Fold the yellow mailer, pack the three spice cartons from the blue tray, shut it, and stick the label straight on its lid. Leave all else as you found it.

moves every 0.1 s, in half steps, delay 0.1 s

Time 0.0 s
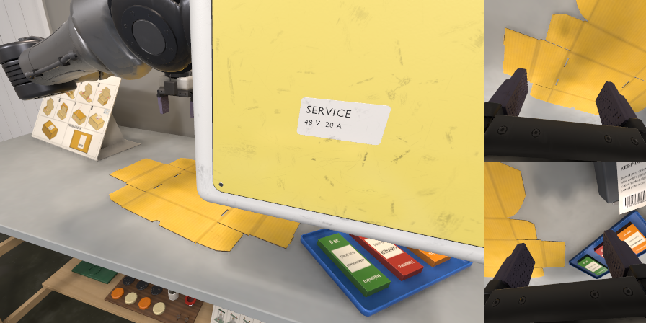C525 R565550414500600500596500470094e639512379 L456553441500600500596500471094e404517379

hold
R500496500 L500496500
R500490500e500490500 L500488500e500488500
R500478500e500478500 L500478500e500476500
R500466500e500466500 L500466500e500464500
R500458500e500458500 L500458500e500460500
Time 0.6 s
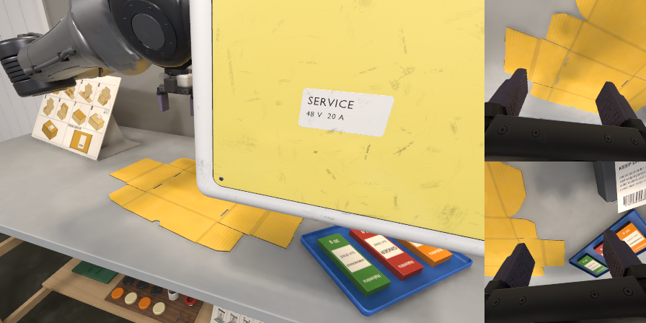C525 R565548414500600500596500470094e639510379 L456551441500600500596500471094e404515379

R500448500e499450502 L500448500e500454500
R500446500e499450502 L500446500e499454502
R500454500e500458500 L500454500e500458500
R500460500e500460500 L500460500e500460500
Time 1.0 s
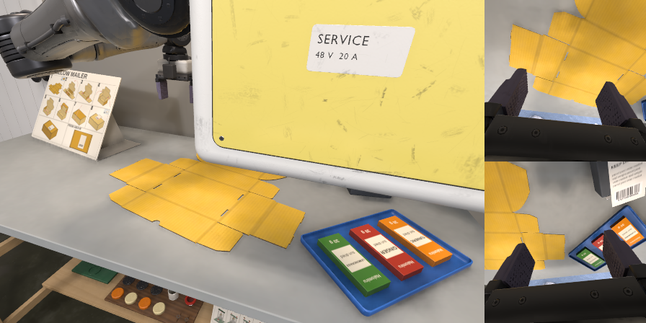C525 R565538414500600500596500470094e639500379 L456541441500600500596500471094e404506379

R500458500e500458500 L500460500e500458500
R500458500e500458500 L499460502e500460500
R499456502e500458500 L500458500e500458500
R500460500e500460500 L500460500e500458500
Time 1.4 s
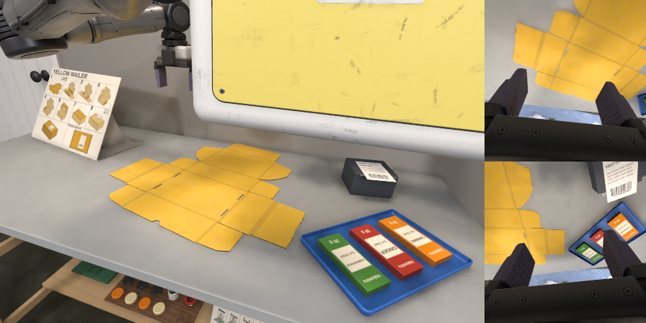C525 R565529414500600500596500470094e639491379 L455532441500600500596500471094e404497379

R500462500e500460500 L500460500e500458500
R500460500e500460500 L500458500e500460500
R500460500e500460500 L500460500e500460500
R500462500e500462500 L500462500e500462500
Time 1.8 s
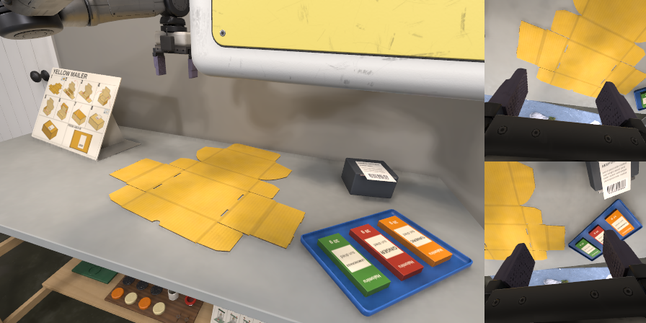C525 R565520414500600500596500470094e639483379 L455523441500600500596500471094e404488379

R500462500e500462500 L500462500e500462500
R500462500e500462500 L500462500e500462500
R500462500e500462500 L500462500e500462500
R500462500e500462500 L500462500e500462500
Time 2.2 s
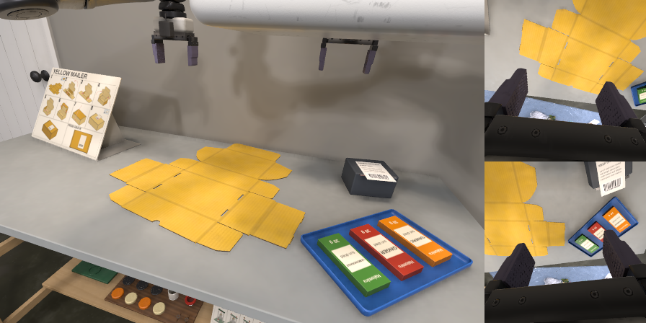C525 R565512414500600500596500470094e639475379 L456515441500600500596500471094e404480379

R500462500e500462500 L500462500e500462500
R500462500e500462500 L500462500e500462500
R500462500e500462500 L500464500e500462500
R500468500e500464500 L500468500e501464498
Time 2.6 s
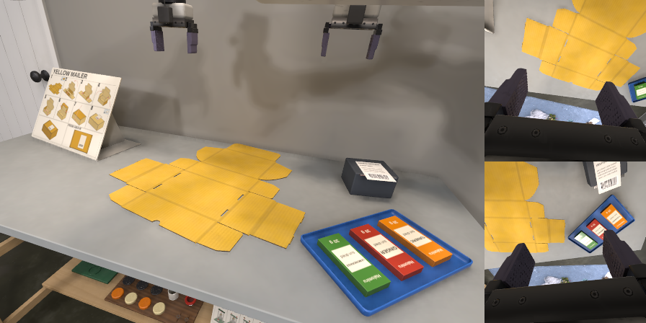C525 R565504414500600500596500470094e639467379 L456507441500600500596500471094e404473379

R500478500e501470498 L500476500e501466498
R500490500
hold
hold
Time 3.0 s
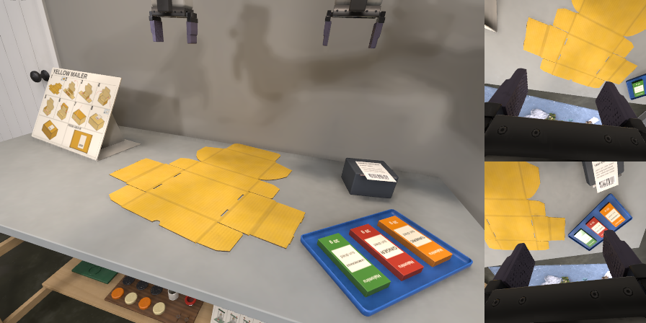C525 R565499414500600500596500470094e639461379 L456502441500600500596500471094e404466379

hold
hold
R517528463500500500460 L522526469500500500460
R534556427500502500460 L544554436500502500460
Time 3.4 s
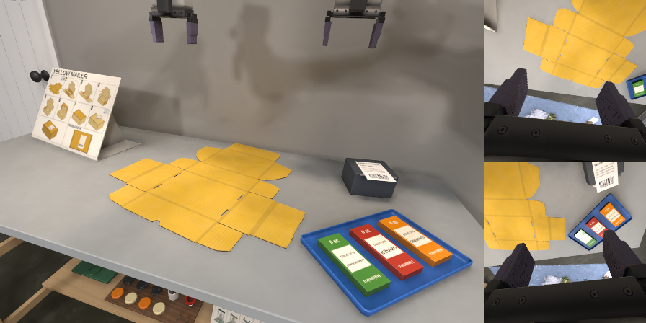C525 R565500414500600500596500470094e639461379 L456503441500600500596500471094e404466379

R547576404500502500460 L554572416500502500460
R544572407500502500460 L553568420500502500500
R543570411500502500460 L554566424500502500460
R542570408498502499460 L555568420498502499460
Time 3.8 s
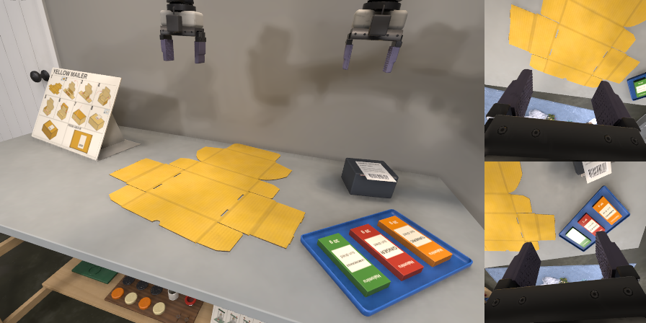C525 R573513397500600501595500469071e650470369 L465515427499600501595501470077e402469375

R544572407498502499460 L555568420499502498460
R544572409500502500460 L554566422501504498460
R543572411500502500460e548530424 L553568422500504500460
R545574411498504499464e542526423 L555568420500502500460
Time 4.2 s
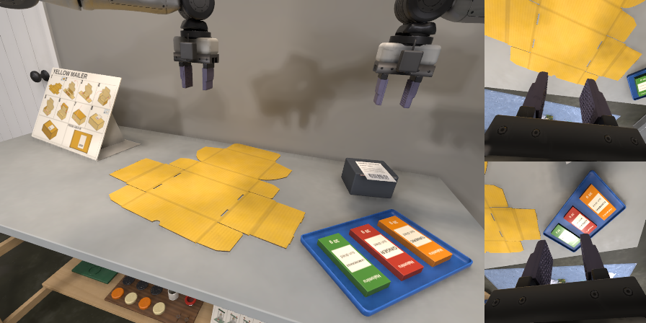C525 R581526381500600500595500468040e660479354 L475528413500600500595500468046e404478372

R544576415e541526418 L554568422500502500500
R544578415500502500500e536526415 L553568422
R542576414e534520412 L553568422498502499500
R543572413500502500500e531514411 L553566422498502499500
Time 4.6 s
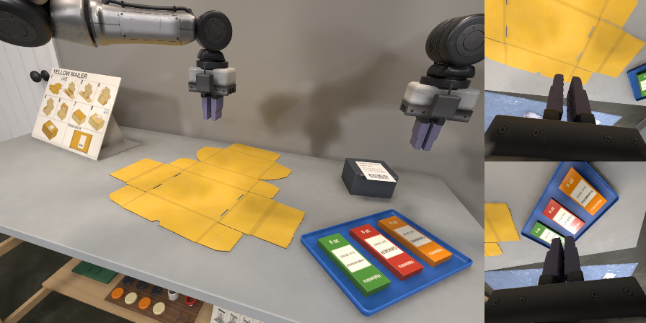C525 R590542362500600500594500466004e669484337 L486542396500600501594500466010e410492368

R544568409e529508410 L553566422500502500500
R543566404500502500500e526504412 L553568420500502500500
R544564402500502500500e524498413 L555568420500502500500
R539558409500502500500 L551562426500502500500
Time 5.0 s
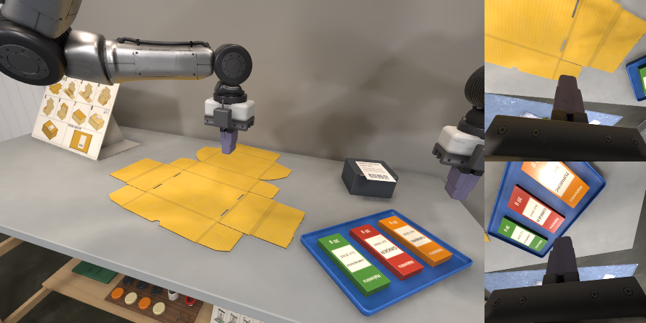C525 R600558341500600500594500465000e675486319 L499558378500600500594500465000e419506361

R526536441500502500500 L531538453500502500500
L511514483
R499502504
hold
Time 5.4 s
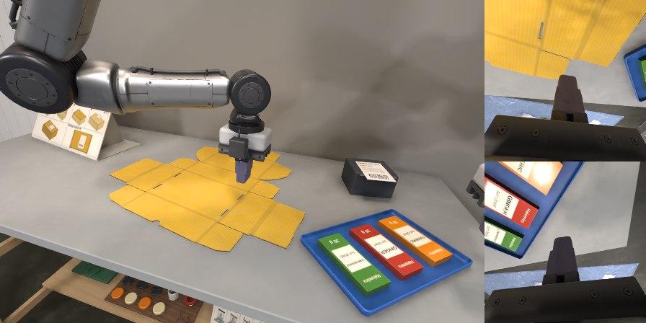C525 R606566328500600500593500464000e677486308 L506566367500600500593500464000e425514355

hold
R500498500 B500505499
B500513498
B500523496
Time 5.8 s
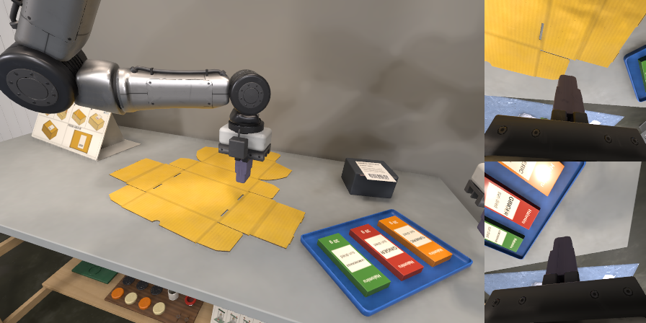C525 R606566329500600500593500464000e676486308 L506566368500600500593500464000e425514355

B500533494
B500542492
B500550491
B499557490
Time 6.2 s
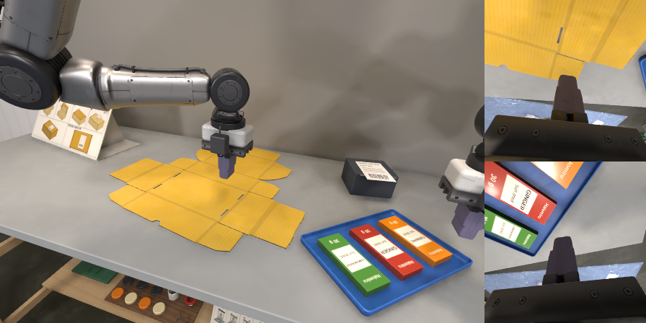C525 R596566331500600500593500463000e665486309 L497566371500600500593500463000e414514360

B498563489
B498567488
B498570487
B497571487
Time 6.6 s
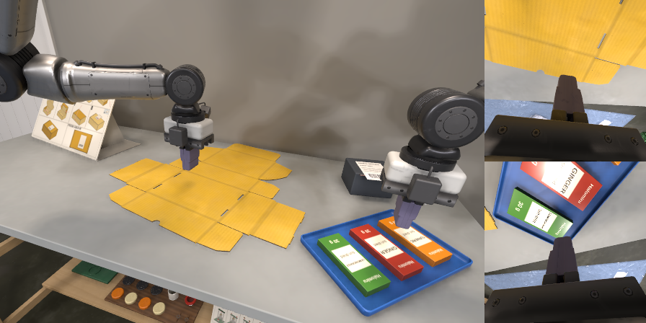C525 R570566337500600500591500459000e640486312 L472566380500600500591500459000e391514371

B496572487
L498500499 B495571487
B495569488
B495565488
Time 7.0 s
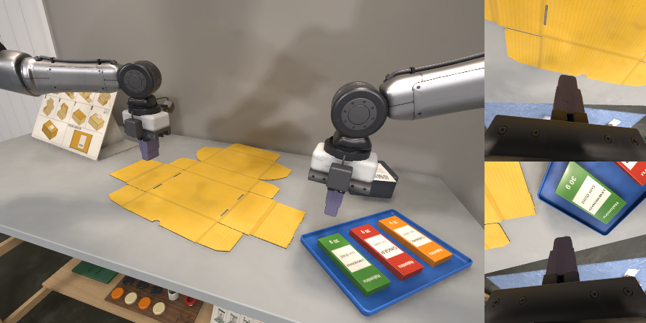C525 R542566343500600500590500456000e611486316 L446566390500600500590500456000e364514384

B494560489
B494554490
B495547492
B496539493
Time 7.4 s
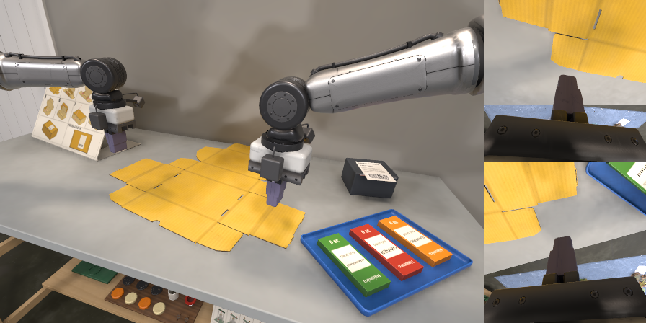C525 R520566348500600500588500453000e586486319 L425566398500600500588500453000e342514395

B496530494
B497520496
B499510498
hold
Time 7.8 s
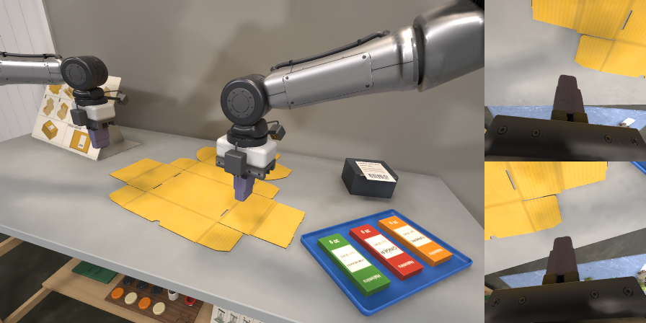C525 R506566351500600500588500452000e573486320 L412566403500600500588500452000e330514401

hold
hold
hold
hold
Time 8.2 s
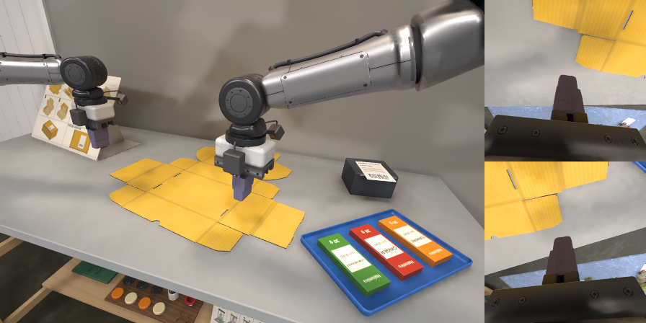C525 R505566351500600500587500452000e573486321 L411566403500600500587500451000e330514401

hold
R500508500 L502508499
R504544501 L509544498
R508586502 L515586498
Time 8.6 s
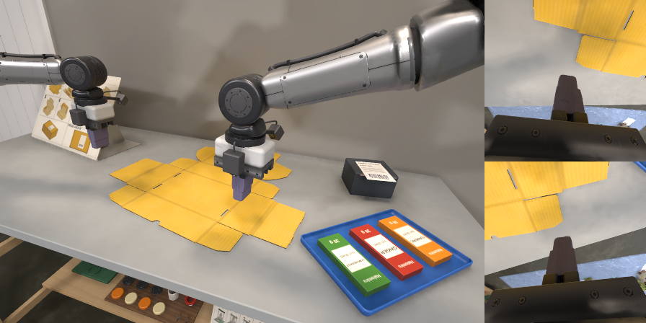C525 R505566351500600500587500452000e573486321 L411566403500600500587500451000e330514401

R510608501 L518608495
R510606501e473542519 L518606497
R506590500e475536520 L511590499
R502568501 L504568501
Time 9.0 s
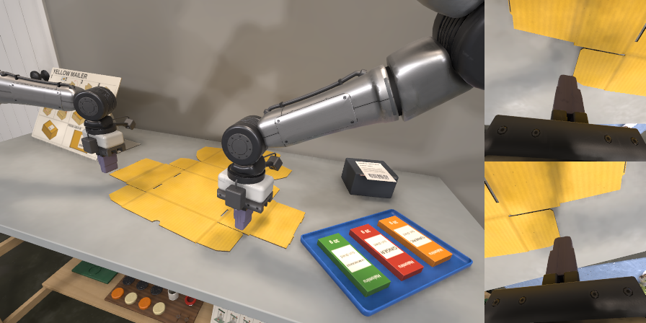C525 R507587351500600500587500452000e568494323 L415587403500600500587500451000e336520397

R500546500 L500546500
R500528500 L498528499
R500518500 L502518501
R500514500 L500512500
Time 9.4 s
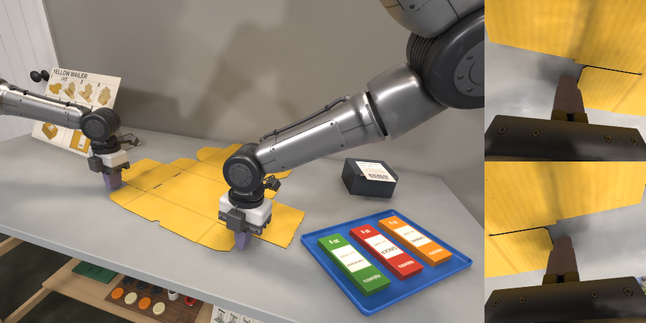C525 R507598352500600500587500452000e564499325 L415598403500600500587500451000e339522395

L500508500
hold
hold
R500506500 L500506500
R500508500 L500510500
R500510500
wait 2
R492506506 L507506496
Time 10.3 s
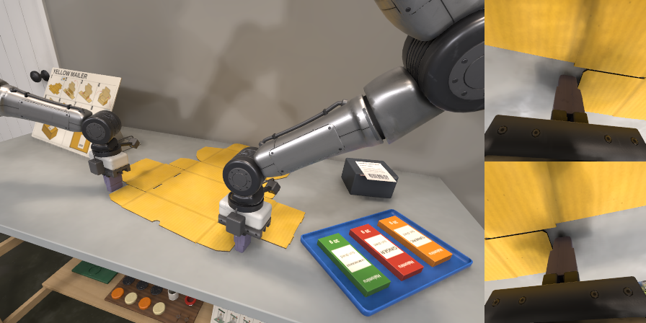C525 R507599352500600500587500452000e564500325 L415599403500600500587500451000e340522395

R485502510 L515502492
R483502509 L517502491
R490498505 L512498493
R495482503 L507482496
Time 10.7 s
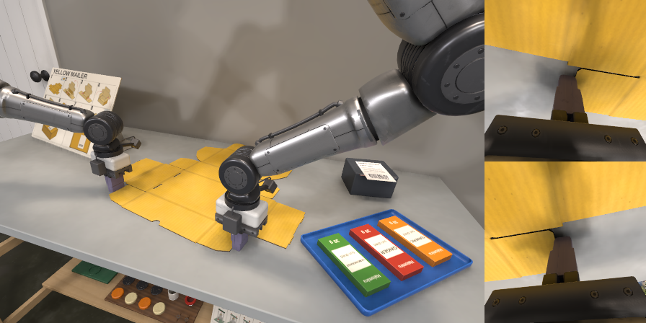C525 R506599352501600500587499451000e563501326 L417599402499600500587501451000e341524394

R493462504 L510462495
R485450510e513482506 L515452492
R482454511 L517454491e500498508
R485470510 L515470492
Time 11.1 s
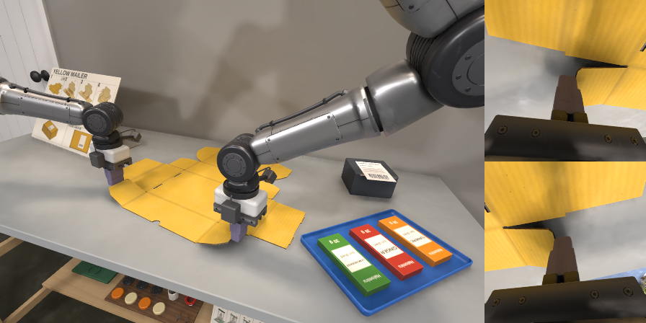C525 R504592353501600500587499451000e565499326 L418592401499600500587501451000e340523395

R493492504 L507492496
R510516495 L490516505
R522532488 L478532512
R520542489 L478542512
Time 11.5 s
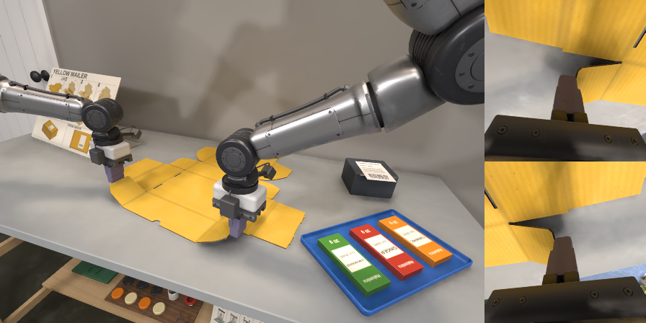C525 R505592353500600500587500451000e565498326 L418592401500600500587500451000e340523396

R509542497 L490542505
R493522504 L507520496
R483494509 L518494489
R478468512 L522468488
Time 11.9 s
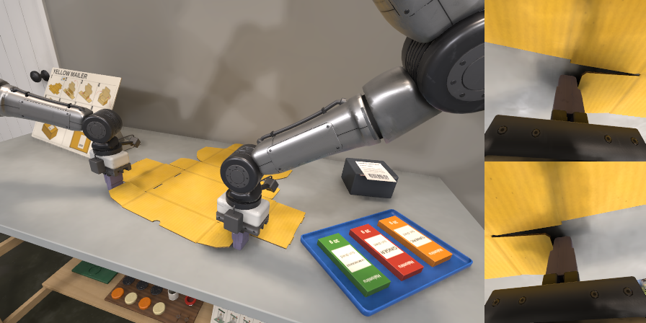C525 R505598352500600500588500452000e564500326 L417597402500600500587500451000e340523395

R475454515e506492514 L527454485
R465452521e502496521 L537452480
R457458525e493506525 L545458476
R450468529e485516531 L552468472
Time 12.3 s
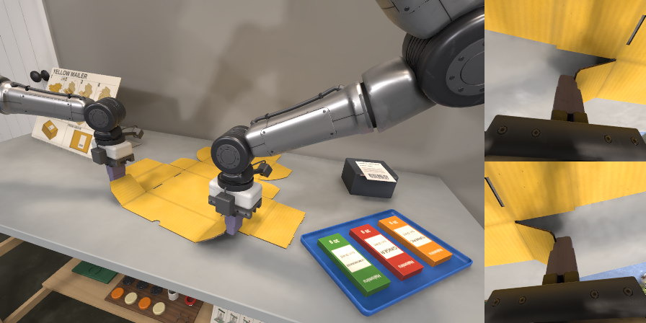C525 R501589355501600500587499451000e564499328 L421588399499600500587501451000e342524395

R442478533 L557480469
R440490532 L558490467
R438496534 L558498465
R440514532 L560514466e557522484
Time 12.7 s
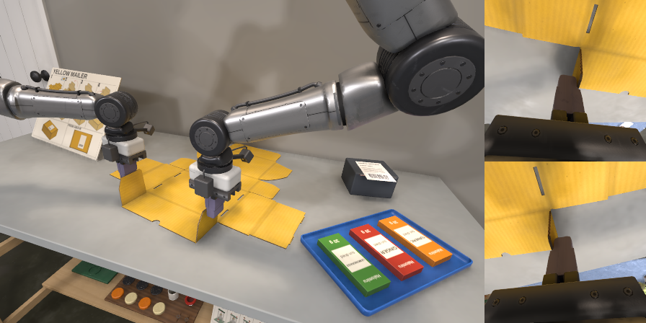C525 R490584361500600500587500451000e560503334 L433584393500600500587500451000e350528392

R447530530 L553530470e555518485
R458542523 L542542477e544514486
R468546516 L530546482
R481544509 L518544489
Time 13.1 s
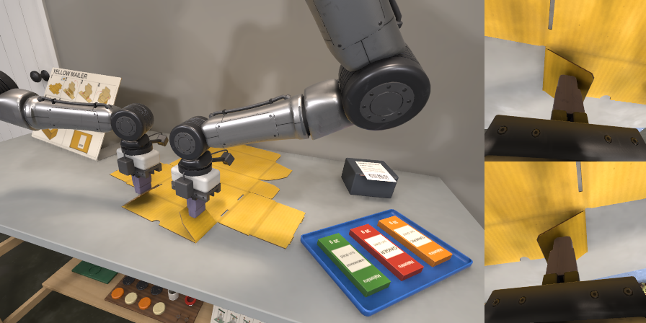C525 R479591367500600500587500452000e551511341 L443591387500600500587500451000e361532389

R490538505e480512511 L510538495
R498524501 L503524497
R500500500 L500500500
R502458501 L500460500
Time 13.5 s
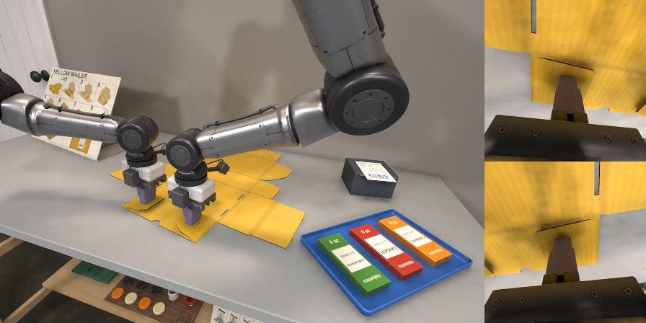C525 R478597368500600500587500452000e546514344 L445597386500600500587500451000e365533387

R505418504 L501418504
R520410523e538462511 L508410528
R539430543e540456520 L514430556
R560456564e542452521 L520456587
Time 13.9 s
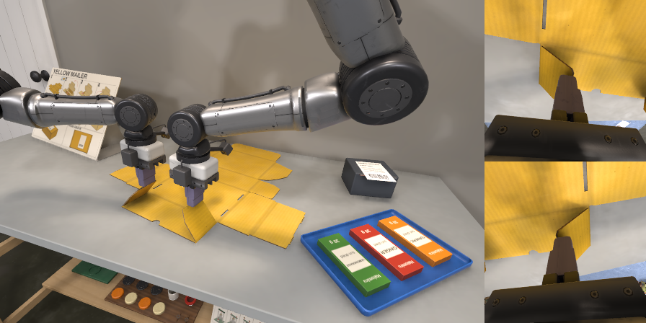C525 R480582370500600500588500452000e551509344 L445582389500600500587500451000e363533389

R578478569e542450513 L519478604
R594498563e541450502 L506496612
R601510553e540454493 L494508613
R605514548e534458489 L485514614
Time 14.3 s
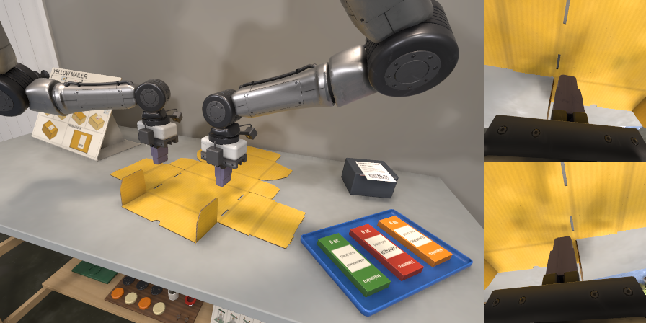C525 R497579384500600500587500452000e560499347 L448579411500600500587500451000e367531400

R603514547e529462492 L485516614
R605514548e524466497 L485514614
R605514548 L485514614
R605514546 L485514614
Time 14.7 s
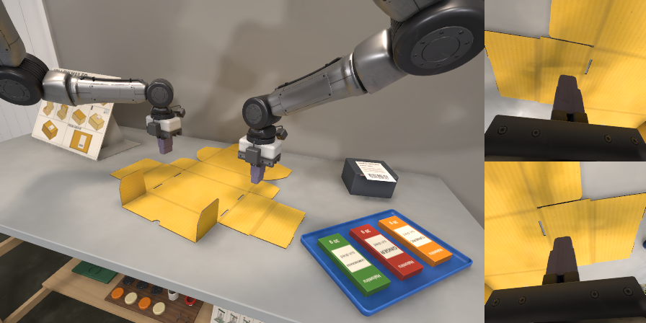C525 R519582394500600500587500452000e566491345 L445582435500600500587500451000e367527411

R597512546 L487512607
R565508528 L490508568
R524504511
L499502498
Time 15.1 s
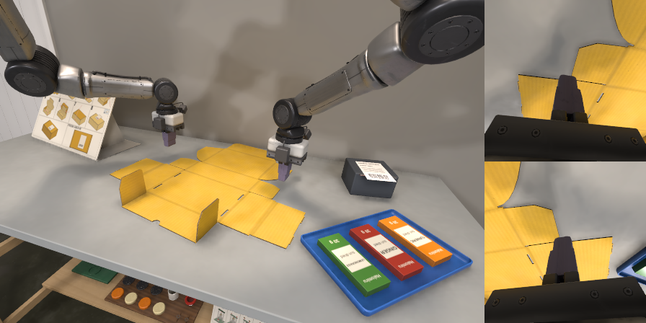C525 R535584401500600500588500452000e568488346 L443584453500600500587500451000e369523419

hold
R500506500 L502506501
R501540498 L502540499
R497574495500502500500e472536517 L501574496
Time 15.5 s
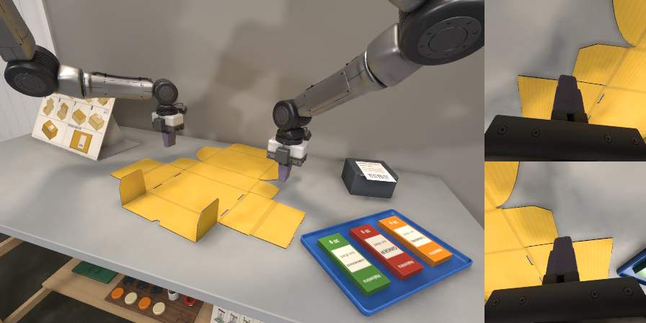C525 R535585401500600500587500452000e568488346 L443585452500600500587500451000e370523419

R495572494 L499572496
R498548499 L498548499
R502526501 L501526502
R502514501 L500514500
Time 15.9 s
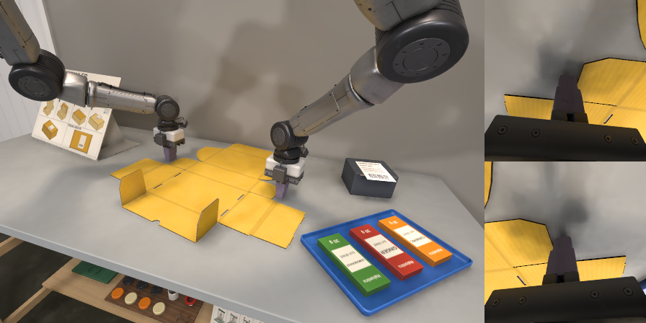C525 R534597400500600500587500451000e563495348 L443597452500600500587500451000e374525416

R500506500 L500506500
hold
hold
R490502505 L510502495
R483502509 L517502491
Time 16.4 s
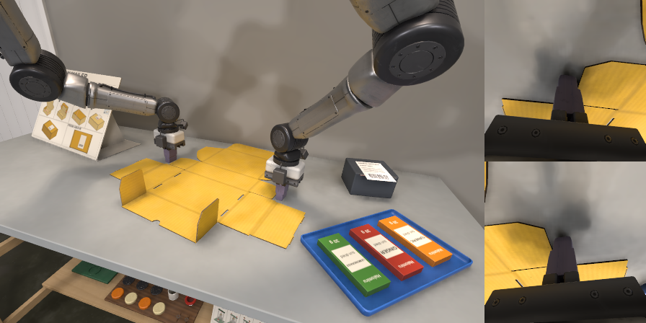C525 R535599400500600500587500451000e562496349 L443599452500600500587500451000e375525416

R483502509 L517502491
R495498503 L508498494
R493482502 L508482494501502498500e496496507
R490462505 L510462495e488492511
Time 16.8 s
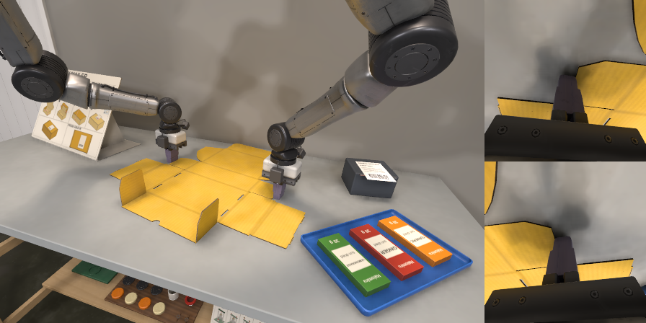C525 R533599401501600500587499451000e561496350 L444599451499600500587501452000e376525416

R485450510 L516450494
R483454514 L519454491
R485470508 L515472490
R493490504 L506492495
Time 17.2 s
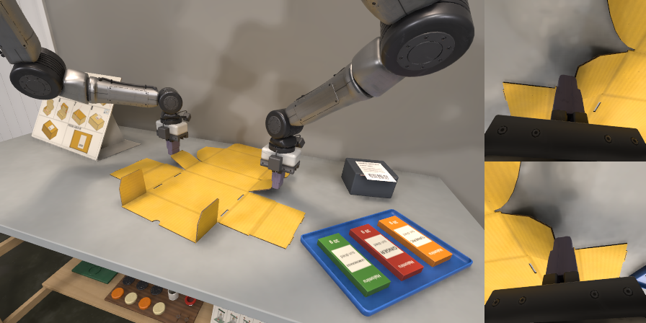C525 R531590402501600500587499451000e564492349 L447590450500600501587501451000e374524418

R510514495 L490516505
R522532488 L476532512
R520544487 L478542510
R508542494 L490542505
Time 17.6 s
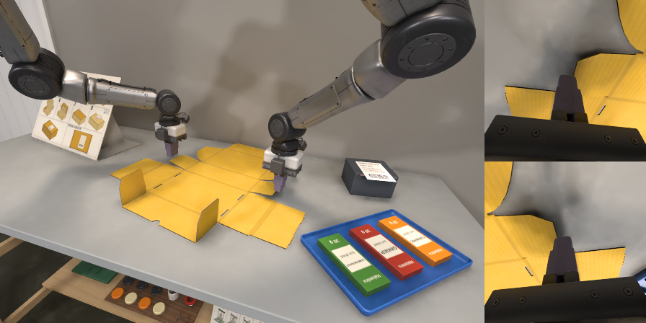C525 R533592401500600500587500451000e564493348 L445593451500600501587500451000e373524417

R493520504e488510513 L507522496
R484494512e495498515 L517494491
R479468515e505488510 L524468488
R475454515e510484507 L529454486
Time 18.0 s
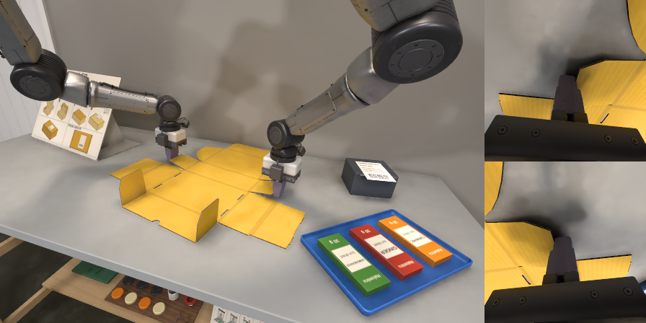C525 R532596402501600500587499451000e562495350 L445596451500600501587501451000e375525416

R465452521 L539452480
R457458527 L547456476
R447468530 L554468472499500498500
R442478535 L559478470
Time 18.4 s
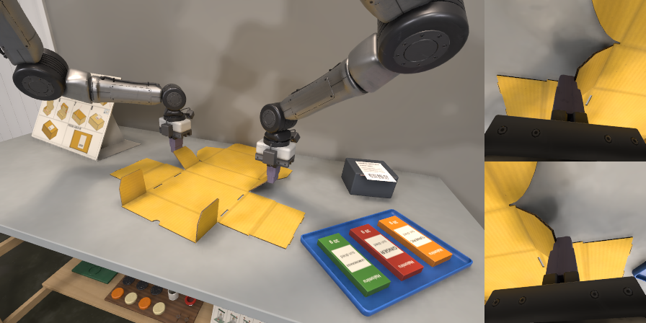C525 R527586405501600499587499451000e564492351 L451586447499600501587501451000e376524417

R438490534 L556490467
R438496534 L558496465
R440514532e460520544 L560514466
R448530528 L555530468
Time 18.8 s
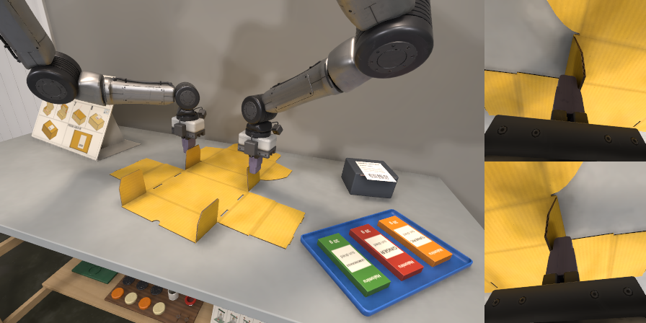C525 R514585412500600500587500451000e559494358 L463585441500600500587500451000e385526415

R458542523 L541542475
R468548516 L529546481
R481544509 L518544489
R488538505 L511538493
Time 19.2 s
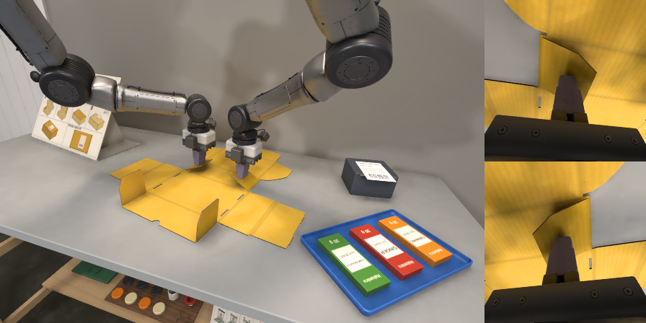C525 R506593417500600500587500451000e550500365 L471593436500600500587500451000e395526412

R496522501 L503522497
R500502500 L500500500
R500460500 L500460500e483498514
R499418496 L497418497
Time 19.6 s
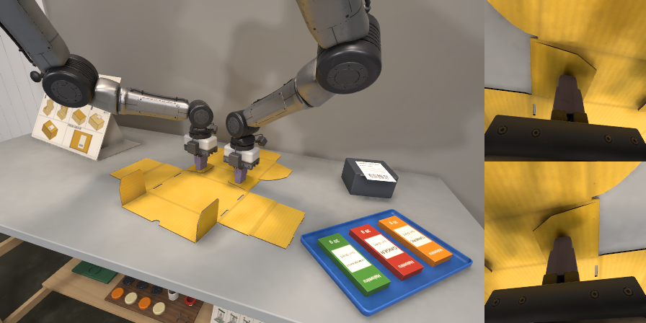C525 R505596417500600500587500451000e547503365 L472596435500600500587500451000e398527410

R494408477e550456488 L482408482
R488428448 L463430462
R483458416 L436458441
R490478399 L420478441
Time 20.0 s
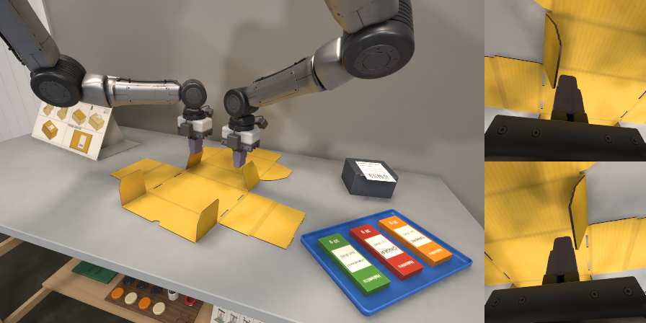C525 R503580410500600500587500451000e556496362 L467580430500600501587500451000e389527412

R518492397 L403494463
R544502400e546478424 L391502486
R560508403 L385506501
R561508406 L385508501
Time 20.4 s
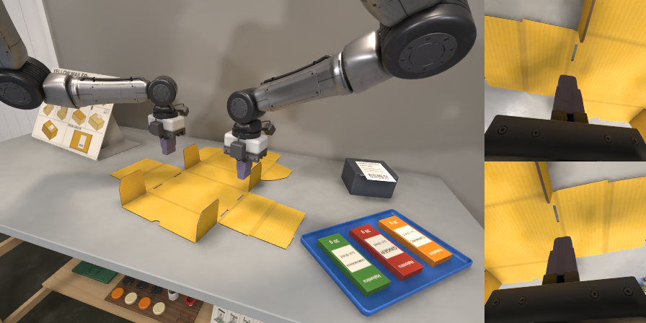C525 R508578389500600500587500451000e564493348 L447578424500600501587500451000e370528408

R563508402 L383508501e391468495
R562508404 L385508501e393460495
R560508403 L386508504e397454494
R560508403 L386508504
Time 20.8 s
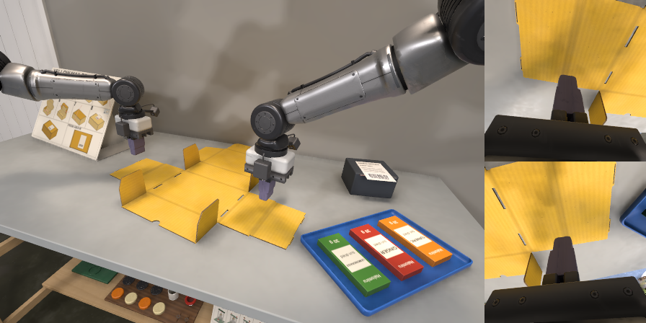C525 R521580369500600500587500451000e572487330 L423580424500600500587500451000e347522406

R560508403 L385508501
R558506411 L393506502
R538504442 L433504501
L475502501
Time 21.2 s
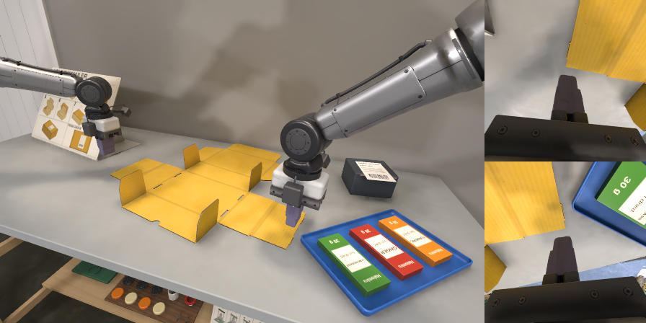C525 R533581350500600500587500451000e576478313 L401581425500600500587500451000e327511404

hold
hold
hold
hold
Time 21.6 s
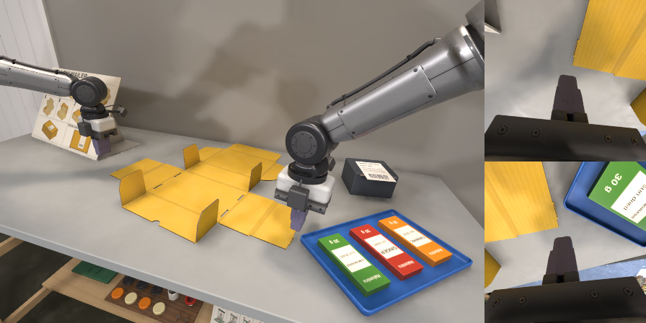C525 R534582349500600500587500451000e576477311 L399581425500600500587500451000e325509404

L502500501
L502502501
hold
hold
hold
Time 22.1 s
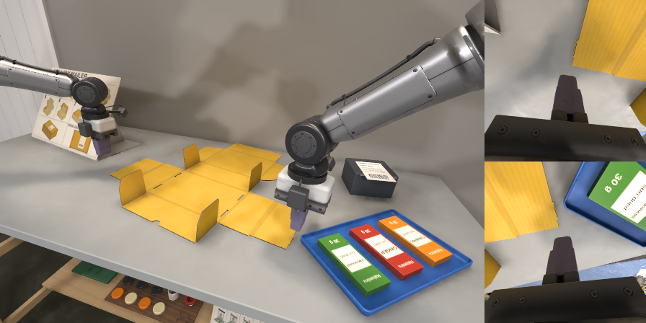C525 R534582349500600500587500451000e576477311 L400582425500600500587500451000e325509404

R504550499e491528524 L499548502
R507596498e480554538 L498592506
R505590497 L499588504
R501552498 L499554502
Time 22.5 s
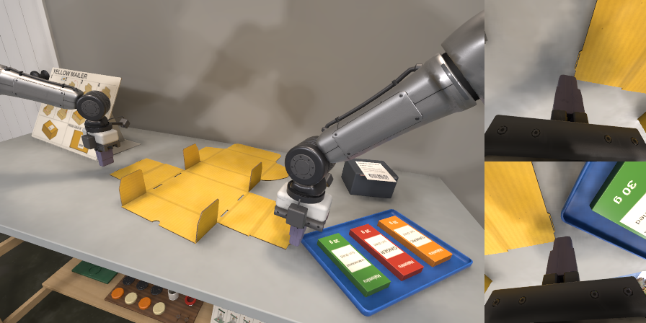C525 R535591349500600500587500451000e574482315 L400591425500600500587500451000e328512403

R500526500 L501526498
R500514500 L500514500
R500506500
L500502500
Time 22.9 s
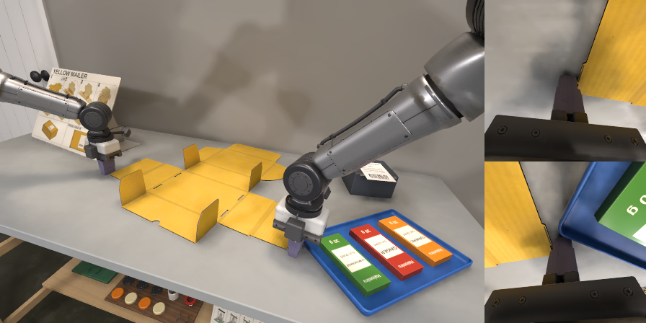C525 R535599349500600500587500451000e572487317 L400599425500600500587500451000e331515401

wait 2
R492502506 L508500494
R485502508 L515500492
R485502510 L515500492
R488498507 L507498498
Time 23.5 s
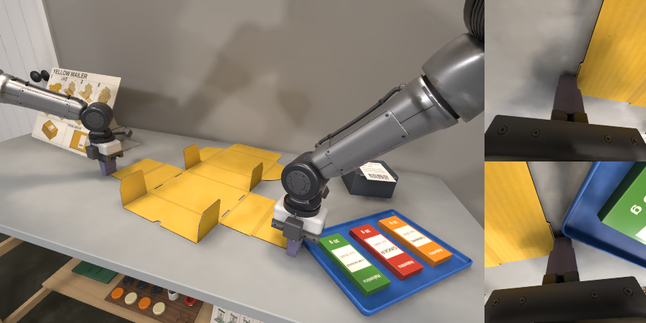C525 R534599349501600500587499451000e572488318 L401599425500600500587500451000e332516401

R487480509 L507480496
R485460508 L510458495
R482448511 L518448489
R475448513 L523448486
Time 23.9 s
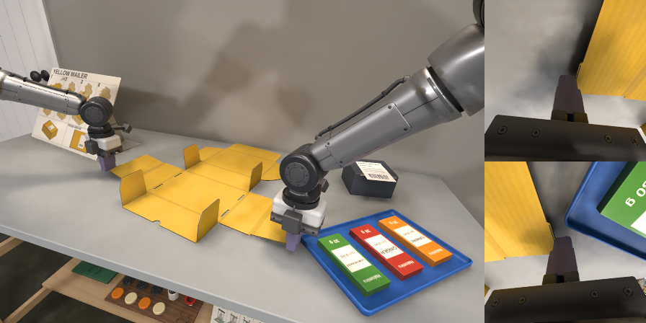C525 R533594350501600499587499450000e573486316 L401594425499600501587502451000e331515401

R470450518 L530452482
R465456521e505488510 L533458481
R472472517 L525474485
R488490507 L511492493
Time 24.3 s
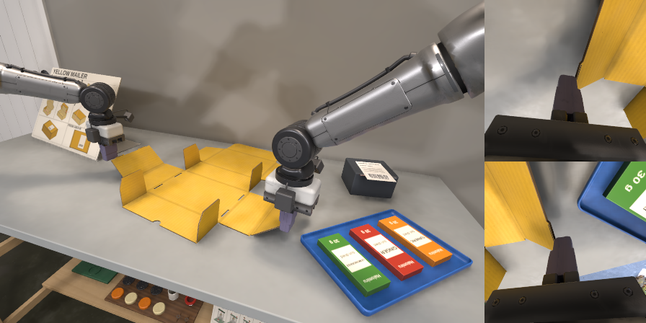C525 R529584353501600500587499450000e574482315 L406584422499600501588501452000e330514402

R520500489 L478502512
R542502477501498504540 L455502524497502495540
R525506485506498514500 L473506515492502485500
R493514504515500527500 L507514496485500475500
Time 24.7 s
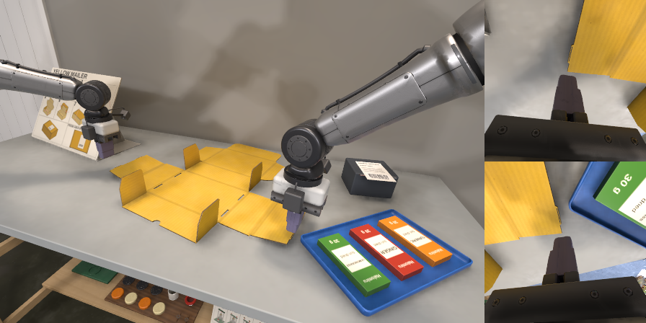C525 R533584350499600500587501451000e575479313 L401584425502600499587498451000e327511403

R480524511519500533500 L522526488481500467500
R488532507521500535500 L515532492479500465500
R489534503520500537500 L506534495480500463500
R493532504519500535500 L505532497481500465500
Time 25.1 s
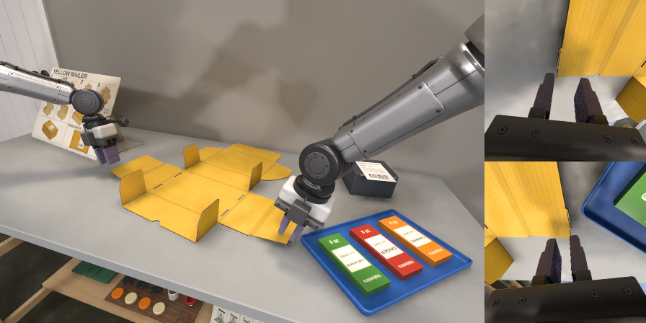C525 R530589352475596514584528453020e575478311 L404589423525596486584472453035e325509402

R496528505513500520500 L507528498490500478500
R494524507 L509524497
R486516506 L513516491
R481502509500500500490 L515502490500500500490
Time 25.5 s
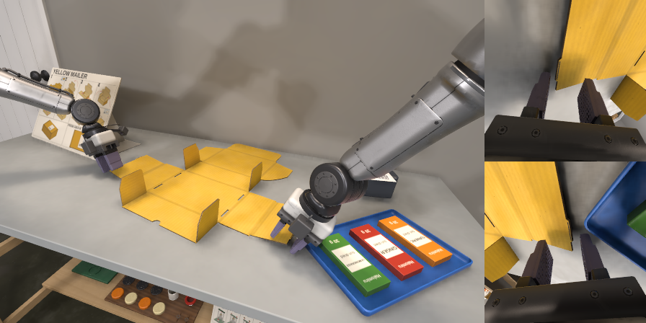C525 R529595353463591520579542456040e575481316 L406595422537591480579458455040e325510402

R486482511 L514482494
R493468504500500500482 L512468495500500500482
R489462507 L513464491
R485464510500500500476e509482492 L515464490498500499482
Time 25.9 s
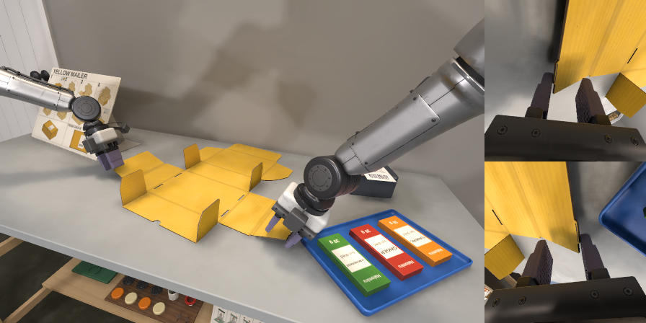C525 R526591354464591520579542455037e575481314 L408591421537591480579458455030e325510401

R480468513 L520468489
R475472513500500500477 L522470488500500500483e502500507
R475476515 L525476487501500502500
R476480516501500498500 L520482489
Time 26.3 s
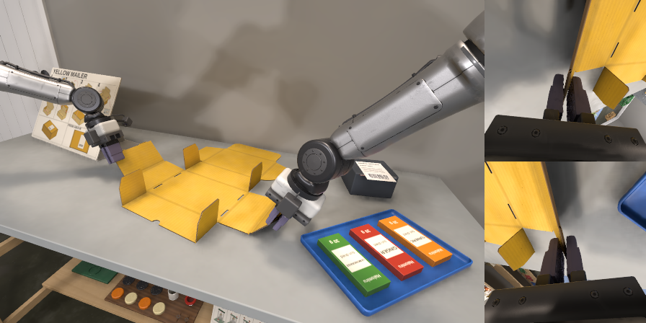C525 R523585356464591520579541455008e576478312 L412585418537591479579458456009e325510402

R489490509 L509492497
L504496501501500502500
hold
hold
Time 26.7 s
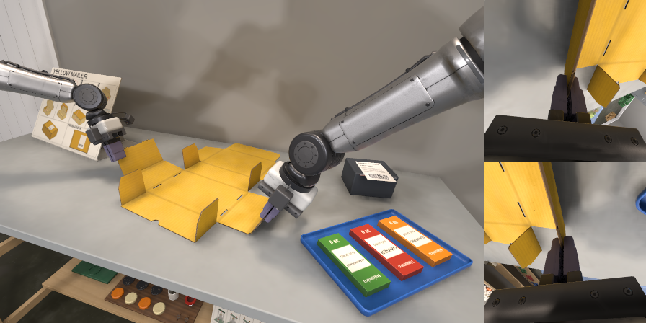C525 R519582358464591521579542455002e575479312 L415582417536591480579458456002e326511402

hold
R493498504490498485500 L507498498508502515500
R485496508481498471500 L514496494516502530500
R482494511479500465500 L519494491521500535500
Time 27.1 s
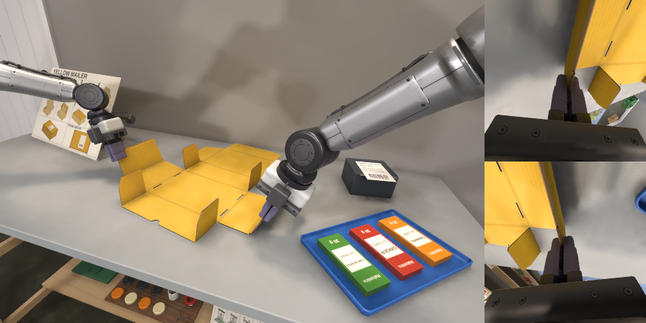C525 R518582358470594517582535454002e575479312 L416582416530594483582466454002e327511402

R482496511479500465500 L520494489519500535500
R480496511479500467500 L520494489518500532500
R480494513481500467500 L520496489518500532500
R478494510481500467500 L522496490519502535500
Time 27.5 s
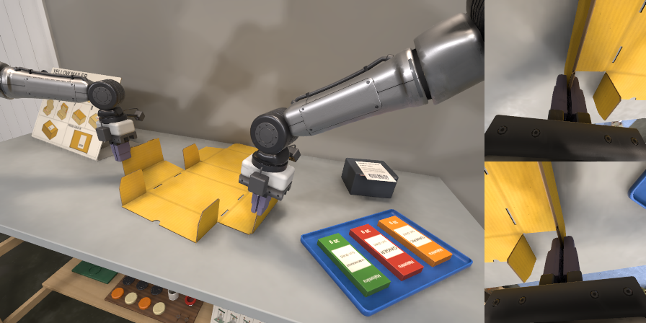C525 R515581361494600503587506451002e572487319 L420581414506600497587493451002e336519401

R478492512481500467500e474538565 L522492488519502535500
R478474512485500473500 L524472488515500527500
R476454516489500480500 L525454487511500520500
R472444517493500489500 L528444483505500512500
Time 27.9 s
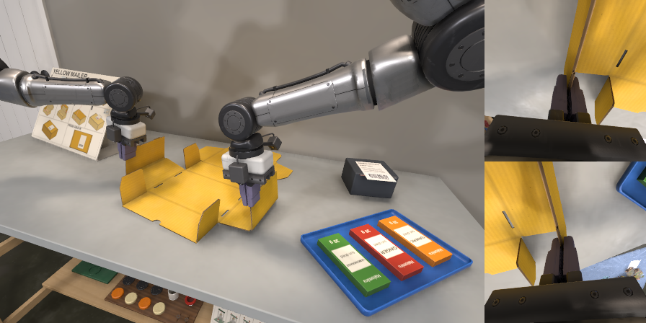C525 R510577363517598491585481451002e567494331 L424576412484598509586518452002e349525401

R467444519 L533444479503500505500
R462450522500500500500 L538450478
R457454525e486508542 L542456477
R452460528e481512549 L547460474e551502532
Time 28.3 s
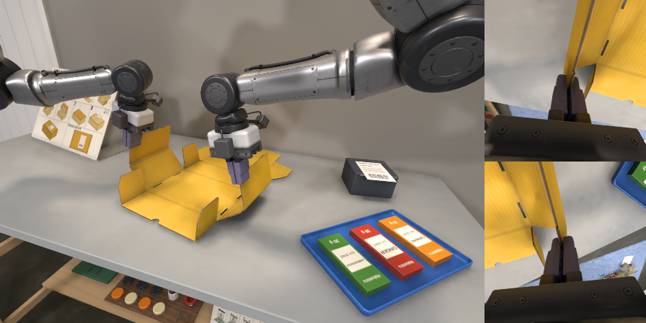C525 R504566367520597489585477452002e565496338 L431566408480597511585523452002e358528401

R454466528 L547466474e555482575
R469480520 L529480486e536480567
R492496506501500502500 L507494498497500495500e505486531
R522510488510500515500 L478510512492500483500
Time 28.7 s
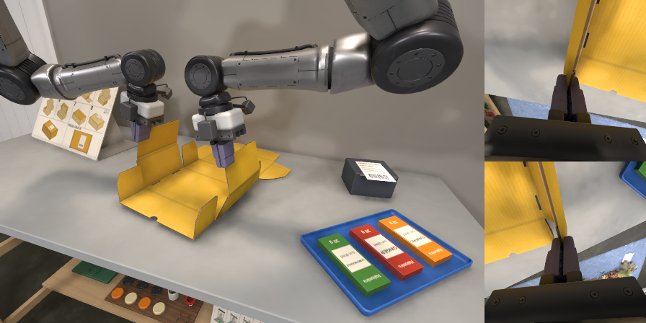C525 R496560371520597488585477452002e561498346 L438560404479597511585524452002e368526411

R548518472517500528500 L453518526486500471500
R558524465521500535500 L442526533481500465500
R558528467520502537500 L442528533480500463500
R557534469522500538500 L443534531480500463500
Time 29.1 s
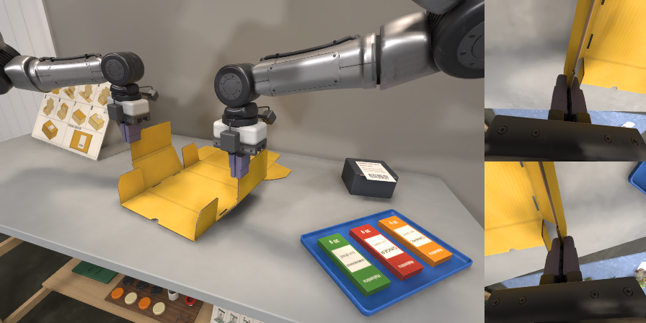C525 R505564366500600499587499451002e570490331 L429564409499600500587501451002e351521412

R552536472521500535518 L447534530481500465518
R533524479513500520500 L465524519488500478500
R515508492 L486508511
R504500501502500501500 L499500502501500498500
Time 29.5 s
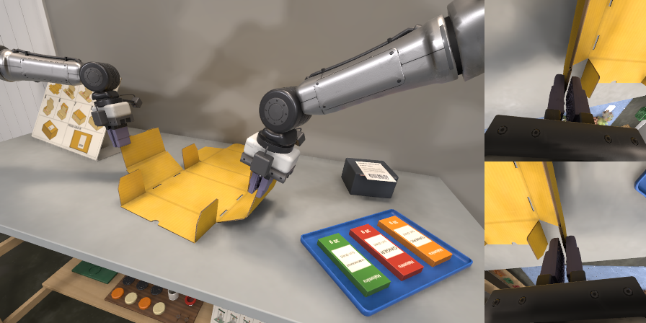C525 R514570361481598510585522453012e575480313 L421570413520597489585477452012e332510411

R502500501
hold
hold
hold
R503470503500496500480 L496472501500504500480
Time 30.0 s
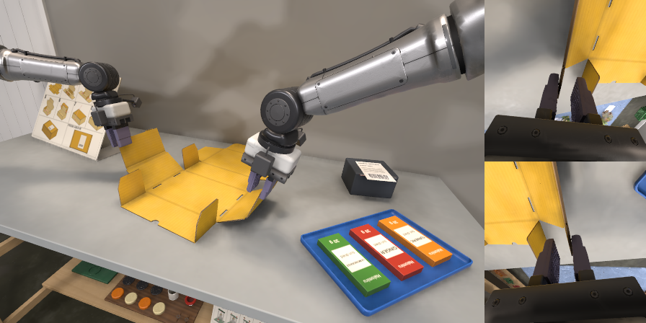C525 R514570361481597511585522453020e575479312 L421570413520597489585477452020e331510411

R503446511501488498500 L492448500502512501500
R488454540502466494500e508488542 L498456487506534502500
R467482569503444490500 L505486468510558503500
R455496587502432488500 L510500459512570503500
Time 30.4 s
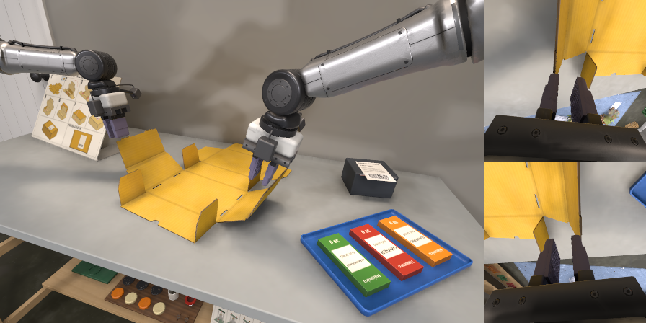C525 R514562364481598510590521462015e577476315 L420562412518598489579479443016e330507414

R453500588502430488500 L511502457511570505500
R451502579501430490500 L511502457509570505500
R450506571503428490500e467516618 L512506453510570503500
R445514552503428488500e461514609 L508516440510570503500
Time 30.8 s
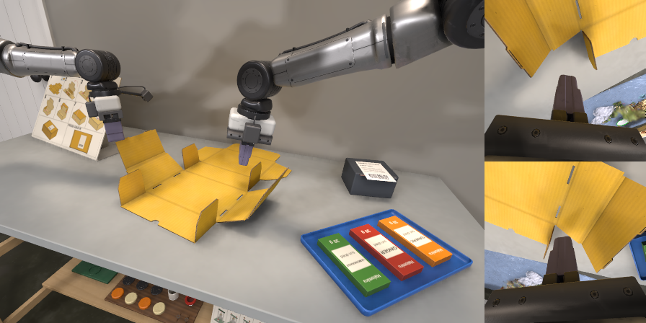C525 R504562382486599503599514510000e573483339 L422563404510599490542486410000e336510417

R442520539503430488500e453516601 L506526425512570503500
R440524532503432488500e447518593 L506532418512570503500e543528496
R440526532503430490500e444516592 L506532418510570503500e547530495
R440524534503430490500e438512590 L505532420510570503500e548530491
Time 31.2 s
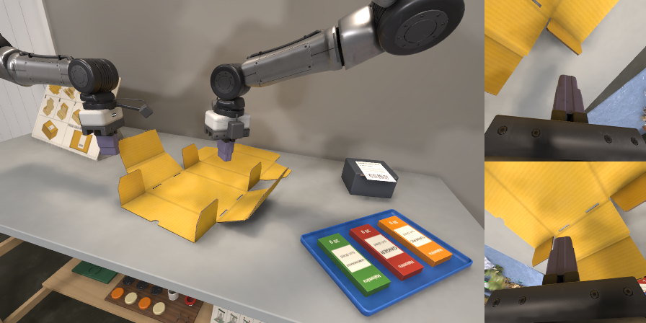C525 R492566391493600500581506558000e563486360 L423567389504600494493495400000e344515417

R443522531503436490500 L504528424510564503500
R463514520502458492500 L502518451506540502500
L501506482502516501500
hold
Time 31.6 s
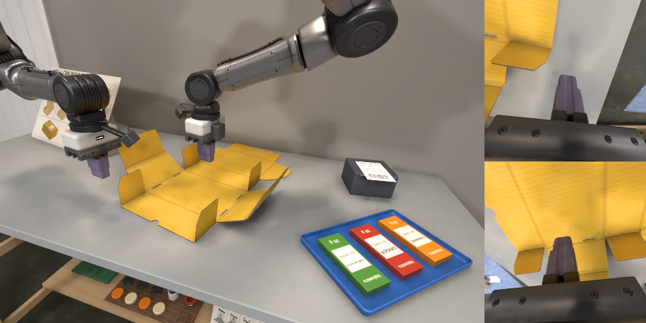C525 R482570397500600500551500586000e552488376 L424573376500600500453500412000e353520415

L502500501
hold
hold
R485536508 L501510502
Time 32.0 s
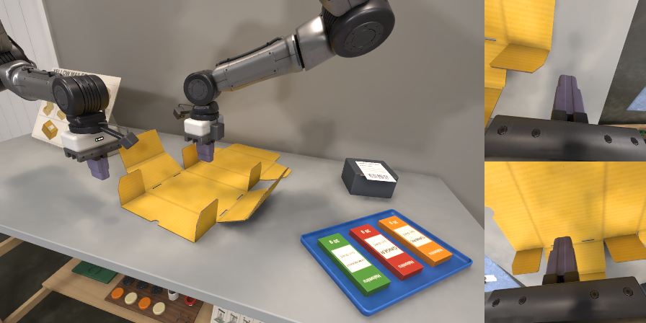C525 R481570397500600500549500587000e551488376 L424573375500600500451500413000e353520415

R470572516499500502500 L503522505
R459590519 L502528507
R465586519 L502526507
R480576513e453540505 L504526507
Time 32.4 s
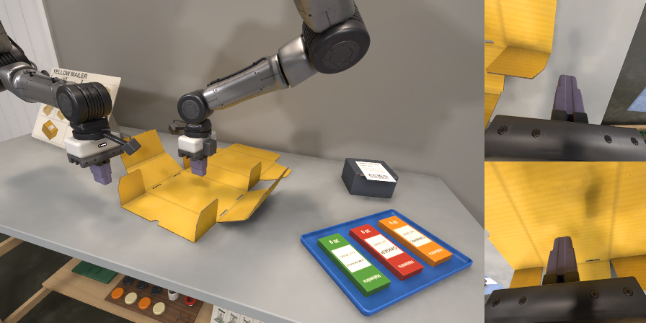C525 R475584400500600500549501587000e544495377 L425577376500600500451500413000e354521415

R493564504e466528500 L504526507
R500544500 L504526507
R502530499 L506526508
R500518500 L504526507499498502500
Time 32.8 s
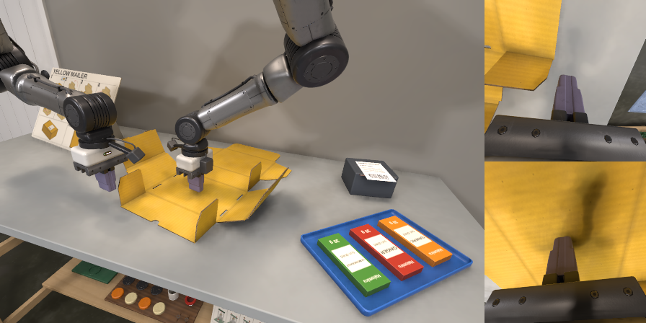C525 R474597401500600500549500587000e536502378 L426583377500600500451500413000e354521415

R500514500 L505524510
R500512500 L509514517500500500500
R500512500 L515498527
R500514500 L519478535
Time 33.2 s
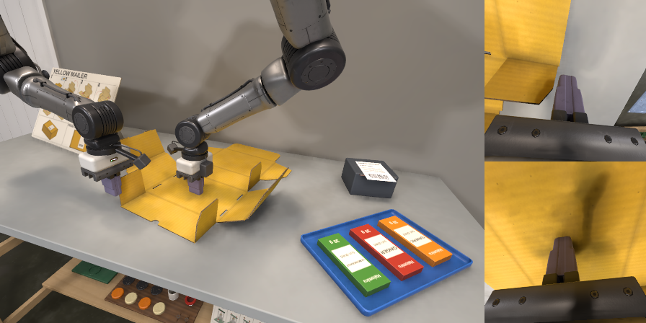C525 R474598401500600500549500587000e535504377 L428587380500600500451500413000e356521415

L522464538
L528462548
L532466553
L535476558
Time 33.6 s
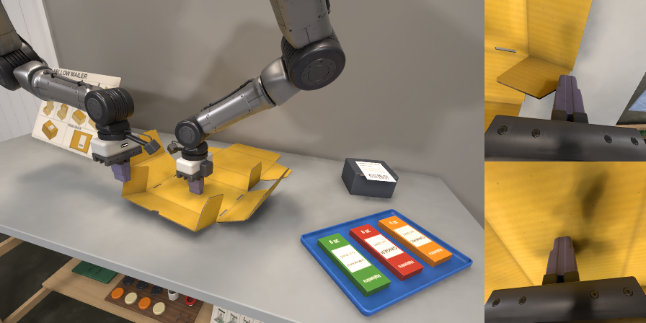C525 R474598402500600500549500587000e535503377 L432580387499600499451499413000e358519419

L536486561
L536498563e524486530
L534508560e525488528
L531520557
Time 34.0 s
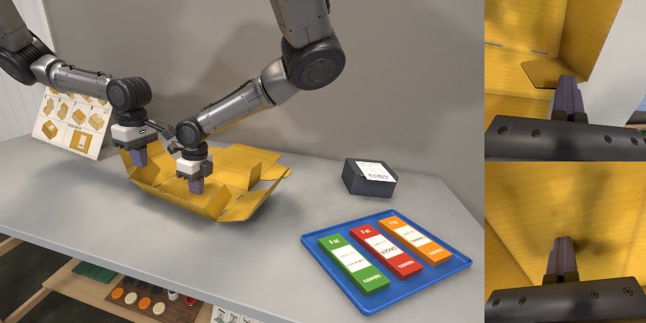C525 R474598402500600500549500587000e535504377 L438576397499600500451499413000e362517425

L529522550
L524496545
L520468544
L531468564
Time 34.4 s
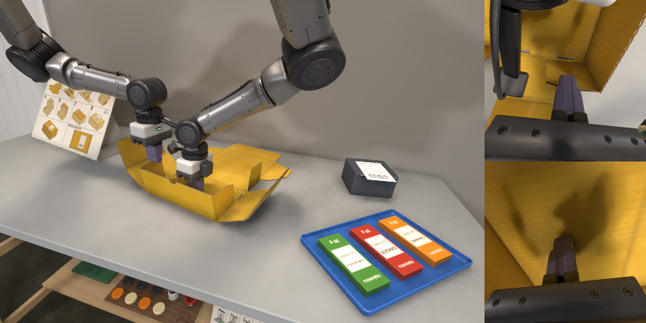C525 R474598402500600500549500587000e535504377 L445576409500600500451500413000e367515429

L544486582
L554498593
L553500595
L551502595
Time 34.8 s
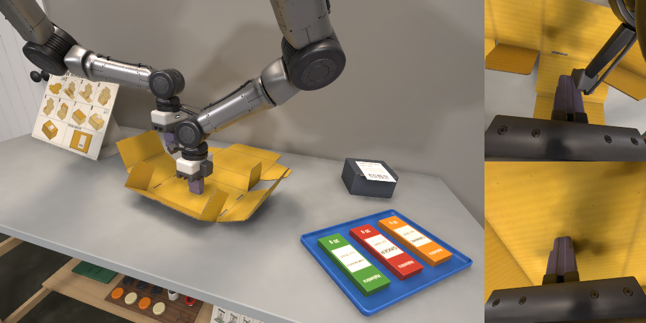C525 R474598402500600500549500587000e535504377 L454573426499600500451499413000e374511435

L551502595
L551502595
L551504595
L541524581
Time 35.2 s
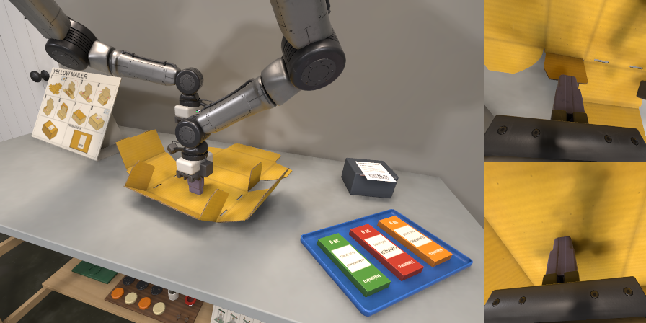C525 R474598402500600500549500587000e535504377 L464574443500600500451499413000e385507440

L527544562
L509560532
L498562506
L493544494
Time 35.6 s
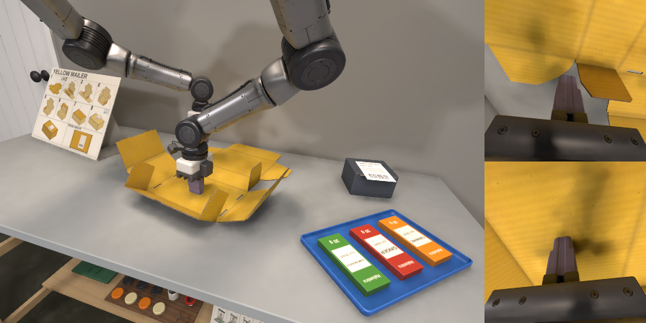C525 R474598402500600500549500587000e535504377 L471583457500600499451499413000e396507439

hold
hold
hold
hold
hold
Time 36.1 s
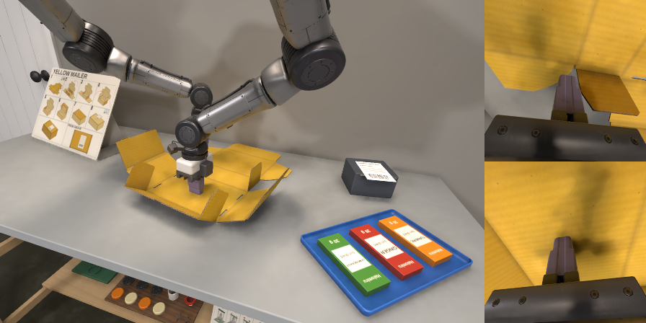C525 R474598402500600500549500587000e535504377 L470587456500600500451500413000e397509437

L496500499
L494500498
hold
hold
hold
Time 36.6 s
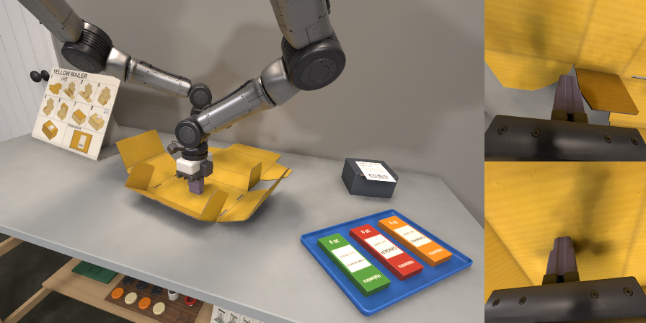C525 R474598402500600500549500587000e535504377 L470587456500600500451500413000e397509437

L491498487
L485494475e475500505
L477480464e464496508
L478464460
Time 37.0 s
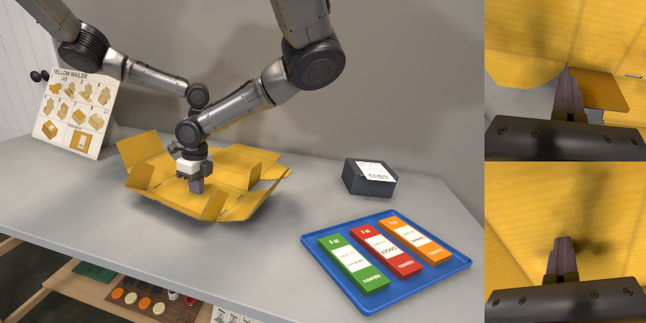C525 R474598402500600500549500587000e535504377 L468586453500600500451500413000e394509437

L473464450
L471470443
L468480440502500499500
L468490438508500494500
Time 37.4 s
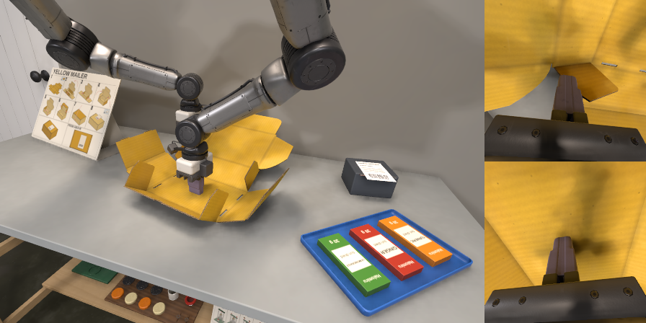C525 R474598402500600500549500587000e535504377 L464578445500600501451501413000e386508439

L466500438513500491500
L466508438517500491500
L468518440520500489500
R501506498500500500540 L472522446520500489500
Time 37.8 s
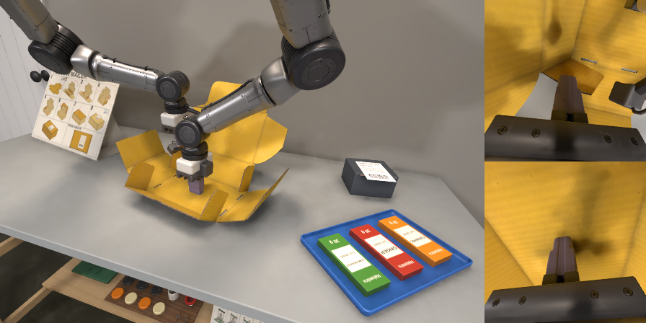C525 R474598402500600500549500587000e535504377 L458576433507599513452515413000e376510436

R504468493500500500540 L481520465513500491500
R511424484500500500540 L492514485
R521400471502500501540e562450495
R526404454500500500540e565450486
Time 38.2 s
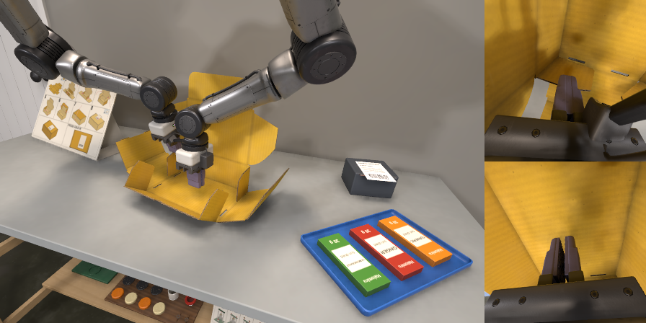C525 R474591400500600500549500587005e539500377 L454578427512597521453524415000e371513432

R530414434500500500540e564456473
R535426423500500500540
R543450413503500497540
R546478403508500494540
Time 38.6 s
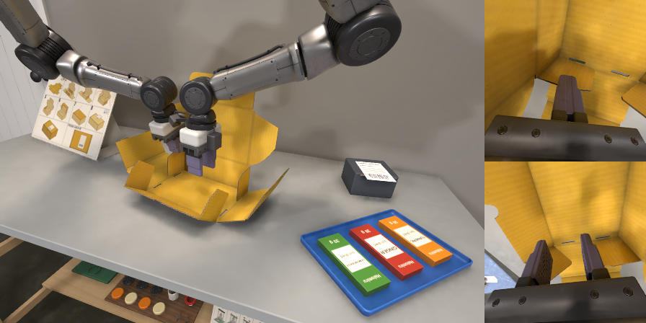C525 R481572386500600501549499587045e552491372 L455578427512597521453524415000e371513432

R542498400511500493534
R540508408512500493500e534516412
R529532446e515526427
R515552486
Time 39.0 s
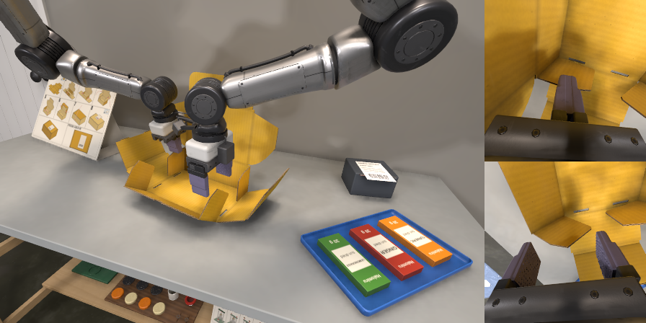C525 R490571367504600509549490587081e562492356 L455578427512597520453524415000e371513432

R512540522
R518512539
R526492547
R528488552
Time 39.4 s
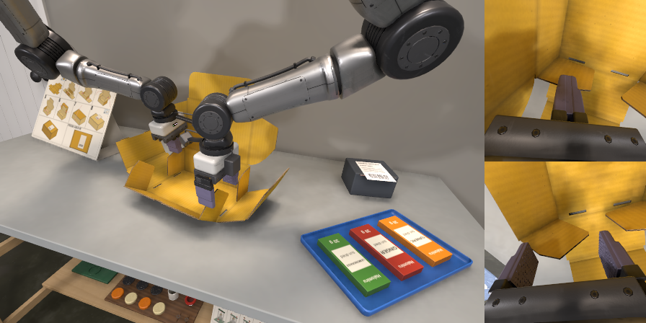C525 R493578371504600509549490587084e562494352 L455578427512597520453524415000e371513432

R531496557
R531504557
R528510552
R521516542
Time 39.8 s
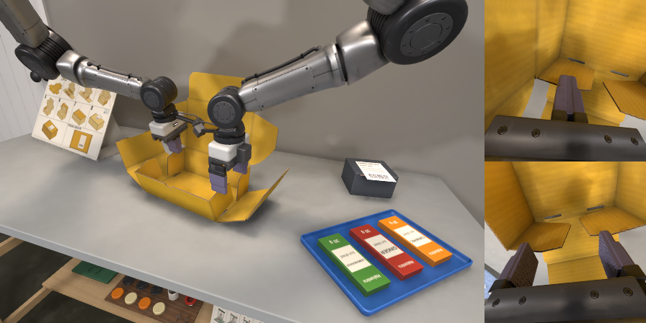C525 R499576382504600508549491587084e564489356 L455578427512597520453524415000e371513432

R513516525493500504500e496490522
R505516510483502508500
R501512502488502507500
R498508499495500503500
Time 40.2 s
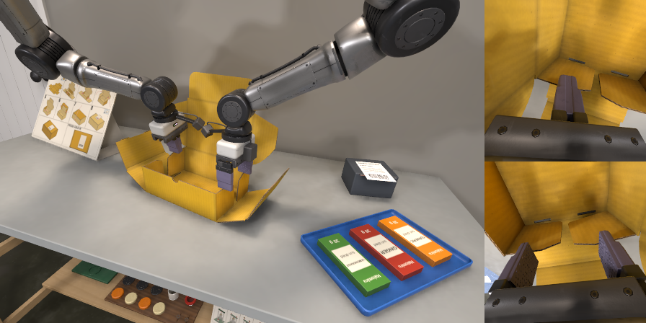C525 R501578387500600501549499587083e563486360 L455578427512597520453524415000e371514432

hold
hold
L485472494477498514540
L469440486456492522540
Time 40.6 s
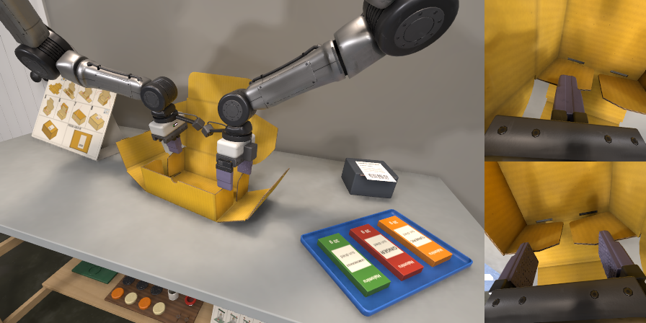C525 R501578387500600500549500587083e563486360 L454578426511598519453522415000e371514432

L449432489460470507540
L431448488478444491540
L418460488488428484540e388484475
L421464493489426482540
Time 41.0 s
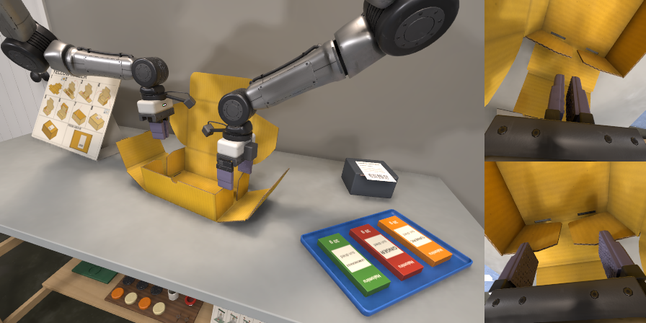C525 R501578387500600500549500587083e563486360 L443566423507600497477499403012e362510434

L421480506479428485540
L421498514468432488540
L420506522464432489535
L422508523462434489500
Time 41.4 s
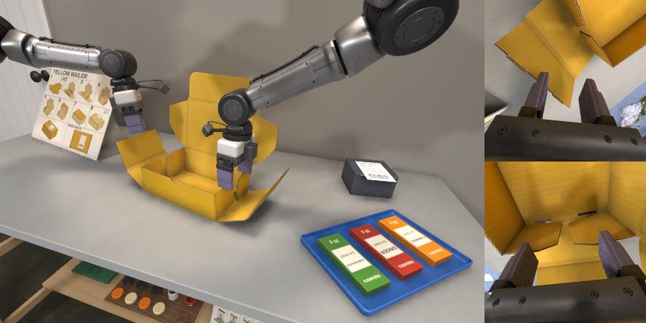C525 R501578387500600500549500587084e563486360 L427562425521597488527483405048e339504427

L429522523462434489500
L436540525462434489500
L447562524463434491500
L458570523465438492500
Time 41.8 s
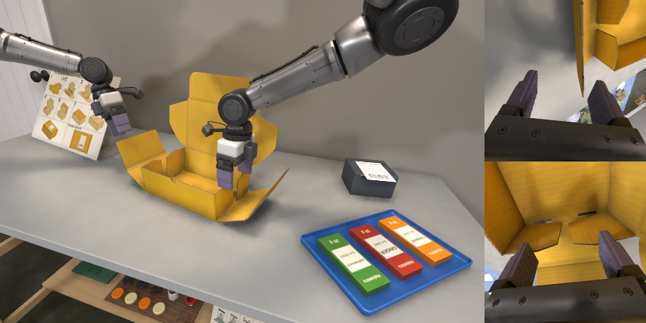C525 R501578387500600500549500587084e563486360 L413568430537590476563456436070e324496421

L475550513479462494500
L490520505493486496500
L498502501500498500500
hold
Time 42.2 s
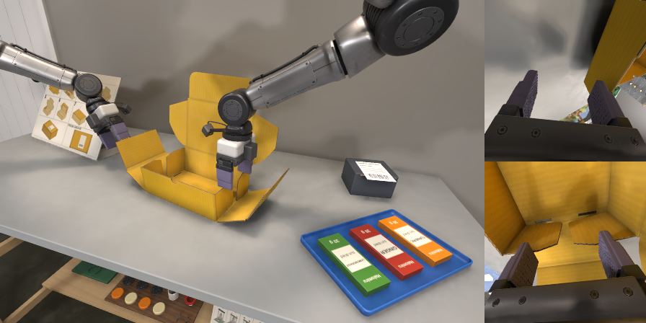C525 R501578387500600500549500587083e563486360 L408576432547584474574446459070e321497416

hold
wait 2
L501500498
hold
L501500498
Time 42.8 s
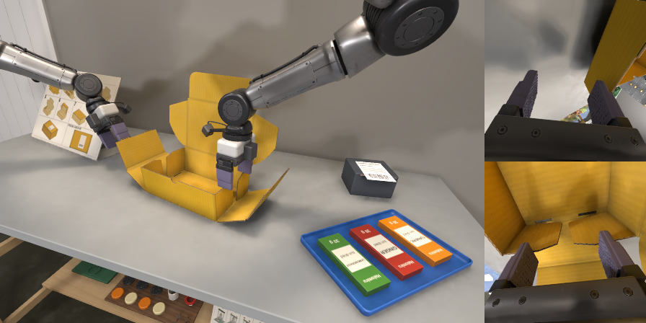C525 R501578387500600500549500587083e563486360 L408576432546585474574447459070e321497416

hold
hold
L525522485
L553542470501502498500
L575538458
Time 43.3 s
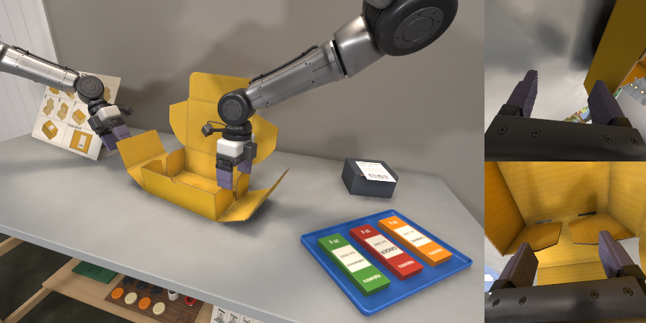C525 R501578387500600500549500587083e563486360 L412579431546585474574447459070e323499416

L578520456500500500500
L578500456
L576486454
L578482454
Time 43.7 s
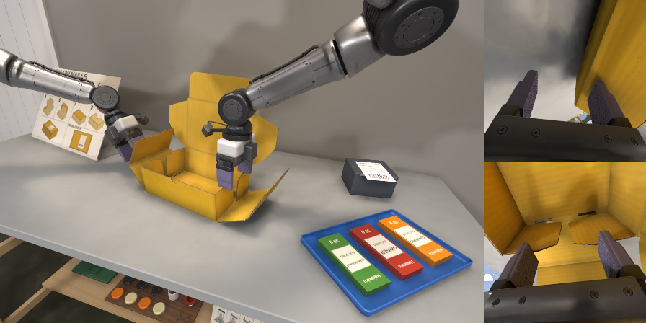C525 R501578387500600500549500587083e563486360 L426583423547585474574447458070e333510414

R499510496500500500485 L578486454501500502500
L569492458507500512500
R497514497 L556498467512500524495
R497516497 L548502471516500530500
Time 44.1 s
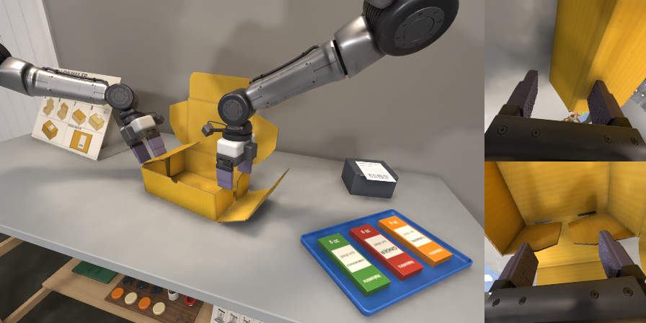C525 R501578387499600500549500587084e563486360 L442579413542588476576452457069e343517412

R497518497 L543510473519500533494
L532522478520500537500e580528499
L521532485520500537500e577522500
L508540494520500537485
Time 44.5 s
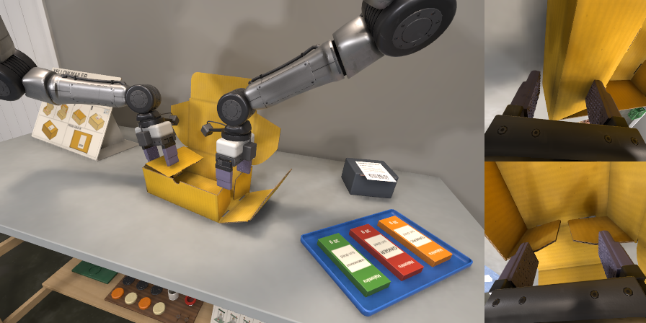C525 R501578388500600501549499587083e563486361 L450581409523596487584473453063e358524411

L499542498519500535470
L491530502512500522500
L491516502505500510490
L491510502500500500490
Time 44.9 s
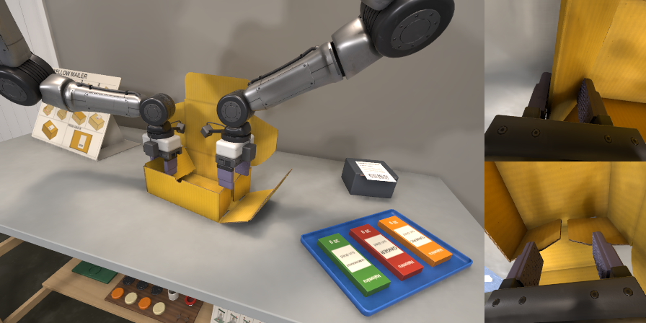C525 R501579388500600501549499587068e563487361 L450588410500600500587500451035e369527410

L489506503498500499490
L484506506498500499490
L484508506500500500478
L486512506
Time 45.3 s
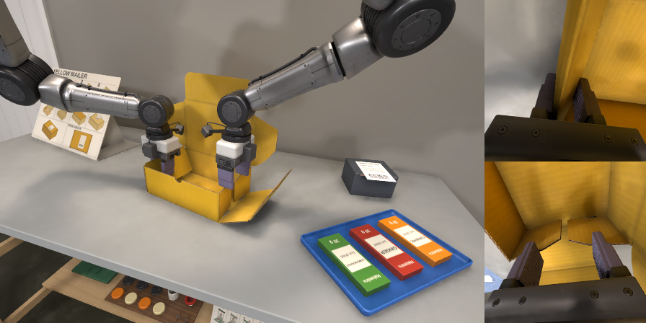C525 R501579388500600501549499587068e563487361 L448589410500600499587499451024e368527411

L488516505
L491520503
L491526502
L491528502
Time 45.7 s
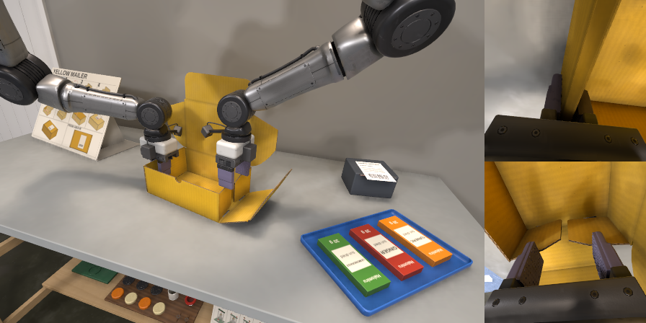C525 R501579388500600501549500587068e563487361 L447591411501600500587499451013e367526410

L491522502500500500495
L491520502
L491518502
hold
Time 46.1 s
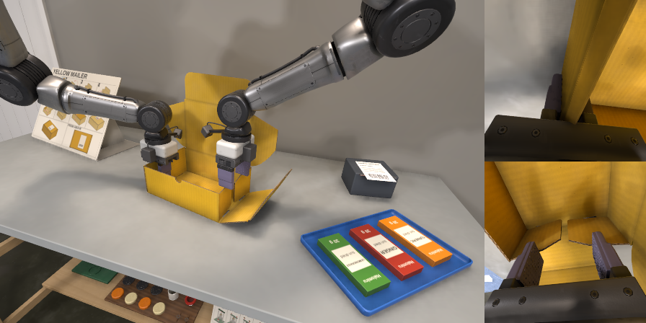C525 R501579388500600501549500587068e563487361 L447593411500600500587500451011e367527410

hold
hold
L494518500500500500497
L494526500
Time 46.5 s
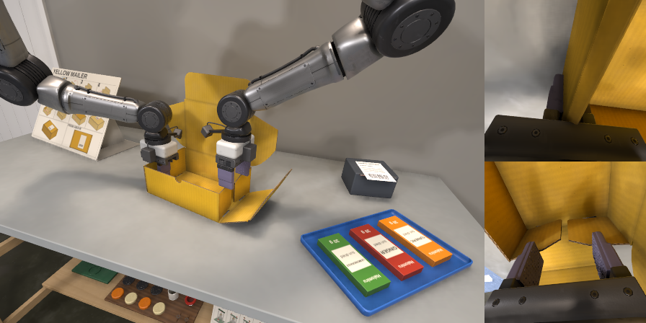C525 R501579388500600501549500587068e563487361 L447593411500600500587500451009e367527410

L494534500
hold
hold
L494530498
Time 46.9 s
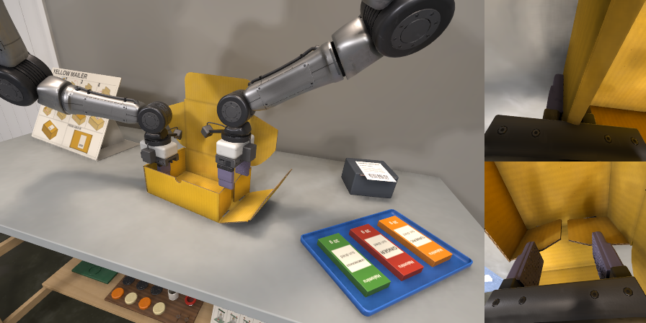C525 R501579388500600501549500587068e563486361 L447594411500600500587500451009e368527410

hold
R499504496 L494528498
R507474490 L496518499
R518440482498504501503 L499508498
R532430470497526512500 L499506498
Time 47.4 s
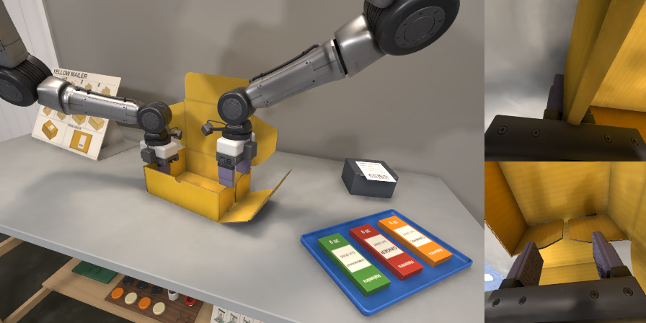C525 R501578387500600500549500587068e564486360 L447594411500600500587500451009e368527410

R537444459494550521500 L499504498
R540458449493566525500
R540464449492572527500e543460390
R548478450491572529500e536456387
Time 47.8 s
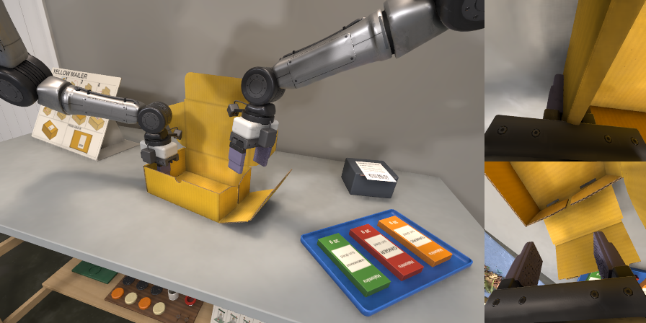C525 R509564378485599499576512564071e574477344 L447593411500600500587500451009e368527410

R558490453491572529500
R566502453491570529500
R570510454493570529500
R566522459494570527500
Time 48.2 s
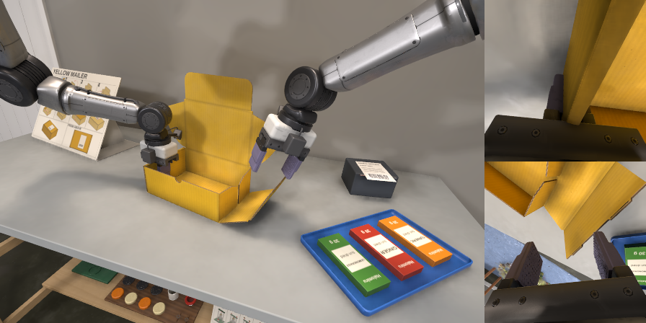C525 R522562368466594506593533517071e580469321 L447593411500600500587500451009e368527410

R561538464492570527500
R550556471492568527500
R544570478493564525500
R529556486495544517500
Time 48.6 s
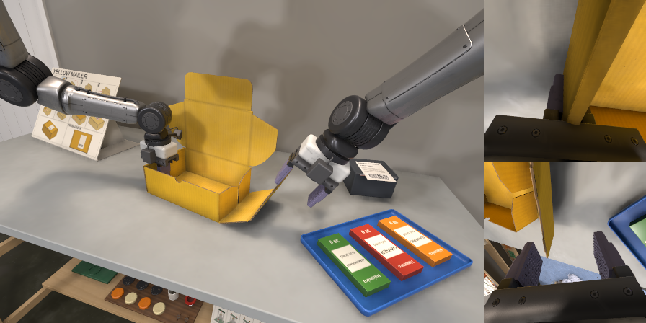C525 R533569362456588519584548475071e579466308 L447593411500600500587500451009e368527410

R514526494498520506500
R502506499
hold
hold
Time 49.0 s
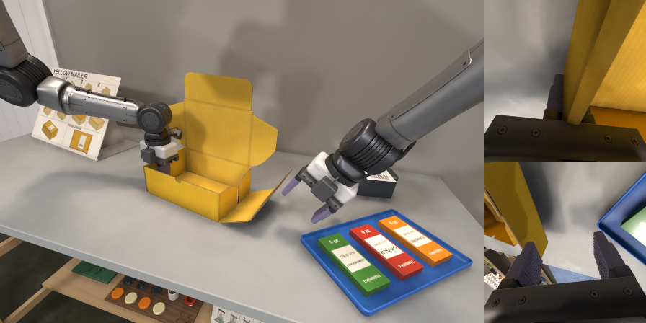C525 R537576360454585527574553458071e578469307 L447593411500600500587500451009e368527410

R480516511
R455538524
R432542538
R425526540e487546552
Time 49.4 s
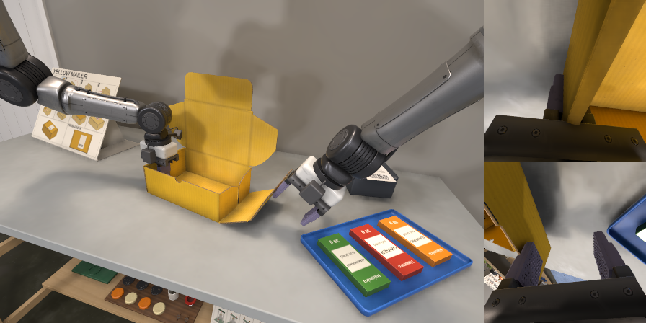C525 R531581364454585526574553458071e578473312 L447593411500600500587500451009e368527410

R420504543499500502500
R421490541
R420484543
R422484544499500498497
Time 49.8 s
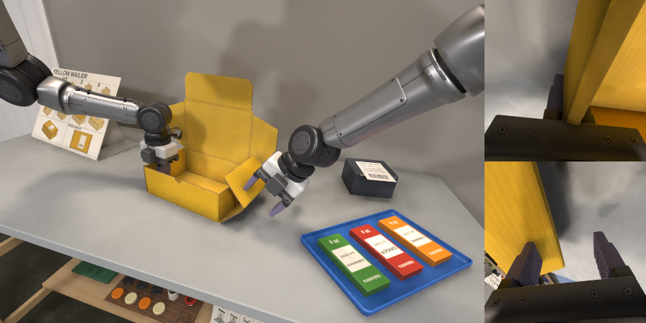C525 R516582372453584526573554458071e575482319 L447593411500600500587500451009e368527410

R428490539495498490500
R438496534487498480494
R448502526483500472500
R456506522481500467494
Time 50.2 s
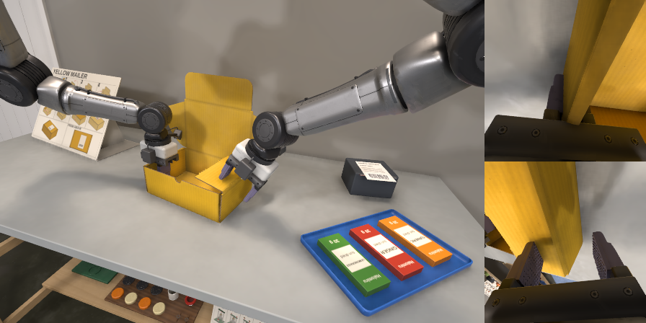C525 R501579381461590521578544456065e569492323 L447593411500600500587500451009e368527410

R465516519481500465500e462546564
R475528513480500463485
R488538507480500463500
R496544501479500465479
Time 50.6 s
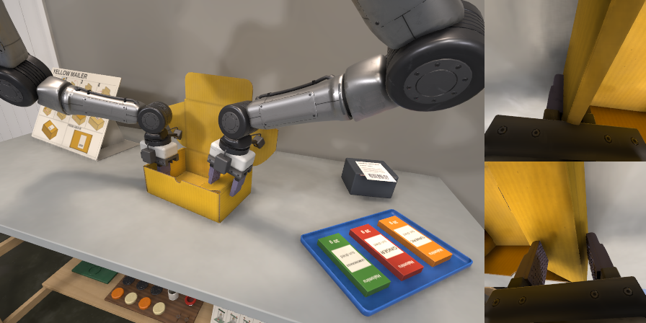C525 R495582384481598511585521452054e562502334 L447593411500600500587500451009e368527410

R498538499485500475500
R498526499495500490490
R499516496500500500490
R504512493501500502490
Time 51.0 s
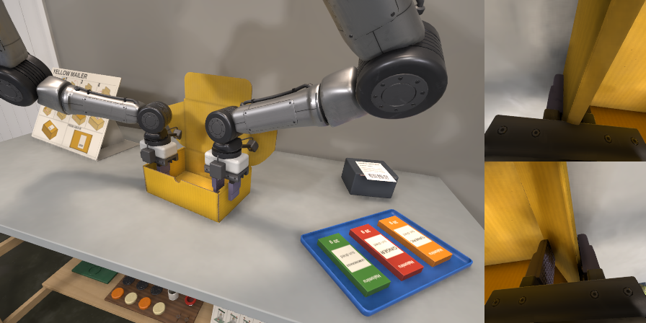C525 R496588383501600500587499451030e556506341 L446593412499600500587501451009e367527410

R504512493499500502490
R509514490499500502490
R509518492499500502490
R509520492499500502490
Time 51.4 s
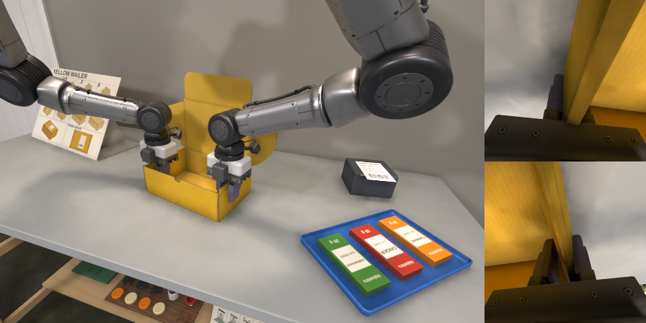C525 R497589383500600500587500451019e556506340 L446593412500600500587501451009e367527410

R507524492
R504528493
R504528493
R502526494e494504505
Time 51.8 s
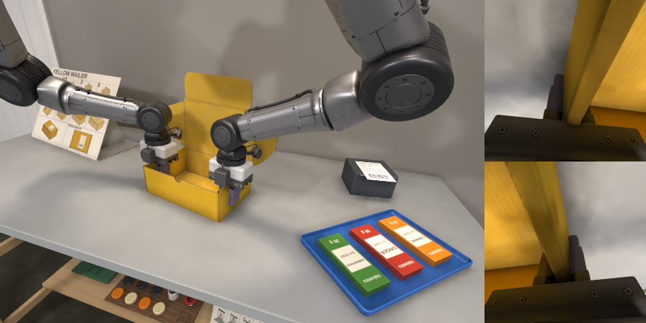C525 R498592382500600500587500451013e556507339 L447593411500600500587500451009e368527410

R502522494500500500493
R502520494500500500493
hold
hold
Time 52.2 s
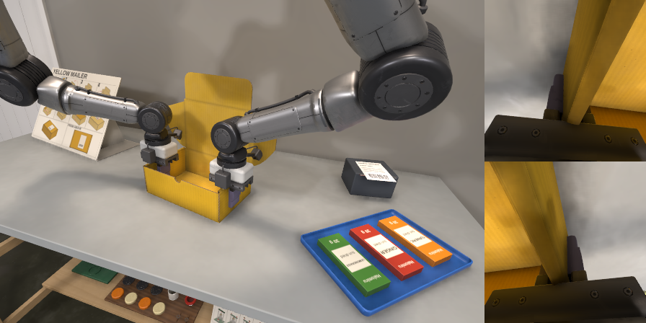C525 R499593382500600500587500451009e556506339 L447593411500600500587501451009e368527410

hold
hold
R499522496
R499530496
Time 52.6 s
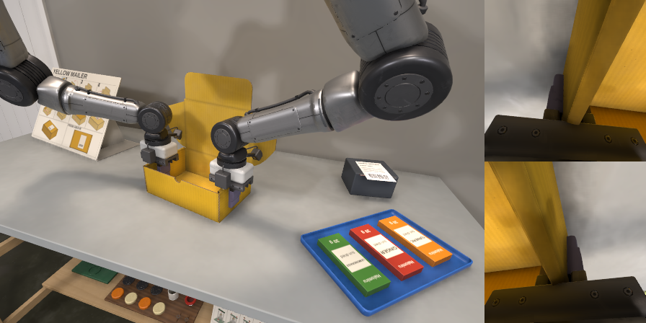C525 R499593382500600500587500451008e556507339 L447593411500600500587501451009e368527410

R499536496
hold
R499536496499500502504
hold
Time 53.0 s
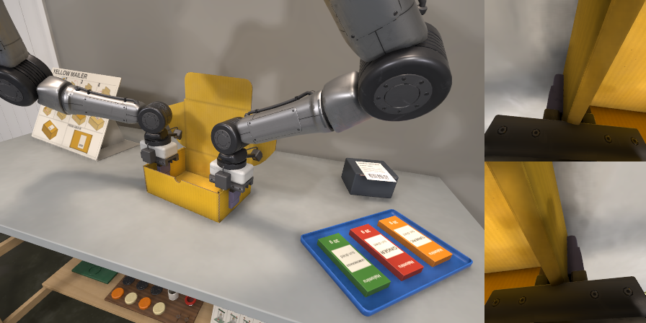C525 R499593382500600500587500451009e556507339 L447593411500600500587501451009e367527410

hold
hold
R499530496
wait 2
R497530495499500502510 L499518496499500498503
R497530497499500502509 L499528498499500498509
L499530498
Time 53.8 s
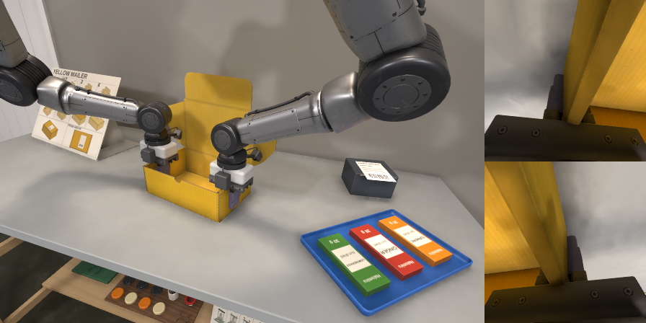C525 R499594382500600500587500451009e555507339 L447593411500600500587500451009e367527410

L497530497
hold
R499526496498500499511 L495526496499500502512
R499508496 L494506498
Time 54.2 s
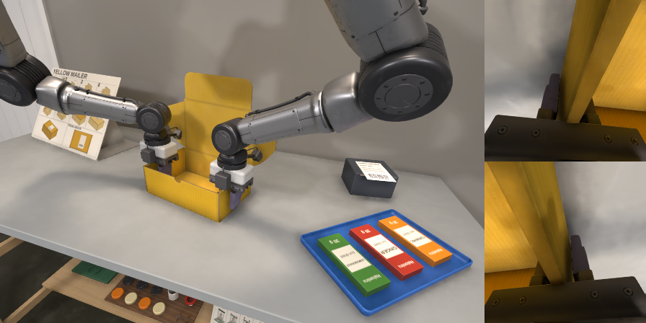C525 R499594382499600501587501451018e556507339 L447594411502600500587498451023e367527409

R499482496 L494478498e498496512
R499448496 L497442497e492488519
R504416501 L501412504500500500510e491482524
R527406514 L501404532500502500500
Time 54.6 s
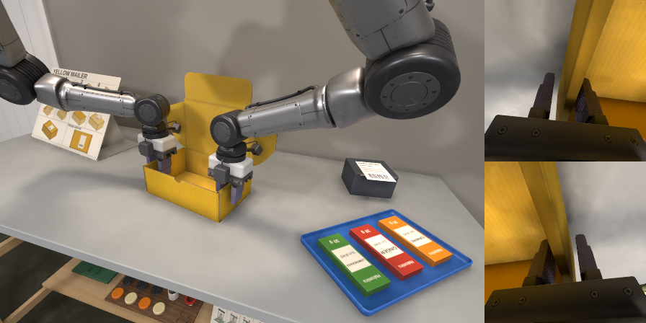C525 R498586382499600500587501451030e558506339 L446586411501600500587499451035e366526411

R549412519500498500540 L494410557499508502500
R576440498500484500540e554432474 L472428560499530502500
R593468467500468500540e554426451 L450446550500556500500
R600486444498460499532e551426434 L436456539500570500500
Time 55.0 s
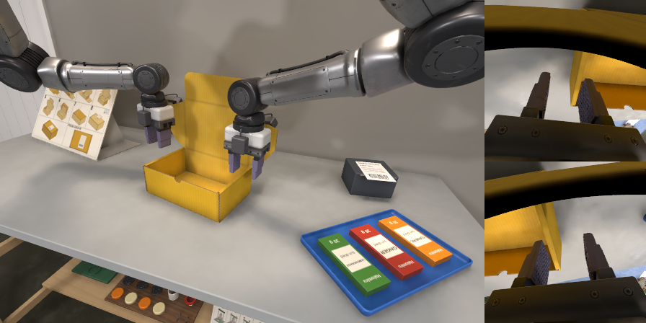C525 R510571383500600500590500457052e567494336 L443569421500600500579500439040e362520420

R601490440498460499500e543428427 L436458539500572500500
R601492440500460500500e535430425 L444460540500572500500
R599494435500458500500e529430425 L456462535500572500500
R593506427500458500500 L474466524499572502500
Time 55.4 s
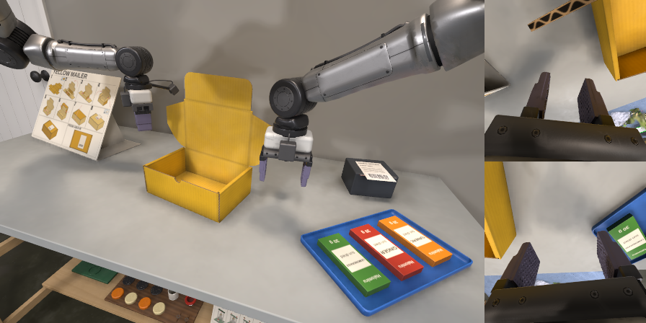C525 R531569370500600500599500485079e576479322 L431560429501600500538500408040e350507431

R584516421500458500500 L492470519499572502500
R581522416500456500500 L501472517500572500500
R580522415500456500500 L502474515500572500500
R579524417500456500500 L502474515500572500500
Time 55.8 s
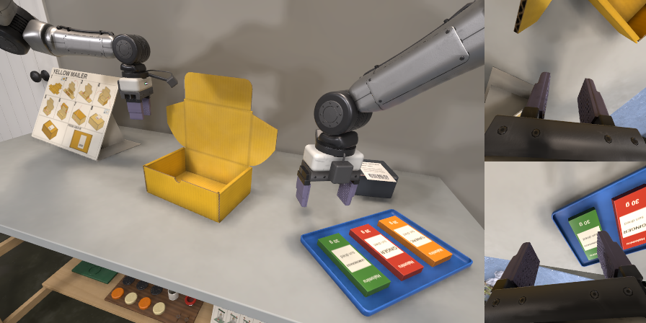C525 R546571356500600500599500512079e579468307 L429554432500600500494500400040e348499438

R574522420498458499500 L504474516500568500500
R548514450499474498500 L502484509499544502500
R518504482501490498500
hold
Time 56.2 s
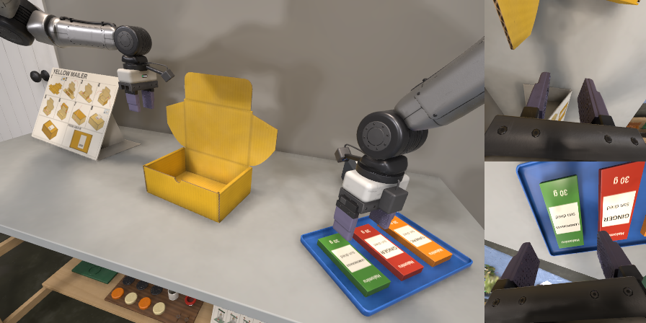C525 R561575341500600500592500539079e578461298 L429549435499600500450500413040e348493443

hold
hold
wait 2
R500502500 L501502502
hold
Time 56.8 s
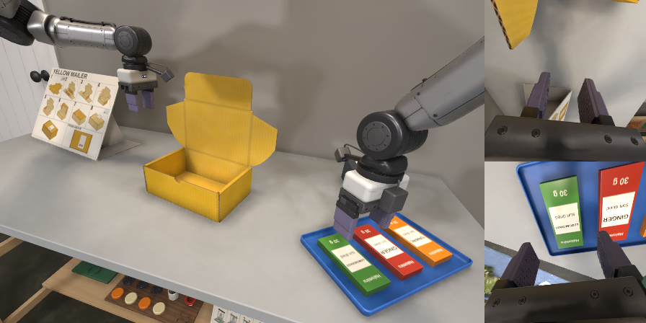C525 R561575341500600500592500539079e578461298 L429549435499600500451500413040e348493443

hold
hold
R499502502
R499512502e501508504 L500510500e498506501
R500526500e501524504 L500526500e498522501
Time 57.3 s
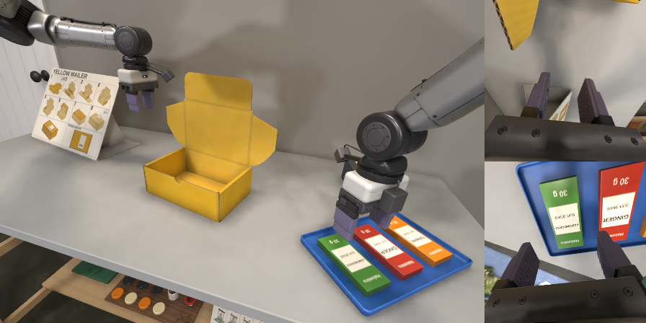C525 R561575341500600500592500539079e578462298 L429549435499600500451500413040e349493443

R500536500e501536502 L498538499e498536501
R500534500e501536498 L501536498e498536501
R500522500e501524498 L500522500e498524499
Le498508499
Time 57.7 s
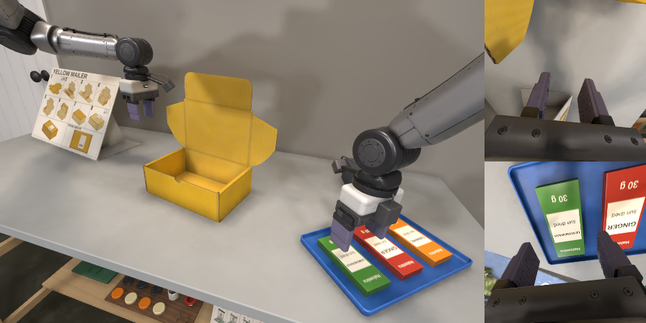C525 R561582341500600500592500539079e578468299 L429556435499600500451499413040e349499443

hold
hold
hold
hold
R501542498499500502500
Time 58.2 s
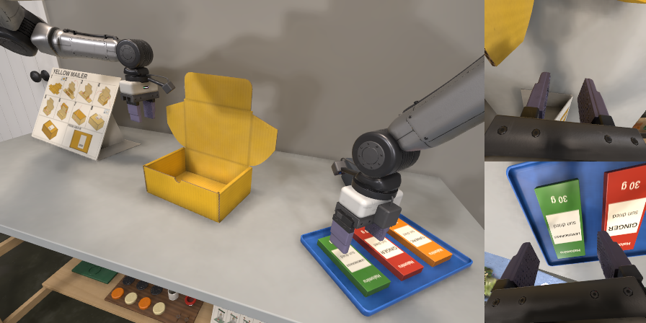C525 R561583341500600500592500539079e578469299 L429557435499600500451500413040e349500443

R501578496499500502473
R499578498
R501552498
R502526499
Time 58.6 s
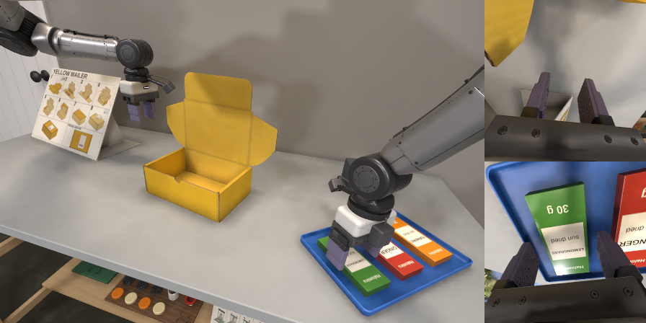C525 R561594341499600500592501539079e578477304 L429557435499600500451499413040e349500443

R502510501
hold
hold
hold
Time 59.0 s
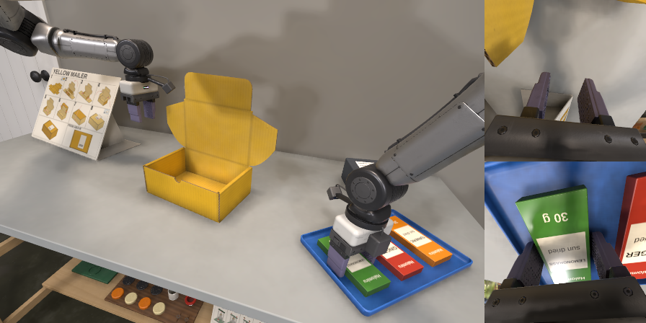C525 R561598341499600500592501539063e577479306 L429557435499600500451500413040e349500443

hold
hold
R500500500500500500494
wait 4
R501500498
hold
hold
hold
R497462503500498500500
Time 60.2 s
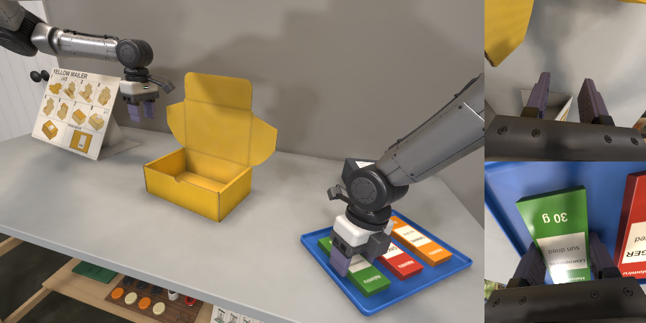C525 R561598340499600500592501539056e577479306 L429557435499600500451499413040e349500443

R488424511500492500500
R474404530500480500500
R454408551500468500500
R436424569500458500500
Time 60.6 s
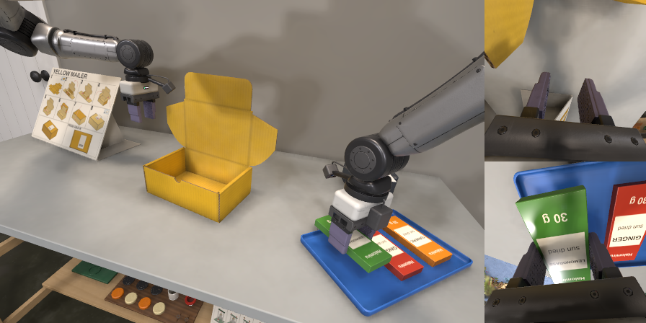C525 R557583344500600500588500548056e578472301 L429557435499600500451499413040e349500443

R429444579500454500500
R422464587500452500500e506526571
R417478590500452500500e504534591
R412484591500454500500
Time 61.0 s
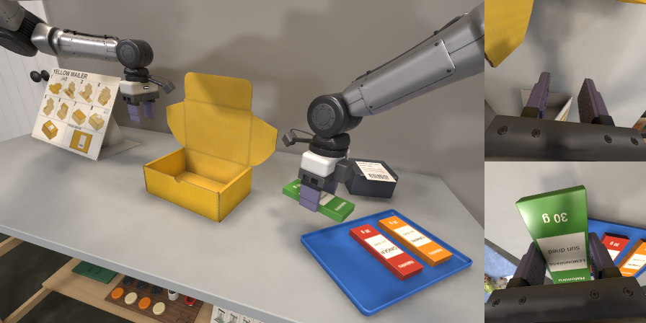C525 R542572361500600500568500574056e579472308 L429557435499600500451499413040e349500443

R408488583499462502500
R401492575499478502500
R393498564502492501500
R389500559e461556603
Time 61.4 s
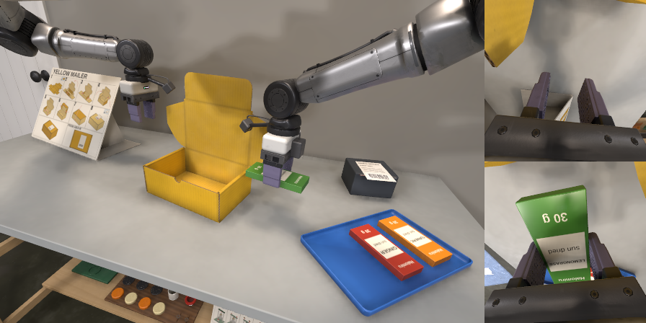C525 R523570377500600499550501587056e578482329 L429557435499600500451500413040e349500443

R387500556
R391500559
R389502557
R391508557
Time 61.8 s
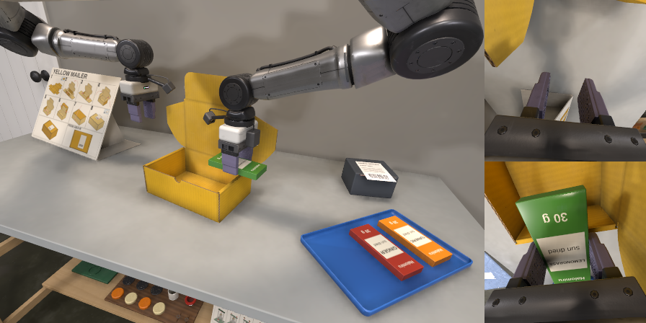C525 R500570389500600500550500587056e568493350 L429557435499600500451500413040e349501443

R396520555e422544587
R415548548e424544567
R437578536
R463602520 L501500498
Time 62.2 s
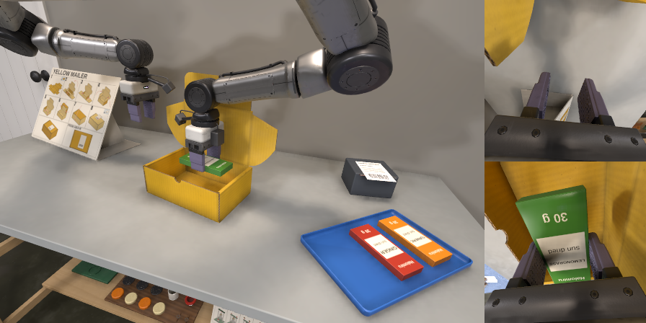C525 R480577400500600500550500587056e552503367 L429557436499600500451500413040e349500443

R481610509
R495586503
R501550498500498500516
R504522499
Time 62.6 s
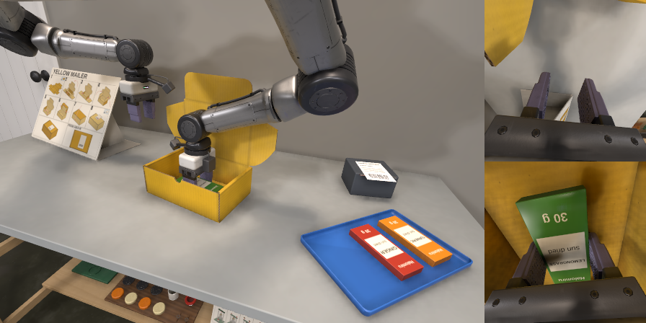C525 R475596402500600500550500587056e541513368 L429557435499600500451499413040e349501443

hold
hold
hold
hold
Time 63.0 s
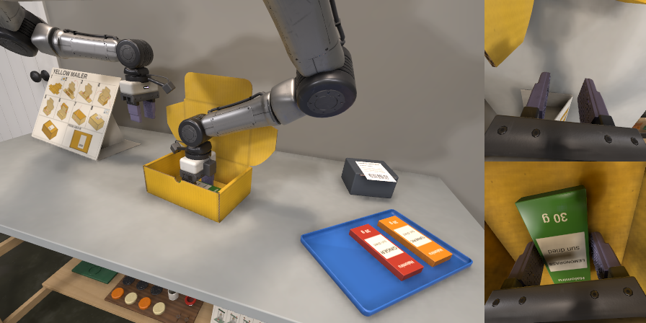C525 R476598402500600500549500587069e540514368 L429557435499600500451500413040e349500443

hold
hold
R502454499500500500508
R505410497
R514390496e548450508
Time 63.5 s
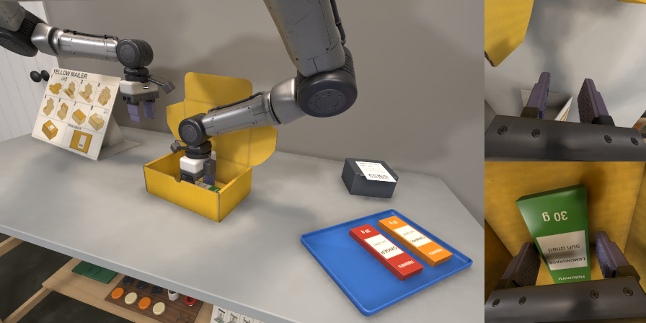C525 R476597402500600499549500587076e542513368 L429557435499600500451499413040e349501443

R525400487e550448500
R553420470e566448474
R583444454e579448444
R605472442e582450420
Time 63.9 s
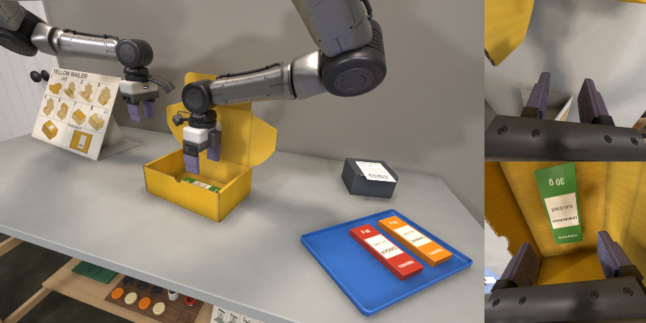C525 R479576400500600500549500587080e553503367 L429556435499600500451500413040e349500443

R610490439e577450408
R612500439
R612500439
R612500439
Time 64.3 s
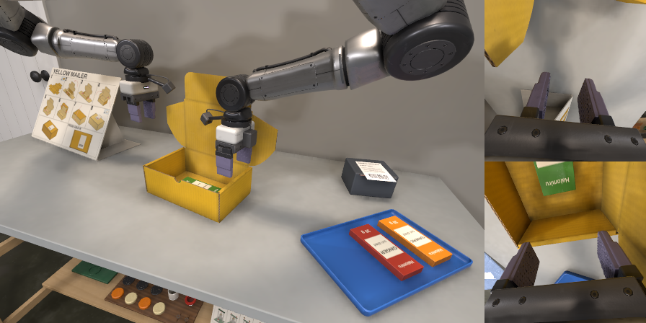C525 R503571387500600500549500587080e569493349 L429557435499600500451500413040e349500443

R612502439500502500500
R611506441500512500500
R611512443500522500500
R612520446500530500500e516454419
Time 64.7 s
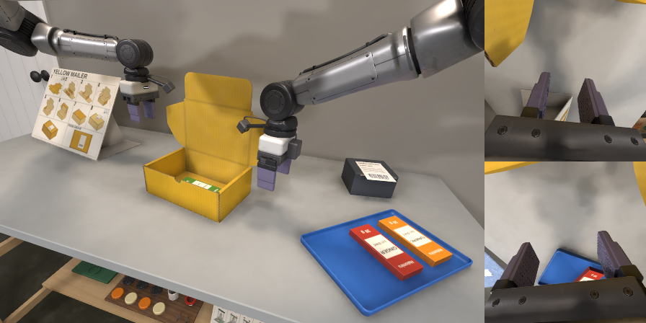C525 R527571375500600500552500586080e578482327 L429557435499600500451500413040e349500443

R613522448500536500500
R613524450498540499500
R612524448498540499500
R612524448500538500500
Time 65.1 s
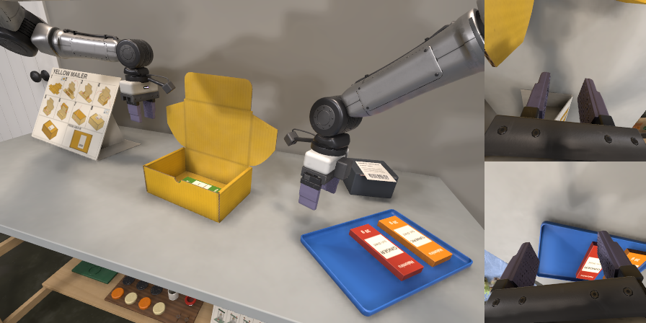C525 R550576364499600499571501570080e580474312 L429557435499600500451500413040e349500443

R613522448501538498500
R613524448501540498500
R604522452500538500500
R568514468500524500500
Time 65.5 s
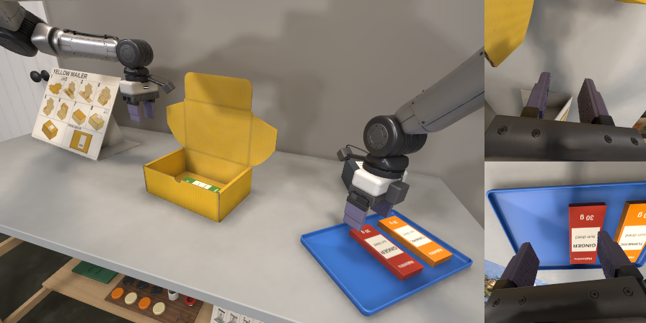C525 R571580354500600500586501551080e579470304 L429557435499600500451500413040e349500443

R526504491
hold
hold
hold
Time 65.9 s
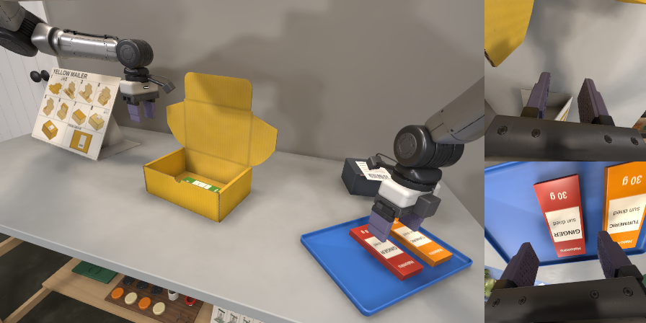C525 R582582349499600500592501538080e579469302 L429557435499600500451500413040e349500443

hold
R499540502e500522527
R501578504501498498473e497548551
R498580506
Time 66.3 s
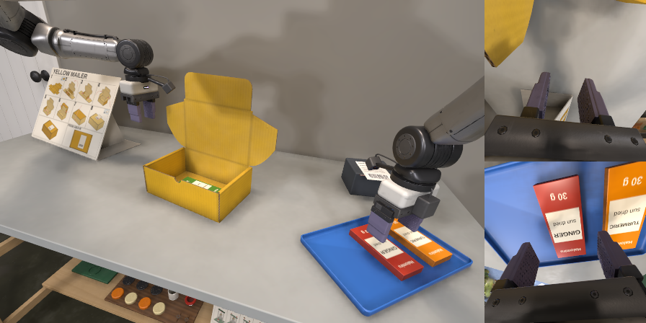C525 R582583349500600500592500538080e579471304 L429557435499600500451499413040e349500443

R498552501
R501526498
R502510499
hold
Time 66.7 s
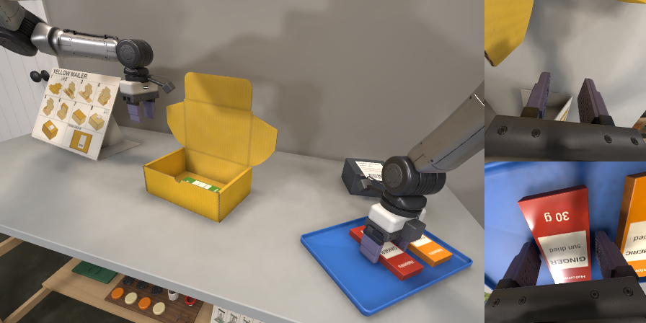C525 R582597350500600500592500539075e578479311 L429557435499600500451499413040e349500443

hold
R500500500500500500493
hold
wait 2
R493462504500496500500
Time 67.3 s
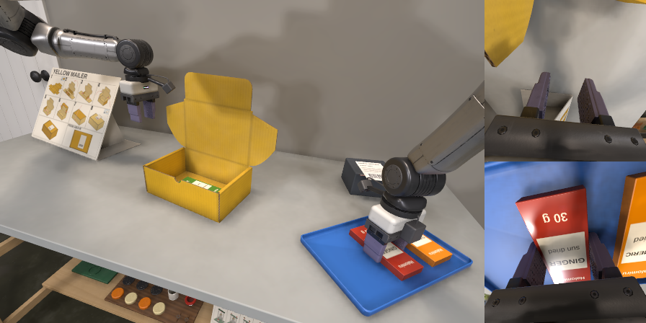C525 R582598350500600500592500539056e578479312 L429557435499600500451499413040e349500443

R481424509500492500500
R456404520500480500500
R428412533499468502500
R403428544499462502500
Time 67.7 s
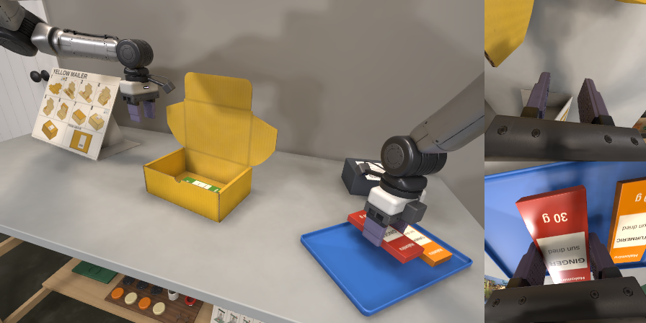C525 R578585352501600500589499545056e579472306 L429557435499600500451500413040e349500443

R394444548500460500500
R389464550500460500500
R384478553500460500500e504524557
R379486556499460502500
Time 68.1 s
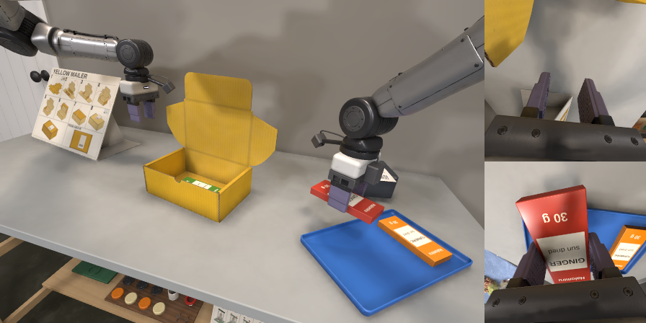C525 R557573361501600500573500568056e580470307 L429557435499600500451499413040e349500443

R381486556500460500500
R382490554500468500500
R383494557500480500500
R382498561e471556606
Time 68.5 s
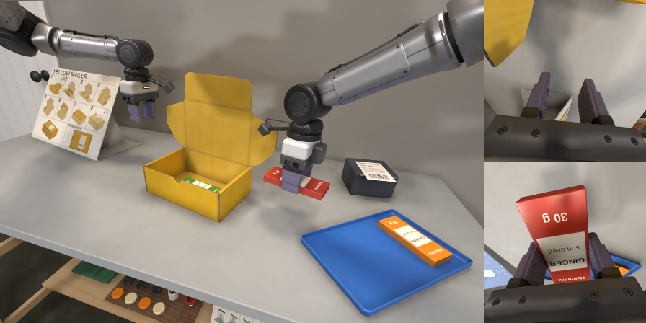C525 R533570372500600500553500585056e579478323 L429557435499600500451499413040e349500443

R384500561e461556609
R384500561e452556607
R384500559e442556604
R384500559e432552601
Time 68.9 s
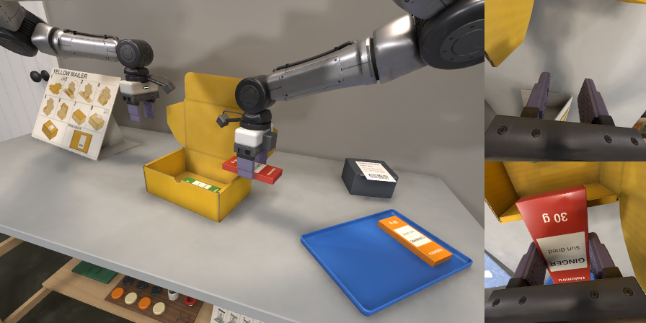C525 R508570385500600500549500587056e571490345 L429557435499600500451499413040e349500443

R386504562e425548597
R392524560
R405554553
R436588533
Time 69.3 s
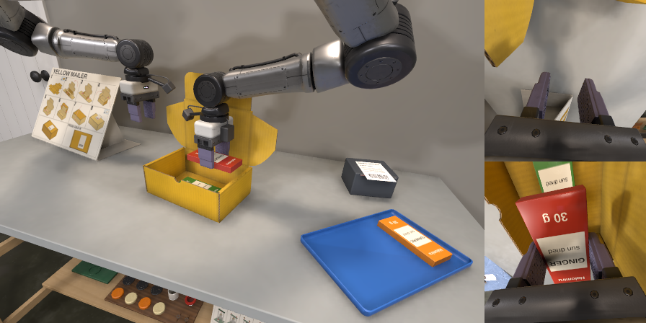C525 R485572398500600500549500587056e555501365 L429557435499600500451500413040e349500443

R468608516502498501500
R493592502
R502556501502500501516
R504524501
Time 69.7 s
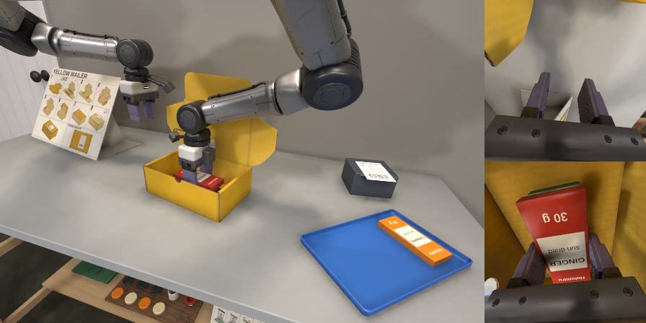C525 R475591402500600500549500587056e542512369 L429557435499600500451499413040e349500443

R502508499500500500500
hold
R502500499
hold
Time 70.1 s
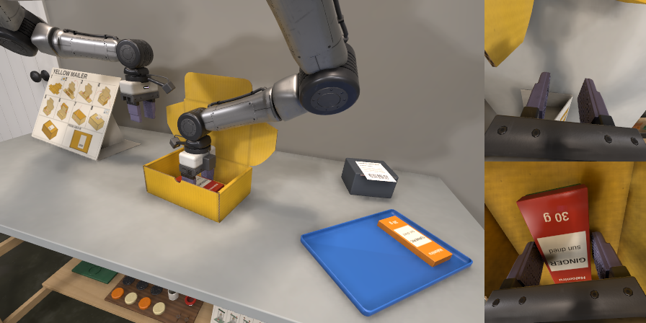C525 R476594402500600500549500587071e541513368 L429557435499600500451500413040e349500443

hold
hold
R502454499500500500508e518478510
R507412496e536458511
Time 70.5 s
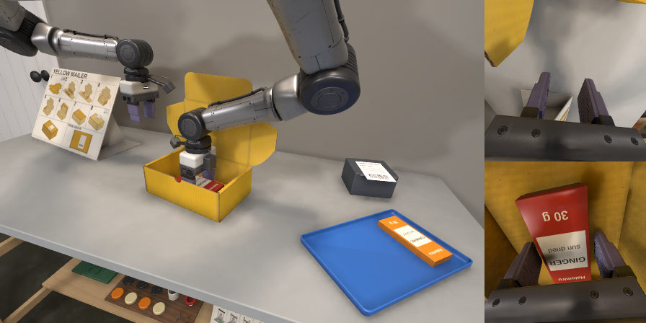C525 R476593402500600500549500587072e542513368 L429557435499600500451499413040e349500443

R526396489
R547410474
R573438457
R595464447
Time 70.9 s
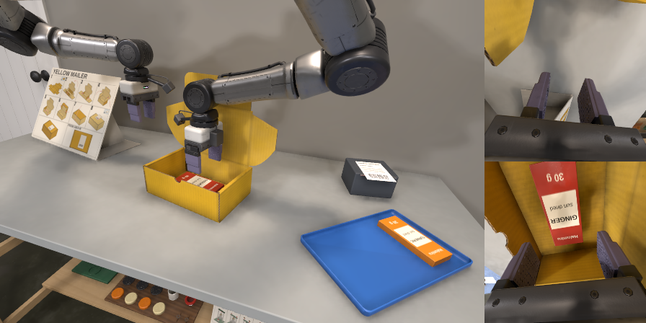C525 R481575400500600501549499587079e552504367 L429557435499600500451500413040e349500443

R607486442
R611496441
R610500439e563446406
R610500439e555442406
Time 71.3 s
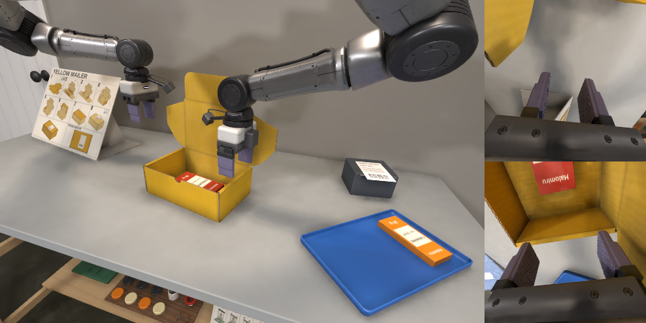C525 R502571388500600500549500587080e567494350 L429557435499600500451500413040e349500443

R611500441
R611502443500502500500
R614508455500512500500
R619514466500522500500
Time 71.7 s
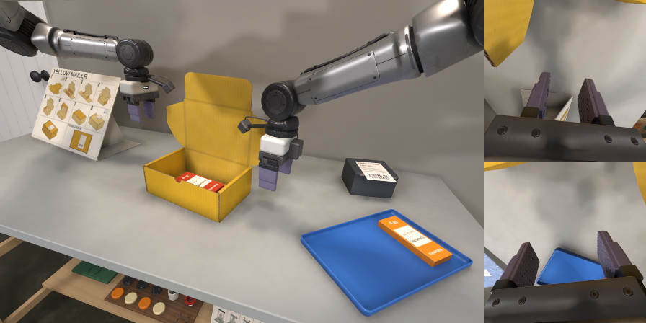C525 R527571375500600500550500587080e577482330 L429557435499600500451500413040e349500443

R623518474500528500500
R622518476500530500500
R620518475498532499500e506470460
R620518475498532499500e504474472
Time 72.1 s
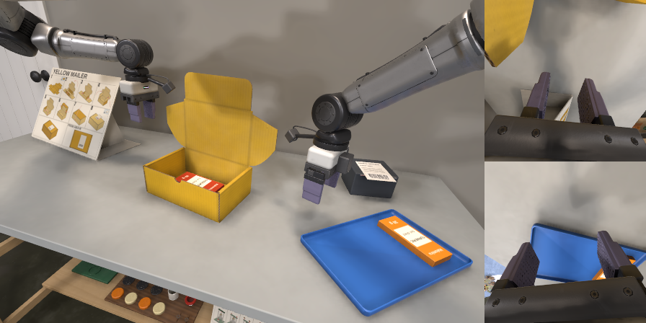C525 R553575369500600500566500575080e580475316 L429557435499600500451500413040e349500443

R622518476501530498500
R623518474501530498500
R621518473500530500500
R622518476500530500500
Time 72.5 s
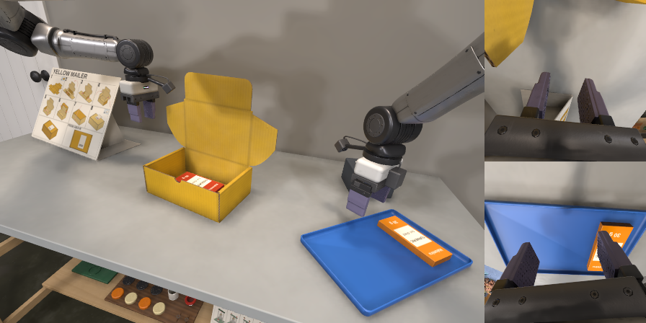C525 R578579364500600500581500558080e580471311 L429557435499600500451500413040e349500443

R622518476501530498500
R613518477501528498500
R572510484500518500500
R526504495500508500500
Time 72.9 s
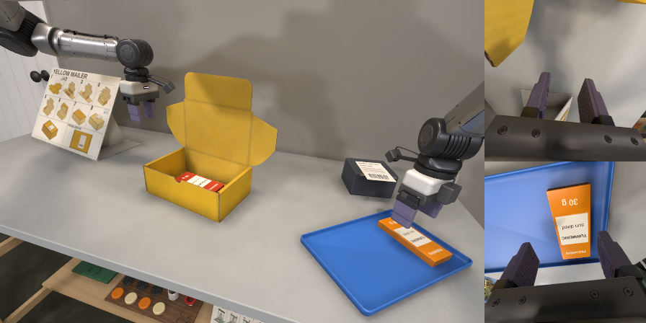C525 R602582359500600500592500540080e580473311 L429557435499600500451500413040e349500443

hold
hold
hold
hold
R502540501
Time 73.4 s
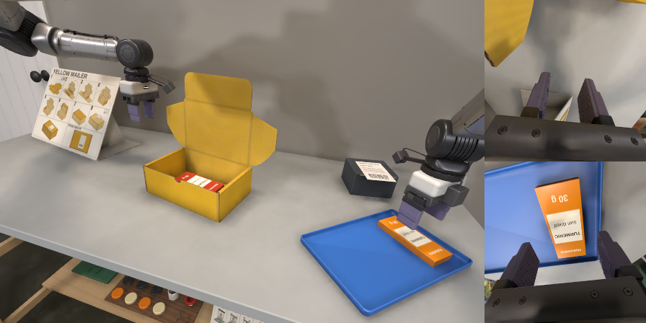C525 R603582359500600500592500539080e580474312 L429557435499600500451500413040e349500443

R502576499500498500473e490550547
R498580499
R499552502501500498500
R502526499
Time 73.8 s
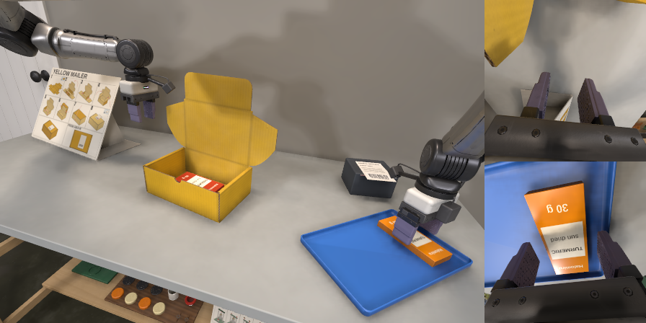C525 R603592359500600500592500540080e578481318 L429557435499600500451499413040e349500443

R502510501
R500504500
R498502499500500500494
hold
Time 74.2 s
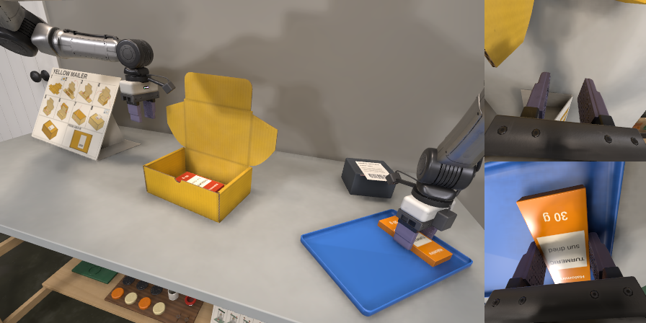C525 R603597359500600500592500539056e577484320 L429557435499600500451500413040e349500443

hold
R491466502500498500500
R476430503500492500500
R447414509500482500500
R416420517499474502500
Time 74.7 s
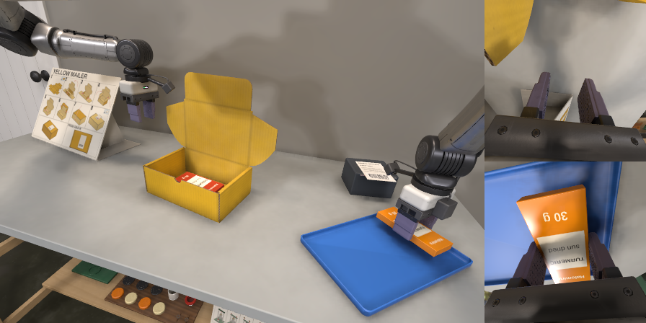C525 R600588359501600500590499543056e579478316 L429557435499600500451500413040e349500443

R393430522499470502500
R387438523500468500500
R382458525500468500500
R376478526499468502500e502502515
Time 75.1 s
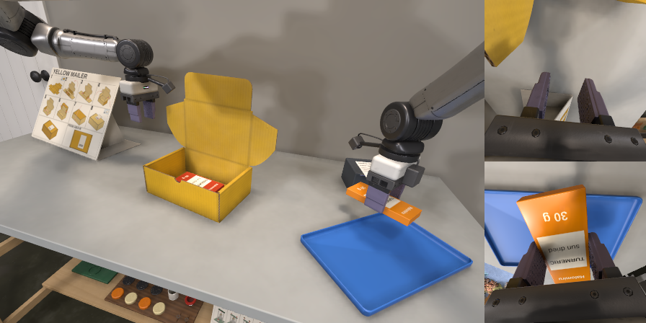C525 R579574363501600500579499561056e580469308 L429557435499600500451499413040e349500443

R369490528499468502500e502514530
R371490526500470500500e499524539
R372490524500470500500e498528548
R373490527499470502500
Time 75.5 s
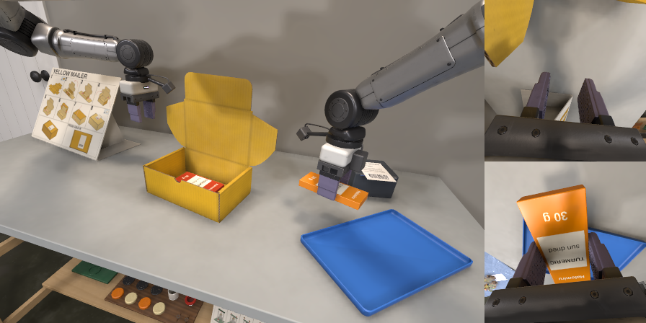C525 R552572369501600500564499577056e580471313 L429557435499600500451499413040e349500443

R374490531499474502500
R376492538500480500500
R379496548500488500500
R383500557
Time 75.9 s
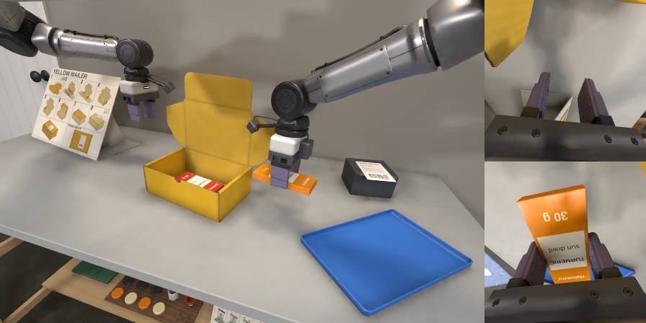C525 R527570376501600500550499587056e579479326 L429557435499600500451499413040e349501443

R384500559e455554608
R386500560e447552607
R386500560e438550605
R386504560e429552600
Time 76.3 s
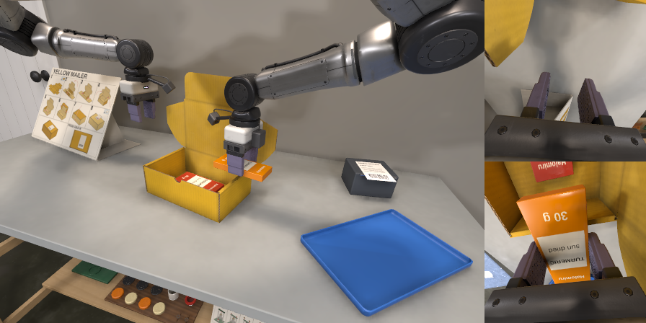C525 R503570388500600500549500587056e570491348 L429557435499600500451500413040e349500443

R389516559e421550591
R398536555
R423568542
R450592527
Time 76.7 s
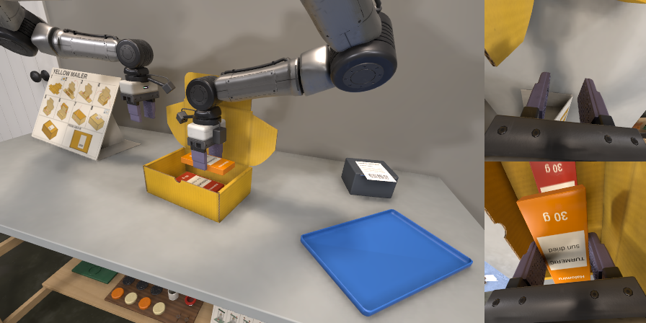C525 R483574399501600500549500587056e553502367 L429556435499600500451499413040e349500443

R478580512
R494552505502500501516
R504522501
hold
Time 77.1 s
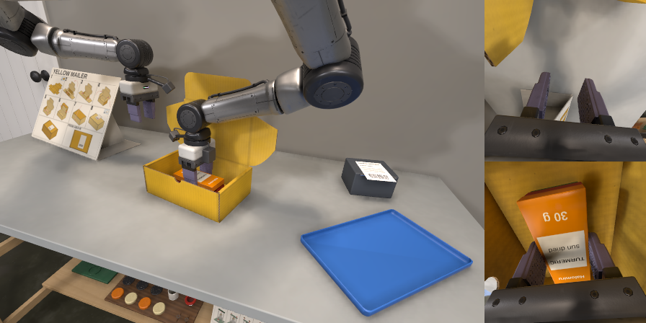C525 R475589403500600500549500587056e543511370 L429557435499600500451499413040e349500443

hold
hold
hold
R500500500
hold
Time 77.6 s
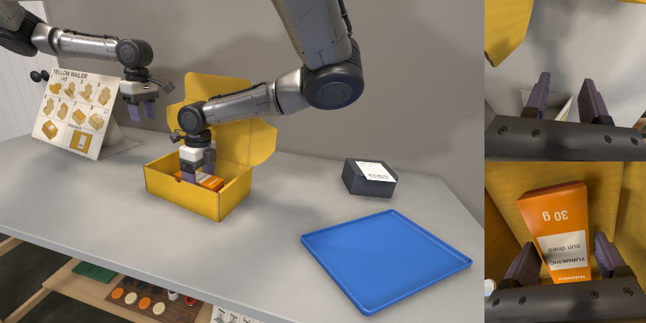C525 R476590402500600500549500587072e543511369 L429557435499600500451499413040e349500443

hold
R502458499500500500504
R510420495e533462508
R534408483
R559420470500500500472 L502500501500500500504
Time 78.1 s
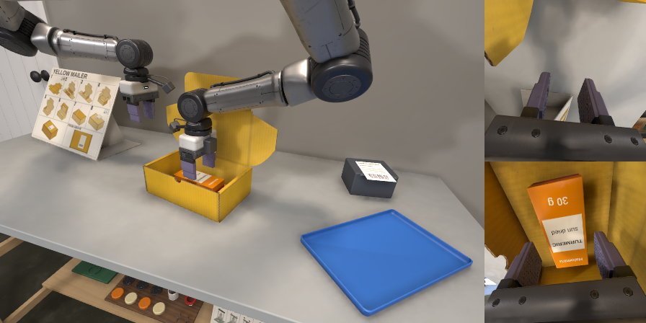C525 R477579402500600500549499587074e546507370 L429557435499600500451500413040e349500443

R582438456 L507498506
R595450453 L514496517
R600456452 L518494524501500498500
R600458452 L517492522
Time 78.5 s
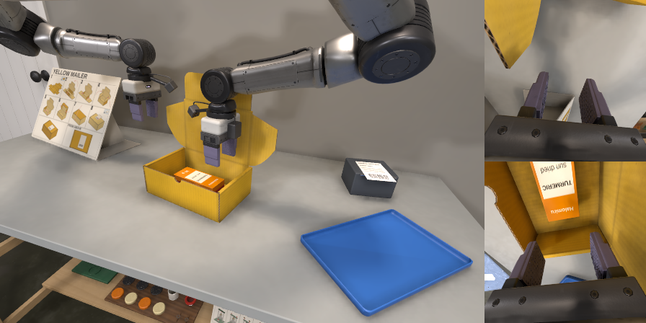C525 R492568394500600501549500587063e562497360 L430556437499600500451499413044e350500444

R599460454e562432416 L515494521
R601462461 L515494521
R606462479 L517494522
R607466498 L517492522
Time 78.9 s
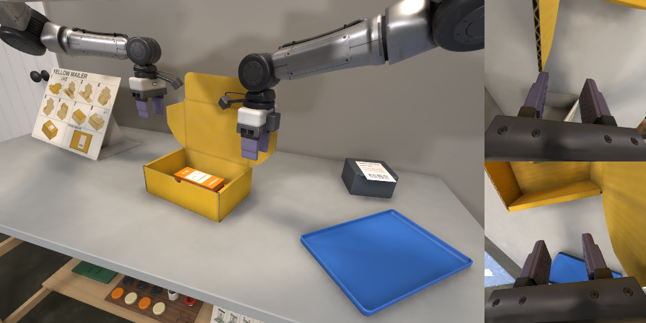C525 R515558384500600500549500587044e575483342 L434555442500600500451500413044e352500445

R597474533 L517494522
R577482556 L515494521
R543490546 L506496514
hold
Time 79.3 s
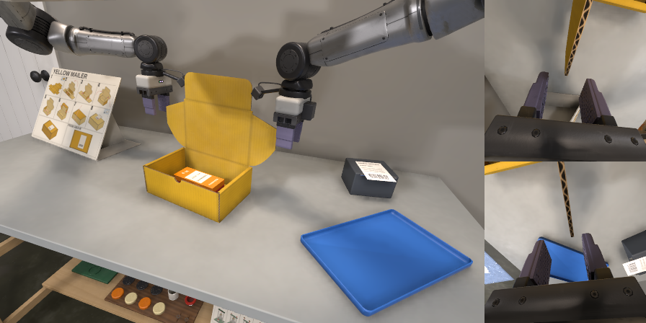C525 R533553392500600500549500587044e580473333 L437553446500600500451500413044e356499447

R500502500
hold
R495500503500500500486 L507500498501500498486
R470500516 L530500484
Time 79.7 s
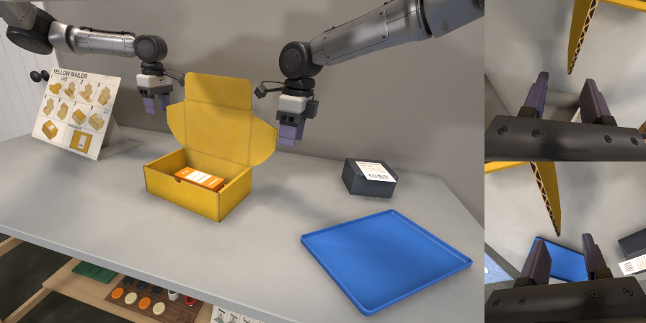C525 R534553392500600500549500587044e580473334 L437553447500600500451500413044e356499447

R445502530498500499462e485518558 L555500470500500500462
R442502535e483516566 L560500468
R452500529 L550500473
R471500514 L528500483
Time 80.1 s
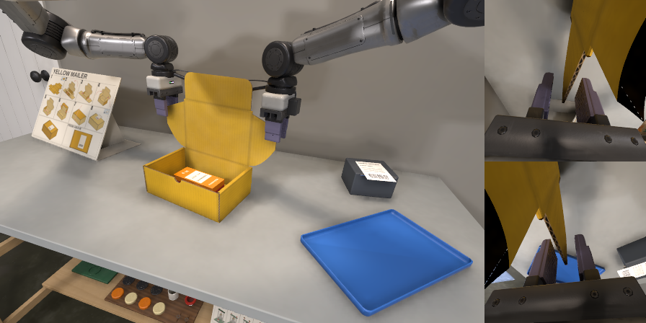C525 R524554398500600499549500587023e577476343 L447553441500600500451500413028e364502447

R486500504502502501500 L511500493500498500500
R498500501 L502500499
R496500499500506500497 L499500496500494500500
R491500489501528498500 L496500486501472498497
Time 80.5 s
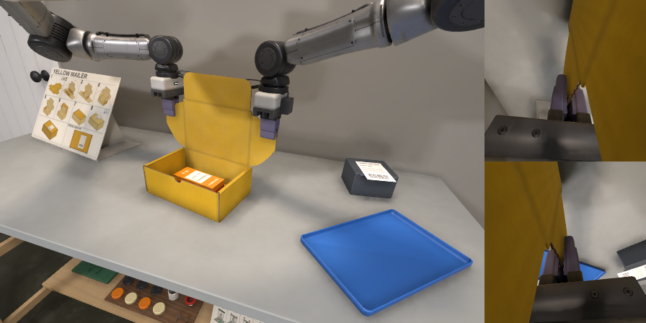C525 R521554399500600500550500587003e576477346 L450553440500600500452500413003e368504447

R483500480502550499500 L493500475503450497500
R476502474507562498509 L491502466506438495500
R474504476507564498500 L494504465506436493508
R473504479508564500490 L496504465504436493500
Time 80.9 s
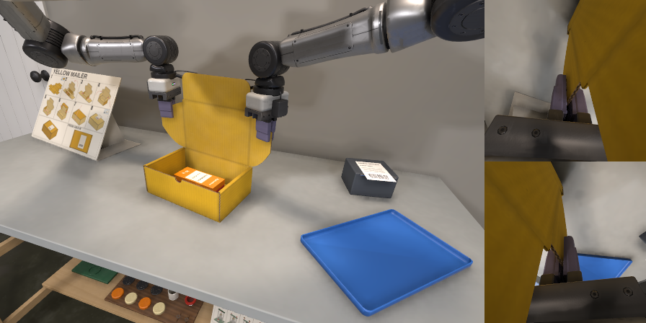C525 R518554395502600503577496564002e576480344 L448554434502600503485504401003e366508444

R470504481508564500500 L500504466504436493500
R469504485508564500508e489530495 L502504465505436491500
R469506486510562501500e488528498 L505506464505436491490
R467506490512562502500 L508508465503438488509
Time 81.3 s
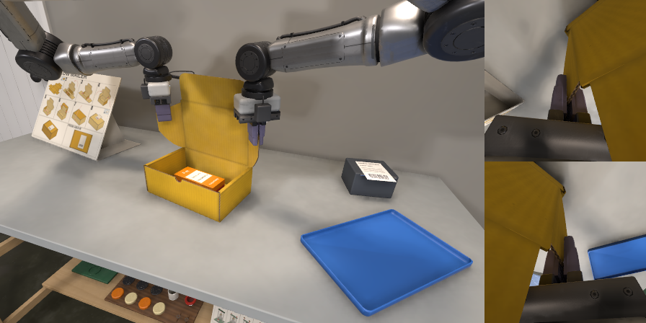C525 R512554391505600507597494523003e574486341 L448554428505600509531507405003e365515437

R467508490512562502500 L510508467505438489500
R466508494514562502500 L512508468506438487500
R466510496516562503500 L514510469506438485500e509538455
R467510499520560504500 L515512469507440483500
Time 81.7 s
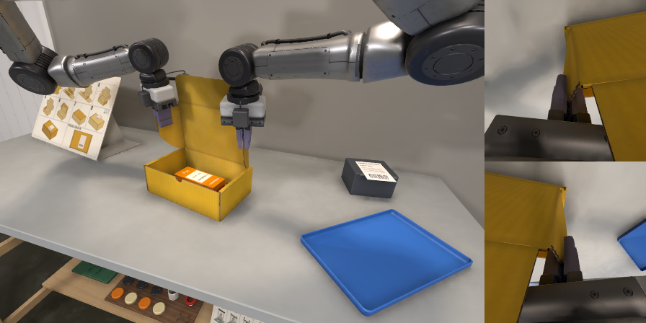C525 R505556390508599514597495478003e570494341 L450556421509598515569505428003e366523428

R469512499520556504500 L516512474508446481500
R480508498514536502500 L510508482506466487500
R490506497506514500500 L503506490504486493500
R495512494512500493500 L498512493512498493500
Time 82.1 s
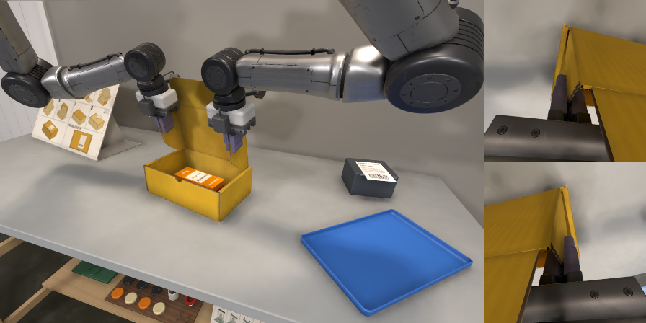C525 R500558389512597522586501448003e565503339 L452558416513597523588499453003e367530419

R491520487522498488500 L492520485522500488500
R487526480528500483500e485526481 L487526480527500485500
R487528480528500483500e482526482 L487528480530502484500
R491528483528500483500 L490528485530500484500
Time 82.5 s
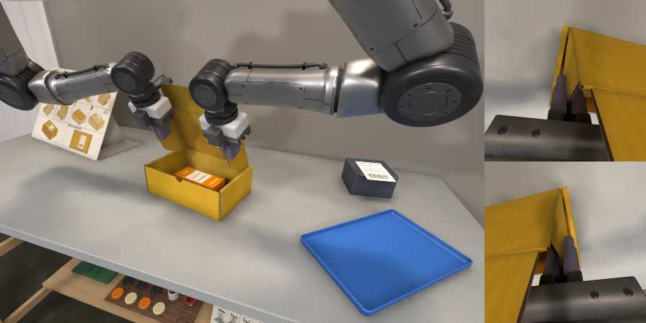C525 R499562387521590538585501448003e563507336 L451561414521590538589498454003e363531415

R490530485528500483500 L490530485530500484500
R492530485528500483500 L492530485530500484500
R493530488528500483500 L493530488527500485500e482506478
R495532490528500483500 L495532490527500485500e485506479
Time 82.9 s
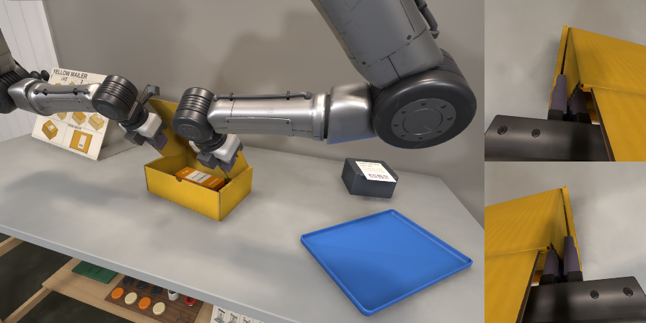C525 R497567384531577556586502449003e558513331 L449567411532576556588498453003e357532409

R494530492525500485513 L497530491527500485513e489506480
R496520493515500492500 L496520493517500491500
R499508498505500497500
hold
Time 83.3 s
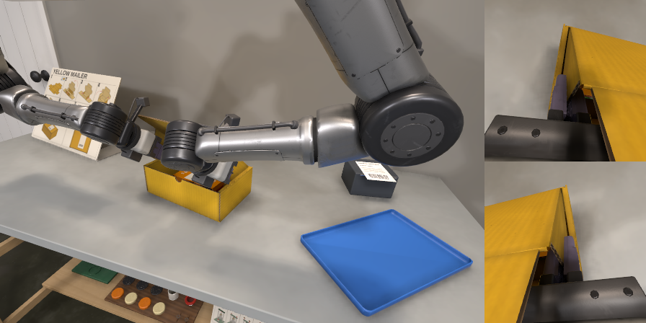C525 R496572382538564567586503449003e554518328 L448572409538564567588497453003e354533405

hold
R500500500
hold
hold
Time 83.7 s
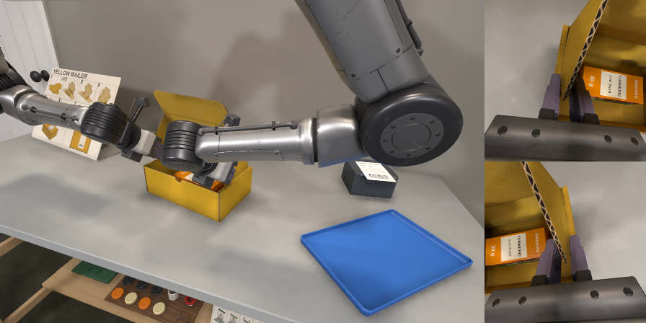C525 R496572382538565566586502449016e553519328 L448572409537564567588497453016e354533405

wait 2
R487494480 L484486470
R481488459500500500540e496506484 L470470441503504503540
R495492453502498509540e514488475 L477456431511516518540
R525498466504498516540e537464465 L499444446523532534540
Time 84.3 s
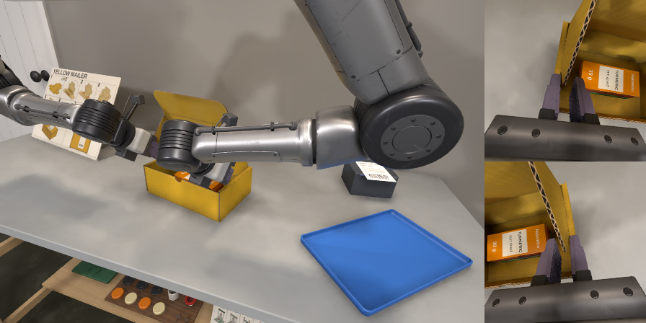C525 R494571378537565566586503449016e553519327 L445569404538564567588498452016e352533402

R555502477504496520540e553444455 L523436459531542545540
R560506482503496524534e557434456 L525436459533544551533
R550508500503496520500 L521438456533546551500e551520484
R539508522501498511500 L523436459533546551500e536524456
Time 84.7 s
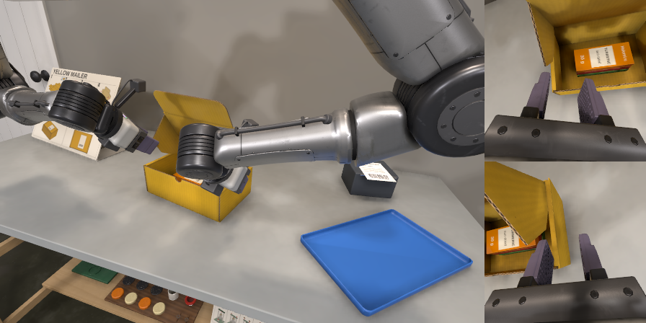C525 R502571373527567569586516451042e562509319 L447557393537562569568532434045e360535403

R517514526501500504500 L526436470533546551500e533524445
R498520514 L533434481533546551500e539522447
R493520504 L537436488533546550500e542520450
R496516501 L539436489533546550500e545518449
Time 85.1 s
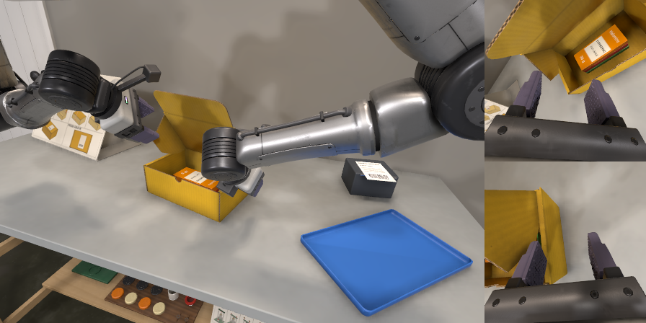C525 R507574376523568569585520452058e565506319 L453544387538560570526566430060e367540394

R500512500 L541436489533546550500e549514446
R500512500 L537440488530542546500e549510448
R501516498 L521462492520528531500e531506465
R498516499
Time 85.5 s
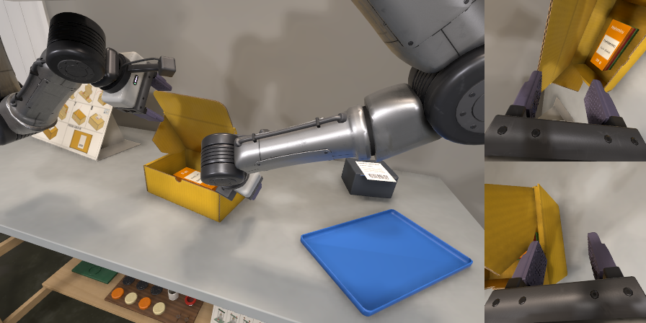C525 R507576377523568570585521452057e564507319 L460532385540558571484581443060e377543383

R496516499
hold
R499516498
hold
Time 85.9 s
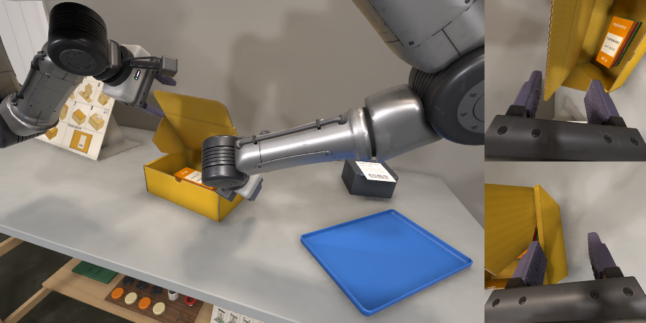C525 R507577377522567571585523452058e564507319 L462529384541557571472582450060e379543381

hold
hold
hold
L496498501
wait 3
L517500534494500507500e509502478
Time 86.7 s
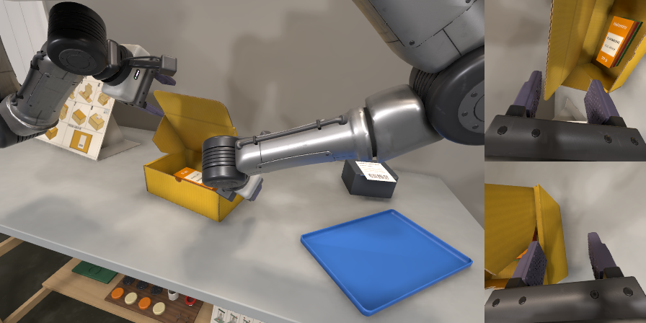C525 R507577377522567571585523452058e564507319 L462528384541557571472582450060e378543381

L534504567484500512484e523504451
L538518570467498519500e544504423
L525532549455498526460e560500411
L512526524462500522460e553496428
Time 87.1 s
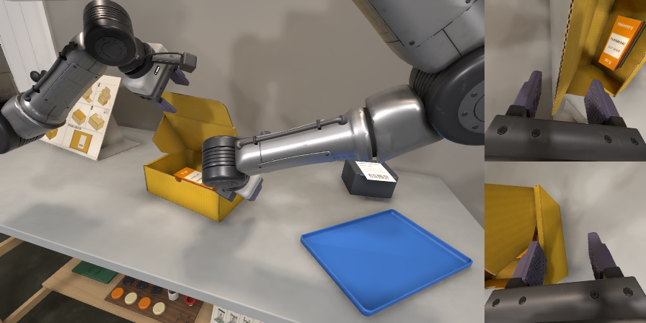C525 R507577377522567571585523452058e564507319 L467530394535568564466573441060e383544373

L502510507475502513460e537494453
L498500499485500508460e527494466
L498498499488500507464e525494472
hold
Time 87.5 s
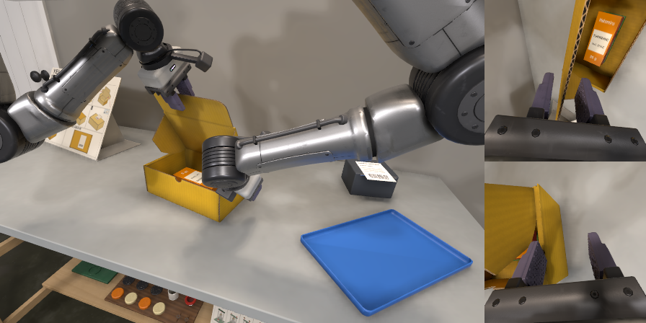C525 R507577377522567571585523452058e564507319 L469533397527583549459556428032e392543361

hold
L496500499
L497502497504500499500e495500490
L492508491522500490500e458500465
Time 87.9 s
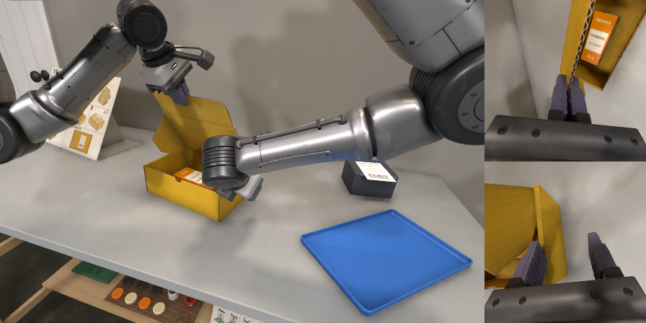C525 R507577377522567571585523452058e564507319 L469533398526585545458552426002e394542359

L488514486540498478500e416500467
L486522483552500472500
L488522486555500470500
L489526486555500470500
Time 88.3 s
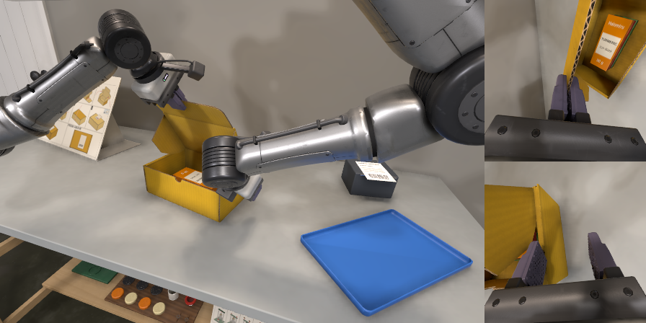C525 R507577377522567571585523452058e564507319 L468535395533573560465568436002e380542355

L492526491555500470500
L493528494555500470500e445496536
L495530496555500470500e466500544
L496530499555500470500e484502547
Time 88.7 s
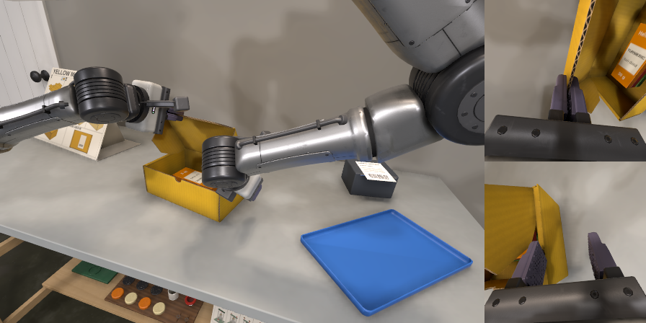C525 R507577377522567571585523452058e564507319 L466540392546531583485595473002e364541359

L498530501554500472500e502504549
L500530506552500472500
L502530509552500472500
L503530511552500472500
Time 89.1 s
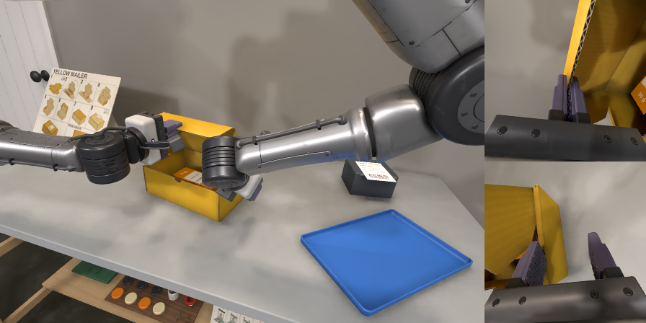C525 R507577377522567571585523452058e564507319 L466546392548487587506599511002e364542369

L503526511550500473500
L502516509532500482500
L500508506510500495510
L498512501489500507500
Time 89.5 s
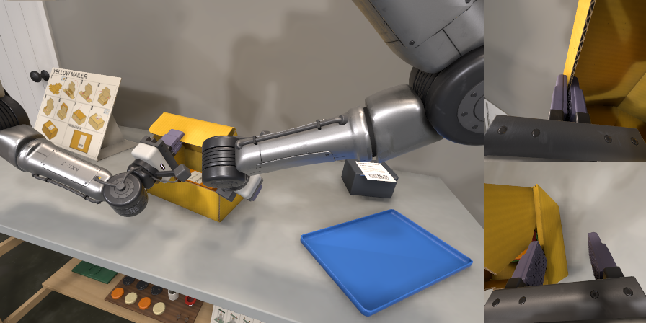C525 R507577377522567571585523452058e564507319 L466551393543453577523588541002e373543376

L496522499475500513522
L496532499465500521500
L498538501457500525533
L495538496455500524500
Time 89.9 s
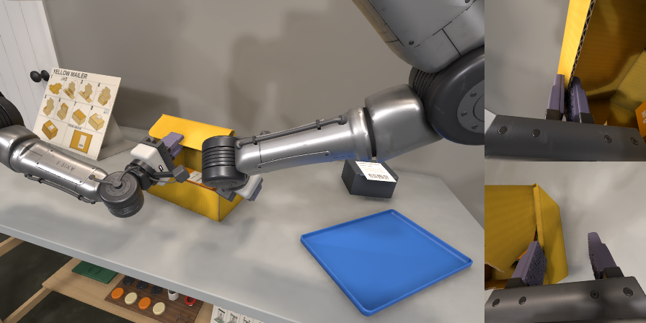C525 R506577377522567571585523452058e564507319 L466554393545465582517594530013e370543373

L492540491455500524524
L490542491457500525500e477496472
L491540489455500526500e481494471
L490526491447500530496e480492461
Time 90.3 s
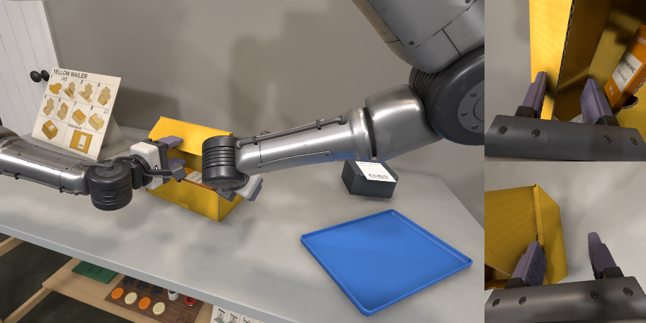C525 R507577377522567571585523452058e564507319 L466562391549500587500600500048e365542366

L491506489437498536486e485492454
L492492493432498538500e502496459
L496484499430500538474e524500468
L500484506430500538500e549506481
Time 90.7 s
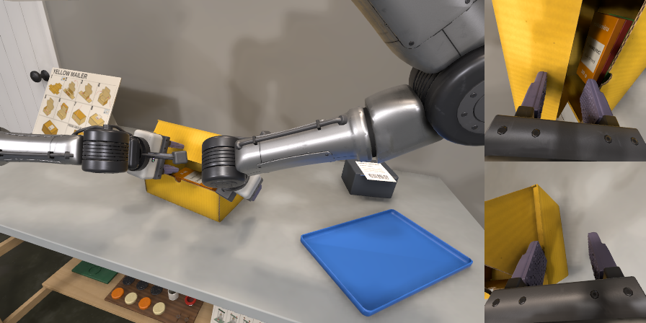C525 R506577377522567571585523452058e564507319 L464565389542547578477588459044e363541358

L503486509429500542476e576510491
L504490514427500541500e598512500
L506490514432500538500e604510514
L503494509455500524500e564510550
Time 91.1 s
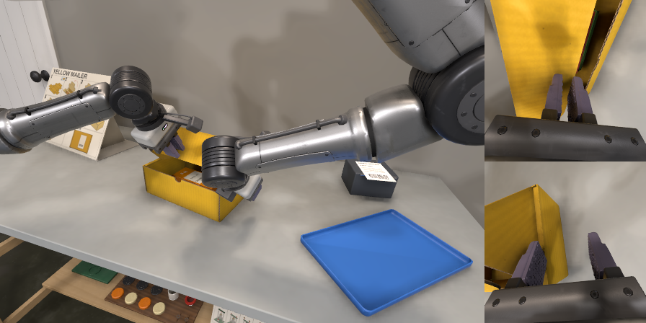C525 R506577377522567571585523452058e564507319 L465562390524587542457549424010e376542355

L500498506482500511500e517508584
Le491506600
Le490502603
L499502504e494496605
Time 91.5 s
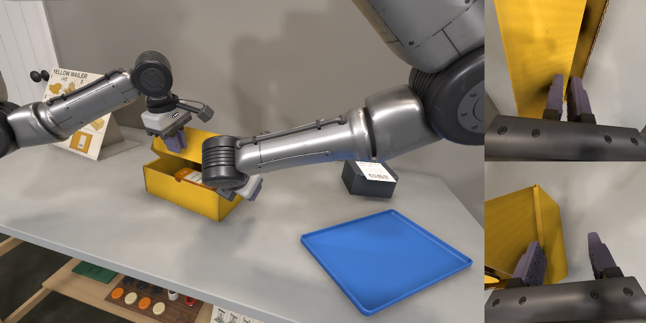C525 R506577377522567571585523452058e564507319 L465560391514596524452528417010e383544369

Le498490604
Le503484603
Le508480600
Le513476598
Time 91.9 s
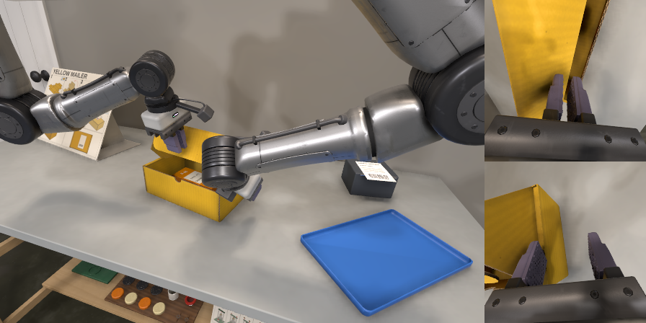C525 R506577377522567571585523452058e564507319 L465560391514596524452528417010e382542389

Le516470594
Le521466592
Le524460588
Le529456586
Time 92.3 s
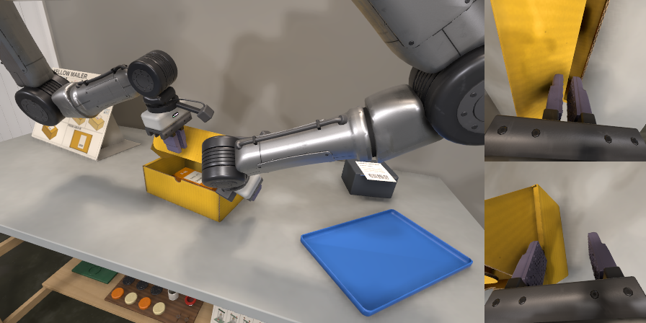C525 R506577377522567571585523452058e564507319 L465560391514596524452528417010e385537408

Le532452582
Le537448580
Le540444575
Le544438569
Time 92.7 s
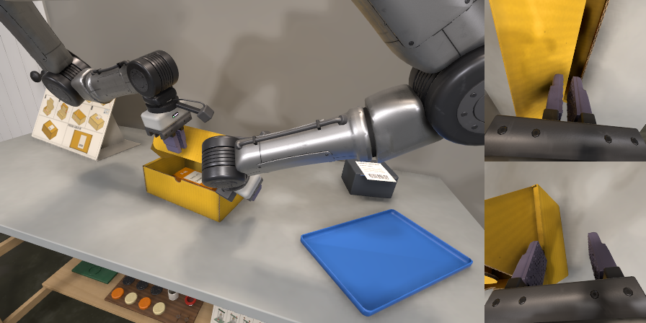C525 R506577377522567571585523452058e564507319 L465560391514596524452527417010e391527424

Le550434565
L500502506497498503490e547434558
L503502511477498514500e524450545
L506500516457498525500e499468531
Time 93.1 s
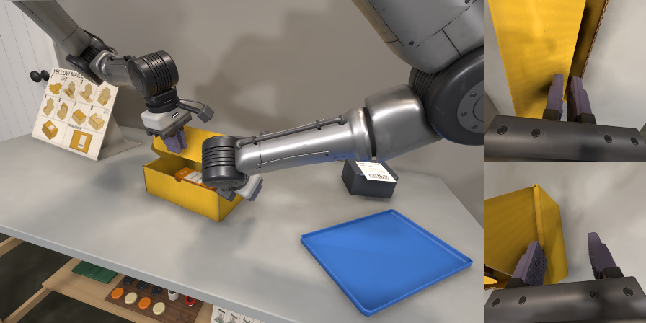C525 R506577377522567571585523452058e564507319 L465560391513597523452526416010e401515437

L506502516452498528500
L502504513457500525500
L502504509475500515500
hold
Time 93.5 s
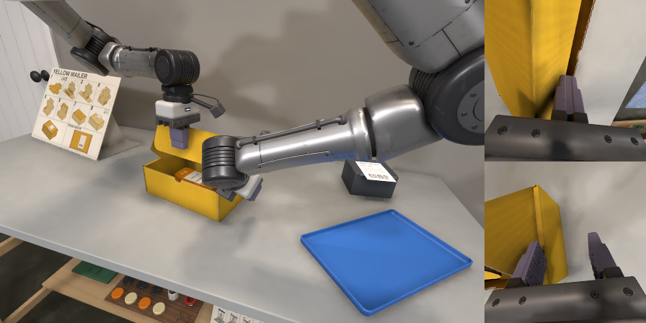C525 R506577377522567571585523452058e564507319 L466560392495600492450491414000e400511441

L498504506500498500500
hold
hold
L493522496509500497500
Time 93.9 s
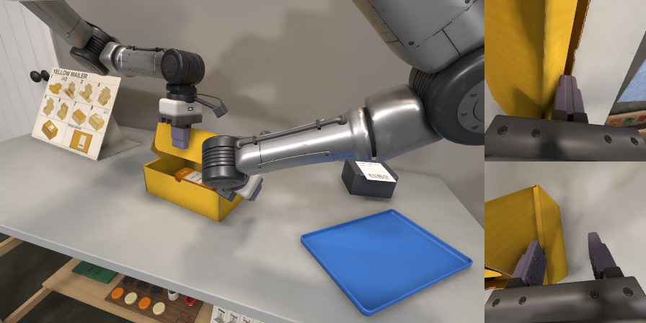C525 R506577377522567571585523452058e564507319 L466560393493599487451485414000e400511441

L486540485519500491500
L485552481527498487500
L488552486530498484500
L492548491530500484500
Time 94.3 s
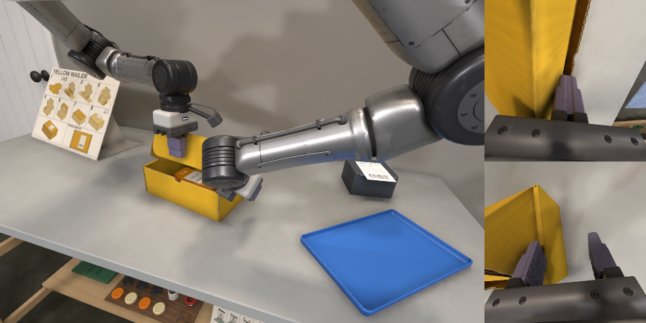C525 R506577377522567571585523452058e564507319 L465566390498600498450497413000e399514439

L492544491525500487500
L491536489510500495500
L488528484495500503500
L488512486482500511500
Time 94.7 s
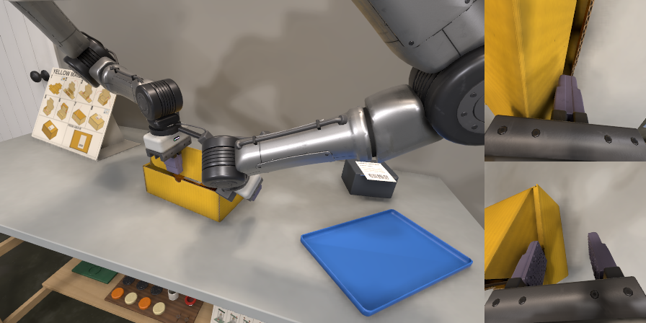C525 R506577377522567571585523452058e564507319 L463575387507599513451515414000e398518434

L488500484470500518500
L488494486465500521500
L488498484465500519500
L489516486480500513500
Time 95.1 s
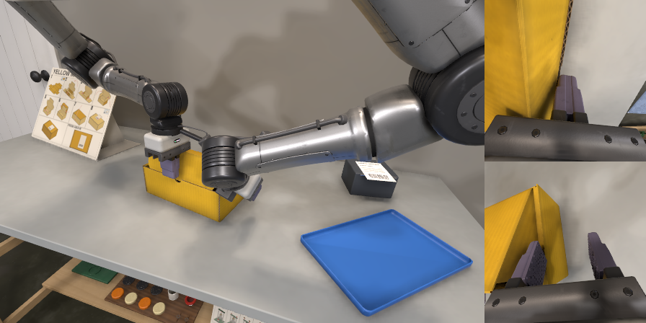C525 R506577377522567571585523452058e564507319 L461576384497600496450495413000e397519434

L489536488494500505500
L491548489504500499500e500512485
L492552491507500496500e500514485
L495550496512500493500e499516483
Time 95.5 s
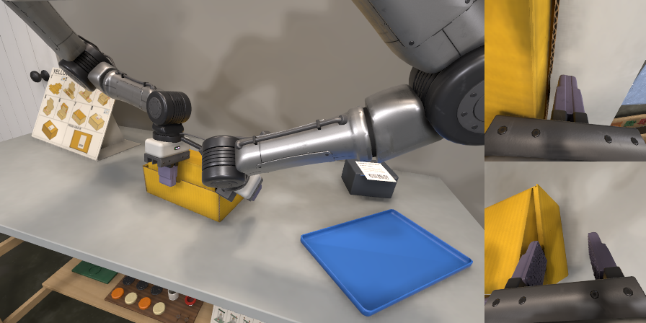C525 R506577377522567571585523452058e564507319 L460582382493599489451487414000e396521432

L496550499515500492500e499516481
L498544499512500493500
L500536500510498495500
L498520501
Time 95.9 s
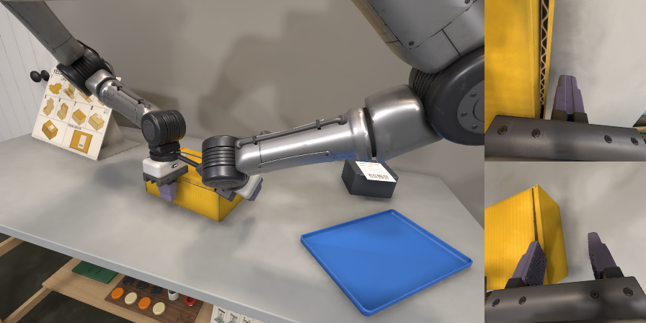C525 R506577377522567571585523452058e564507319 L460592381498600498450497413000e397523429

L498508501502500499500
hold
hold
R499476498 L495468496
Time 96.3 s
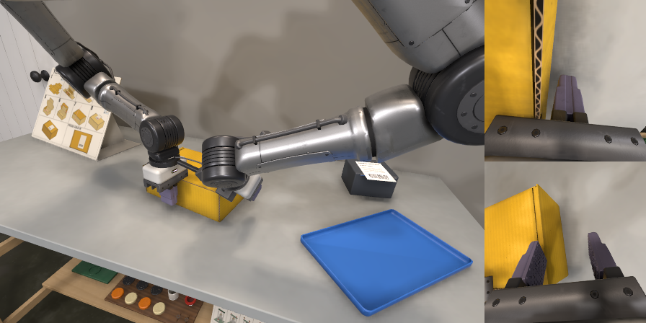C525 R506577377522567571585523452058e564507319 L460594381500600501451501413000e396524428

R506440493494496492500 L493432496
R537424482494480477500e540438477 L494412498
R576436462492464462472e553406455 L491416510
R598446450490452451500e553384434 L477428541
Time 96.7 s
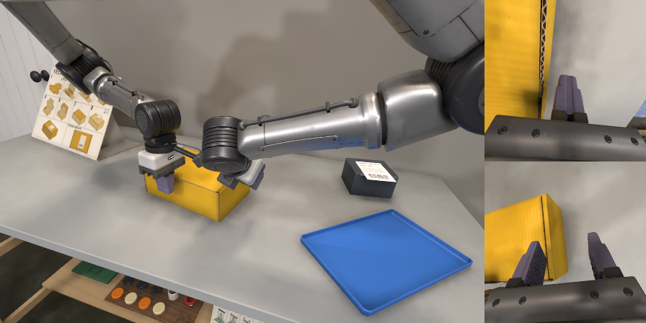C525 R509567375522568570588516456058e568501316 L459583381500600501451500413000e396522431

R606456452491448447500e542378423 L459444575
R613476484491448447500 L447458601
R623496514492450450500 L449468608
R626506531491452452500 L453478609
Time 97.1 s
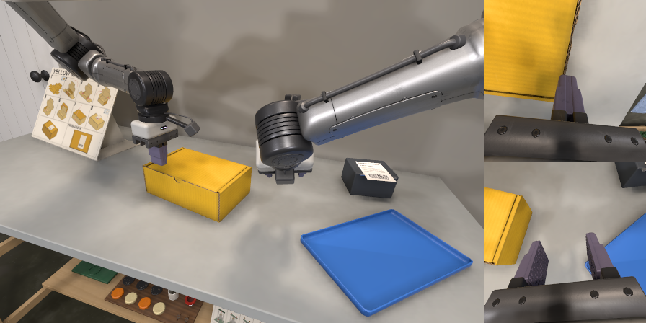C525 R530558367521565573597480491049e577477302 L452570394500600500451500413000e386513441

R626506531491454453500 L454484612
R626506531491454453500 L454488612e428436533
R626506531491454453500 L458490604
R626506531490454451500 L474494567
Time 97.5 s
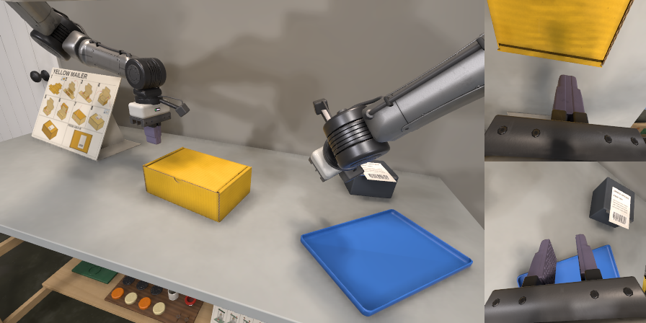C525 R557559373517563576582449525030e578466296 L442566417500600500451500413000e370501450

R625504529491454452500 L491498524
R614504523492458458500 L500500500
R602504522492464462500
R591506525494468465500e507506527
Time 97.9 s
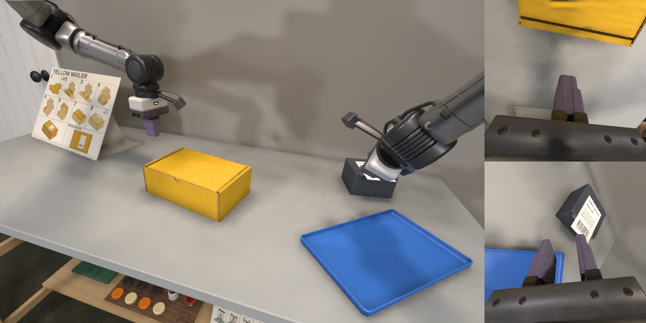C525 R582560379513563577549429551030e579465297 L439565425500600500451500413000e364496451

R584506521493470467500e507504531
R580502520495470469500
R573504515493472473500
R545504511494482484500
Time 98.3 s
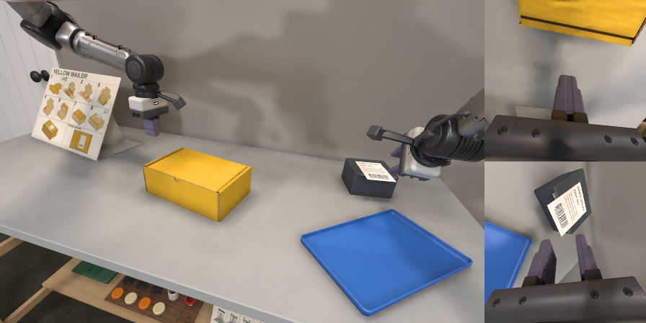C525 R600561384510564576518423561030e580466303 L438565425500600500451500413000e364496451

R517500505498494493500
hold
hold
hold
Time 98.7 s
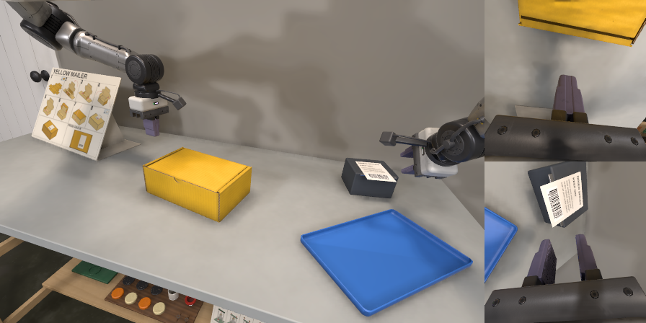C525 R606561385509564576507424564030e581466307 L438565425500600500451500413000e364496451

hold
L502502501
hold
hold
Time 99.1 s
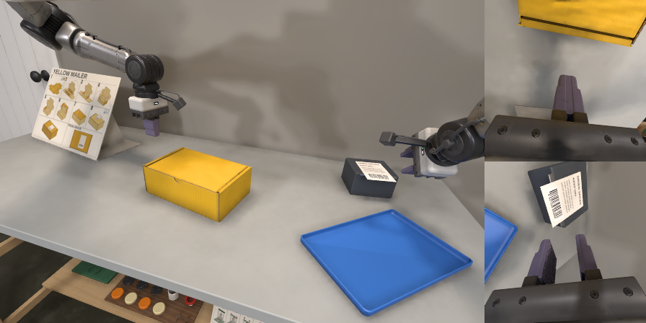C525 R606561385509564576507423564030e581466306 L438565425500600500451500413000e365496451

hold
R490526505525498499500
R485550510549498496500e489572538
R479566506561500493500 L498500499
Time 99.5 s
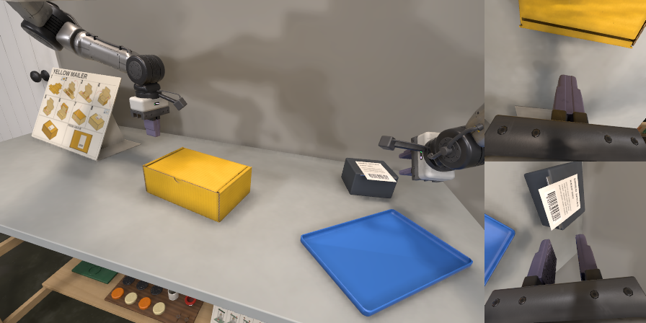C525 R605565386509556583507417555030e580468307 L439565426500600500451500413000e365496451

R483560509561500491500
R487554517559500492500
R490546528556500494496
R491532537543500496500
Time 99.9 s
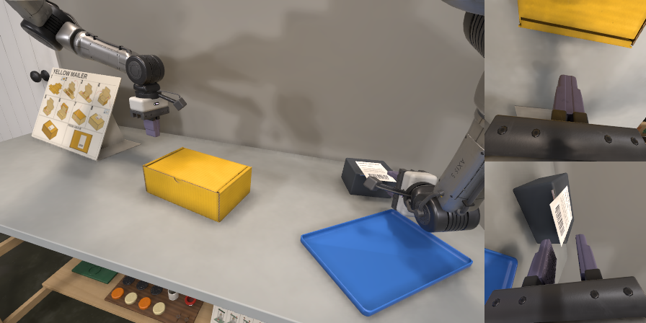C525 R602575388510522597502402521030e574491319 L439565425500600500451500413000e365496451

R494520542526502497500
R503508545
R507502546504502499474
R506500535
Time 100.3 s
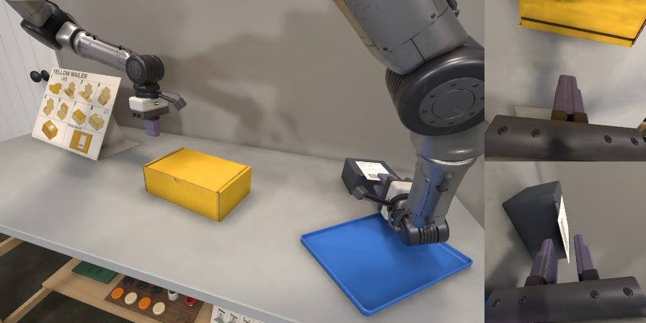C525 R601580397511500599500400500021e563508330 L439565425500600500451500413000e365496451

hold
hold
hold
R501500498
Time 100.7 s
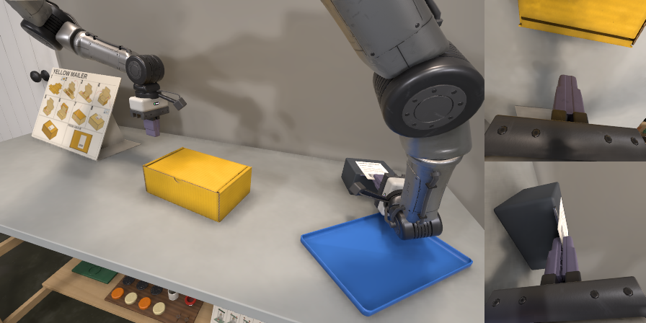C525 R602580401511499599500400499000e560510333 L439565425500600500451500413000e365496451

hold
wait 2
R500488492
R500474485
R498458472
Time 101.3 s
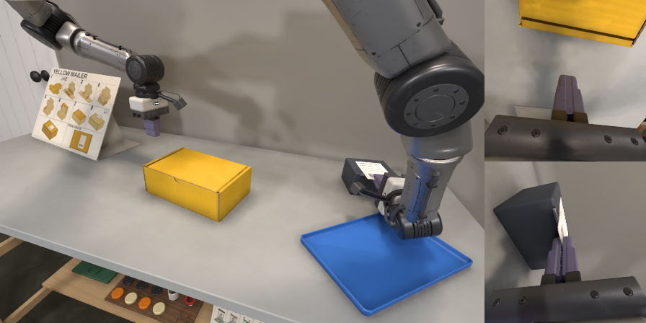C525 R602580401511500599500400500000e562509332 L439565426500600500451500413000e365496451

R494448465
R484444464
R466450467500502500500
R429464481500506500500
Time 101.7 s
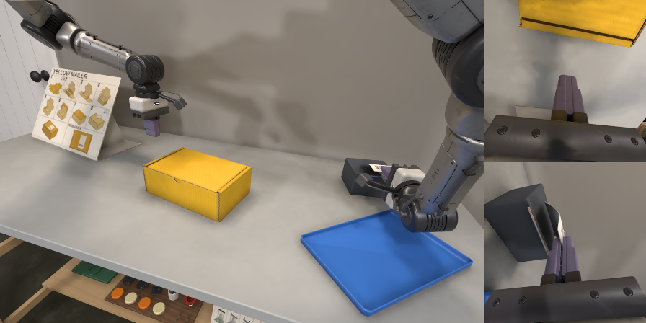C525 R601571395512500599500400500000e571496322 L439565425500600500451500413000e365496451

R397476494500510500500e515468465
R379482501502510501500
R379482501502510501500
R380486498500512500500
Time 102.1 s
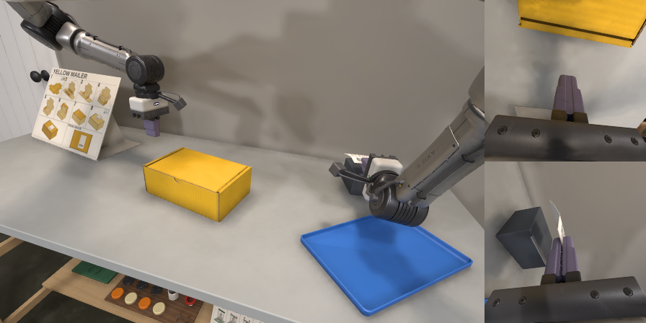C525 R582564392518500598500400500000e575489313 L439565425500600500451500413000e365496451

R380492496500512500500
R378496495502512501500e483534508
R379498493502510501500e479542515
R379500491500510500500e474550517
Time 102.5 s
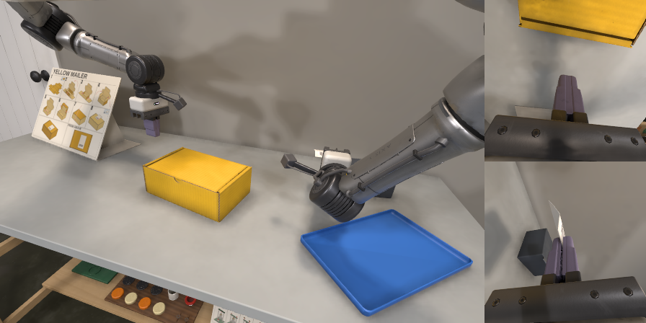C525 R560561391526500597500400500000e572493311 L439565425500600500451500413000e365496451

R379500491501512498500e466558517
R379500491501512498500e459566519
R379500491502512501500e452570521
R379500491500512500500e443572523
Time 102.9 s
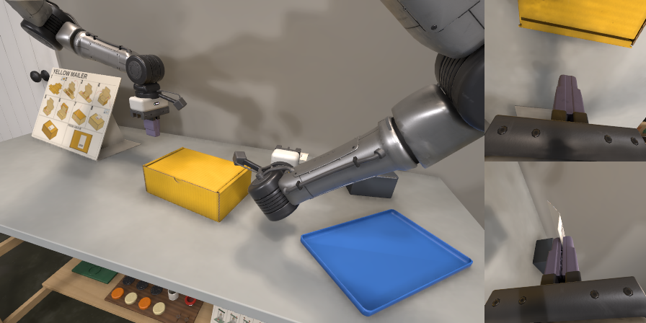C525 R535561389534500594500400500000e566504315 L439565425500600500451500413000e365496451

R379500491500512500500e435574522
R379500491500512500500e425576521
R379500491502512501500e418574522
R387502495502510501500e410570509
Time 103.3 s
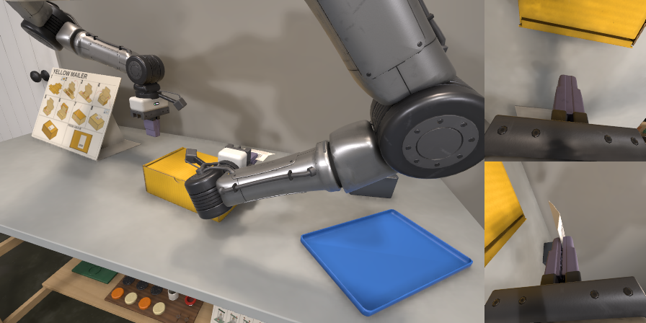C525 R510561387542500591500400500000e552520320 L439565425500600500451500413000e365496451

R396508500500508500500e403566484
R416516510e413552478
R434522518
R444524527
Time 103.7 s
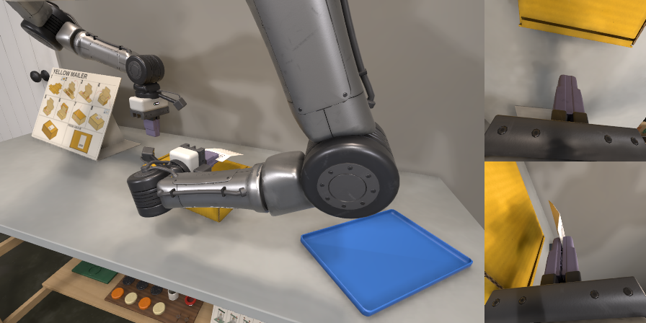C525 R485563387549500587500400500000e534533318 L439565425500600500451500413000e365496451

R448522526
R464514514
R486506504
R502502501500500500500
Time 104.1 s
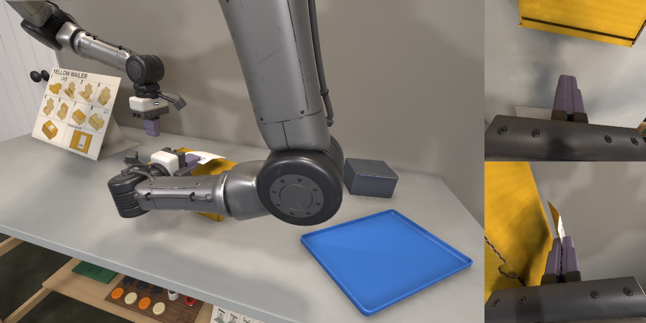C525 R475567392548500588500400500000e523538322 L439565426500600500451500413000e365496451

R502500501
R500502500 L507500498
R500510500 L548504485
R502522499 L594506472
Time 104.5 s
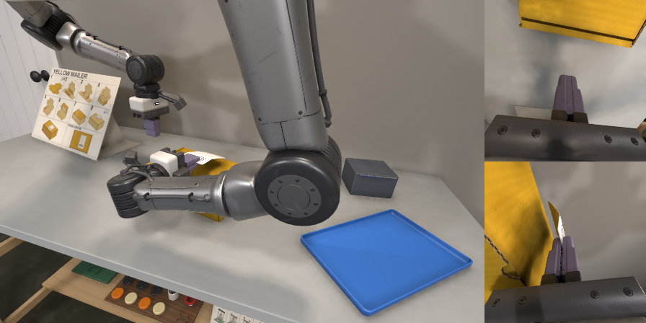C525 R475567392548500588500400500000e523538322 L439565425500600500451500413000e365496451

R503524497 L622506463
R501522496499502502500 L624506462
R497520497 L620508463e622522476
R497520497 L615512463e617516470
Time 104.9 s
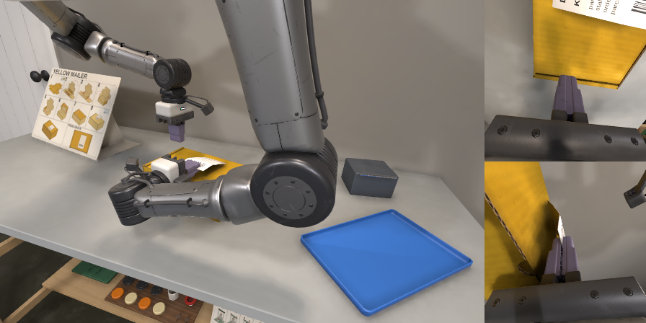C525 R475572391549500587500400500000e521539322 L461567419500600500451500413000e387503449

L599524463
L576538462
L546540472
L525534487
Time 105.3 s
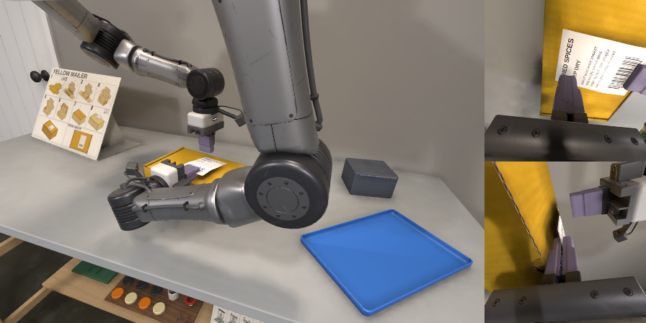C525 R475574391549500587500400500000e520539322 L482572411499600500451500413000e408507442

R499500502 L507530496
L500526500
L500516500
L499510502500498500500
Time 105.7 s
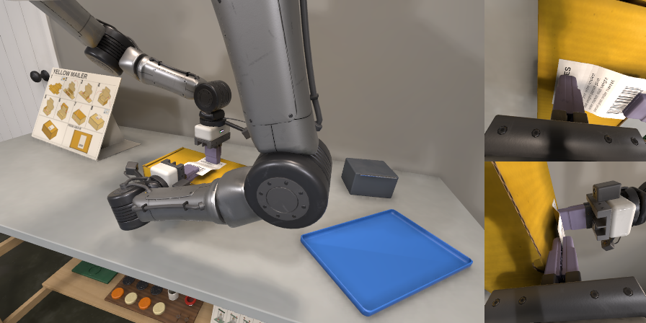C525 R475574391549500587501400500000e520539322 L485578409500600500451500413000e412510438

hold
hold
R499496498500500500510
R499494498500500500509
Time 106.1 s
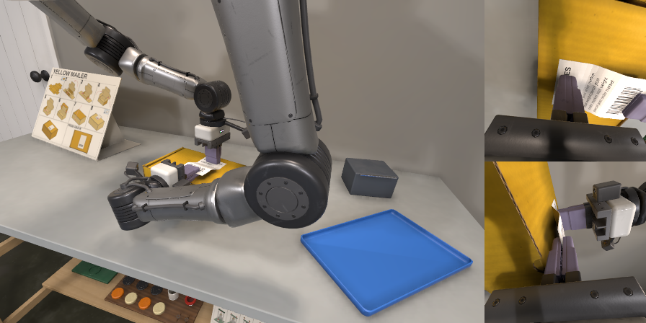C525 R475574391549500587500400500000e520539322 L485578409500600500451500413000e412510438

hold
hold
hold
R499502496
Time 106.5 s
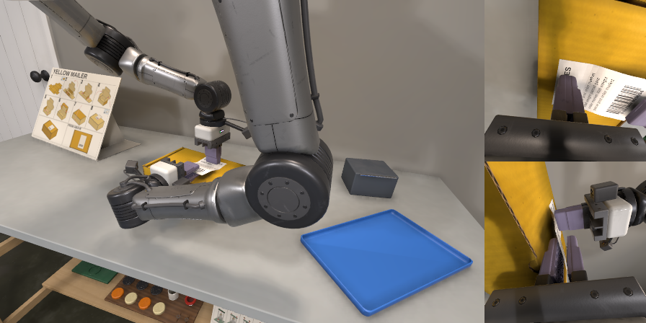C525 R475573391549500587500400500009e520539321 L485578409500600500451500413000e412510438

R488500476
R476502455
R469506443
R470514447e473506458
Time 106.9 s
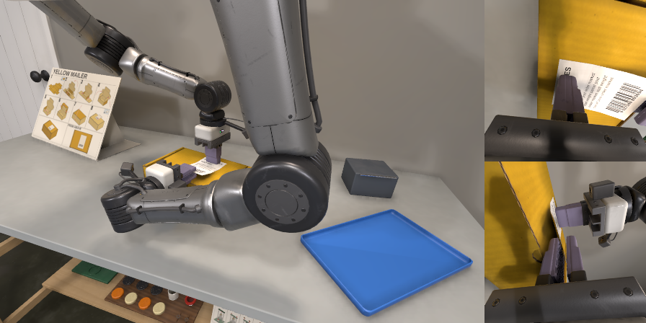C525 R472573387549500587500400500008e519539319 L485578409500600500451500413000e412510438

R484532468e471508471
R495550490 L498508499
R502552501 L497508497
R508524515 L493508489
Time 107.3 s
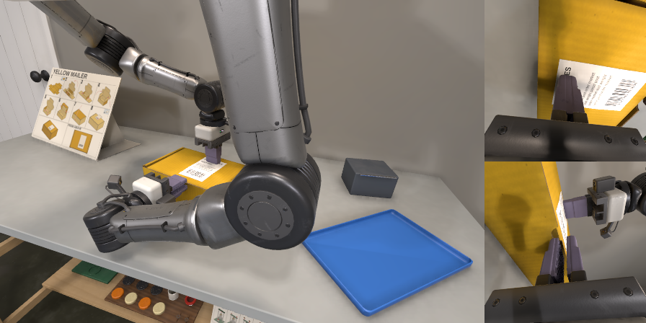C525 R469579380549500587500400500008e513541314 L485578409500600500451500413000e412510438

R509508513 L483508472
L474508455
L467508444
L467508444
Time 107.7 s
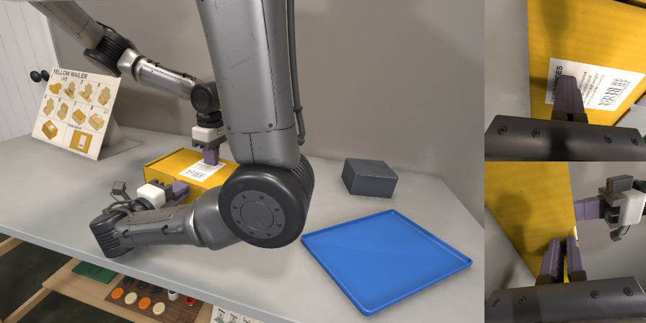C525 R470583382549500587500400500009e512541315 L484578407500600501452501413000e410512437

L468508447
L468508447e491512489
L467508444e493514489
L470508447e493516488
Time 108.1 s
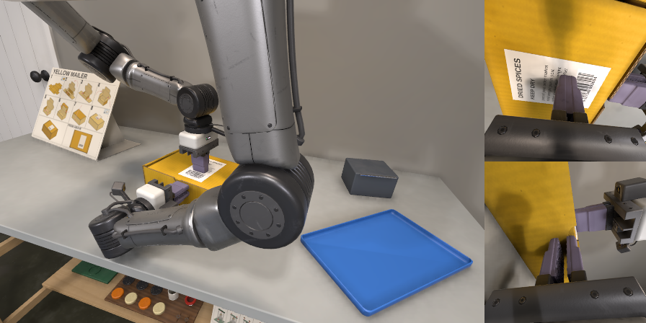C525 R470583382549500587500400500008e512541315 L478578397501600501452501412000e408514435

L479508465
L489506482
hold
hold
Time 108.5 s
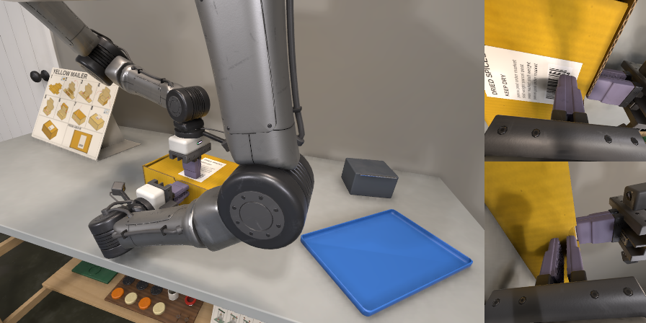C525 R470583382549500587500400500008e512541315 L474578389501600501452501412000e407516434

L485474508498502501540
R501496498500498500540 L472444525498502501540
R498482470500498500540 L448440562500500500540
R503462440500500500540 L427458585500500500540
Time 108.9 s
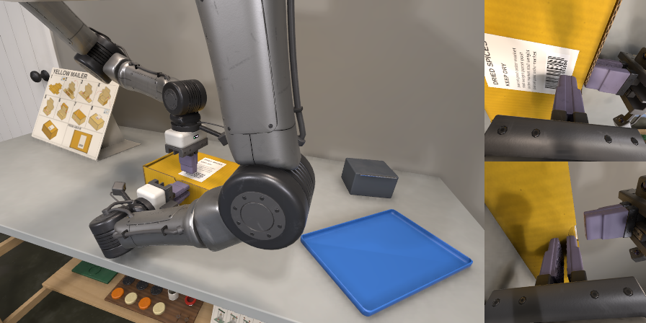C525 R470582382549500587500400500008e513541315 L471573391500600500451500413000e405514437

R530444419500500500540e551472427 L409470594499500502540
R561430420500500500540e575456416 L409472596499500502540
R584422423501500498535e590444422 L414470600500500500533
R579426430e587442440 L421472591
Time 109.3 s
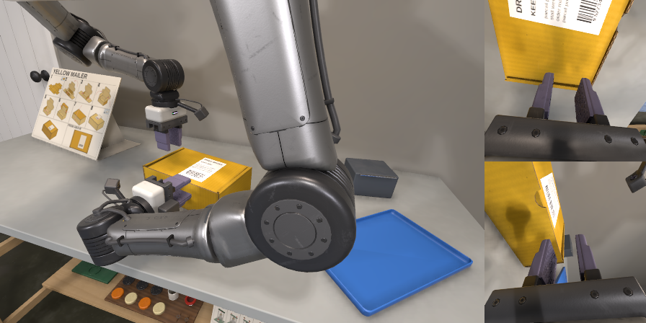C525 R476572368549501587501400501033e522536302 L454565409500600500451500413036e384504448

R549454454 L446482557
R518482480 L479494521
L498500501
hold
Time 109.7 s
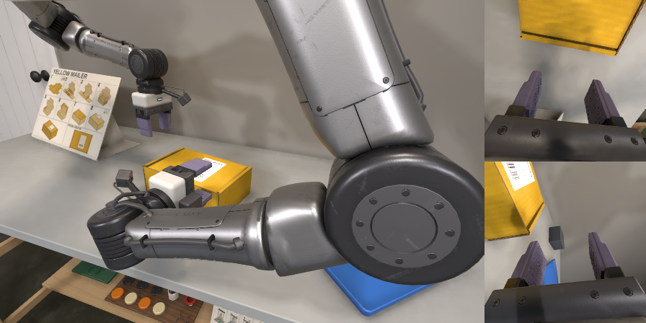C525 R486562358549500587500400500059e534528294 L443561421500600500451500413060e369496452

hold
hold
hold
hold
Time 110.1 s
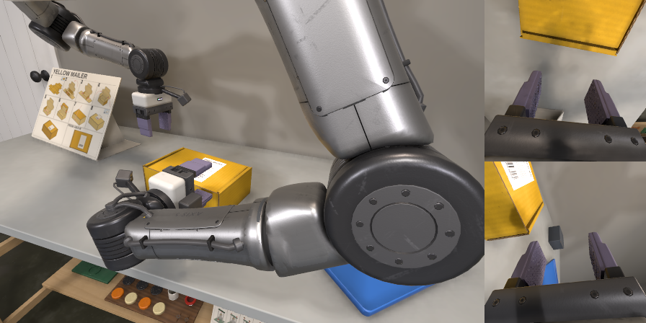C525 R486562358549500587500400500059e534528294 L443561421500600500451500413060e369496452

hold
hold
hold
hold
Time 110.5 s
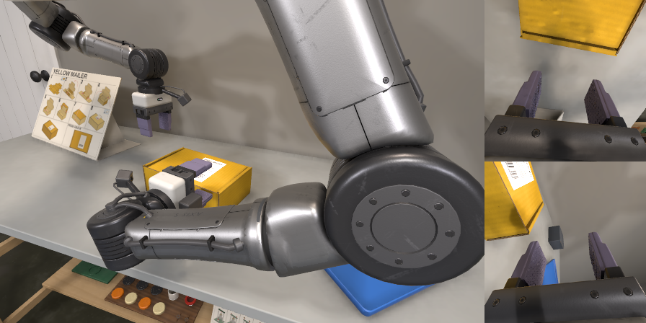C525 R486562358549500587500400500059e534528294 L443561421500600500451500413060e369496452

done
